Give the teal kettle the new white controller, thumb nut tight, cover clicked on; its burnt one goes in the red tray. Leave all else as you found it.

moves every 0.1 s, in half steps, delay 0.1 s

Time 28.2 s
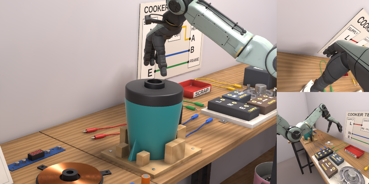C518 R517596621500600500466500594115t519487648i527625649m505626650r484626645e604574564

hold
R500496500
R500486500e500486500
R500474500e500472500
R500462500e500462500
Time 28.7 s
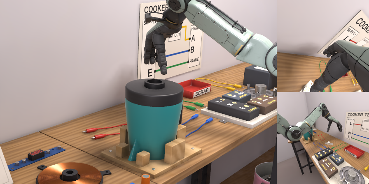C518 R517594621500600500466500594115t519487648i527625649m505626650r484626645e604573565

R500454498e498458500
R500448500e498456501
R500454500e498458501
R500460500e500460500
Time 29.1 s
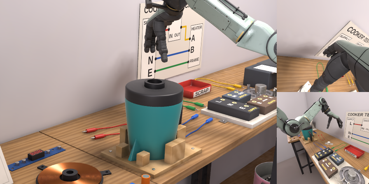C518 R517584621500600500466500594115t519487648i527625649m505626650r484626645e603564565

R500460500e500460500
R502460500e500460500
R502460500e500460500
R500460500e500460500
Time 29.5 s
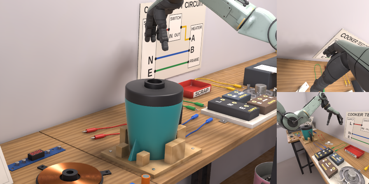C518 R517575621500600500466500594115t519487648i527625649m505626650r484626645e603555565

R500462500e500460500
R500462500e500460500
R500462500e500460500
R500458500e500460500
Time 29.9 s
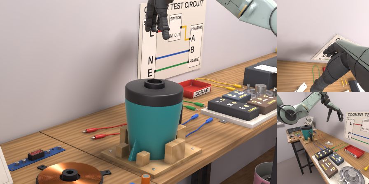C518 R517566621500600500466500594115t519487648i527625649m505626650r484626645e603546565

R500460500e500460500
R500468500e502462499
R500480500e505470497
hold
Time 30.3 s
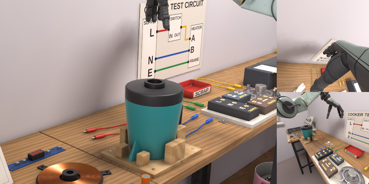C518 R517558621500600500466500594115t519487648i527625649m505626650r484626645e604537565

hold
hold
hold
hold
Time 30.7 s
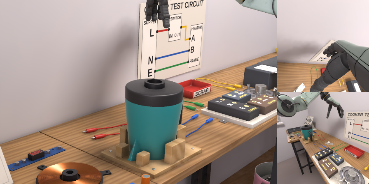C518 R517558621500600500466500594115t519487648i527625649m505626650r484626645e604535564

R501502480500492500500
R500506457500484500500
R499510436501478502500
R496512421501474502500
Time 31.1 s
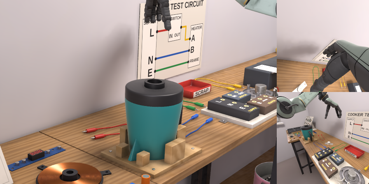C518 R516559615500600500459500591115t519487648i527625649m505626650r484626645e606537562

R495514408500468502500
R496516404500464502500
R496518403500464500500
R495518400500464500500
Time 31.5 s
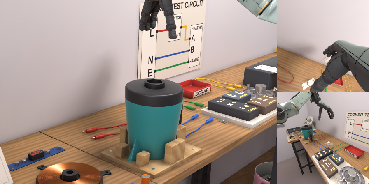C518 R516562595498600501437498578115t519487648i527625649m505626650r484626645e613543555

R495518398500464502500
R495520398500464502500
R495520400500464502500
R495518400500464502500
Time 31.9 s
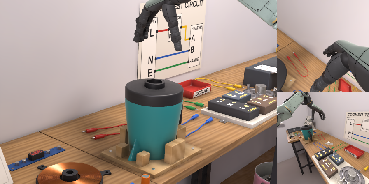C518 R515567572497600502418497557115t519487648i527625649m505626650r484626645e621547548

R495520400498464500500
R494520402498464500500
R496522404500466502500
R495522408500466502500
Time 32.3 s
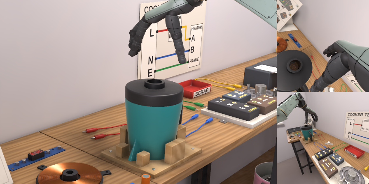C518 R514571550496600501406496533115t519487648i527625649m505626650r484626645e625549543

R496518421500470500500
R497516436500476500500
R498516454498484501500
R499514471498488500500
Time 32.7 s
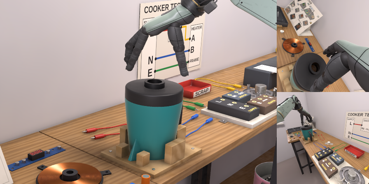C518 R514575533496600501401495512115t519487648i527625649m505626650r484626645e627549540

R499508485
hold
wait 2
Rt500499500i500502500
Rt500491496i500511495m500506497r500503499
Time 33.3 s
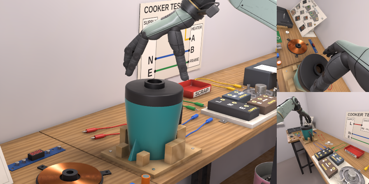C518 R514577530496600500400496508115t519487648i527625649m505626650r484626645e627549539

Rt500481490i500520488m500516490r500511494
Rt501474483i500525482m500522485r500521486
Rt499479483i500520483m500519484r500521484
Rt499487488i500512487m500513488r500518484
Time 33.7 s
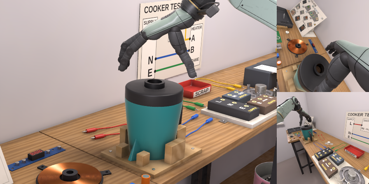C518 R514577530496600500400496508115t520467636i527647635m505645637r484642636e627549539

Rm500508492
Rt500498497
Rr500502498
R500508500t501504502i500496504m500496504r500496504
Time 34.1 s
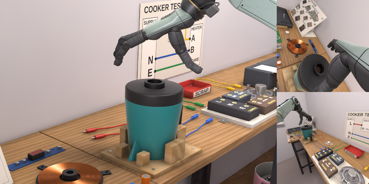C518 R514577530496600500400496508115t519456626i527655626m505655627r484656623e627549539

R496522499500500502500t500507507i500492508m500492508r500492508
R496536499t500510510i500490510m500489510r500489510
R498544500t500511509i500489509m500489509r500489509
R498544500t500511507i500489508m500489508r500489508
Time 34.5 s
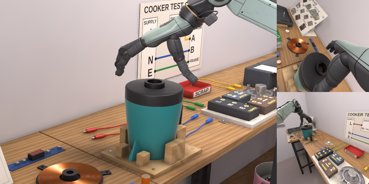C518 R513583530495600500400495508115t519465634i527647635m505646636r484646632e629550539

R498536500t500509505i500489508m500489508r500489508
R500522500m500496503r500495504
Rt500499501i500500499m500500499r500496503
R502510500t500499499i500498500m500499499
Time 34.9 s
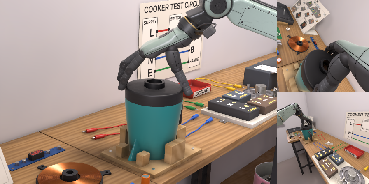C518 R513588530495600500400495508115t519472639i528638642m505638643r484636640e630550539

Ri499497500
Rt500504501i499493504m500495503r500496502
Rt500505503i500492504m500495503
Rt500507503i500491504m500494503r500496502
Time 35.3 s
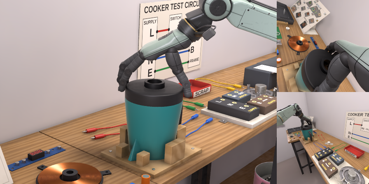C518 R512589530495600500400495508115t520472639i527637642m505637643r484632642e630550539

R504500501t500508503i499489505m500492503r500498501
R502498500500500498500t500509503i499488505r500497501
R502494500m501492503
R502490500t499509503i499487505r500496501
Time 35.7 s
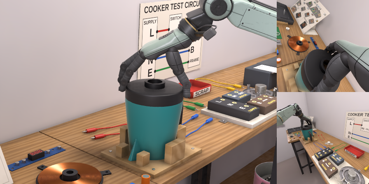C518 R513589530494600500400494508115t520475641i528636643m505635645r483631643e630550539

R500484500i499486505m501491502r501496501
R500480500t497510503
R500486500
Rt497512504i498485505m501491502
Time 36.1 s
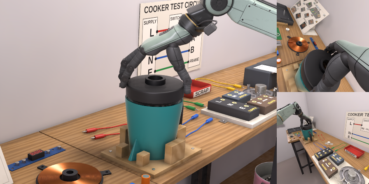C518 R513586530495600500400495508115t521475641i528636644m505635646r484630643e630550539

hold
R500498500t498514504i498484505m501490502r501496501
Rt498516504
R500488500
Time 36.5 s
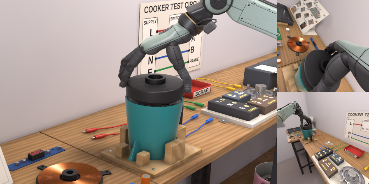C518 R513586530495600500400495508115t520475641i528635644m505635646r484630643e629550539

R500468500t498517505i498483506m501490502r501496501
R497458514500496500500t497518505i498482506m501489502r501495501
R493464539500490500500
R486482567500484500500t497520506i497481506
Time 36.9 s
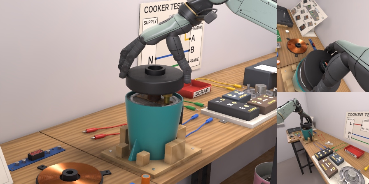C518 R512579532495600500400495506115t520475641i528635644m505635646r483630643e628550540

R481502588500480500500t498521506i497480506m501488502
R478516600500480500500t498523506
R478522600500480500500
R479524598500478500500t498525506i497479506r502495502
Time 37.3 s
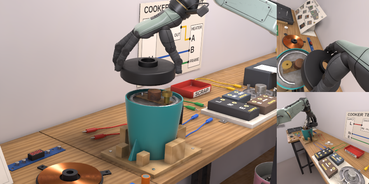C518 R508580552495600500401495491115t520475641i528635644m504635646r483630643e623548546

R481526596500478500500
R479526596500480500500
R479526598502480500500t497524506m502488502r502493502
R480526594502480500500
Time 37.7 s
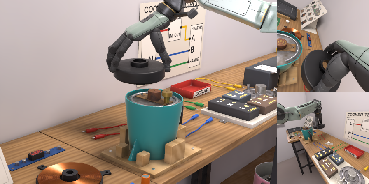C518 R502586573496600498404496474115t520476641i528635644m504635646r483630644e614543557

R481526588500480500500
R483524580500482500500
R485522571501484502500
R488520561501486502500
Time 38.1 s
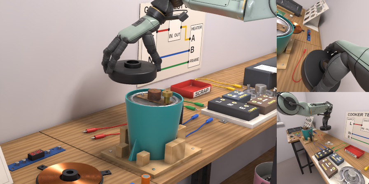C518 R498592592496600497409496460115t520476641i528635644m505635646r484630644e603533570

R489516553502488500500
R491514547502490500500r502492502
R494510534500494500500
R498504516500498500500
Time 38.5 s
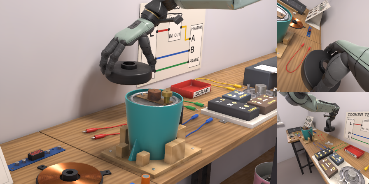C518 R495596603496600498413495451115t520476641i528635644m505635646r484630644e594521580

hold
hold
hold
hold
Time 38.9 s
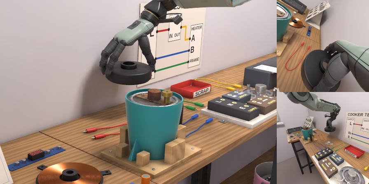C518 R495596604496600498413495451115t520476641i528635644m505635646r484630644e593518582

R498502500
R500512500e500514500
R500526500e500532498
R500542498e500542500
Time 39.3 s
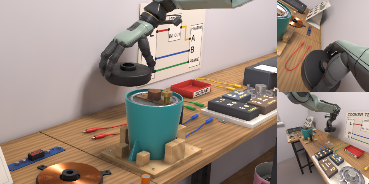C518 R495599604496600498413495451115t520476641i528635644m505635646r484630644e592519582

R500550500e498538501
R500548500e498536501
R500540500t496524506i496479506r503491502e500538500
R500536500e500540500
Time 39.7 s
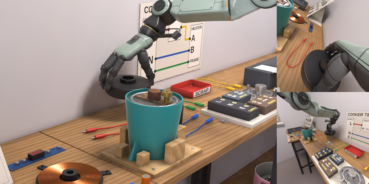C518 R495609604496600498413495451115t520476641i528635644m505635646r484630644e592528583

R502538500e500540500
R500538500e500540500
R500540500e500542500
R500540500m503489502e500542500
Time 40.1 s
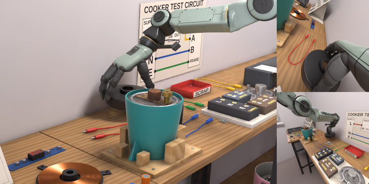C518 R495618604496600498413495451115t520475641i528635644m505635646r484630644e592537583

R500536500e502544499
R500524500e505548497
R502512500
hold
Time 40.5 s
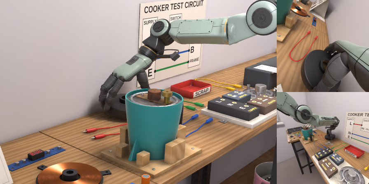C518 R495625604496600498413495451115t520475641i528635644m505635646r484630644e593547582

hold
hold
hold
R500504500
R500510500
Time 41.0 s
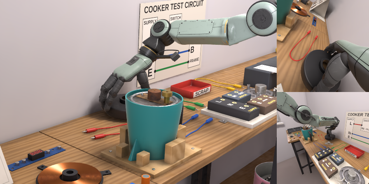C518 R495625604496600498413495451115t520475641i528635644m505635646r484630644e593547582

R500512498
R500508498
R502506500
hold
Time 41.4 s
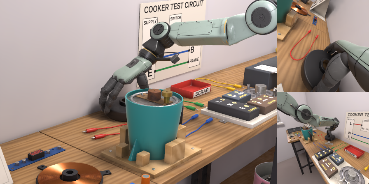C518 R495627604496600498413495451115t520475641i528635644m505635646r484630644e592546583

R500504500t496523506m502489501r502490503
hold
hold
R502504500t502519506i497484505m502492501r502492502
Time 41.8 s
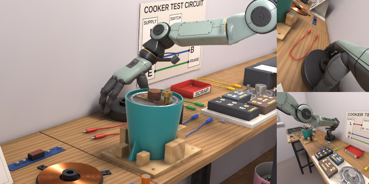C518 R495627604496600497413495451115t520475641i528635644m505635646r484630644e592546583

Rt498506502i499495502m501497501r501497501
Rt499500500i500501500m500501500r500501500
Rt498499500r500501499
R500500498t499499499i500499500m500500499r500500499
R500496498t497499499i500499500m500500499r500500499
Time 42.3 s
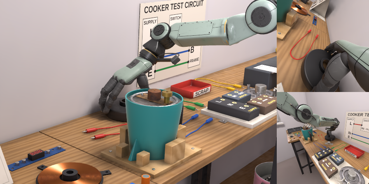C518 R495628605495600497413495451115t521474641i528639643m505637645r484631644e592546583

R500486500t500498497i499501498m500503497r500503498
R498474500t499494496i499507494m500507494r501507495
R500462500t498491493i499510490m500510491r501511491
R500456500t499491491i500510491m500510491r500513490
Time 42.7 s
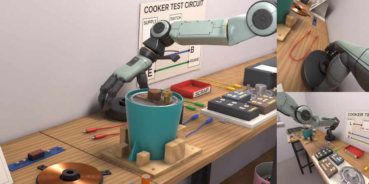C518 R495625604496600498413495451115t520470638i528640641m505640642r484635641e593548582

R500462500t500496494r500510492
R500472500t501500498i500502498r500507494
R500484500
R500494500
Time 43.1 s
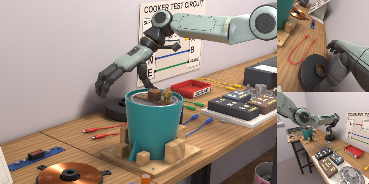C518 R495617604496600498413495451115t519462630i528650632m505650633r484648630e595550581

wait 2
Rt500501501i500499501
Rt500505506i501494507m501496503r499490505
Rt503512511i502487512m502489509r499450509
Rt502518514i503480515m503482514r501410482
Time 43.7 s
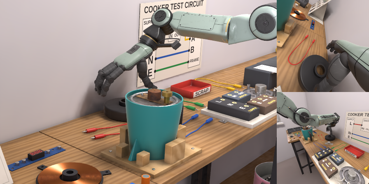C518 R495616604496600498413495451115t519464632i528648634m505649633r484647629e595550581

Rt501518511m502481513r503418456
Rt501512506i501489506r502456450
Rt498506502m500493503
hold
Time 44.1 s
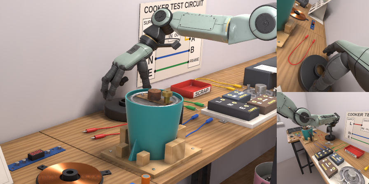C518 R495616604496600498413495451115t521485647i531628648m508628649r486550594e595550581

Rr500500494
R500496500
R500486500r500500497e500486500
R500470500e500470500
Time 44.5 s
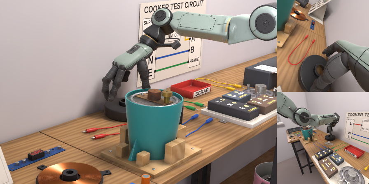C518 R495616604496600498413495451115t519487647i531624650m508626650r486549581e595550581

R500458500e500460500
R502448500e500460498
R502450500e500460498
R500458500e500460500
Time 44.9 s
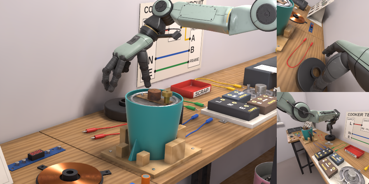C518 R495607604496600498413495451115t519487647i531624650m508626650r486549580e595542581

R500464500e498460500
R500460500e500460500
R500458500e500460500
R500460500e500460500
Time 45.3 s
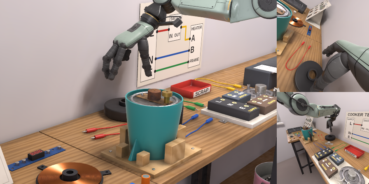C518 R495597604496600498413495451115t519487647i531624650m508626650r486549580e595534581

R500464500e500460500
R500466500e500460500
R500474500e498458500
R500486500e498474500
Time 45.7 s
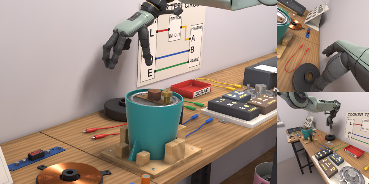C518 R495589604496600498413495451115t519487647i531624650m508626650r486549580e595525581

hold
hold
hold
hold
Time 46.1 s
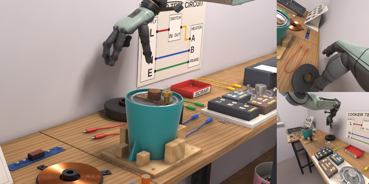C518 R495587604496600498413495451115t519487647i531624650m508626650r486549580e595521581

R504482493t500503501i500499500m500499500
R507468481500498500500t500506501i500496500m500495500
R512468458500496500500t500509501i500494500m500492500
R520476435500496500500t500510500i501494499m500490500
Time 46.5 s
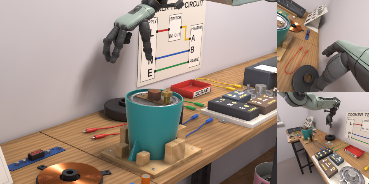C518 R496584602496600498413495451112t519490648i530619651m508624650r486549580e596523579

R526482418500496500500t500510500i500494498m500490500
R528484408500494498500t500510500i500494499m500489500
R528488406500494498500t500510500i500492500m500489500
R529492404498494500500t500511500i500491500m500489500
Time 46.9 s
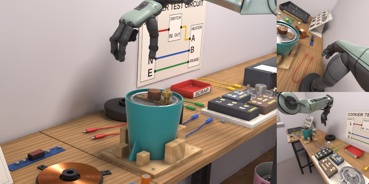C518 R501579586496600498415496448088t520503649i530610650m508610650r486549580e603534569

R531496403498494500500t500511500i500490500m500490500
R529496404498494500500t500510500i500489500m500490500
R529496404499494498500t500509500i500489500m500490500
R529496404499494498500t500502500i500495500m500495500
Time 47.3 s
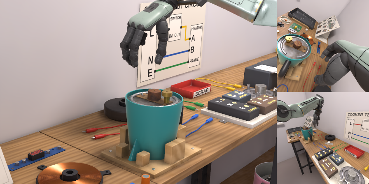C518 R508578564496600498417495444062t519517649i530598650m508597650r486549580e612541559

R529500404500494500500t500502500i500496500m501496500
R529502404500492500500t500499500i500499500m501500500
R528502408498494500500t500507499i500495499m500496499r500500498
R527504414498494500500t500501500i500499500m500499500r501500500
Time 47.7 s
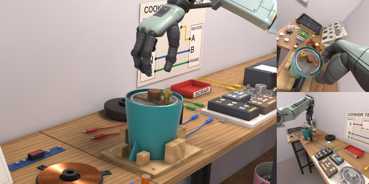C518 R515577543496600499420496440051t520520649i530591650m508590650r486549580e619546550

R523508427t500504500i500498500m500498500r501500500
R517512444498496500500t500499500i500501500m500501500r500500501
R509518469m500501500
R502522490
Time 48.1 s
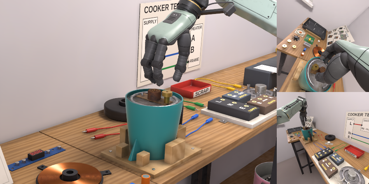C518 R520579527497600498422496437046t520524649i530589650m508589649r487549579e625549545

R500516500
hold
hold
hold
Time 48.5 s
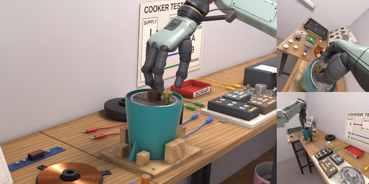C518 R521582525497600497422496437048t520523648i530590650m508590649r487549580e626549544

R502506500t500503500i500498500m500497500
R501514502t500507500i500494500m500494500
R501516502t500510500i500491500m500491500
R502514500t500510500i500490500m500490500
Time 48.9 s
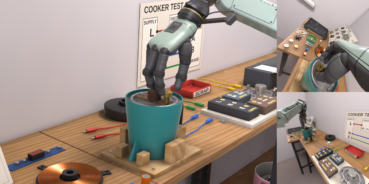C518 R521584526497600497422496437039t520527648i530585650m508585649r487549580e626549544

R502512500t500510500i500489500m500489500
R500508500t500509500i500490500m500490500
R500506500t500502499i500500499m500499499r500500499
Rt502517494i499494497m499493496r500500497
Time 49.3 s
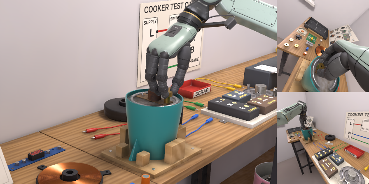C518 R521586526497600497422496437018t520537649i531574650m508575650r487549580e627549544

R502506500t504536483i497485493m499485491r500500496
Rt506544477i497479492m499479489r500500496
R500504500t505542478i497479492r500500497
Rt505543477i496476490m498477489r500500497
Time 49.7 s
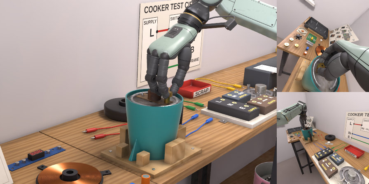C518 R521587526497600497422496437014t521541647i531574649m509575648r487549575e627550544

Rr500500497
R499506498500496500500m500479490r500501497
R498506500500484500500i497475490m503483492r500501497
R498506500500470500500
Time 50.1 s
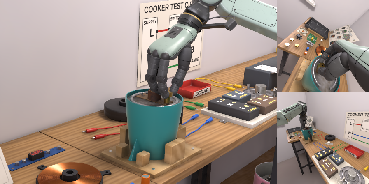C518 R521587526496600497424495435012t522542647i530575649m506570647r487549571e627549544

R498506500500464500500t502542477i496474489r500501497
R500506498500462498500
R500506498500460498500
R500506498500460498500t498542477i498472488m500486492r500501499
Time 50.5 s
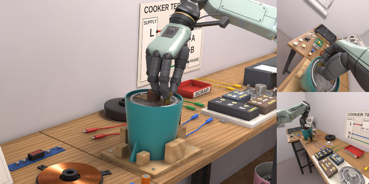C518 R521587526497600496444495417011t526542646i529577649m506568647r487550568e620547546

R502506499500460500500
R503506497500460500500t494541478i496471488m501488493
R503504497502460499500
R503504497500460498500
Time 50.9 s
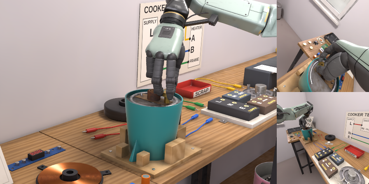C518 R520587526498600496470495405010t528544646i531578650m506568646r487551567e612543548

R503504497500460498500t492540479i498468487m500488494
R505504497500460500500
R505504497500460500500t493540479i495471488m500486494
R502504499500464498500t504539480i489484493m500478490
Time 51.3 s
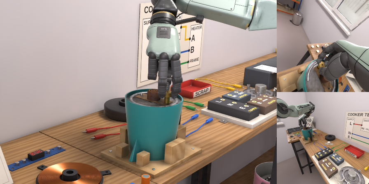C518 R521587526499600496499496400006t512545645i538566647m507575649r487551567e602537549

R500502498500478498500t513537481i491488495m500477489
Rt512535482i493484493m500477488
hold
hold
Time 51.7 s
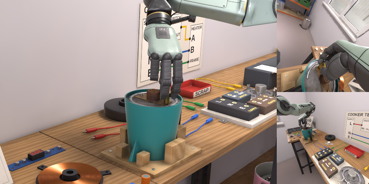C518 R521587526500600495511495401009t512545645i533571649m506576650r487551567e597533549

R499502498500498500500t506519493i497491497m501488495
R499500498t499500500i500499500m501500500
R499500496i500501500m501501500
R499496494t500500499
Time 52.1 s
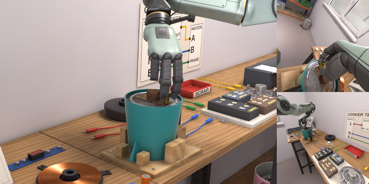C518 R521587526501600495512495401012t513543646i533572649m506577650r487551567e597533549

R500484498t500500499i500501500m500501500
R500472500i500501500
R500478500t500498500i500504500m500504500
Rt502494501i499504500r500499504
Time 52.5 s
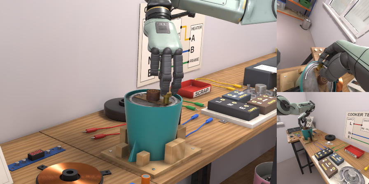C518 R521583526500600495512495401015t513542645i533574649m506579650r487551567e597533549

Rt504493503i498504501m501501500r500499506
R500500502t505494503m502498500r500499506
Rt504496502r500499506
Rt503498501i499501500r500499506
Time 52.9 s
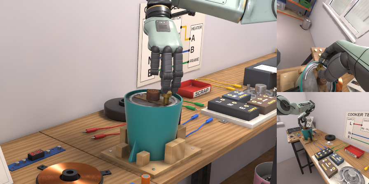C518 R521583526501600496512495401026t517534648i531578650m508580650r487550574e597533549

R500500498500520500500t502504500i499496500m500496499r500499505
R501500496502554500500t501505500i500495500m500494499r500499503
R503500497500576500500t501505500i500495500m500494500
R502498499500580502500t500504500i500496500m500495500
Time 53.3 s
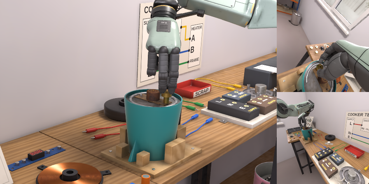C518 R520583525500600496485496401018t519537649i531575650m508575650r487548580e602537549

R502498499500580502500t501508498i499495499m500497499r500500499
R502500499500578502500t500501500i500499500m500499500r499500500
R500500498500574502500t501507498i499496499m500496499r500500499
R500500498500572500500t502517494i499491497m499490496r500500497
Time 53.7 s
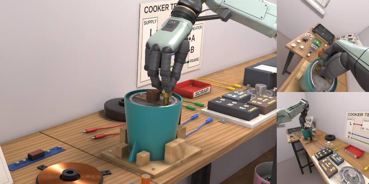C518 R521583525497600497431496427010t520542648i530571650m508572650r486548579e621547546

R500500498500570500500t500499500i500501500m500499500r501500500
R500500498501564502500t499491503m500505502
R500500498501562502500r500500502
R500500498502562500500
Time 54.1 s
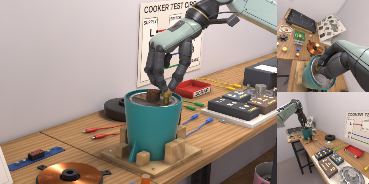C518 R521583525496600498404496471008t520543648i530570649m508570649r487548579e632551542

R500500498502560500500
R499500498502560500500
R499500498502562500500
R500500498500564500500
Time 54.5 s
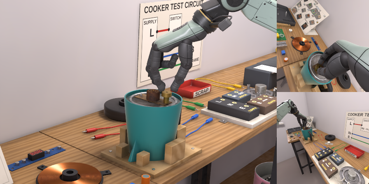C518 R521583525496600501402496518012t520540649i530571650m508572650r487548580e635552538

R500502498500564500500
R499502498502566500500
R497500497502570499500
R499500498500576498500
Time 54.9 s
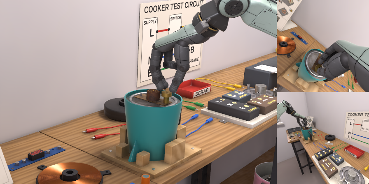C518 R521583525496600503423495563012t520540649i530571650m508572650r487548580e630550533

R499500498500580498500
R499500498500582498500
R498498500500582498500
R500498500500566498500
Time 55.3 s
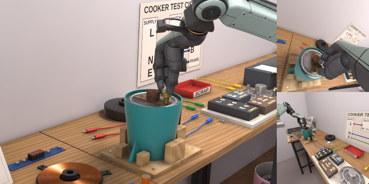C518 R520583525498600504474495596012t520540649i530571650m508572650r487548580e616543525

R500498500500534498500
hold
hold
hold
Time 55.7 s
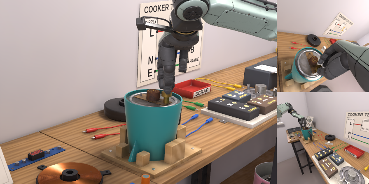C518 R520583525499600505496495600012t520540649i530571650m508572650r487548580e606538522

R500510498
R499518496500494498500
R500514498500466498500
R504508501498434500500
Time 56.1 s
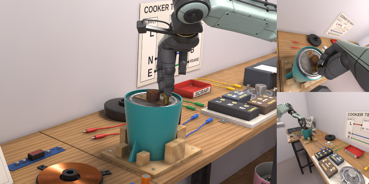C518 R520584524500600505491495599011t519542648i530571650m508572650r487548580e607538522

R506508501500418500500
R503508503500418500500
R501506502500420500500t499499500
R501506502500424500500m501499500
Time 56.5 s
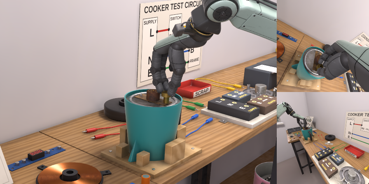C518 R521585524498600503437496577013t521540649i530572650m508572650r487548580e622547528

R501506502500430502500t498501500
R501504502500432502500i501500501
R502504500500434500500
R501506502500436500500t499503499
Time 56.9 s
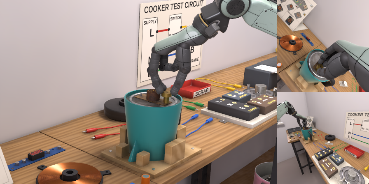C518 R521585524496600502406496534014t520539649i531572650m509572650r487548580e633551535

R501506502500438500500m500499499
R502506500500438500500
R502504500498438500500t499503499i499499499
R501504502498438500500
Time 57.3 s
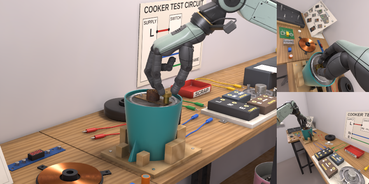C518 R521585524496600500401496487014t519539649i532572651m508573650r487548580e635552539

R500504502500438500500t500504500m500498500
R500504502500436500500
R500504502498434500500i499498499m500497499
R500506502499432498500t500504499m500497499
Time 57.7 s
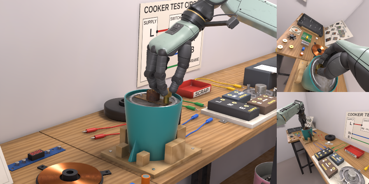C518 R521585525496600498418495443014t519539649i531573650m508573650r487548580e630550543

R500506500500428498500
R500506500500422498500t500505498
R500506500499418498500i500498499
R500506500499418498500
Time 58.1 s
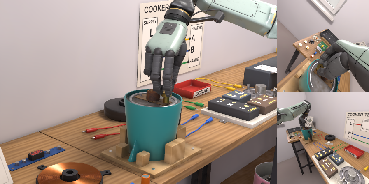C518 R520585525497600497461496408014t519539649i530572650m508572650r487548580e615545547

R500504500500420498500i500498500
R502496500500444498500i500500501
R502488500t501510497i499497499m500496498r500500499
R502488500500526500500t501507498i499498499m500496498r500500497
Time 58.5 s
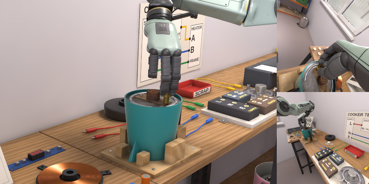C518 R520584525500600496508496400013t519540648i531572650m508572650r487548580e598534548

R504492501500564500500t501505499r500500496
R508498500498582500500t500494502i501501501m500502501r500500501
R504498499500584502500r500500503
R500500500500580502500
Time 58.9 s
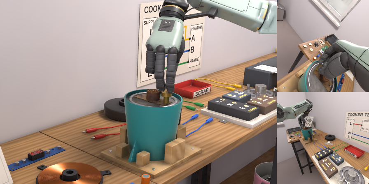C518 R521583525499600496461496408008t520544648i531571650m508570649r487548578e610542548

R498500500500576502500
R500500498500572500500
R502500499500570500500
R502500499501566502500
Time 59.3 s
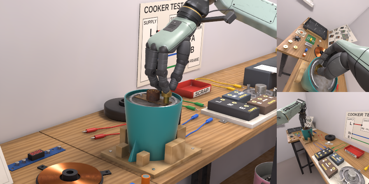C518 R521583525497600497417496444011t520541649i531571650m508571649r487548580e626549544

R500500498501562502500
R500500498501562502500
R499500498502562500500
R500500498502560500500
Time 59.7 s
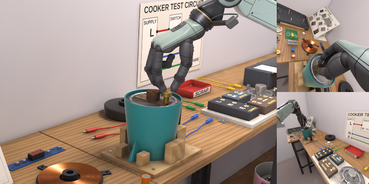C518 R521583524496600499401496489011t520541649i531571650m508571649r487548580e635552540

R500498500502560500500
R500500500500560500500
R499500498500564500500
R499500498502568500500
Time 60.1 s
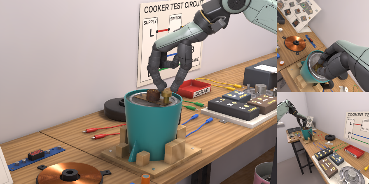C518 R521583525496600501407496535011t520541649i531571650m508571649r487548580e634551537

R499500498502570500500
R499500498500572498500
R499500498500576498500
R498500500500580498500
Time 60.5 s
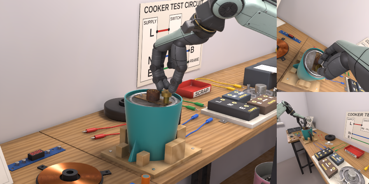C518 R521583524497600503439496579011t520541649i531571650m508571649r487548580e625548530

R498500500500582498500
R498500500500578498500
R499506498500550498500
R500514500500514498500
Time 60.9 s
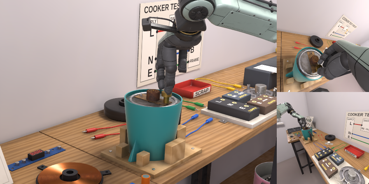C518 R520583524498600505493495600011t520541649i531571650m508571649r487548580e609539522

R504512501499472498500
R504512499499436498500
R504512499500418498500t499500500m500502502
R502510500500416498500m500503503
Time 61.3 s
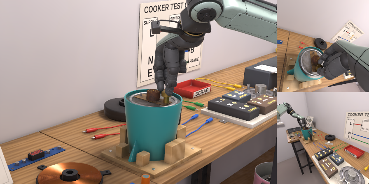C518 R520584524498600505466495594011t521540649i531571650m508570648r487548580e613542524

R502510500498418500500
R502510500498422500500m500504503
R502510500500428500500m500505504
R502512500500430500500t499501500m501506504
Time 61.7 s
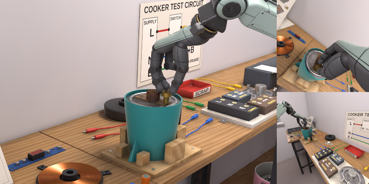C518 R521584524496600503419495558011t520540649i531571650m508569648r487548580e628549532

R502512500498432500500t499501500m501507504
R500512500498436500500m501508504
R500512500498438500500m501508504
R500512500498438500500m501509504
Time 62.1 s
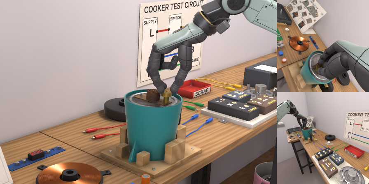C518 R521584525495600501401495512010t519541649i531571650m508569649r487548580e635552537

R500512500500436500500t501500500
R500512500500436498500m501510505
R500512500499438498500m501510505
R500512500499436498500
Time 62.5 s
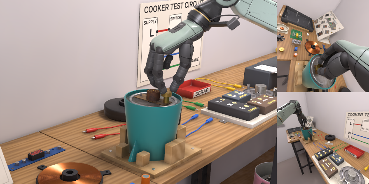C518 R521584525495600500406495466010t519541649i531571650m508569649r487548580e633551541

R500512500499432498500m501511505
R500512498499430498500
R500514498499426498500m501512505
R500514500500422498500
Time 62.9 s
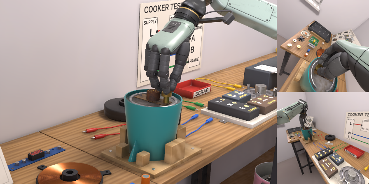C518 R520584525496600497435495424011t519541649i531571650m508570649r487548580e624548545

R500514500500420498500
R500514498499416496500
R500512498499416496500m501512506
R502506499500442498500m501513506
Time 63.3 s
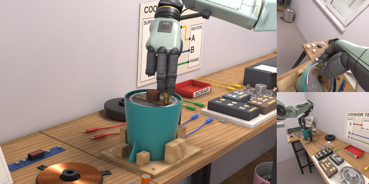C518 R520584525499600496490496401011t520541649i531571650m508570649r487548580e606539548

R502498499500474498500
R502496499
Rm500508503
R500498500m499493497
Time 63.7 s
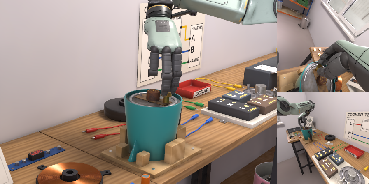C518 R520583525500600496509496400017t520541649i531571650m509582655r487548580e598534548

R500498500m499490496
R500500500500502500500m500492496
R502500500500526500500m500496498
R502500500500562500500
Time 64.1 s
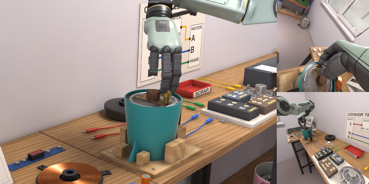C518 R520583525500600496506496400012t520541649i531571650m508573650r487548580e598534548

R504500499500580502500
R504498499500582502500
R502498500500582502500
R500500500500578502500
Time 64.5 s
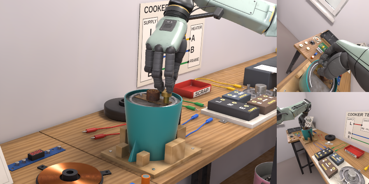C518 R521582525498600497449496414012t520541649i531571650m508572650r487548580e614544547

R500502498500572502500
R500502498500568502500
R500500498502566500500
R500500498502564500500
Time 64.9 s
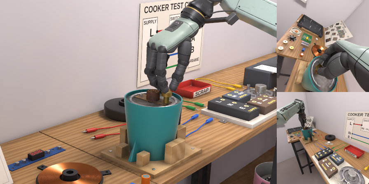C518 R521583525497600498412496454012t520541649i531571650m508572650r487548580e629550543

R500500498501564502500
R500500498501562502500
R500500498500562500500
R499500498500560500500
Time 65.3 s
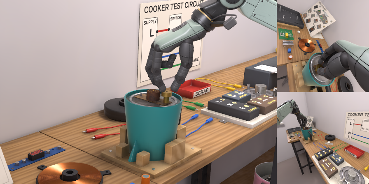C518 R521583524496600500400496501012t520541649i531571650m508572650r487548580e635552539

R499500498502560500500
R498500500502564500500
R498500500500568500500
R499500498500570498500
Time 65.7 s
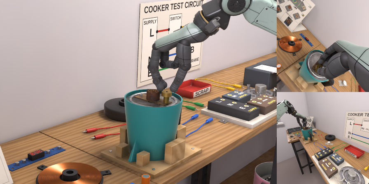C518 R521583524495600502412495547012t520541649i531571650m508572650r487548580e633551535

R500500498500574498500
R499500498502580499500
R499500498500582498500
R499500498500582498500
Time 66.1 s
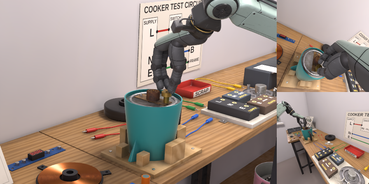C518 R521583524497600504453495588012t520541649i531571650m508572650r487548580e621546528

R498502500500578498500
R498508500500548498500
R500514500501510496500
R504512501499466496500
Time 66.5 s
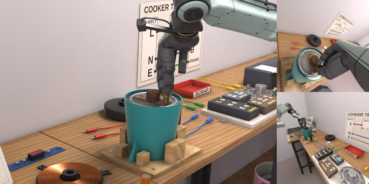C518 R520583524499600505496495600011t520541649i531571650m508571649r487548580e607538522

R504512499499432498500
R504512499498418500500m500502502
R504512501498418500500
R502512500500418498500t498500500m500503503
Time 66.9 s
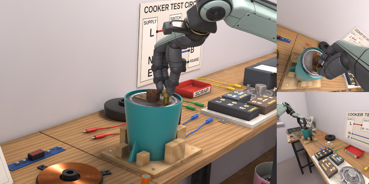C518 R521584524497600504450495586011t521541649i531571650m508570648r487548580e618544526

R502512500500422500500
R502510500500428500500m501505503
R502512500500432500500
R500512500498434500500m501506504
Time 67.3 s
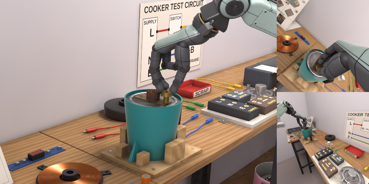C518 R521584525496600503411495546010t519540649i531571650m508569648r487548580e631550534

R502510500498436500500m501507504
R502512500498436500500m501508504
R500512500499436498500m501508504
R500512498500438498500t501500500m501509504
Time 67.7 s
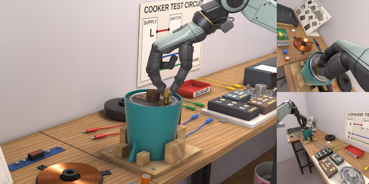C518 R521584525495600501400495500011t519540649i531571650m508569649r487548580e636552539

R500512498500438500500
R500512500499436498500m501509505
R500512500499434498500m501509505
R500512500499432498500m501510505
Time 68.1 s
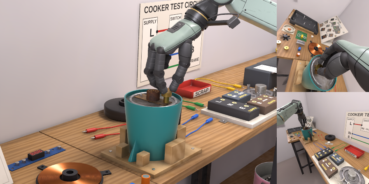C518 R520583525495600499411495454011t519540649i531571650m508570649r487548580e632551542

R502512500499430498500
R500514498499426498500
R500514498500422498500m500511505
R502514500501418496500
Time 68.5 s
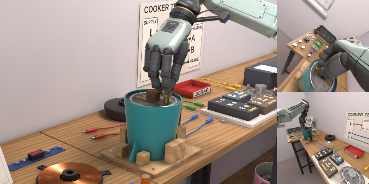C518 R520583525496600497448495415011t520540649i531571650m508570649r487548580e619546546

R500514500499416496500
R500514498499418496500m501511505
R502506499500444498500m501512505
R502496499500480498500
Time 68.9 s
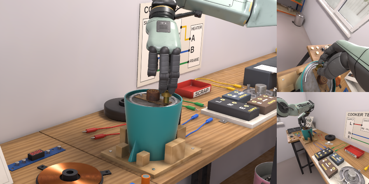C518 R520583525499600496504496400011t520540649i531571650m508571649r487548580e601536548

R504496499500524498500m501512505
R502498499500564500500m500501501
R504498499500580500500m500492497
R504498501500582502500m499491496
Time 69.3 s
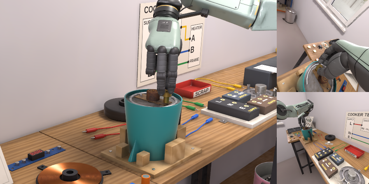C518 R520583525499600497476497403016t520540649i531571650m509580654r487548580e605539548

R502500500500580502500
R500500498500576502500
R499500498500572502500
R500500498500570502500m500499500
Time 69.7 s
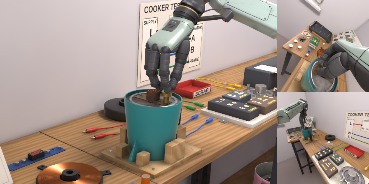C518 R521583525498600497426496433012t520540649i531571650m508573650r487548580e623548545

R502498499501566502500
R502498499501562502500
R500500498501562502500
R499500498502562500500
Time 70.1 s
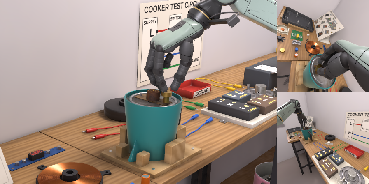C518 R521583525496600499403496478012t520540649i531571650m508572650r487548580e633551541

R499500498502562500500
R498500500500562500500
R500500500500564500500
R500500498502566500500
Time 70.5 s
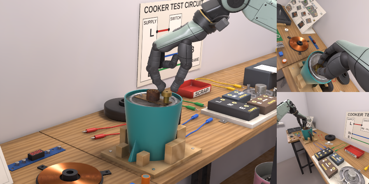C518 R521583525496600501403496526012t520540649i531571650m508572650r487548580e635552537

R499500498502568500500
R499500498500570500500
R499500498500576498500
R499500498500580498500
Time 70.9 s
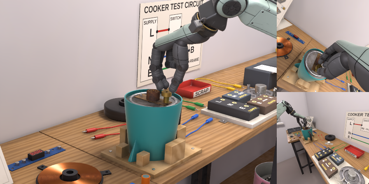C518 R521583524496600503430495571012t520540649i531571650m508572650r487548580e628549532

R499500498500582498500
R498500500500584498500
R498498500500574498500
R500498498500540498500
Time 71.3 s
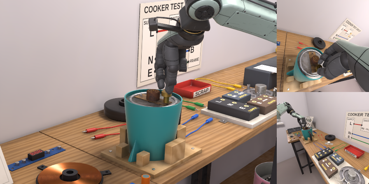C518 R520583524498600504485495599012t520540649i531571650m508572650r487548580e612541524

hold
hold
hold
R500510500
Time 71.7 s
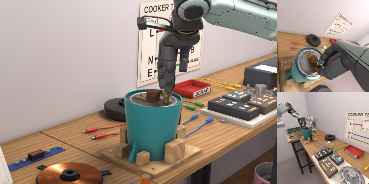C518 R521582524499600505496495600012t520540649i531571650m508572650r487548580e606538521

R498518500500494498500
R500514500500466498500
R501508502498434500500
R503508503500420500500
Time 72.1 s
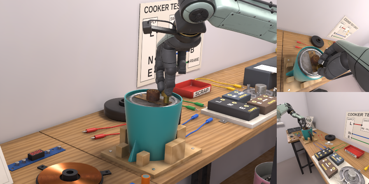C518 R520584524499600504478495597012t519541649i531571650m508572650r487548580e609539522

R503508503500418500500
R503506503500420500500
R501506502500422500500t499501500i499500500m501500500
R501506502500426502500m501500499
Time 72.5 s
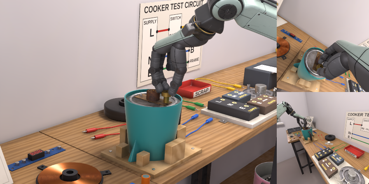C518 R521584524497600503426496567013t521539649i531572650m508572650r487548580e625548530

R503504503500430502500t498502499
R501504502500434500500t498503499
R500504502500438500500
R502504500500438502500t499503499i500499499
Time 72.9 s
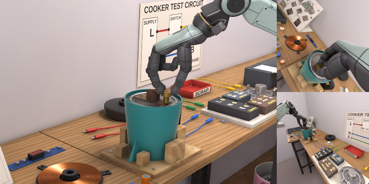C518 R521584524496600501402496521014t519539649i530572650m509573649r487548580e634551537

R501504502500438500500t499504499i500499499
R501504502498438500500m500498500
R500504502498438500500i500498500
R500504502500438500500t500504499m500497500
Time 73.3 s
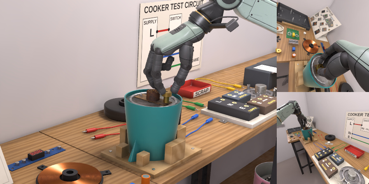C518 R521584525495600499403495475014t519539649i531573650m509573650r487548580e635552540

R500504502500436500500
R500504502499434498500t500505499
R500506500499432498500
R500506500500426498500
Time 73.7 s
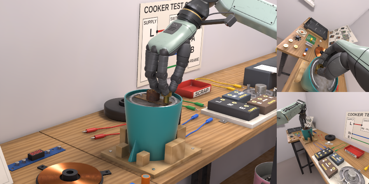C518 R520584525496600497427496432014t519539649i531572650m509572650r487548580e626549544

R502506500500420498500i500498500
R500506500499418498500t500506499
R500506500499418498500i500498499m499497499
R500504502500420498500
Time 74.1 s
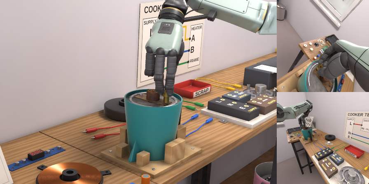C518 R520584525498600496478496403014t519539649i531571650m508572650r487548580e610542548

R502496500500448498500t501507498
R502488500500486498500m500497499
R502488499500530500500i499499500
R504494499500566500500i500501501
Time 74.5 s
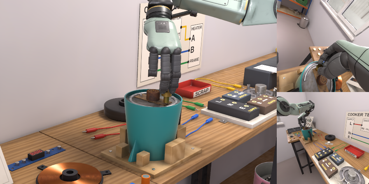C518 R520583525500600496504496400007t520544648i531570649m508571650r487548580e598534548

R506498501500582500500t500497501m500501500
R504498501500582502500t500495501i500501500
R500500500500580502500m500502501
R499502498500576502500
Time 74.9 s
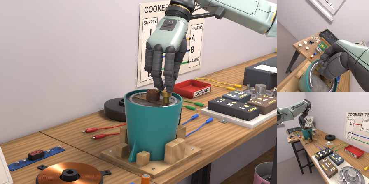C518 R521582525498600497446496416010t520542648i531571650m508571649r487548580e615544547

R500500498500572502500
R502498499500570502500
R502498499501566502500
R500500498502564500500
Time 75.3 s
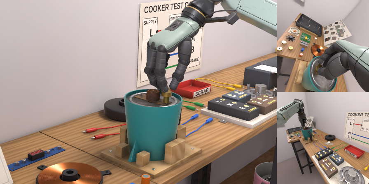C518 R521582525497600498410496456012t520541648i531572650m508572650r487548580e629550543

R500502498500562500500
R499500498501562502500
R500500498502562500500
R500498498502562500500
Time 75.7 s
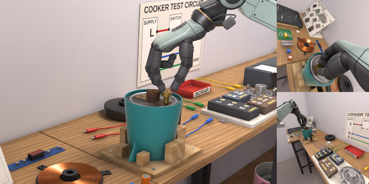C518 R521583524496600500400496503012t520541648i531572650m508572650r487548580e635552539

R498500500502564500500
R498500500500566500500
R499500498500568500500
R499500498502572500500
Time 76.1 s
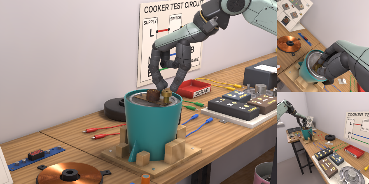C518 R521582524496600502414496551012t520541648i531572650m508572650r487548580e632551535

R499500498500576498500
R499500498500580498500
R499500498500582498500
R498500500500582498500
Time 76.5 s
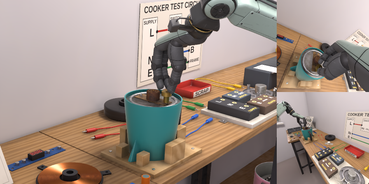C518 R521583524497600504457495590012t520541648i531572650m508572650r487548580e620546527

R498502500500570498500
R500510500500538498500
R502514500500498498500
R502508500499454498500
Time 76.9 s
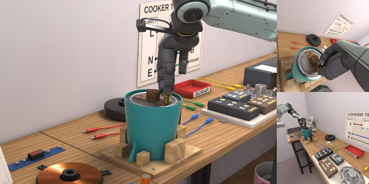C518 R520584524499600505495495600012t520541648i531572650m508572650r487548580e607538522

R504506501499426498500
R504506501500418498500t499499501m501500499
R503506503502418500500
R501506502500418500500
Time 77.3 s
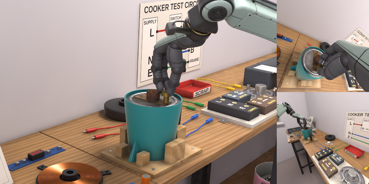C518 R521584524498600504446496584012t521541649i531572650m508572650r487548580e619545527

R501506502500424500500t498500500m500499500
R501506502500428500500
R501508502500430500500
R501508502500434502500t497500500
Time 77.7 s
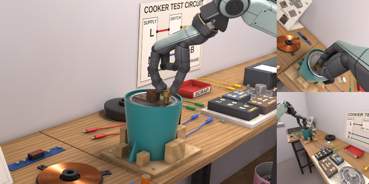C518 R521584524497600502409496541013t520540649i531572650m508572650r487548580e631550534

R503506503500436502500t497501500m500499500
R501506502500436500500
R501506502500438500500m500498500
R501506502500438500500
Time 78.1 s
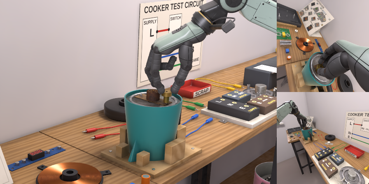C518 R521584524495600500400495495014t519539649i531572650m508572650r487548580e635552539

R501508502498438500500t499502499
R500508502499436498500
R500508502500434498500t499503499m500498500
R500508502500432500500
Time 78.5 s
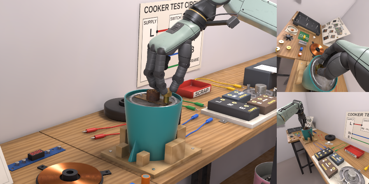C518 R521584524496600498414496450014t519539649i531572650m508572650r487548580e631551542

R501506502500430500500m500498500
R501506502500424498500t499504499
R500508502499420498500
R500508502499418498500t500504499
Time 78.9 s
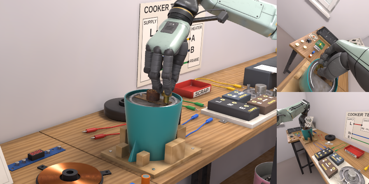C518 R520584525497600497453496412013t519539649i531572650m508572650r487548580e618546546

R500508502500416498500m500498500
R500504502500426498500
R500496500499458498500
R502490500t500505499
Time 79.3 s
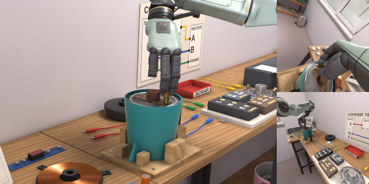C518 R520584525500600496506496400013t519540649i531572650m508572650r487548580e600535548

R502490500
Rt500502500
Rt500498500
Rt500497501m500501500
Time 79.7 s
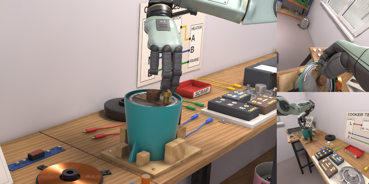C518 R521582525500600495508495400008t519544648i531572650m508570650r487548580e598534548

hold
hold
R502500500502526500500m500501500
R502500500502562500500
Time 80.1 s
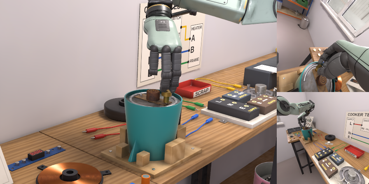C518 R520582525500600496506496400011t519541649i531572650m508571650r487548580e598534549

R504500499500580502500
R504498499500582502500
R502500500500580502500
R500500500500578502500
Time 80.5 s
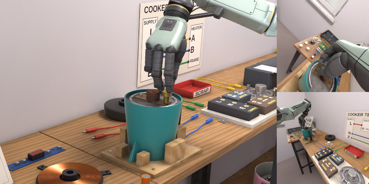C518 R521582525498600497449496414012t519541649i531572650m508572650r487548580e614544547

R500500498500572502500
R500500498500570502500
R502500499500568502500
R502500499502564500500
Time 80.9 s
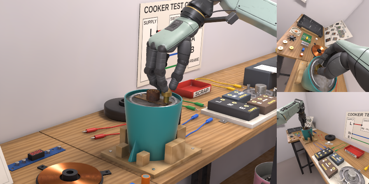C518 R521582525496600498411496454012t519541649i531572650m508572650r487548580e629550543

R500500498502562500500
R499500498501562502500
R500500498500562500500
R500500498500562500500
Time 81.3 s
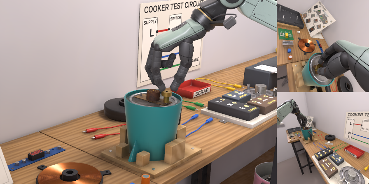C518 R521583525496600500400496501012t519541649i531572650m508572650r487548580e635552539

R499500498502564500500
R499500498502566500500
R499500498502568500500
R499500498500570498500
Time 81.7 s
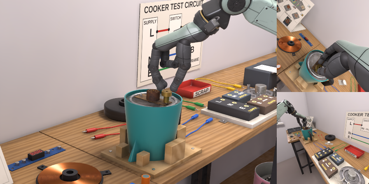C518 R521582524495600502413495549012t519541649i531572650m508572650r487548580e633551535

R499500498500574498500
R499500498500580498500
R499500498500582498500
R498500500500584498500
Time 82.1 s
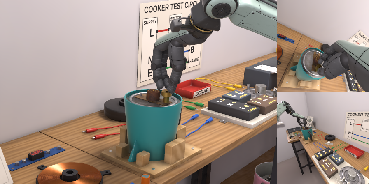C518 R521582524497600503454496589012t519541649i531572650m508572650r487548580e621546528

R498502500500576498500
R500508500500544498500
R502514500500506498500
R504510501499462498500
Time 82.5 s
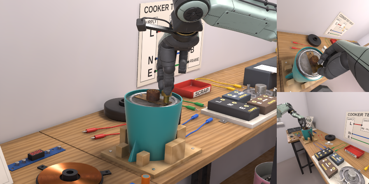C518 R520584524499600505496495600012t519541649i531572650m508572650r487548580e607538522

R504508501499430498500
R504508501500418498500t500499500
R503508503502416499500t499499500
R503508503502418500500
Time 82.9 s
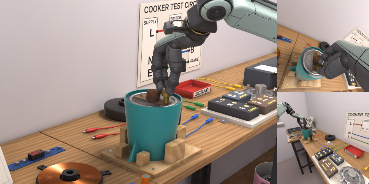C518 R520584524498600504448496585011t521542649i531572650m508572650r487548580e618545526

R503508503500424500500t498498500
R503508503500428500500
R503508503500430500500t497498500m500499500
R501508502500432500500
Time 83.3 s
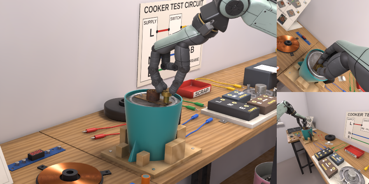C518 R521584524496600502410496544012t521541648i531572650m508572650r487548580e631550534

R501508502500436500500
R503508503500438500500t497499500
R503508505500438500500t497500500
R501506504498436500500
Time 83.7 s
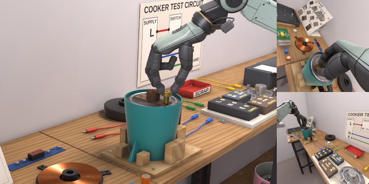C518 R521584524495600501400496497014t519539649i531572650m508572650r487548580e635552539

R500506502498436500500
R500506500500436500500t500502500
R502504500500436500500i500498500
R501504502498434500500t501503500
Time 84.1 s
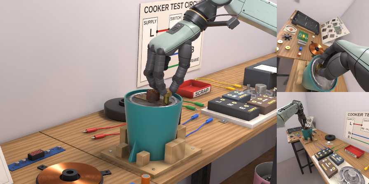C518 R521584525496600499413496452014t517539649i531573650m508571650r487548580e631551542

R500504502499430498500
R500504502500424498500t502503500
R500504500500420500500i499497499
R500506500500418500500t501503499
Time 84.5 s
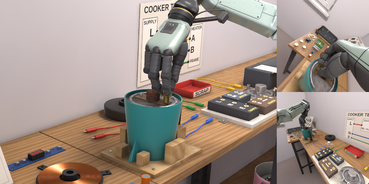C518 R520584525497600497450496413014t519539649i531573651m508572650r487548580e618546546

R500506500499416498500t501504499
R500502500499422498500i500497499
R502494500499452498500
R502488500500488500500t502505499i500496499
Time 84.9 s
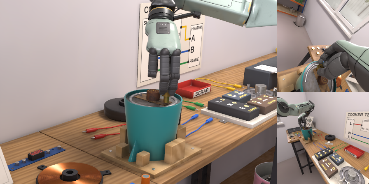C518 R520584525500600496505496400014t519539649i531572650m508572650r487548580e600535548

R502488500500532500500
R504494499500568500500t501503499i500501500
R506498499500582500500t500499500
R502498500500582502500t499497501i500502501
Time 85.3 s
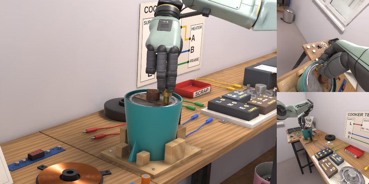C518 R521583525500600496474496404008t520544648i531570649m508571650r487548580e606539548

R500500500500580502500
R500502498500576502500t499498500
R500500498501572502500
R500498498501568502500
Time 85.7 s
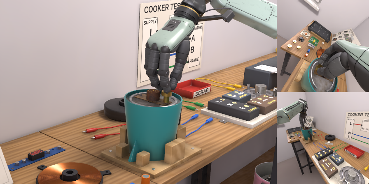C518 R521583525497600497424496435012t519541649i531571650m508571650r487548580e623548545

R500498498500566502500
R500500498500564502500
R500502498502562500500
R500500498502562500500
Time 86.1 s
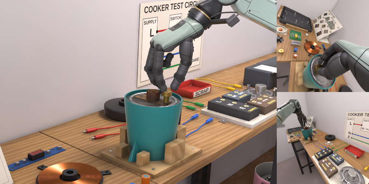C518 R521582524496600499402496481012t519540649i531571650m508571650r487548580e633551541

R500500498502562500500
R500500498502562500500
R498500500500564500500
R498500500500566500500
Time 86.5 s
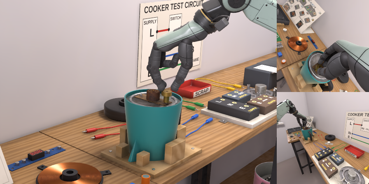C518 R521582524496600501404496528012t519540649i531571650m508571650r487548580e635552537

R499500498502568500500
R499500498502572500500
R499500498500576498500
R499500498500580498500
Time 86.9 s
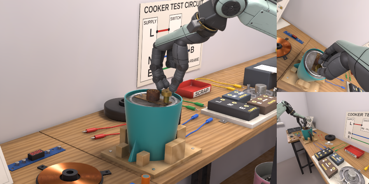C518 R521582524496600503433495574012t519540649i531571650m508571650r487548580e627549531

R497500497500582498500
R496500499500584498500
R498498500500568498500
R500498498500534498500
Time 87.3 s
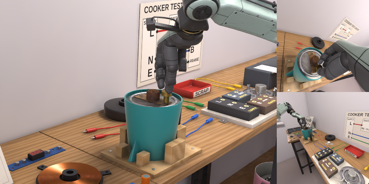C518 R520582524498600505488495599012t519540649i531571650m508571650r487548580e611540523

hold
R502498500
hold
R500504500
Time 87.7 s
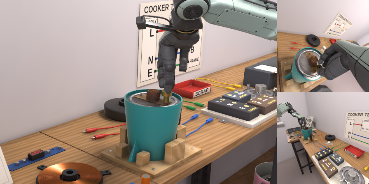C518 R520582524499600505497495600012t519540649i531571650m508571650r487548580e606537521

R500514500
R500516500499484498500
R502508500498450500500
R504506501500426500500
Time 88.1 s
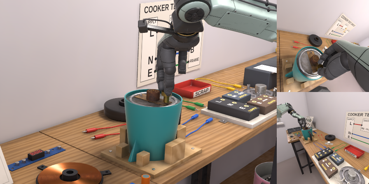C518 R520584524500600504486496599012t519541648i531571650m508572650r487548580e607538522

R504506501500418500500
R501506502500418500500i500500499
R501506502500420500500
R501506502500424502500
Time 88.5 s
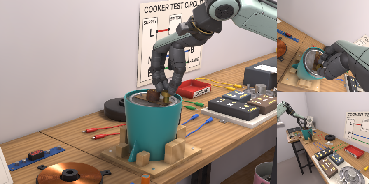C518 R521584524498600503432496573013t520540648i531572650m508572650r487548580e623547529

R501506502500430502500
R502506500500432502500
R502506500500434500500t499501501
R500506502500436500500i499499500
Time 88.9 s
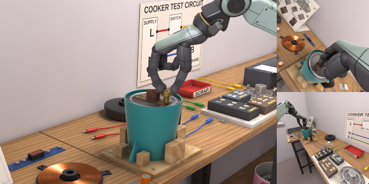C518 R521584524496600502404496528013t520540649i531572650m508572650r487548580e634551536

R500506502500438500500
R501506502500440500500i499498500
R500506502498438500500t500503499i500498500
R500506500498438500500
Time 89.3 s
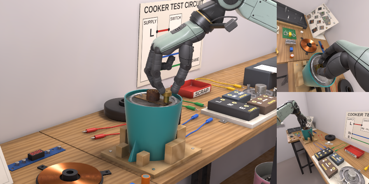C518 R521584525496600500402496482014t519539650i530572650m508572650r487548580e635552540

R502506500500438500500t500504499
R500506500500434500500t500504499
R500506500499432498500t500504498m501499499
R500506502499430498500
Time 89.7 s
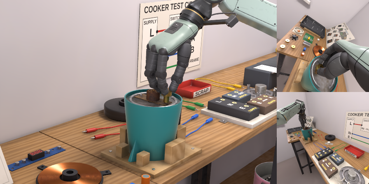C518 R521584525496600498422496438014t519539649i531572650m508572650r487548580e628550543

R500506500500424498500t500505498
R500504500500420498500
R500504500499418498500t501505499
R500504500499416498500t501506499m500498500
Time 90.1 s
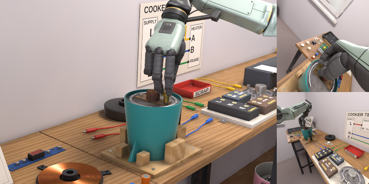C518 R520584525498600497468496405014t519539649i531572650m509573649r487548580e613543547

R502500500500428498500
R502492500500462498500
R502488500500504500500t501506499m499498500
R504490499500546500500i500498499
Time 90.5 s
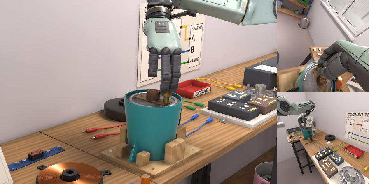C518 R520583525500600496507496400011t519542648i531571650m509572650r487548580e598534548

R506494501500574500500t501500500i500501500
R504498501500584502500t500497501i500501500m500501500
R500500500500582502500t499496501
R500500498500578502500
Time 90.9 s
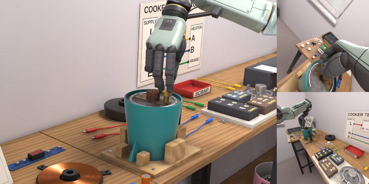C518 R521582525498600497454496411009t520543648i531571650m508571650r487548580e612543547

R500500498500574502500
R500500498500570502500t500499500
R500500498500568502500
R500500498502566500500
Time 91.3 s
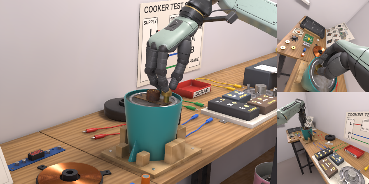C518 R521582525496600497414496449012t519541649i531571650m508572650r487548580e627550543

R500500498502564500500
R499498498501562502500
R500500500502562500500
R500500500500562500500
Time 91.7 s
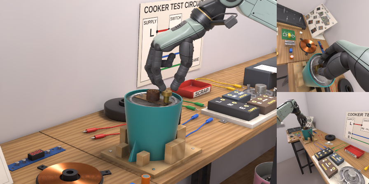C518 R521582524496600500400496496012t519541649i531571650m508572650r487548580e635552540

R499500498500562500500
R499500498502564500500
R499500498502568500500
R499500498502570500500
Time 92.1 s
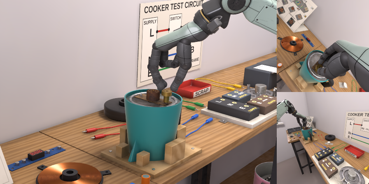C518 R521582524496600501410495544012t519541649i531571650m508572650r487548580e633551536

R499500498500572498500
R499500498500578498500
R498498500500582498500
R498498500500584498500
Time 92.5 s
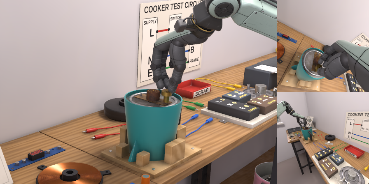C518 R521582524497600503449496586012t519540649i531571650m508572650r487548580e623547529

R498500500500582498500
R499506498500556498500
R500514498500522498500
R502514500501480496500
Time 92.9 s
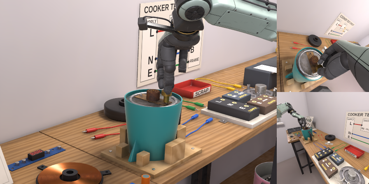C518 R520583524498600505496495600012t519540649i531571650m508572649r487548580e607538522

R504512499499440496500
R504512499499420498500
R502512500498418500500m501502502
R502510500498418500500
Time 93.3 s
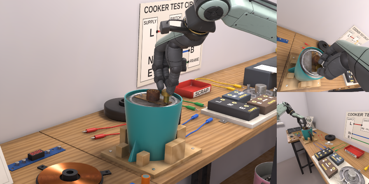C518 R521583524498600504454495588011t520540649i531571650m508570648r487548580e616544525

R502510500500420500500
R502512499500424500500m501503503
R502512499500428498500t499501500
R502512499499432498500
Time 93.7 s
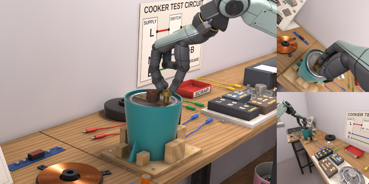C518 R521583525496600503413495548011t520540649i531571650m508570649r487548580e630550533

R500512500498434500500m500504503
R500512498498436500500t499500500
R502512499498438500500
R502512499499438498500
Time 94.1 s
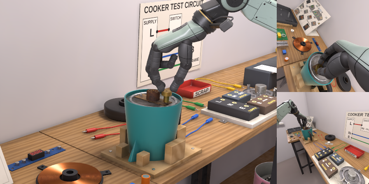C518 R520583525495600501400495502011t519541649i531571650m508570649r487548580e635552538

R502512500500438498500m500505503
R502514500499436498500
R502514499499434498500m501506503
R502512499499432498500
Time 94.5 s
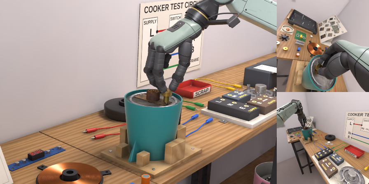C518 R520583525495600499410495456011t519541649i531571650m508570649r487548580e632551542

R502512500499428498500t501500500
R502514500500424498500m501506503
R502514499501420496500
R502512499501418496500m501507504
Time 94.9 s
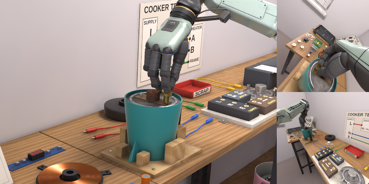C518 R520583525496600497446495416011t519541649i531571650m508571649r487548580e620547546

R502514500499416496500
R502514500499418496500
R504512501500442498500
R504512501500474498500
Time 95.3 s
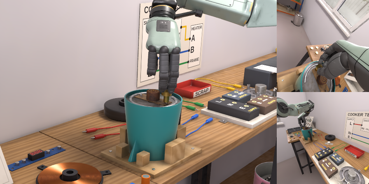C518 R520583525499600496503496400011t520541649i531571650m508571649r487548580e601536548

hold
Rm500508504
hold
Rt500499500i500501501m500508505
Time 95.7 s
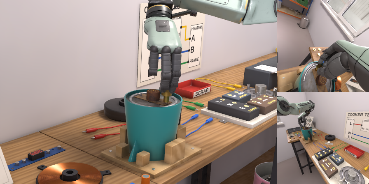C518 R520583525499600495508496400011t520541649i531571650m508571649r487548580e598534548

R502510500t500496500i500504500m500512504
R502508499t500493500i500508500m500517504
R502508499500524498500t500491500i500509500m500521503
R502508499500560500500m501522503
R502502500500580502500m500499498
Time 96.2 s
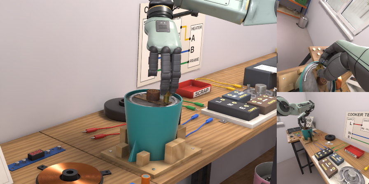C518 R520584525500600496500496400029t519534649i531579650m508586653r487548580e600536548

R506498501500584502500m500491498
R504498501500580502500m500490498
R500500498500576502500
R499504498500560502500
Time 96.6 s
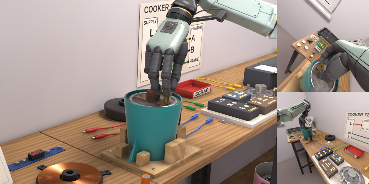C518 R521584525498600497442496418033t519530649i531582650m508583651r487548580e619546546

R498508500501530502500
R500510500
R500506500500500500500
hold
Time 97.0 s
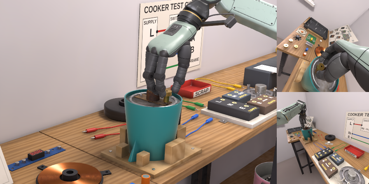C518 R521585525496600498422496437032t519530649i531582650m508582650r487548580e627549544

hold
hold
R500502502t500503500i500496500m500496500
R500504502t500505500i500494500m500494500
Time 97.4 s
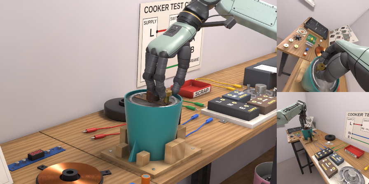C518 R521586525497600497422496437032t519530649i531582650m508582650r487548580e627549544

Rt500505500i500494500m500494500
R500502500t500505500i500494500m500494500
R502504500t500504500i500499500
R502504500500494500500t500501499i500498499m500499499
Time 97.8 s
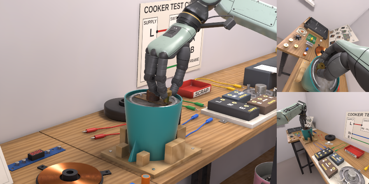C518 R520586525496600497422496437019t520536649i531575651m508574650r487548580e627549544

R501502502500472500500t501515495i499491497m499492496r500500498
R500502502500448500500t503529489i498483494m499485493r500500496
R500500502500436500500t505541481i496477491m499479489
R500500500500434500500t506543478i496476490m499478488r500500496
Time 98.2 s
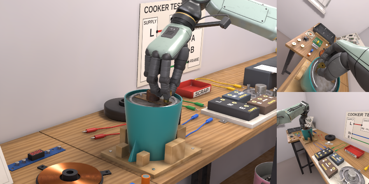C518 R521587525497600497442495418013t520540648i532573650m508572649r487548577e621547546

R500500500500434498500t505542479m499478489r500500497
R500498500500434498500t504539481i495478491m499480490r500500497
R500498498500434498500t504534485i494482493m499482492r500501497
R500498500500440500500t503528489i495485495m498485494r500501497
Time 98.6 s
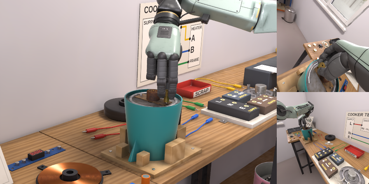C518 R520587525499600496490496401012t519541648i532572649m508573649r487549573e606539548

R500494500500464500500t503522492i497488496m499489495r500501497
R500492500t502516495i498490497m500491496r500501497
Rt501510497i498493497m500493497r500501497
R502496500500500500500t500506498i498495498m501496498r500501498
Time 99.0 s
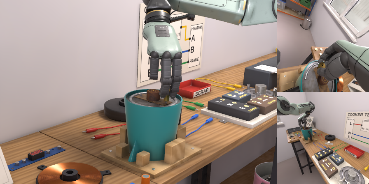C518 R520586525500600496512496401014t520540648i531573650m508573649r487550569e597533548

R500498500t501508498i498494498m500495498r500502499
Rt501514496i498492498m500493498
R500498500t502523492i498488496m500489495r500500501
R501482502500504500500t502525491i498487495m500488495
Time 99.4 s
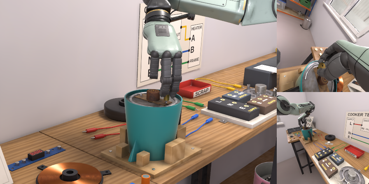C518 R520586525500600496512496401015t520539648i531573650m508572650r487552567e597533548

R503466507500510500500t502523492i498488496m500489495
R504464528500518500500t502521493m500490496r500500499
R505472548500524500500t502522492m500489495
R507486567500530500500t502524492i497487496
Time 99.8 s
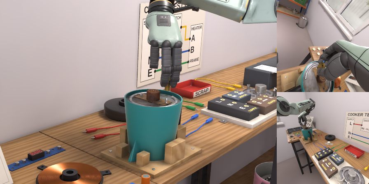C518 R521579529500600496502496400014t520539648i532572650m508572649r487551568e599534550

R508504578500534500500t503526490i497487495m499488494
R508516580500536500500
R509524576500536498500t502523491m500488495
R507530574500534500500t502522492m500489495
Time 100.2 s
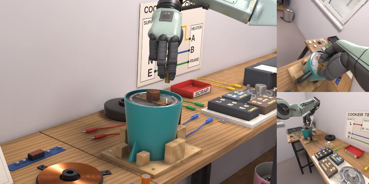C518 R522581546499600496476496403013t520540648i531572650m507572649r487551567e606538556

R506536571500534500500t502524491m500488495
R506542569502536500500
R507548567502536500500
R508550563502534500500
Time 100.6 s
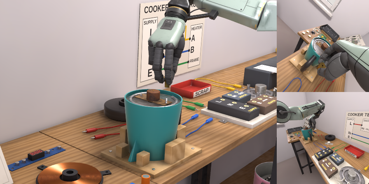C518 R523589562498600496451496413013t520540648i531572650m508572649r487551567e613542560

R507556557502534500500
R506560551502536500500
R505564547500536500500t502523492m500489495
R505570540502534500500
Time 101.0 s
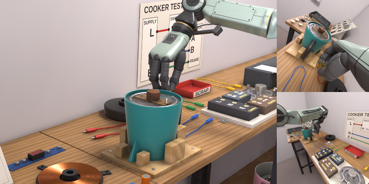C518 R524602574498600497429496430013t519540648i531572650m508572649r487551567e619544562

R503572531502534500500
R503570521501532502500
R501562513501528502500
R501554504502522500500
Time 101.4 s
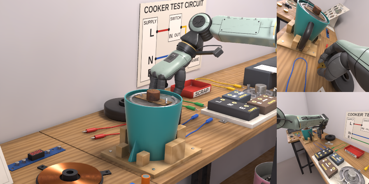C518 R525618581497600497414496450014t519539648i531572650m508572649r487551567e624546562

R500542500502514500500
R500530498502506500500
R500522498
Rt502519493i497489496m500491496
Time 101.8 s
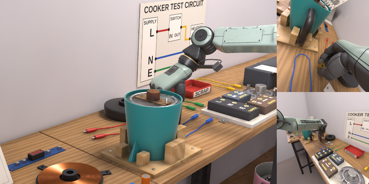C518 R525626582497600498409496458014t519539648i531572650m508572649r487551567e625547561

R500502500t502515495i498492497m500493497
Ri498491497
Rt502518495i498490497m500492497
Rt501515496i498492498m500493498
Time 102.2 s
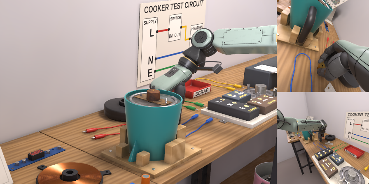C518 R525627582497600498409496458014t520539648i531572650m508572649r487551567e624547561

Rt500505499i499497499m500498499
R500502500t500499500i500500499m500500499
Ri500501500m500501500
Rt500499500i500501500m500501500
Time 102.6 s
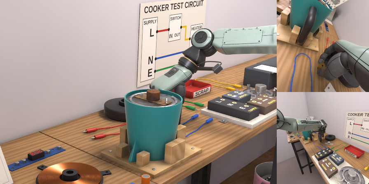C518 R525627582497600498409496458017t520538648i532574650m508573649r487551567e624547561

Rm500501500
Rt500497500i500503500m500503500
Rt500493500i499508500m500509500r500499504
Rt500489500i499512500m500512500r500498506
Rt500488500i499511500m500512500r500499506
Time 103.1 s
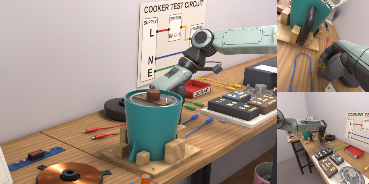C518 R525627582497600498409496458025t519534648i531578650m508578649r487551568e624547561

Rt500489500i500510500m500510500r500499507
Rt500489500i500510500m500510500r500499506
Rr500499505
hold
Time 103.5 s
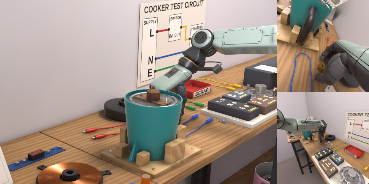C518 R525627582497600498409496458054t519520648i531592650m508593650r487549577e624547561

hold
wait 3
R500498500
R500496500
R500492500
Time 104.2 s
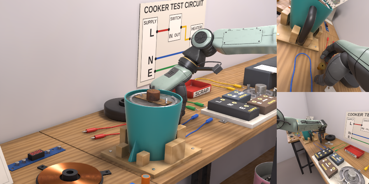C518 R525627582497600498409496458062t519515648i531596650m508596650r487549580e624547561

R500476500
R500456498
R499436494500502500500
R497422487
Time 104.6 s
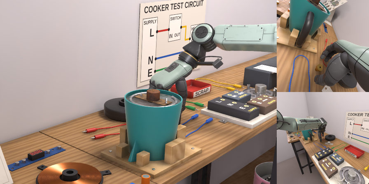C518 R525622582496600498409496458062t519515648i531596650m508596650r487549580e626547560

R492412473
R489408460500502500500
R486414445
R483420434
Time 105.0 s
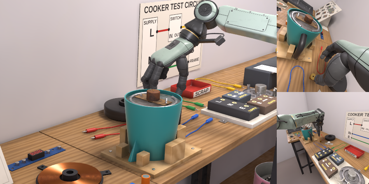C518 R523603576496600499409496459062t519515648i531596650m508596650r487549580e629549557

R479428425498502500500
R478436419
R478446412
R475454408
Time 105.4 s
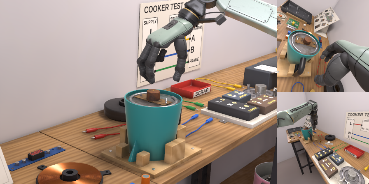C518 R519586560496600499408496461062t519515648i531596650m508596650r487549580e628549552

R475466406500502500500
R477478408
R482496422
R485512441498500500500
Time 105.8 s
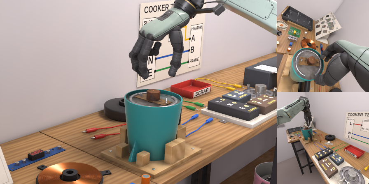C518 R514579539496600499408496461062t519515648i531596650m508596650r487549580e624548546

R493524470
R498526491
R500518500
hold
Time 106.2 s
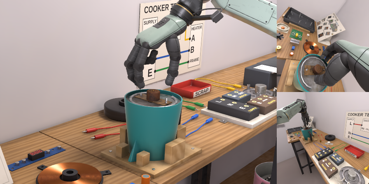C518 R512583531497600499408497462062t519515648i531596650m508596650r487549580e623548544

hold
hold
R501514502500502502500t500505500i500497500m500497500
R503528503500504502500t500508500i500493500m500493500
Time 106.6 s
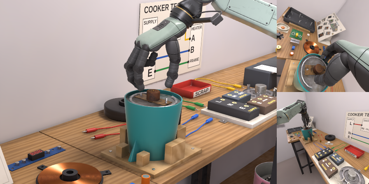C518 R512584531496600498408496462062t519515648i531596650m508596650r487549580e624548544

R504528501t500511500i500490500m500491500
R502520500t500511500i500489500m500490500
R500510500t500510500i500489500m500490500
Rt500509500i500489500m500489500
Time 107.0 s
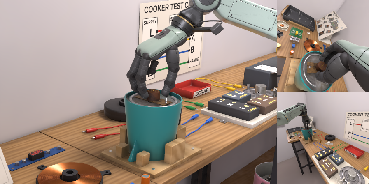C518 R513589531496600498407496463037t519528648i531584650m508585650r487549580e626549544

Rt500508500i500495500m500496500
Rt500497500i500500499m500496500
Rt500502499i499496499m500499499
Rt501510497i499492498m500495498r500500497
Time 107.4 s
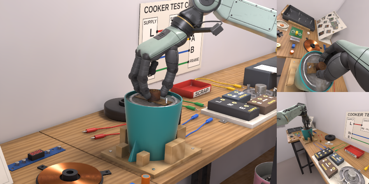C518 R513589531496600498407495463029t519531649i531579650m508578650r487549580e626549544

R500498500t501513497r500500496
R500488500
R500476500t501512497i499493498m500495498r500500497
R501468502500504500500t501513497r500500497
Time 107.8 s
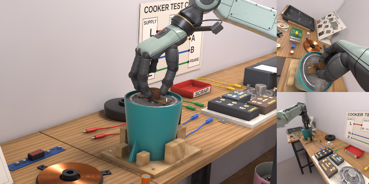C518 R513588531496600498407495463026t520533648i531578650m508578649r487549576e626549544

R504464511500508500500i499492498r500500497
R511462531500512500500r500501497
R518468556500516500500t501514497r500501497
R525482578500522500500t502515496m500494498r500501497
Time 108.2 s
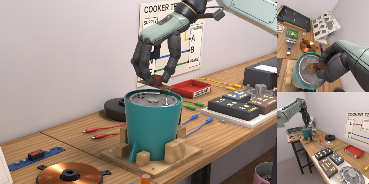C518 R514580536495600499405495470026t519533648i531577650m508578649r487549572e626549544

R529494593500526500500t502516496i498491498m500493498r500501497
R534506599500526498500t502517496
R532510600500526498500r500501498
R532516600500528500500i499490497r499501499
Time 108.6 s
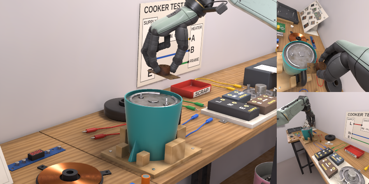C518 R521579557495600499401495489025t519533648i531578650m508578649r487550568e632551547

R530520598500528500500
R532522598502526499500
R532522598502526499500
R530524598502528500500
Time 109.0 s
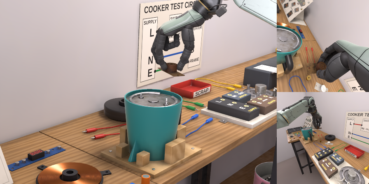C518 R527583579495600500401495510025t519533648i531577650m508578649r486551567e637552550

R530526598502528500500
R531528596502526499500
R531528596502526499500
R528528597500528500500
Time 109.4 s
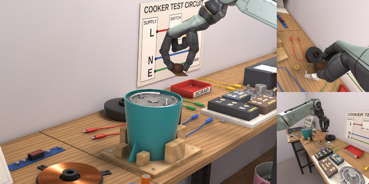C518 R534589601496600501405496530025t519533648i531577650m508578649r486551567e639552553

R528530597502528500500
R531530596502528500500
R531530594502526500500
R529532595502526499500
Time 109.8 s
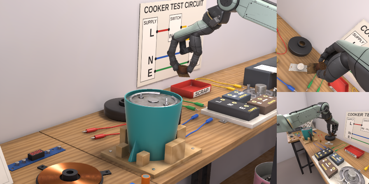C518 R540596622495600501413496550025t519533648i531577650m508578649r486551567e639551558

R529534595502528499500
R529534595502528500500
R529534595502526500500
R529534593502526500500
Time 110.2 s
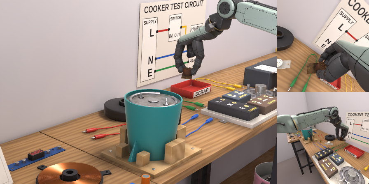C518 R546604644496600502425496566025t519533648i531577650m508578649r486551567e636549564

R527534593502528499500
R525534586502526499500
R521532575502522500500
R517528559502518500500
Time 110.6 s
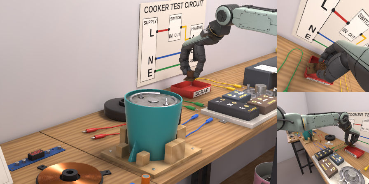C518 R552612664497600502440496580025t519533648i531577650m508578649r486551567e631545574

R512522544502514500500t503517495
R505512522
hold
hold
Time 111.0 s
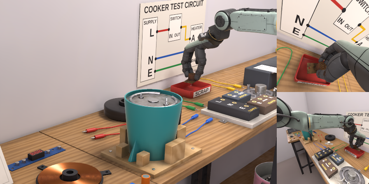C518 R554616672497600503447496584025t520533648i531577650m508578649r486551567e629542581

hold
R500518502500500498500
R499538506
R499544504
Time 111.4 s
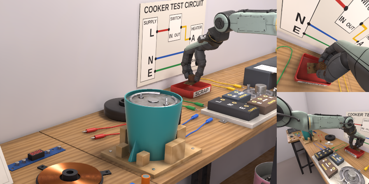C518 R554619672498600503446496584025t520533648i531577650m508577649r486551567e628541581

R500540502
R500532500502500500500
R500518500
R500508498
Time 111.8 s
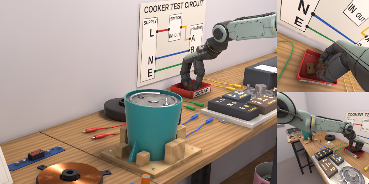C518 R554627672498600504446495584025t520533648i531577650m508577649r486551567e626539584

hold
R500500500
hold
R500500500t502513497i499493498m500495498
Rt501504499i499498499m500498499
R500502500t500499500i500501500m500501500
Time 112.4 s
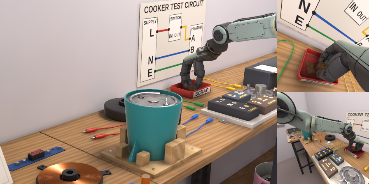C518 R554627672498600504446495584026t520533648i532578650m508578649r486551567e625539585

hold
R500500500t500499500m500501500
R500498500i500501500m500501500
R500492500t500497500i500503500m500503500
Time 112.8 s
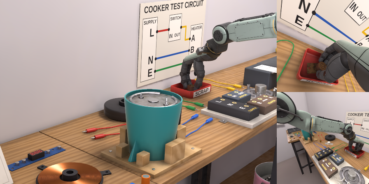C518 R554627672498600504446495584029t520531648i532579650m508579650r486551567e625539585

R500474500t500493500i500509500m500507500r500499503
R499456496t500491500i499510500m500510500r501498507
R492444480500494500500t500490500i499511500m500511500r501497508
R483440459500488498500t500490500i500509500m500510500r500499507
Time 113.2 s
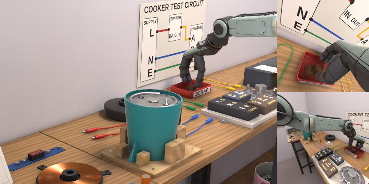C518 R554620672497600504446495584046t520523648i531589650m508588650r486549573e627541582

R473450434500486500500t500494500i500506500r500500505
R463464415498484500500r500500503
R457478403498482500500m500501500r500500502
R456486401498482500500
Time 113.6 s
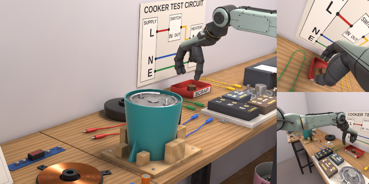C518 R547610656497600504437495577061t519516648i531596650m508596650r487549579e631546573

R458494400498482500500
R458498400500482500500
R458506400498482500500
R458512402498482500500
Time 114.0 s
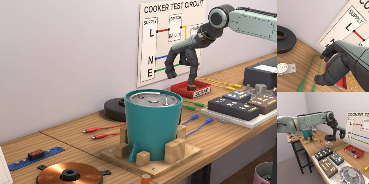C518 R539609633497600504427495568062t519516648i531596650m508596650r486549580e634549563

R459520406498482500500
R463530413498482501500
R471540433500486502500
R480546454500488500500
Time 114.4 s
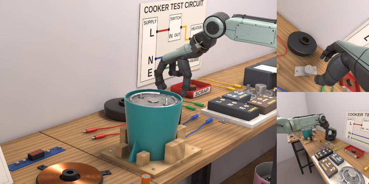C518 R530614613497600503419496558062t519516648i531596650m508596650r486549580e634551556

R491542477
R497532495498498501500
R500518500
hold
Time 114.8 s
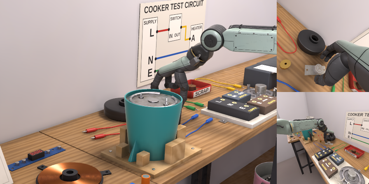C518 R528623609497600503416496555062t519516648i531596650m508596650r486549580e633550556

hold
R502512500t500502500i500498500m500498500
R502526500500498500500t500506500i500495500m500495500
R501526502t500509500i500491500m500492500
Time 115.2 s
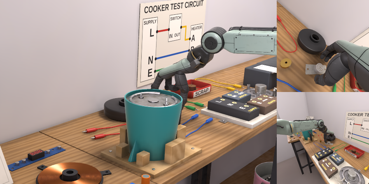C518 R529625609497600503416496554059t520517648i531595650m508595650r486549580e633550556

R501518502t500511500i500490500m500490500
R500510500t500510500i500489499m500489500
Rt500509500i500490500m500489500
Rt500509500i500495500m500494500
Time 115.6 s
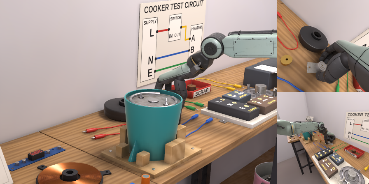C518 R529628609497600503416496554034t520529648i531582650m508582650r486549580e632550556

Rt500507500i500495500m500495500
Rt500500499i500498499m500498499
Rt501506498i499494499m500495498r500500498
R502496500t501514496i499492498m499492497r500500496
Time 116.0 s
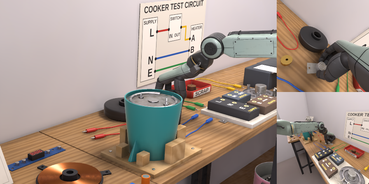C518 R529628609497600503416496554028t519531649i531578650m508578650r486549579e632550556

R500476500500498502500t502517496i499492498
R500454500500494502500t502518495i499491497m499492497r500500497
R500436498500486500500t502517496r500500497
R499424496500482498500r500500497
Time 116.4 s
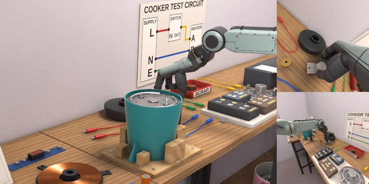C518 R529621609496600502414495551025t520533648i531577650m508577649r486549575e634550556

R496412489500478500500r500501497
R496404483498476500500r500501497
R495404470498474500500
R489406458500474500500r500501497
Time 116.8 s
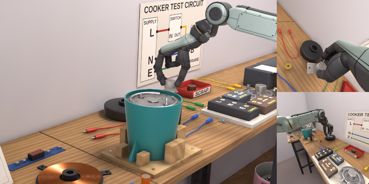C518 R528601606495600502407495536025t520533648i531577650m507577649r486550571e635551556

R487418441500474498500
R482428428499474498500
R479446415498474500500r500501498
R479460407498474500500
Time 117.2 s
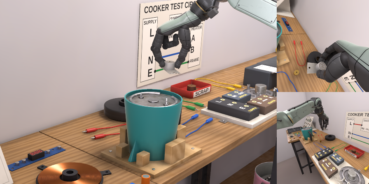C518 R525584592495600502401495516025t520533648i531577650m507577649r486551568e634551555

R478472402498474500500
R477480400498474500500
R477488398498474500500
R477494398498474500500
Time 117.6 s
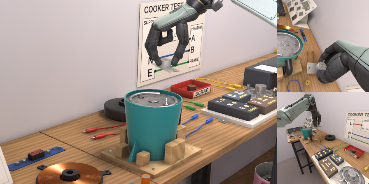C518 R521579570495600501400495497025t520533648i531577650m507577649r486551567e632550551

R477498400498474500500
R478500400498474500500
R478504402500476500500
R479508407500478502500
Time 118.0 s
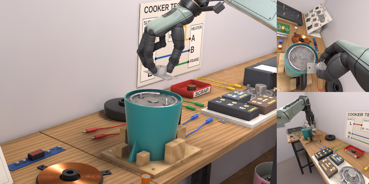C518 R516578548496600500403496477025t520533648i531577650m507577649r486551567e628550547

R484512422498480501500
R486514439498484501500
R492520465498490500500
R497522487498494500500
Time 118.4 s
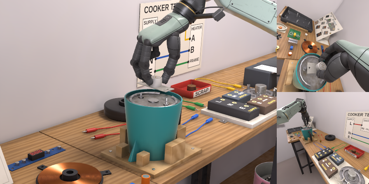C518 R513581531496600499407496464025t520533648i531577650m507577649r486551567e625549544

R500514498
R502506500
hold
hold
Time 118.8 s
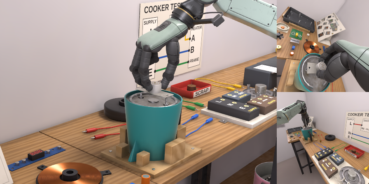C518 R513584531496600498407496462025t520533648i531577650m507577649r486551567e625549544

hold
R498502500500498500500
R498506500500496500500
R498508501t501517496i498491498m501492498
R500510502
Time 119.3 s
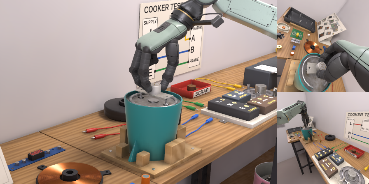C518 R513585530496600498408496461025t520533648i531577650m508577649r486551567e625549544

R500510500
R500510500
R500510500
R502512500
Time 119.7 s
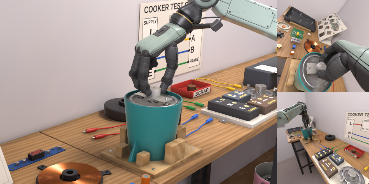C518 R512587531496600498408496461025t519533649i531577650m509577650r486551567e625549544

R500510500
R500508500
hold
hold
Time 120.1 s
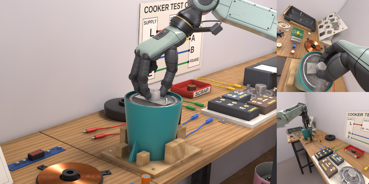C518 R513589531496600498408496461025t519533649i531577650m509577650r486551567e625549544

Rt501513497i499493498m499494498
Rt500504499i500498499m500498499
R500504500t500499500i500501500m501500500
Rm500501500
Rt500499500i500501500m500501500
Ri500501500m500501500
Rt500497500i500503500m500503500
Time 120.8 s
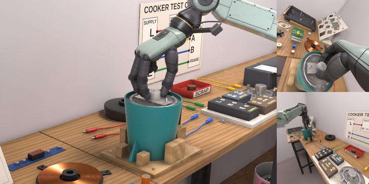C518 R512590531496600498408496461029t519530649i531579650m509579650r486551567e625549544

Rt500494500i500507500m500508500r500499504
Rt500491500i500510500m500511500r500498506
Rt500492500i500510500m500510500r500499507
Rt500496500m500505500r500499507
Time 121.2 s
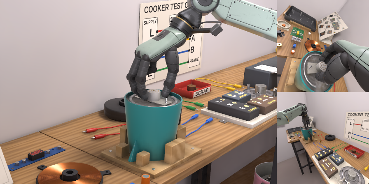C518 R513590531496600498408496461046t519523649i531588650m509589650r486550572e625549544

Rr500499506
Rr500499504
hold
Rr500500501
hold
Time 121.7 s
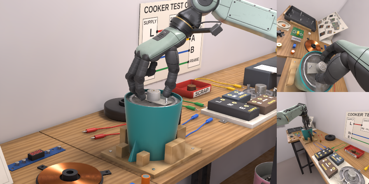C518 R512590531496600498408496461052t519521649i531592650m509592650r486549579e625549544

R500498500
R500496500
R500492500
R502476500
R503462505
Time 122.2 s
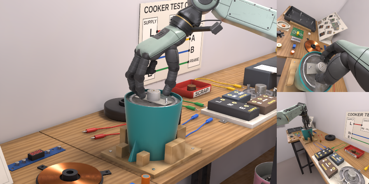C518 R513588531496600498408496461052t519521649i531592650m509592650r486549579e625549544

R509468533500496500500
R516484563500492500500
R521500583500490500500
R525512594500488500500
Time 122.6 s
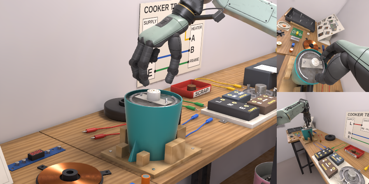C518 R515583540495600498410495457052t519521649i531592650m509592650r486549579e625549546

R524522596500488500500
R525530594500488498500
R522540589500488498500
R521550585500488500500
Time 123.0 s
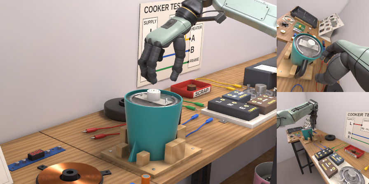C518 R520588561496600497414495449052t519521649i531592650m509592650r486549579e625548553

R519562576502488500500
R517572566502490500500
R513578550500490500500
R510580537502490499500
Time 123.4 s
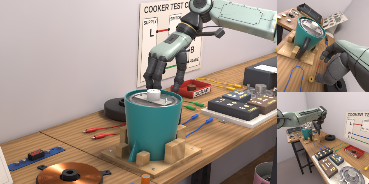C518 R524603578496600497419495441052t519521649i531592650m509592650r486549579e624547560

R505574522502492499500
R502564511502492500500
R501548502
R502530500
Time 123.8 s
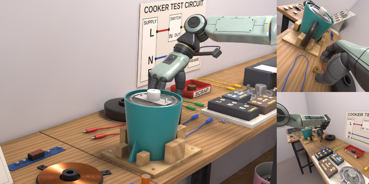C518 R524619582497600497423496436052t519521649i531592650m509592650r486549579e620544565

R502514500
R500504500
hold
hold
R500512500498500500500t500502500i500498500m499497500
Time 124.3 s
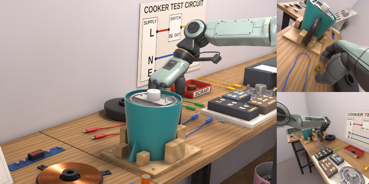C518 R525622582496600498423496436052t519521649i531592650m509592650r486549579e619543565

R502526499t500505500i500494500m499494500
R502526499t500508500i500491500m500491500
R500518500t500510500i500490500m500490500
R500508500t500511500i500489500m500489500
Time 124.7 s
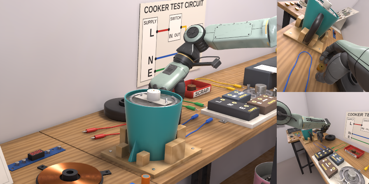C518 R525626582497600497423495436042t519525649i531586650m508586650r486549579e617542566

Rt500510500i500489500m500489500
Rt500510500i500494500m500494500
Rt500499500i499494500m500498499
Rt500502499i499498499m500496498
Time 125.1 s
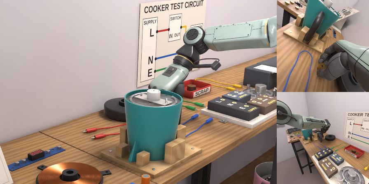C518 R525627582497600497423495436019t519536649i531574650m508574651r486549579e617542566

Rt501508497i499495498m500493497r500500497
R500498500t502514496i499495498m500493497
R500480500500496500500t501513496r500500496
R500460498500492500500t501513497i499495499m499493498r500500497
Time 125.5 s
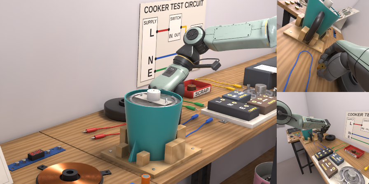C518 R525627582497600497423495436017t520536648i531572650m508573650r486549577e617542566

R499440494500484500500r500500497
R499426487500476500500i499494498m499492497r500500497
R495416476500472500500t501514496i499493498r500501497
R495414462500468500500r500501497
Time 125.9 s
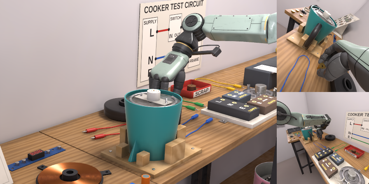C518 R525615580497600497431495427017t520537649i531572650m508573650r486549573e617543566

R494416449498466500500m500492497r500501497
R494420439499466498500r500501497
R492426430499466498500
R491432424498466500500
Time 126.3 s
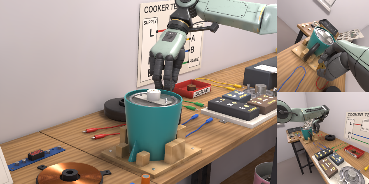C518 R524596570497600497451496413016t520537648i531572650m508573650r486550569e614541564

R490440420498464500500r500501499
R491446416499464498500
R490454411499466498500
R489462407498468500500
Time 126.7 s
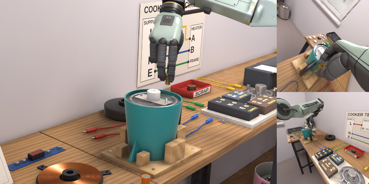C518 R523583552499600496476496403016t520537648i531572650m508573650r486551568e607538559

R489474407500468500500
R492488412500470500500
R494504429498474500500
R496520450498478500500
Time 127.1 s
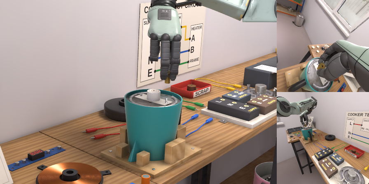C518 R521577532500600496500496400016t520537648i531572650m508573650r486552567e599535551

R496526472498486500500
R500526492498494500500
R502516500
R502504500500500502500t500514496
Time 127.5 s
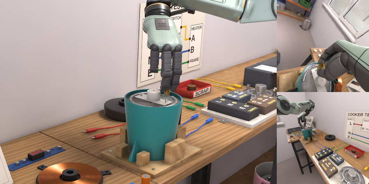C518 R520582525501600496512495401016t520537648i531572650m508573650r486552567e596533548

hold
hold
hold
R500504500
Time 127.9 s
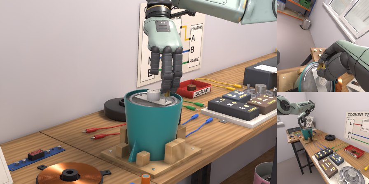C518 R521583525500600495512495401016t519537648i531572650m508573650r486552567e597533548

R498506500
R500508500
R500508500
R500508500
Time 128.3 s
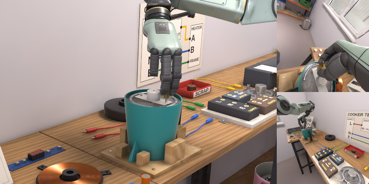C518 R520584524500600495512495401016t519537648i531572650m508573650r486552567e597533548

R500506500
R500508500
R500508500
R500504500
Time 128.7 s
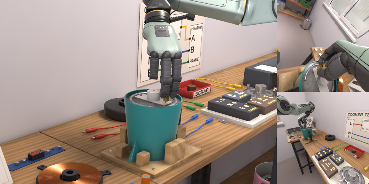C518 R520586524500600495512495401016t519537648i531572650m508573650r486552567e597533548

hold
hold
R500502500500516500500
R500502500500532500500
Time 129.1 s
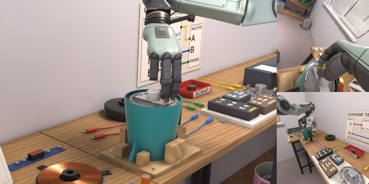C518 R520587524500600495510495401016t519537648i531572650m508573650r486552567e597533548

R502500500500538500500
R502500500500538500500
R500502500500538500500
R500500500500538500500t504514496m500491496
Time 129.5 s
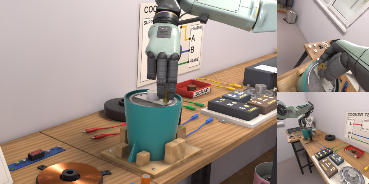C518 R520587524499600495482495402016t517537648i531571650m508573650r486552567e605539548

R500500500500536500500
R500500500500536500500
R500500500502538500500
R502500500502538500500
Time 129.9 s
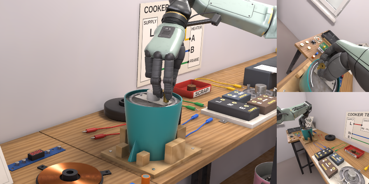C518 R520587524499600496455496411015t518537648i531571650m508573650r486552567e614544547

R502500500500536502500
R500500500500536502500
R500500500500536500500
R500500500500534500500
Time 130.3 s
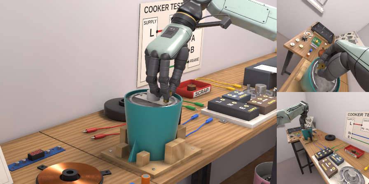C518 R520587524497600497431496428015t518537648i531571650m508573650r486552567e622548545

R500500500500522500500
hold
Rt504514496
R500500500
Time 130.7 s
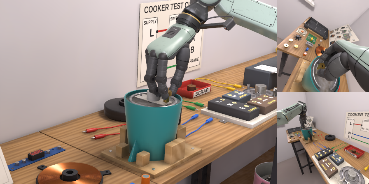C518 R520587524497600497422496437015t518537648i531571650m508573650r486552567e626549544

Rt503511497i499495498m500494497
R500498500t501504499i500498499m500498499
R500494502t499500500i500501500m500501500
R501480502t500499500
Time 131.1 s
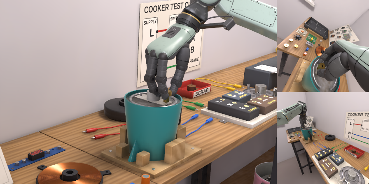C518 R520587524497600497422496437017t519537648i532572650m508574650r486552567e626549544

R501470502i499501500
R502478500t500499500m500501500
Rt500497500i500504500m500504500r500499503
Rt500496500i500506500m500505500r500498507
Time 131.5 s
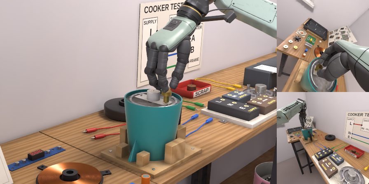C518 R521582525497600497422496437020t518535648i531574650m508575650r486551568e626549544

Rt501498500r500497508
R500500500500494500500t501503500i500497500m500497499r500498509
R502500500502468500500t501506500i500495500m500494499
R501500502502440500500i500494500
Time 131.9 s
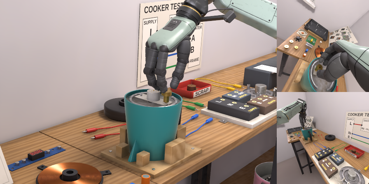C518 R521582525497600497426496433023t519535648i531576650m508577650r486548578e625549544

R498500501500428500500t500504500m500497500
R496500501499422498500m500499500
R498500501499416498500t501513496i499493498m499494498r500501498
R500498502500424500500t500501500i500499500m500499500r500501500
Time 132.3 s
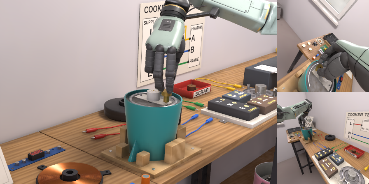C518 R520583525499600496473496404013t520540648i531572650m508572649r486548580e611542547

R500498500500458500500t501506498i499496499m500497499r500500499
Rt499494502i500504501m500503501r500499501
Rt499496501i500503500m500502501
Rr500500501
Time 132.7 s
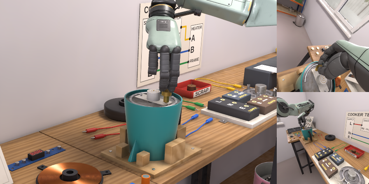C518 R520582525499600496500496400008t520543648i530570650m508571649r486548579e600536548

R500502500t500499501
R500512500
R500516500500510500500
R502514500500542500500
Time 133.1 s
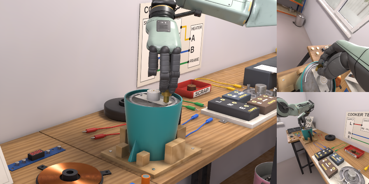C518 R520583525499600496499496400012t519541649i530572649m508571648r486548580e600536548

R501514502500574498500
R503514503500582498500m500502502
R504514501500580500500m500502503
R502514500500578500500
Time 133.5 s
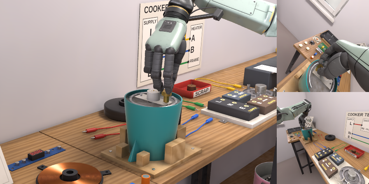C518 R520583525497600496450495414012t519541649i530572649m508571648r486548580e614544547

R502514500500572498500t500500499
R504514501500568498500m501503503
R504514501500564498500m501504503
R504514501502562499500t500501500i500501500m500503502
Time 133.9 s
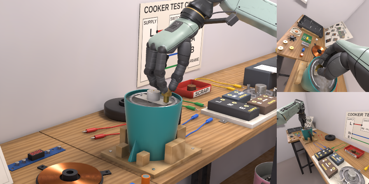C518 R520583524495600498412495452012t519540648i530572649m508570649r486548580e628550543

R504514501502562499500t501508498i500497499m499498500r500500498
R502514500500562498500t502516495i499493498m499494498r500500496
R502514500500562498500t502521493i499491497m499491496
R502512500500562498500t501516494m500493497r500500496
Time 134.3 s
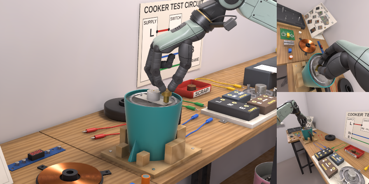C518 R521583524495600500400495497002t520546647i530568648m508568648r486548577e635552540

R498512500500562500500t502511496i499496498m500498499r500500497
R496510501500564500500t502505498i499498499m500503501r500500497
R498510501500566500500t502501500i499500500m500504502r500501497
R498510501502568499500t502498501i500501501m500505503r500501497
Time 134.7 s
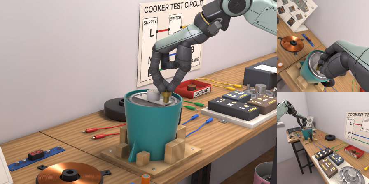C518 R521584524495600501410495543000t518549646i530569648m507565646r486549573e633551536

R498510501502572499500t502497502i500502501r500501497
R498510501500576498500t502496501m501505502r500501498
R498512500500578498500t502495501r500501501
R498512500500582500500t502496501r500500503
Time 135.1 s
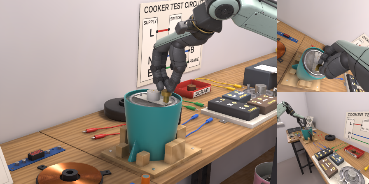C518 R521583524497600503447496584002t518547646i530571649m508566647r486550570e623547529

R498510500500584500500i500499500r500499504
R498504500502564499500t503501501i500498500m500502502r500499502
R498496500t503505499i500496499m500500501r500500499
R500494502500484498500r500501497
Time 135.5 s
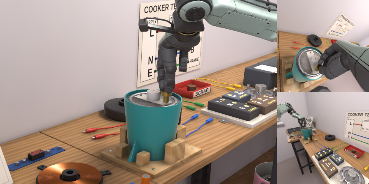C518 R520583524499600505495495600002t518547647i530570649m508567648r486549573e607538522

R501494502500446500500t501503499i500499499r500501497
R503496503500424500500t501500501i500501501m500501501r500501497
R504498501500418500500t500491503i500504502m500505502r500497508
R502500500500420502500t500491502
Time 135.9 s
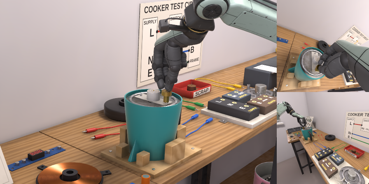C518 R521582524499600504454495589001t520548647i530569649m508568648r486550570e616544525

R501502502500422502500r500499508
R501502502500426500500r500501503
R502500500500430500500
R502498500498432501500
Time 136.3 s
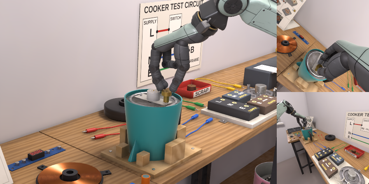C518 R521583524497600503413496549012t520541648i530571650m508572650r486548579e630550533

R500498502498436501500
R500500502498438501500
R500500502498438501500
R500500502500438500500
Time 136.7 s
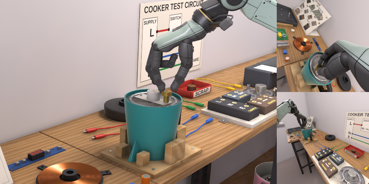C518 R521583524496600501400496502012t520541648i530571650m508572650r486548580e635552538

R500500502500436500500
R500500502498436500500
R500500502498436500500
R500500502498436500500
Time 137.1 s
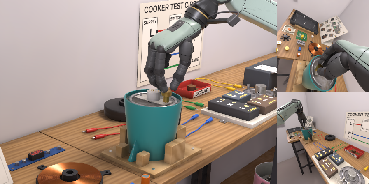C518 R521582525496600499411496454012t520541648i530571650m508572650r486548580e631551542

R500500502498432500500
R500500502500426498500
R498500501500422498500
R498500501499418498500
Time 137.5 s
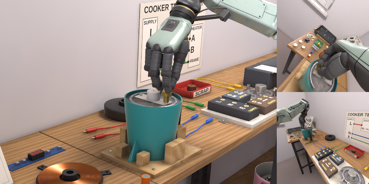C518 R521583525497600497448496415012t520541648i530571650m508572650r486548580e619546546

R498498501500414498500
R500502502500432498500
R500512500499468498500
R502516499500512498500
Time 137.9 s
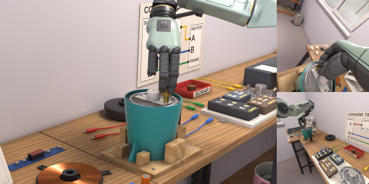C518 R520583525499600496499496400012t520540648i530571650m508572650r486548580e602537548

R504510501502554499500
R504510501500578500500i501501500
R502510499500584500500t501501501
R502510499500580500500
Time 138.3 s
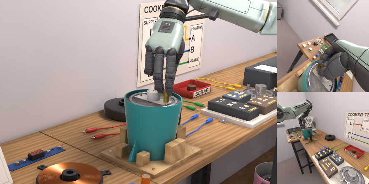C518 R520584525498600496459496409012t519540648i531571650m508572650r486548580e611542548

R502510499500576500500i500502500
R502510499500572500500
R502510499500568500500
R503510497500566500500t502501500m500499500
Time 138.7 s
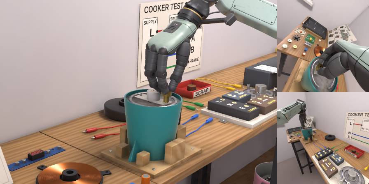C518 R521584525497600498417496444013t519540649i531572650m508572650r486548580e626549544

R501508496502564500500
R500508498501562502500
R500508498500562502500i499499500m500498499
R501508496500562500500t502501499
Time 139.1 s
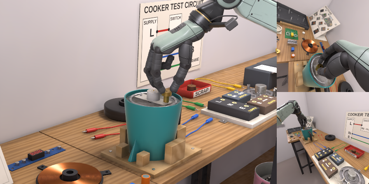C518 R521584525495600500401495489013t519540649i531573650m508572650r486548580e634552540

R501508496500562500500
R499508498500564500500
R499508498502566500500t503501500
R500508498502566500500i500499500
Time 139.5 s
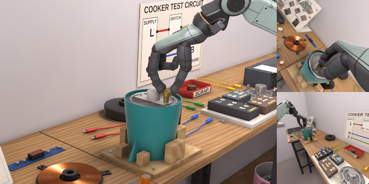C518 R521584525496600501407496535013t519540648i530572650m508572649r486548580e634551537

R499508498500568500500i500498500
R499508498500574500500t502502500
R499508498502578500500m500499500
R497508497502580499500i500498500
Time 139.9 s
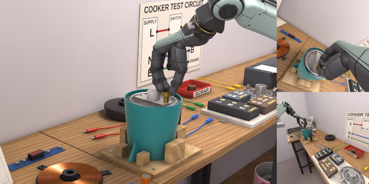C518 R521584524497600503438496578013t519540649i531572650m508571649r486548580e626548530

R497508497500584498500t502503500
R498506500500582500500
R498500500502554500500i500498499
R498492500t503503500m500499500
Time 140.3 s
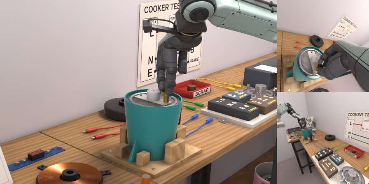C518 R521584524499600504491496600013t519540649i531572651m508572650r486548580e609539523

R500490502500504500500
R500494502i500500499
R500498500t499499500i500501500
Rt498498500m500501500
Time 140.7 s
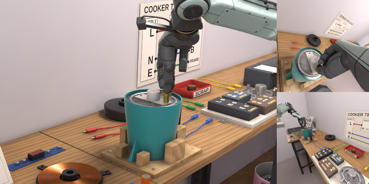C518 R520583524499600504496496600009t522543649i531570649m508571650r486548580e606537522

R500500500500496500500i500501501
R500500500500468500500
R502500500500436500500
R506500501500422500500
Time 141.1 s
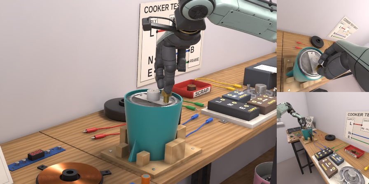C518 R520583524499600504478496598012t520541649i531572650m508572650r486548580e609539523

R504500501500420500500
R501500502500420502500
R500500502500422502500
R501500502500428502500
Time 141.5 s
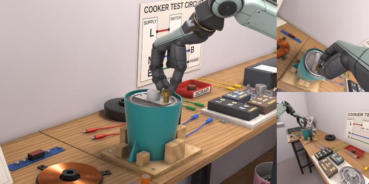C518 R521583524497600503426496567012t520541649i531571650m508572650r486548580e625548530

R501500502500432502500
R501500502500434502500
R501500502500436500500
R500500502498438500500
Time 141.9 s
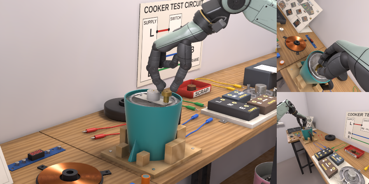C518 R521583524496600502402495521012t520541649i531571650m508572650r486548580e634551537

R500500502498438500500
R500500502498438500500
R500500502498438501500
R501500502500438500500
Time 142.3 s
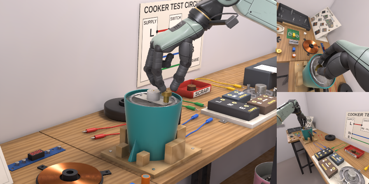C518 R521583525496600500404496474012t520541649i531571650m508572650r486548580e634551540

R500500502500436500500
R498500501498434500500
R500500502499430498500
R500500502500424498500
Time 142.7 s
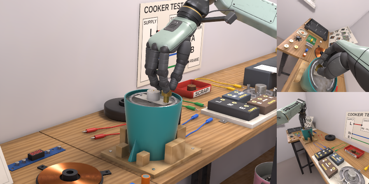C518 R521583525496600498428496431012t520541649i531571650m508572650r486548580e626549544

R498500501500420498500
R498500501499416498500
R498500501499416498500
R500506502500444498500
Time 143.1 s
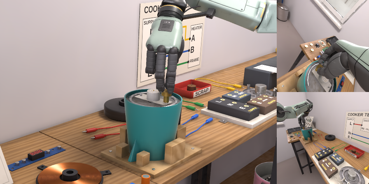C518 R520583525498600496483496402012t520541649i531571650m508572650r486548580e608541548

R502514500
R504512499500526498500
R504510499500564498500
R504510499500580500500
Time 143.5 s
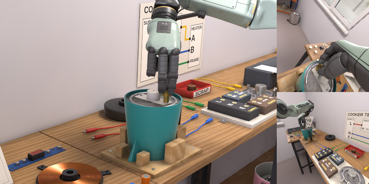C518 R520584525499600496484496401012t519541649i531571650m508572650r486548580e603538548

R502510499500582500500m500499500
R502508499500580500500m500498500
R502508499500576500500
R502508499500570500500
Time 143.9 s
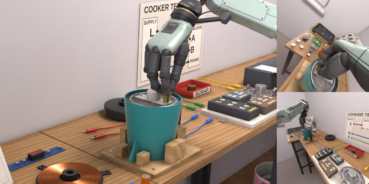C518 R521584525497600497431496428014t518539649i531572650m508573650r486548580e621547545

R502506499500566500500t502502499m500498499
R500506500500564500500t502503499
R500506498500564500500m500497499
R502506499502562500500
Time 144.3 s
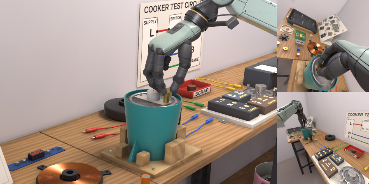C518 R521584525496600499405496469014t519539649i531572650m508572650r486548580e632551542

R502506499502562500500t502504499i499500499
R500506498500562500500
R500506498500564500500
R500506498502564500500t501504500
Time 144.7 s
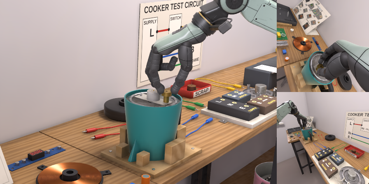C518 R521584524496600501401496515014t520539649i530572649m508573650r486548580e635552538

R500506498502564500500t501505500i500499500m500497499
R500506500500566500500
R498506500500572500500
R498506500500576500500i500498500m499496498
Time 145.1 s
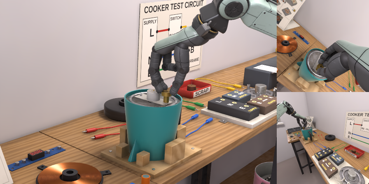C518 R521584524496600502421496561014t520539649i531573650m508573650r486548580e630550533

R498506500500578500500t501506498
R498506500500582498500
R498506500502584499500m500496499
R498502501502576499500
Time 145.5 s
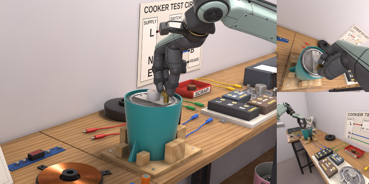C518 R520584524498600504469496595013t519540649i531572650m508572649r486548580e616544526

R500494502500544500500i500498500
R501488502500504500500t502506499
R501490502500460500500t502506499
R502494500500430500500t501504499
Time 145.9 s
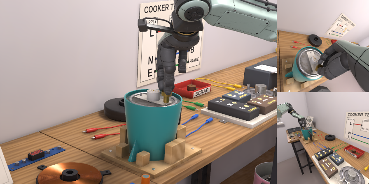C518 R520583524500600504488496599008t520543648i531571650m508570650r486548580e607538522

R504498499502420500500t499498500i500501500m501501500
R502500500501420502500t499496501m501503501
R500500502500422502500t499496501m500503501
R501500502500424502500
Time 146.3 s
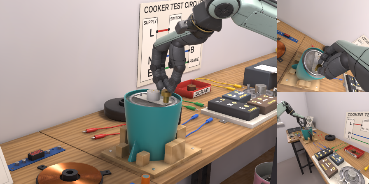C518 R521583524498600504434495575009t520542648i531571650m508571649r486548580e622547529

R501500502500430502500
R501500502498434501500
R500498500498434500500
R500500500500436500500
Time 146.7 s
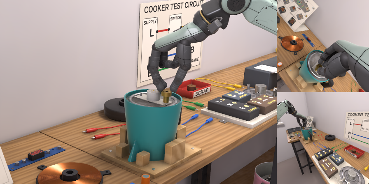C518 R521583524496600502405496530011t520541649i531571650m508571650r486548580e633551536

R500500502498438501500
R500500502498438501500
R500500502498438500500
R500500502498438500500
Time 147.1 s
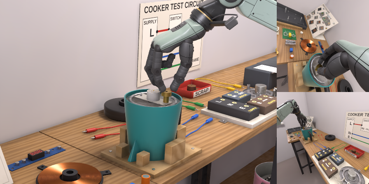C518 R521583524496600500402496482011t520541649i531571650m508571650r486548580e635552540

R500500502500438500500
R500500502500436500500
R500500502499432498500
R498500501499428498500
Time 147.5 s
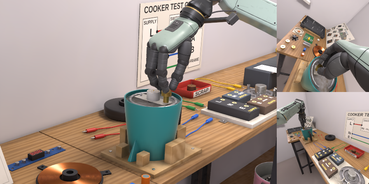C518 R521583525496600498422496438011t520541649i531571650m508571650r486548580e628550543

R498500501499424498500
R498500501500420498500
R498500501500414498500
R500498502499420498500
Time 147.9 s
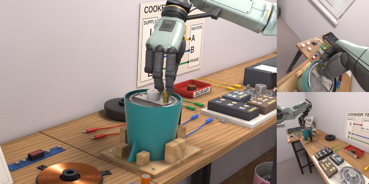C518 R520583525498600497471496404011t520541649i531571650m508571650r486548580e612543547

R500498500499454498500
R500498500
hold
R502498500500500500500
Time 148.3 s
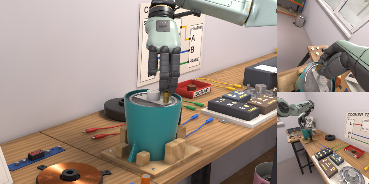C518 R520583525500600496500496400011t520541649i531571650m508571650r486548580e600536548

hold
hold
hold
hold
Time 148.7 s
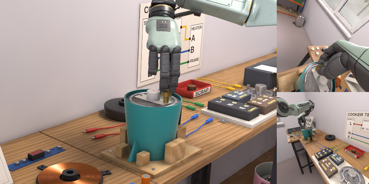C518 R520583525500600496500496400011t520541649i531571650m508571650r486548580e600536549

R502508500
R502516500500506500500
R502516500502536500500
R501514502502570499500t500499500
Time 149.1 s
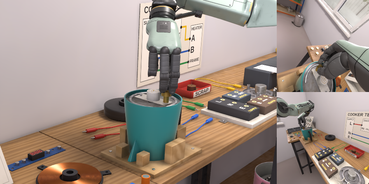C518 R520583524499600495495495400011t520541649i531571650m508571648r486548580e601536548

R503514503500582498500m500502502
R503514503500580500500
R503514503500576500500t499500500m501502503
R504514501500574498500
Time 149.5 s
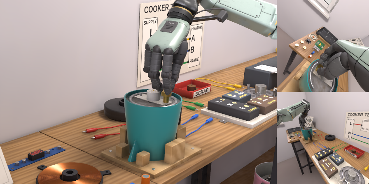C518 R520583524497600496440495420012t520541649i531571650m508571648r486548580e617546546

R502514500500570498500t499500500
R504514501500566498500m500502503
R504514501502562499500
R504514501502562499500m500503503
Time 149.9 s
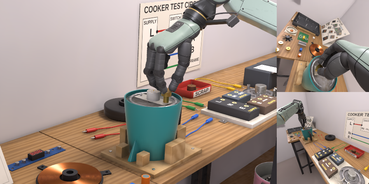C518 R520583524495600498408495461011t519540649i531571650m509571649r486548580e630550542

R504516501500562498500
R504516501500562498500t501500500m499504503
R504516501500562498500
R502516500500562498500m500505503
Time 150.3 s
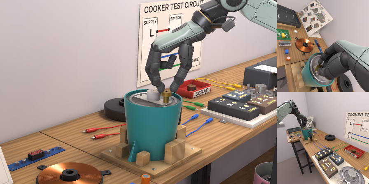C518 R520583524494600500400494507011t519540649i531571650m508570649r486548580e635552539

R502516500501564496500
R502516500499564496500m500506503
R502516500499566498500m500506503
R502516500500570498500
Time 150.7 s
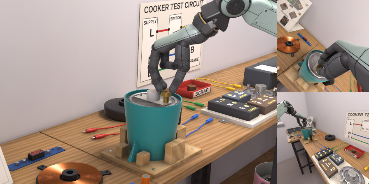C518 R520583524495600502415494552011t520540649i531571650m508570649r486548580e632551534

R502514500501576496500m500507503
R502514500499578496500m500507504
R502514500499582498500m500508504
R502514500499584498500
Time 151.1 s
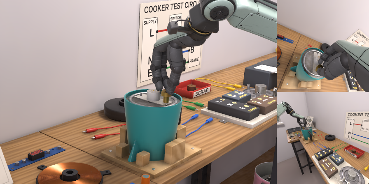C518 R520583524497600504457495590011t520540649i531571650m508571649r486548580e620546527

R502510500501570496500
R502502500501536496500
R504498501499494498500m501508504
R505498503498452500500
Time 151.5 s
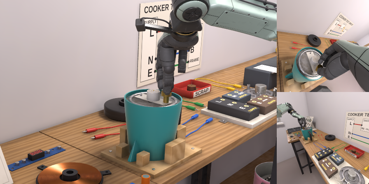C518 R520583524499600505494495600013t520540649i531571650m508574651r486548580e606537521

R505498503500426500500m500498499
R506498501500418500500m500494497
R502500500500420500500
R500500500500420500500
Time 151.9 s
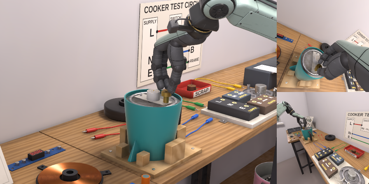C518 R521583524498600504443496582013t520540649i531571650m508574651r486548580e619545527

R500500500500424502500
R501500502500430502500
R501500502498434501500
R500500500498434501500
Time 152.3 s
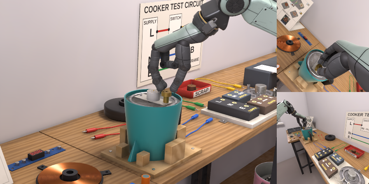C518 R521583524496600503408496539012t520540649i531571650m509572650r486548580e632551534

R500500500500436502500
R500500502500438500500
R500500502498438500500
R500500502498438500500
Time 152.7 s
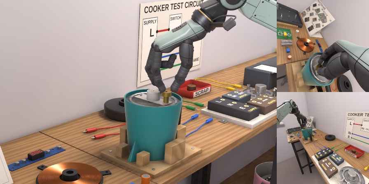C518 R521583524496600501400496491012t520540649i531571650m509572650r486548580e635552539

R500500502498438500500
R500500502498438500500
R498500501498436500500
R498500501500430498500
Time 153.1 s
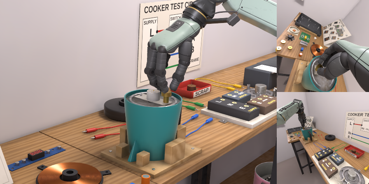C518 R521583525496600498416496446012t520540649i531571650m509572650r486548580e630550543

R498500501500426498500
R500500502499424498500
R500500502499420498500
R498500500500414498500
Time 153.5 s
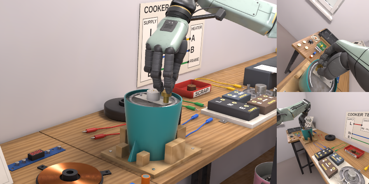C518 R521583525498600497459496409012t520540649i531571650m509572650r486548580e616545547

R498502500500426498500
R500510500499460498500
R502516500500502498500
R503514503502546499500m500501501
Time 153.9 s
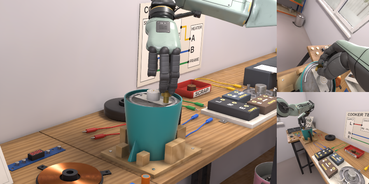C518 R520583524499600495499495400011t520540649i531571650m508570648r486548580e601536548

R505514503500576498500m499502502
R503514503500584498500
R504514501500580498500m500502503
R504514501500578498500
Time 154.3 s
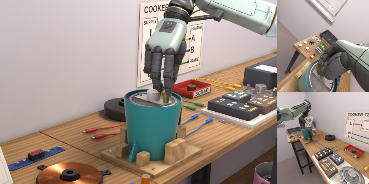C518 R520584525497600496449495414011t520540649i531571650m508570648r486548580e614544547

R504514501500574498500t499500500m500503503
R504514501500568498500t499501500
R504514501500566498500m500504503
R504514501502564499500
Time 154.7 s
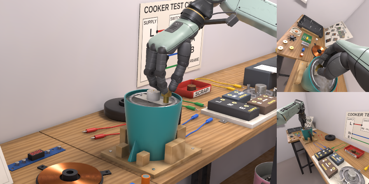C518 R520583524495600497412495453011t519541649i531571650m508570649r486548580e629550543

R502514500502564499500
R502514500500562498500m501504503
R502514500500562498500m501505504
R502514500500562498500t501500500
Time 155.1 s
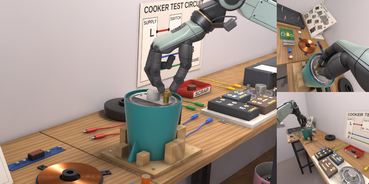C518 R520583524495600500400495498011t519541649i531571650m508570649r486548580e635552540

R502514500500564498500m500506504
R502516500500566498500
R502516500500566498500
R502516500499568498500m500507504
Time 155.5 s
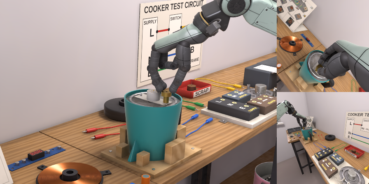C518 R520583524495600503411494544011t519541649i531571650m508570649r486548580e633551535

R502516500499572498500
R502516500500578498500
R502516500500580498500m500508504
R500516500499584498500
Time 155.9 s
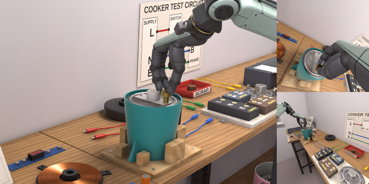C518 R520583524497600504447494585011t520541649i531571650m508570649r486548580e622547528

R500516500499586498500
R502508500500560498500m500508504
R502500500500526498500m500509504
R504498501
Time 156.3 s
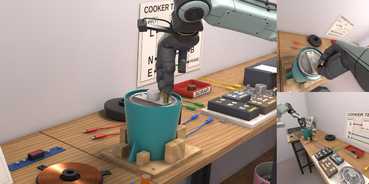C518 R520583524500600505494495600011t520541649i531571650m508571650r486548580e607538522

R503498503m500506503
Rm500496498
Rm500493497
hold
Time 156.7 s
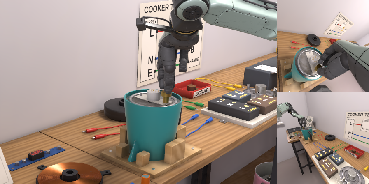C518 R521583524500600505496495600014t520541649i531571650m508576652r486548580e606537521

hold
R502500500500464500500
R502500500500430500500
R506500501500420502500
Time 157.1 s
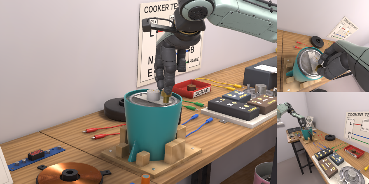C518 R520583524500600505477495597012t520541649i531571650m508572650r486548580e609539522

R503498503500418502500
R501500502500418500500
R500500502500424500500
R500500500500430502500
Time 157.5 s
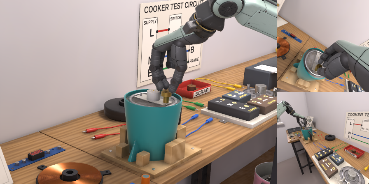C518 R521583524498600504425496566012t520541649i531571650m508572650r486548580e625548530

R502500500500432502500
R503500503498434501500
R501500504498436501500
R500500502500436502500
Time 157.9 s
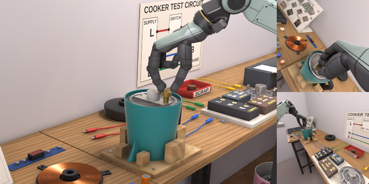C518 R521583524496600502402496521012t520541649i531571650m508572650r486548580e634551537

R500500502500438500500
R500500502498438500500
R500500502498438500500
R500500502498438500500
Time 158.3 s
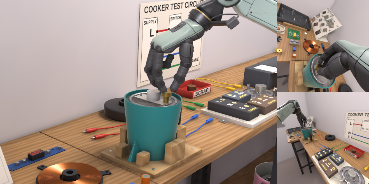C518 R521583524496600500404496472012t520541649i531571650m508572650r486548580e634552540

R500500502498436500500
R498500501500432500500
R498500501500428498500
R498500501499426498500
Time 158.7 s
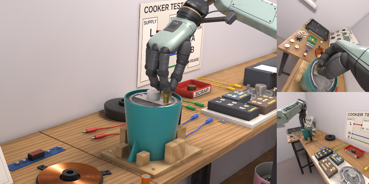C518 R521583525496600498430496429012t520541649i531571650m508572650r486548580e625549544

R498500501499422498500
R500500502500416498500
R500500502500416498500
R500506500500446498500
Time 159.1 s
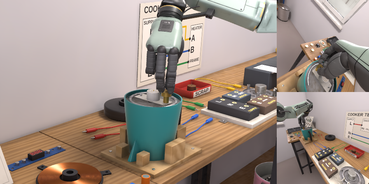C518 R520583525498600496484496401011t520541649i531571650m508571650r486548580e608541548

R500516500500484498500
R504516501500530498500
R503514503500568498500
R503514503500582498500m500503502
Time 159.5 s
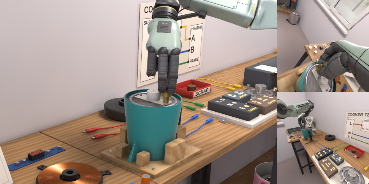C518 R520584524498600496483495402011t519540649i531571650m508570648r486548580e603538548

R504514501500582498500
R504514501500580498500m501503502
R504514501500576498500m501503503
R504514501500570498500
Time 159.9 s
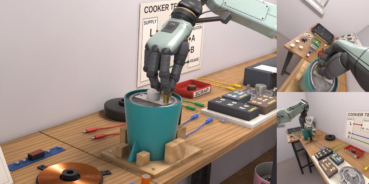C518 R520584525496600497430495429011t519541649i531571650m508571648r486548580e621547545

R504514501500566498500m500503503
R504514499502564499500
R504514499502564499500
R504514501500564498500m500504503
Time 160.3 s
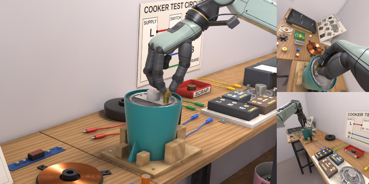C518 R520583524495600499405495470011t519541649i531571650m508571649r486548580e632551542

R502514500500562498500
R502514500500562498500t500499500
R502514500500562498500m500505504
R502514500500564498500
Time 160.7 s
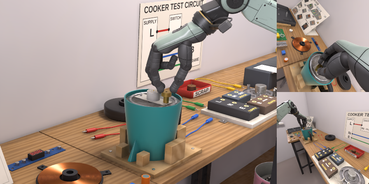C518 R520583524495600501401495516011t519540649i531571650m508571649r486548580e635552538

R502514500500566498500
R502516500500568500500
R502516500499572498500t500501500m500506504
R502516500499576498500m500507504
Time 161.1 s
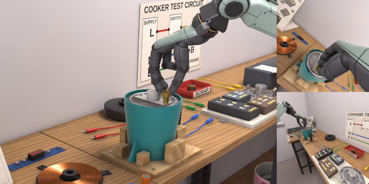C518 R520583524495600503422494562012t519540649i531571650m508570649r486548580e630550533

R502516500500578498500
R502516499500582498500
R500516500499586498500m500508504
R500512500499572498500
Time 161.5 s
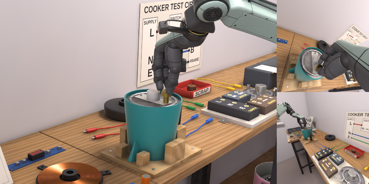C518 R520583524498600505471495595011t519541649i531571650m508570649r486548580e616543525

R502504500500538498500m500508504
R504498501500500500500
R503498503498458500500
R503498503498428500500m500499499
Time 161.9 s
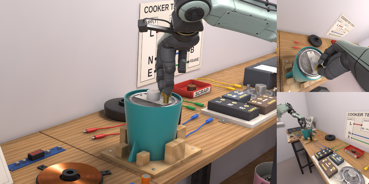C518 R520583524500600505487495599014t519541649i531571650m508577653r486548580e607538522

R505498503500420502500m500495497
R504498501501420502500m500495497
R500500500500420502500m500497498
R498500501500424502500
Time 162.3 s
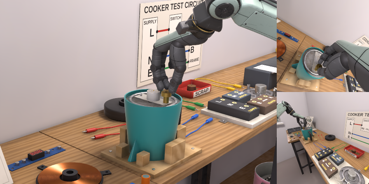C518 R521583524498600504432496574012t519541649i531571650m508573650r486548580e623547529

R500498502500430502500m500499500
R501498502500434502500
R501498502498436501500
R501500502498438501500
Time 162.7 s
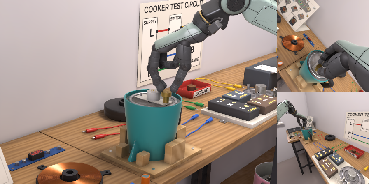C518 R521583524497600502404496529012t519541649i531571650m508572650r486548580e633551536

R500500502498438501500
R500500502500438502500
R498498501500438502500
R498498501498438500500
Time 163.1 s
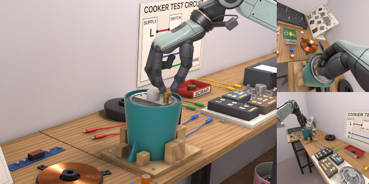C518 R521583524495600500402496481012t519541649i531571650m508572650r486548580e635552540

R500500502498436500500
R500500502500436500500
R500500502500432498500
R500500502499428498500
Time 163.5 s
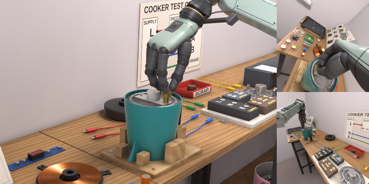C518 R521583525496600498423496436012t519541649i531571650m508572650r486548580e628550543

R498500501499424498500
R498500501500420498500
R498500501500418498500
R500498502500424498500
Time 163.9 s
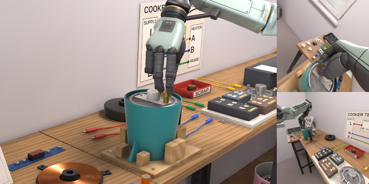C518 R520583525498600496472496404012t519541649i531571650m508572650r486548580e612543547

R500498500500454498500
R500498500
hold
R502498500500500500500
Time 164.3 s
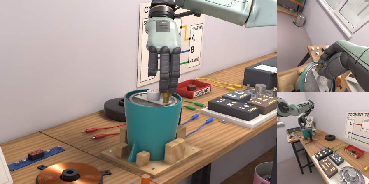C518 R520583525500600496500496400012t519541649i531571650m508572650r486548580e600536548

hold
hold
R500510500
R500518500500506500500
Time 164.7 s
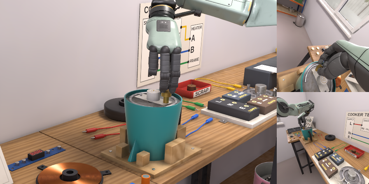C518 R520583525500600496500496400012t519541649i531571650m508572650r486548580e600536548

R502516500500538500500
R503514503500570498500
R503514503500582498500m500502502
R503514503500580500500
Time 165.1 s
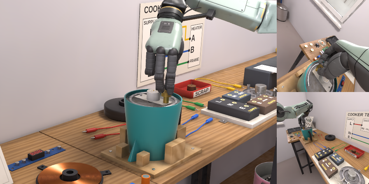C518 R520584524498600496466495406011t519541649i531571650m508571648r486548580e608541548

R504514501500576500500m500502503
R504514501500574498500
R502514500500570498500m501502503
R502514500502566499500m501503503
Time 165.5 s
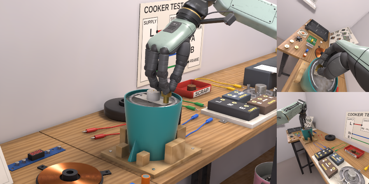C518 R520584524496600497420495440011t519541649i531571650m508571649r486548580e625549544

R504514501502562499500
R504516501500562498500
R504516501500562498500m500504503
R504516501500562498500
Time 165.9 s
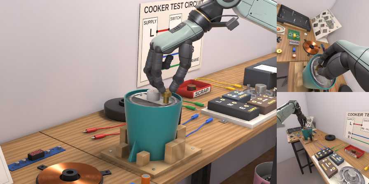C518 R520583524494600499402494483011t519541649i531571650m509570649r486548580e634551541

R504516501500562498500
R502516500500562498500m500505503
R502516500499564496500
R502516500499564496500
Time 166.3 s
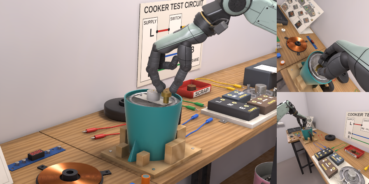C518 R520583524494600502405494530011t519541649i531571650m508570649r486548580e635552537

R502516500500566498500
R502516500500570498500m499506503
R502516500499576496500
R502516500499578496500
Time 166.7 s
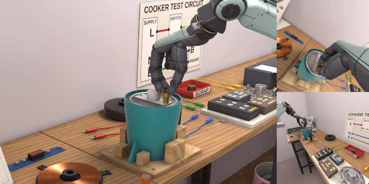C518 R520584524495600504432494573011t519541649i531571650m508570649r486548580e627549531

R502514500499582498500m500507504
R502514500499586498500
R502510500501570496500
R502502500501534496500m501508504
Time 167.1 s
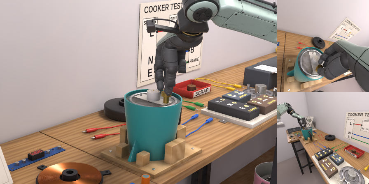C518 R520584524498600505487495599011t519541649i531571650m508571649r486548580e611540523

R504498501499494498500
R505498503498452500500
R505498503500426500500m500498499
R504498501500420500500m500495497
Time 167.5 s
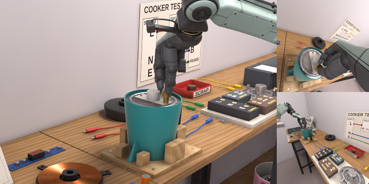C518 R520583524499600504471495596015t519541649i531571650m508578653r486548580e611541523

R502500499500420500500m500495497
R500502500500420502500m500497499
R500500502500424502500
R501498502500430502500
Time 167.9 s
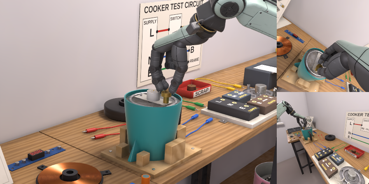C518 R521583524497600504422496562012t519541649i531571650m508572650r486548580e627549531

R501500502498434501500
R502500500498434501500
R500500500500436500500
R500500502500438500500
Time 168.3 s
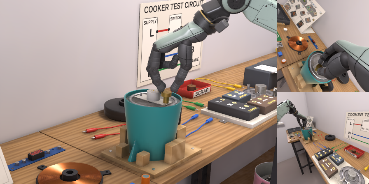C518 R521583524496600502401496515012t519541649i531571650m508572650r486548580e635552537

R500500502498438501500
R500500502498438500500
R500500502498438500500
R500500502498438500500
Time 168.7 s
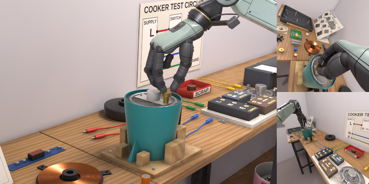C518 R521583524496600500405496468012t519541649i531571650m508572650r486548580e634551541

R498500501500436500500
R498500501500430498500
R500500502499426498500
R500500502499424498500
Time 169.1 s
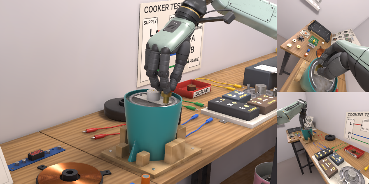C518 R521583525496600498434496425012t519541649i531571650m508572650r486548580e624548545

R498500501500420498500
R498500501500414498500
R498502501500426498500
R500510500499460498500
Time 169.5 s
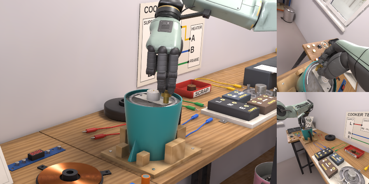C518 R520583525498600496489496401012t519541649i531571650m508572650r486548580e606540548

R502516499500502498500
R506514501502548499500
R505514503500576498500m500503502
R503514503500582498500
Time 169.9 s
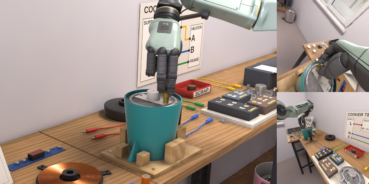C518 R520584524498600496477496403011t519540649i531571650m508570648r486548580e605539548

R504514501500580498500m500503502
R504514501500578498500
R504514501500574498500m500503503
R504514501500568498500
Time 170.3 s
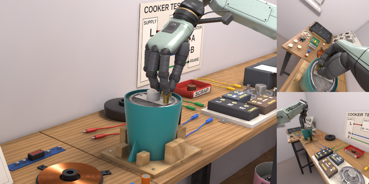C518 R520584525496600497427495432011t519541649i531571650m508571648r486548580e623548545

R504514499500566498500
R502514500500564498500t501500500m500504503
R502514500500562498500
R502514500500562498500m500504504
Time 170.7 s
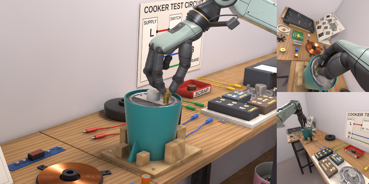C518 R520584524495600499403495475011t520541649i531571650m508570649r486548580e633551541

R504514501500564498500m500505504
R502514500500564498500
R502516499500564498500m500506504
R502516500500564498500
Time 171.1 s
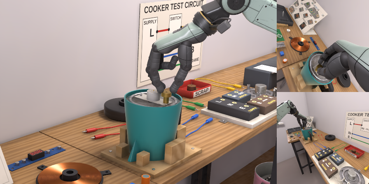C518 R520584524494600501403494521011t520541649i531571650m508570649r486548580e635552538

R502516500500564498500
R502516500501568496500t499500500m501507504
R502516500499574496500
R502516500499578498500
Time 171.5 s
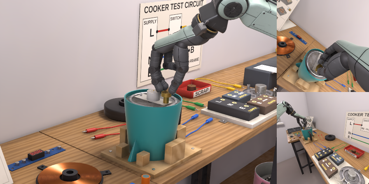C518 R520584524496600503425495566011t520541649i531571650m508570649r486548580e629550532

R502516500500580498500m500508504
R500516500500584498500
R500516500499586498500
R502508500499560498500m500509504
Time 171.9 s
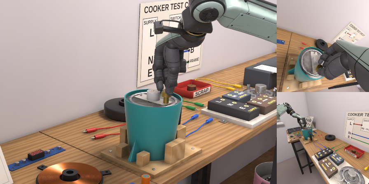C518 R520584524498600505477495597011t519541649i531571650m508571649r486548580e614542524

R502500500500526498500
R503498503500506500500
R503498503
Rm500497499
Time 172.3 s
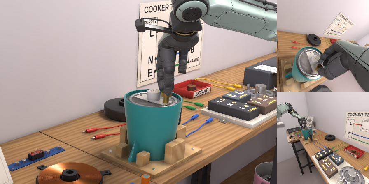C518 R520583524500600505495495600015t519541649i531571650m508578653r486548580e606537521

Rm500494497
Rm500494497
hold
R502500500500490500500t500498500i500503500m500501499
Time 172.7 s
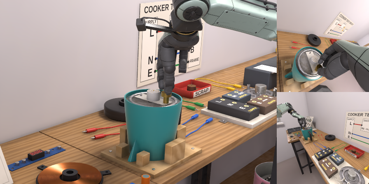C518 R520583524500600505496495600012t519540649i531571650m508573650r486548580e606537521

R502502500500458500500t500494500i500506500m500505500
R502502500500428500500t500491500i500509500m500509500
R504502501500418500500t500492500i500508500m500508500
R504500501500418502500
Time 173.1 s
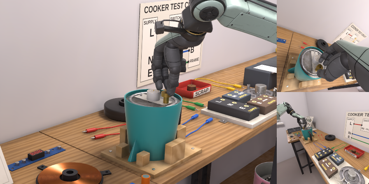C518 R520584524499600504459496591026t519533649i531579650m508579650r486548580e615543525

R501500502500420502500
R501500502500424502500
R501500502500430502500
R501500502500432500500
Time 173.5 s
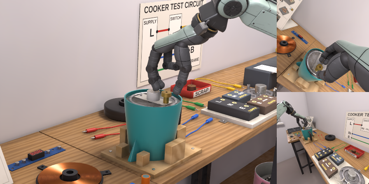C518 R521584524497600503415496552033t519531649i531582650m508582650r486548580e629550533

R502500500500436500500
R500500502498438501500
R500500502498438501500
R500500502498438500500
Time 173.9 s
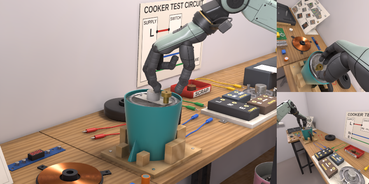C518 R521584524496600501400496505033t519530649i531582650m508582650r486548580e635552538

R500500502498438500500
R500498502498438500500
R500500502500438500500
R500500502500436500500
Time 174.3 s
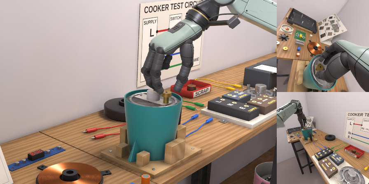C518 R521584524496600499409496458033t519530649i531582650m508582650r486548580e632551542

R500500502498432500500
R497500503499428498500
R497500503500424498500
R498500501500422498500
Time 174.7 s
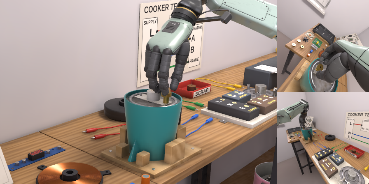C518 R521584525497600497443496418033t519530649i531582650m508582650r486548580e621547545

R498502500499420498500
R498506501499422498500
R500510502500428498500
R500512500500456498500
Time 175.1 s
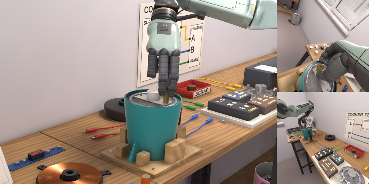C518 R520585525499600496500496400033t519530649i531582650m508582650r486548580e603537548

R500512500
hold
hold
hold
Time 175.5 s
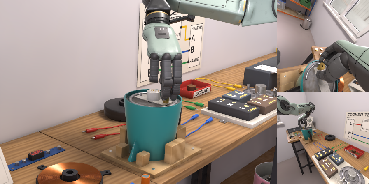C518 R520587525500600496512496401033t519530649i531582650m508582650r486548580e597533548

hold
R498502500t501503500i500498500m500499500
R496502499t501507500i500495500m500495500
R498502500i500492500m500492500
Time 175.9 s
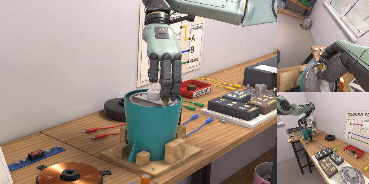C518 R520587525501600496512496401030t519532649i531581650m508582650r486548580e597533548

R500502502i500495500m500490500
Rt500504500i500495500m500495500
R500502500i500499500m500501500
R500504500t500508498i499495499m500495498
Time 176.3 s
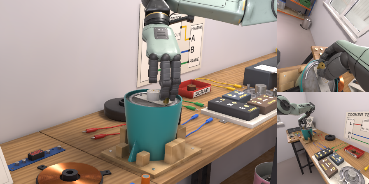C518 R520587525500600496512496401018t520538649i531575650m508575650r486548580e596533548

R500504500500502500500t502527489i497486494m499485493r500500497
R502502500500516500500t505544478i496476490m498476488r500500496
R502502500500530500500t506546476i496475490m498476488
R500500500500536500500t505538482i496479492m500482491r500500497
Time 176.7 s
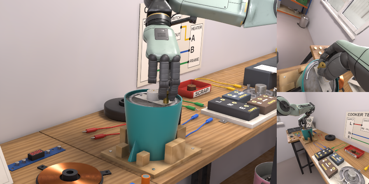C518 R520588525500600496503496400011t519541648i531574649m505570648r486548576e598534548

R500500498500538502500t505539480i496477490r500500497
R502500499500538502500t506541478i495473489m505484492r500500497
R502500499500536500500i494474489m503483491r500501497
R503500497500536500500t504538481i493476490m501483491r500501497
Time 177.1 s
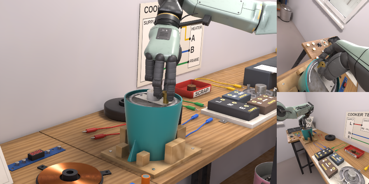C518 R520588525499600496475496403010t521542647i534574650m507570649r487549573e607540548

R505500497500538500500t502534484i495479492m500486493r500501497
R505500497500538500500t500531486i497480492m501489494r500501497
R503500497500538500500t501528488i496482493m501489495
R503500497500538500500t501526490m500489495r500501498
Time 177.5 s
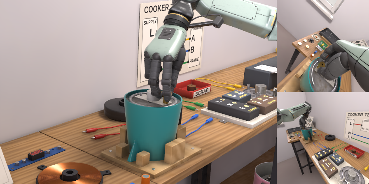C518 R520588525498600496449496414012t520542647i532575650m507571649r486550569e616545547

R502500499502538500500r500502499
R500500498502538500500t504529488i496481493m500486494
R500500498500534502500t506532486i496480493m501484493
R500500500500522502500t508535484i496480492m501483492
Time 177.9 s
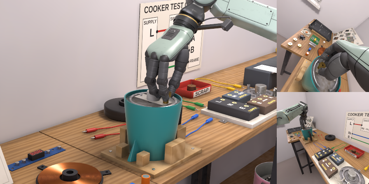C518 R520588525497600497426496432012t516541647i532573650m506572649r486552567e624548545

Rt508536483m500482491
Rt509534485
Rt509533485m499483491
Rt507525490i496486494m500487494
Rt502509498i499495499m500495499
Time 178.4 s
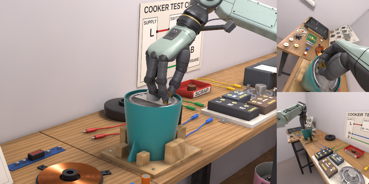C518 R520588525496600497423495437012t516541647i532573649m507573649r486552567e627549544

R500498500t499500500i500501500m500500501
R500498500500496500500t500499500m500501500
R500498500500490500500
R498496501500476500500t500500499i500501499m500501499
R498496501500460500500t500498500i500503500m500502500
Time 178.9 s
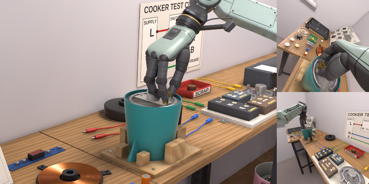C518 R520588525496600497425495434017t516539648i533575650m507575650r486552567e626549544

R498496501500442498500t501493500i499507500m501506500r500498503
R498498501500428498500t503491501i499507501m501507500r500497507
R498498500500420498500t503494501i499503500m501504500r500497508
R498498500499418498500r500499507
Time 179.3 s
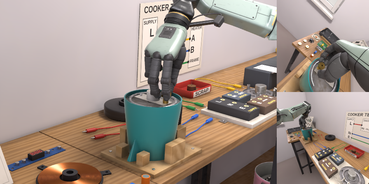C518 R520587525498600497459496409029t517532648i532581650m508580650r486550571e614544547

R498498500498422500500t501500500i499500500r500499505
R500498500500448500500r500500503
R502498500500480498500r500500502
hold
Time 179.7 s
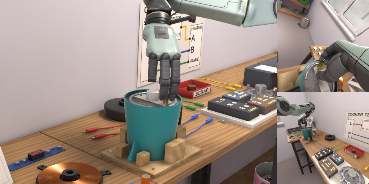C518 R520587525500600496511496401032t519530648i531582650m508581650r487548579e597533548

hold
R498500500500502500500i500499500m500499500
Rt500504500i500495500m500495500
R498502501t500507500i500492500m500492500
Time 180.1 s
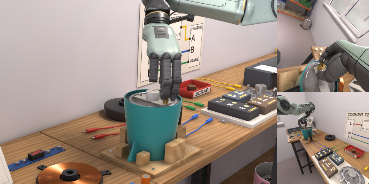C518 R520587525500600496512496401032t519530648i531582650m508581650r486549580e596532548

Rt500510500i500493500m500494500
R502502500t500504500i500499500m500494500
Rt500503500m500500499
Rt501508497i499493498m500495497
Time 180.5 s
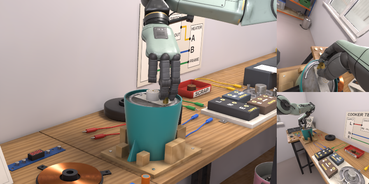C518 R520587525500600496512496401018t519538649i531576650m508575651r486549580e596532548

R500504502500504500500t504528489i498483494m499485493r500500497
R502504500500516500500t505535484i497479492m499481491r500500496
R502502500500530500500t505536483i496479492m499481491
R502500500500536500500t506540480i496478491m499480490r500500497
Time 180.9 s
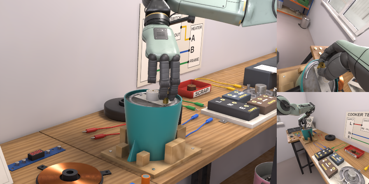C518 R520588525500600496507496400013t519541647i532574649m508573649r486549577e598534548

R502500500500538500500t508544477i495476490m498477488r500500497
R500500500500540500500t511546475i495475490m498475487r500500497
R500500500500538502500r500501497
R500500498500538502500t512543477m504481490r500501497
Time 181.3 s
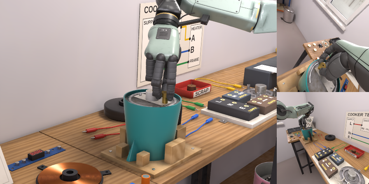C518 R520588525500600496478496403009t514543646i531573649m502569648r487549573e607540548

R503500497502538500500t511539480i494477491m502481490r500501497
R503500497502538500500t510534484i494480492m502484492r500501497
R503500497500538500500t511529487i494484493m502485492
R503500497500538500500t510524490i493486495m500488494r500501498
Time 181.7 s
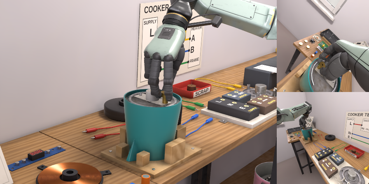C518 R520588525498600496451496413008t513544646i535572650m507571649r486550569e616545547

R503500497502538500500t510521493i495487496m501490496r500501499
R505500497502538500500t511520493m501491496
R505500497502536500500t512522492i496486495
R502500499500522500500t512521492i496487495
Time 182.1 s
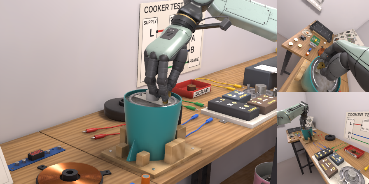C518 R520588525497600497429496430010t510543646i532573650m508571649r486551567e624548545

R502500499
Rt514525491i496486495m499487494
Rt515528488i496484494m499486493
Rt515530488i496483494m499485493
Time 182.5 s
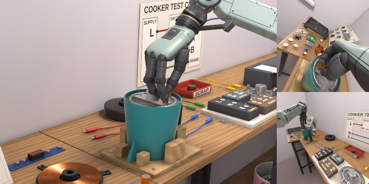C518 R520588525497600497422495437009t509544646i532573650m508571649r486551567e626549544

Rt512523492i497487496m500489495
Rt504508498i499496499m500496499
R502498499t500499500i500501500m500501500
R502496499
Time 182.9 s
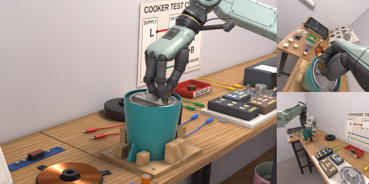C518 R520588525497600497422495437010t509544646i532573650m507571649r486551567e626549544

Rt501499500i500501500
R502496499i500501500m500500499
R502492500t502497500i499503500m500502500
R502484500t505492501i499507499m501507500r500499503
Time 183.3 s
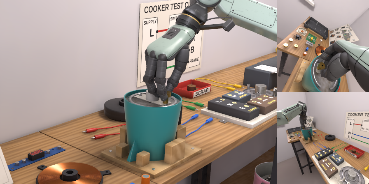C518 R520587525497600497422496437014t508541646i533576650m507573649r486551567e626549544

R500476500t509486502i499509499m501512500r500498507
R500482500t508486502i499510500m501514500r500497508
Rt505488501i499510500m500511500r500499507
Rt502489501i500510501m500509501r500500505
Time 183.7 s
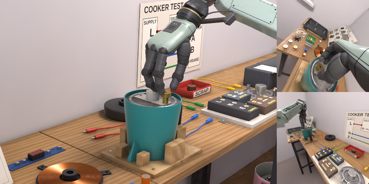C518 R520583525497600497422496437038t516528648i531585650m508586649r487549574e626549544

Rt501489500i500510500m500509500r500500503
Rt501489500i500510500m500510500
Rt501492500i500508500m500508500r500500501
hold
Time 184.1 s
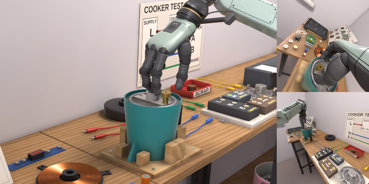C518 R520584525497600497422496437065t519515648i531598650m508598650r487548579e626549544

hold
R500496500502508500500t500499500
R499494504500516500500
R496492518500522500500
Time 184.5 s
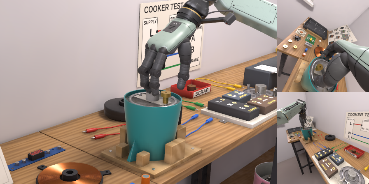C518 R520583525497600498421496439073t519510649i531603650m508603650r487549579e626549544

R489492537500528500500
R481498563500530502500
R475508587500532500500
R473514596500530500500
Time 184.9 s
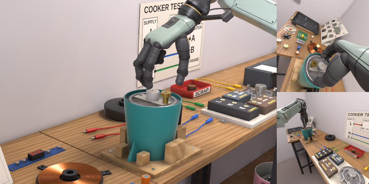C518 R518582533496600498410495456074t519510648i531603650m508603650r487549580e627550545

R473518598502526500500
R473522598502522500500
R473526598502520500500
R471528598502518500500
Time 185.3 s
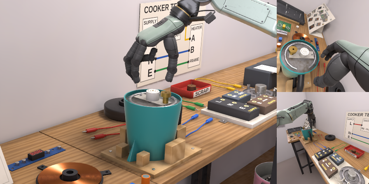C518 R511586554496600498403496476074t519510648i531603650m508603650r487549580e624548550

R473532596502516500500
R473534596501516502500
R473536594501516502500
R473538594502514500500
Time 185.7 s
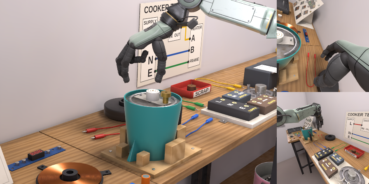C518 R504593576496600499401496489074t519510648i531603650m508603650r487549580e617544557

R472542592502514500500
R474546584501512502500
R478548577501512502500
R484550560502510500500
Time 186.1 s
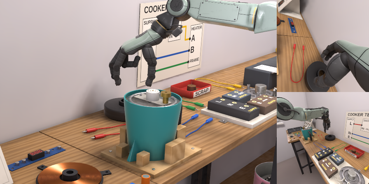C518 R498603596496600499400496499074t519510648i531603650m508603650r487549580e608538566

R488550540502508500500
R493544521
R497534505
R500520498
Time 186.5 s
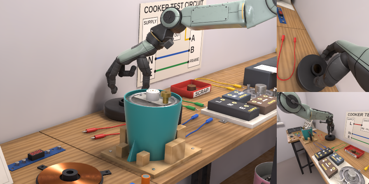C518 R495613606496600500400496505074t519510648i531603650m508603650r487549580e601531572

hold
hold
hold
R496512499t500502500m500499500
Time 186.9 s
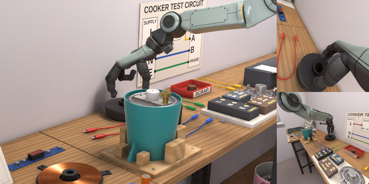C518 R495616606496600500400496505074t519510648i531603650m508603650r487549580e600530573

R494524501t500506500i500496500m500495500
R496522501t500509500i500493500m500492500
R498516501t500511500i500490500m500490500
Rt500511500i500489500m500489500
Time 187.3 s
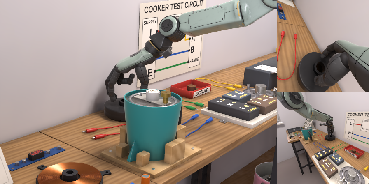C518 R494620606496600500400496505064t519515649i531599650m508598650r487549580e596526574

Rt500510500i500489500m500489500
R502502499t500508500i500494500m500495500
Rt501503499i499497499m500498499
Rt502517496i499491498m500492497r500500497
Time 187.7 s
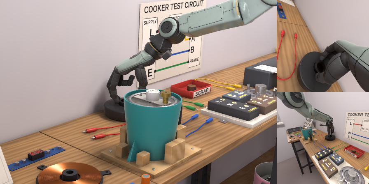C518 R494620606495600500400495505046t519523649i531588651m508588650r487549580e595525575

Rt503529492i498485496m499485495
R500498500t503533491i498483496m499484495r500500496
R500482498502502500500t503534490i498481495m499482494r500500497
R501464494502504500500i498481496r500500497
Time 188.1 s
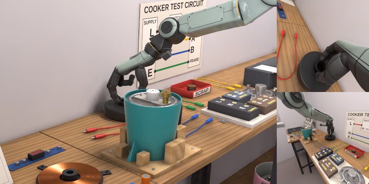C518 R494621606496600500400496505043t520525648i530588650m507587649r487549576e595525575

R504454482500506502500m500483495r500500497
R506452473500508500500r500501497
R508454467500510500500
R507450461500510500500r500501497
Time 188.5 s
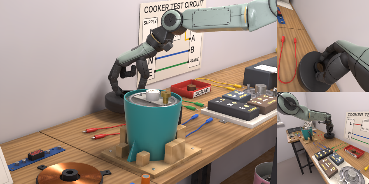C518 R495612603495600501401495510042t520525648i530587650m507586650r487549572e604534568

R510446451500512500500
R511440443500514500500t502534490r500501497
R516434434498516500500
R516426426498518500500
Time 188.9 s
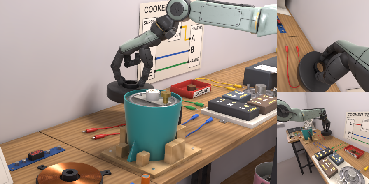C518 R498599592495600502402495519042t520525648i530587650m507586650r486550569e612541560

R517426422500518498500
R515428419500518498500
R516430415499518498500
R516434413499518498500
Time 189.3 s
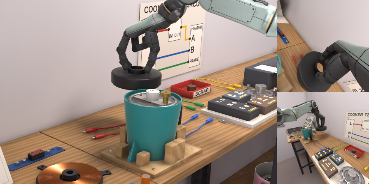C518 R502583575495600502406494533042t519525648i530587650m507586650r486551568e617545551

R517436412500518500500
R518438408500518500500
R518446406499516498500
R519456404499516498500
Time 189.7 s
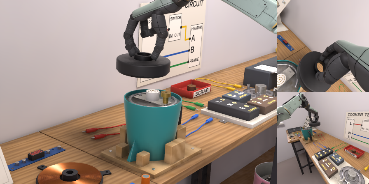C518 R507569556494600503412494547042t519525648i530587650m507586650r486551568e618546543

R519478402499518498500
R517504403500518498500
R512534431500514498500
R506554465499510498500
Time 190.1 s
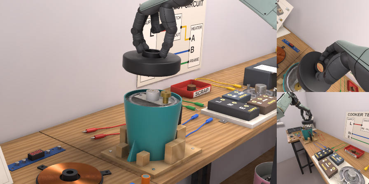C518 R511564535495600503419494559042t519525648i530587650m507586650r486551568e618545534

R501552488498506500500
R500538498
R500520500500500500500
hold
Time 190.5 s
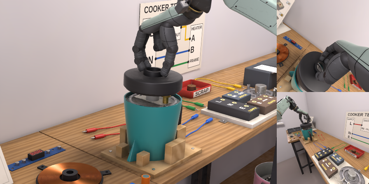C518 R512574530496600503422495563042t519525648i530587650m507586650r486551568e620546532

R500500498
Rt501534490i499482496r500501499
hold
R501508502
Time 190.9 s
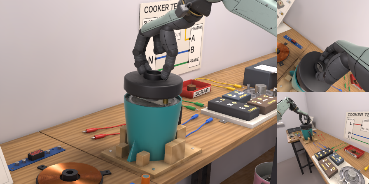C518 R512575530496600503422495563042t519525648i531587650m507586650r486551568e620547532

R504516501
R504518501
R502516500
R500512500
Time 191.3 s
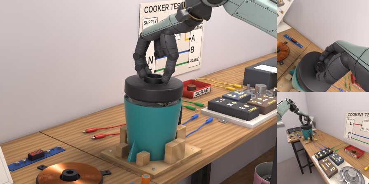C518 R513578530496600503422495563042t518525648i531587650m508587650r486552567e622547533

R500510500
R500508500t504534490m500483494
R500508500
R502508500
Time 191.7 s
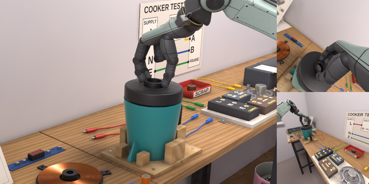C518 R513581530496600503422495563042t518525648i531587650m508587650r486552567e622547533

R502510500
R502514500
R502516500
R502516500
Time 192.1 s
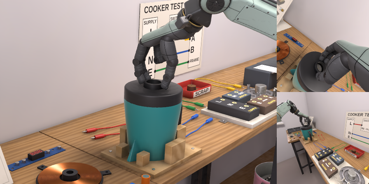C518 R513582530496600503422495563042t518525648i532587650m508587650r486552567e622547533

hold
R502510500
R502504500
R502500500t505534490m499482494
R502496500
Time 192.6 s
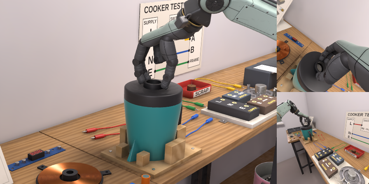C518 R513582530496600503422495563042t518525648i532587650m508587650r486552567e622547533

R502494500
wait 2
R502496500t503520496i498490498m500490497
R502498500t500502500i500499500m500499500
Rt500499500i500501500m500501500
R502496500
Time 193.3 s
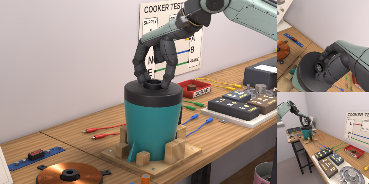C518 R513581531496600503422495563045t519524649i532588650m508588650r486552567e622547533

Rt500500499i500501500
R500492500m500501500
R500478500t500496500i500504500m500504500
R504464499t500493501i499507500m500508500r500498505
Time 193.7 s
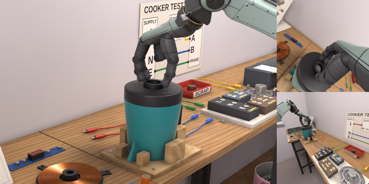C518 R513580531496600503422495563047t519523648i532589650m508589650r486552567e622547533

R521456499t501491501i499509500m500509500r500496508
R537454499499500498500t501491500i499509499m500510499r500498509
R544460496t501493500i500507500r500499507
R544470496i500504500m500504500
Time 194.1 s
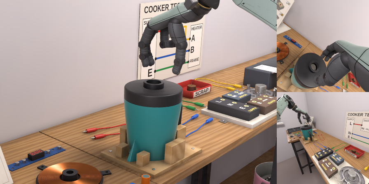C518 R518570530496600503422495563069t519513649i531600650m508601650r487548576e623548533

R535480498t500498500r500500503
R525488500
R512494501
hold
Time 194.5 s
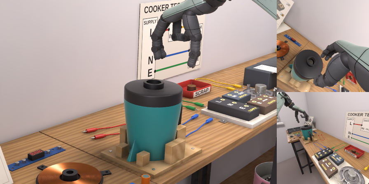C518 R525566530496600503422496563074t520510649i531603650m509603650r487548580e627549533

hold
hold
hold
hold
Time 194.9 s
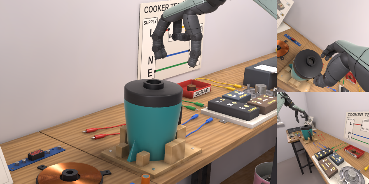C518 R525566530497600503422496563074t520510649i531603650m509603650r486548580e627549533

hold
hold
hold
hold
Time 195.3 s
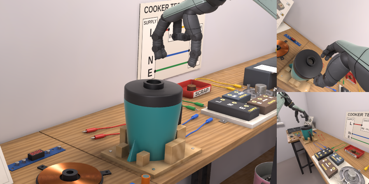C518 R525566530497600503422496563074t520510649i531603650m509603650r486548580e627549533

done
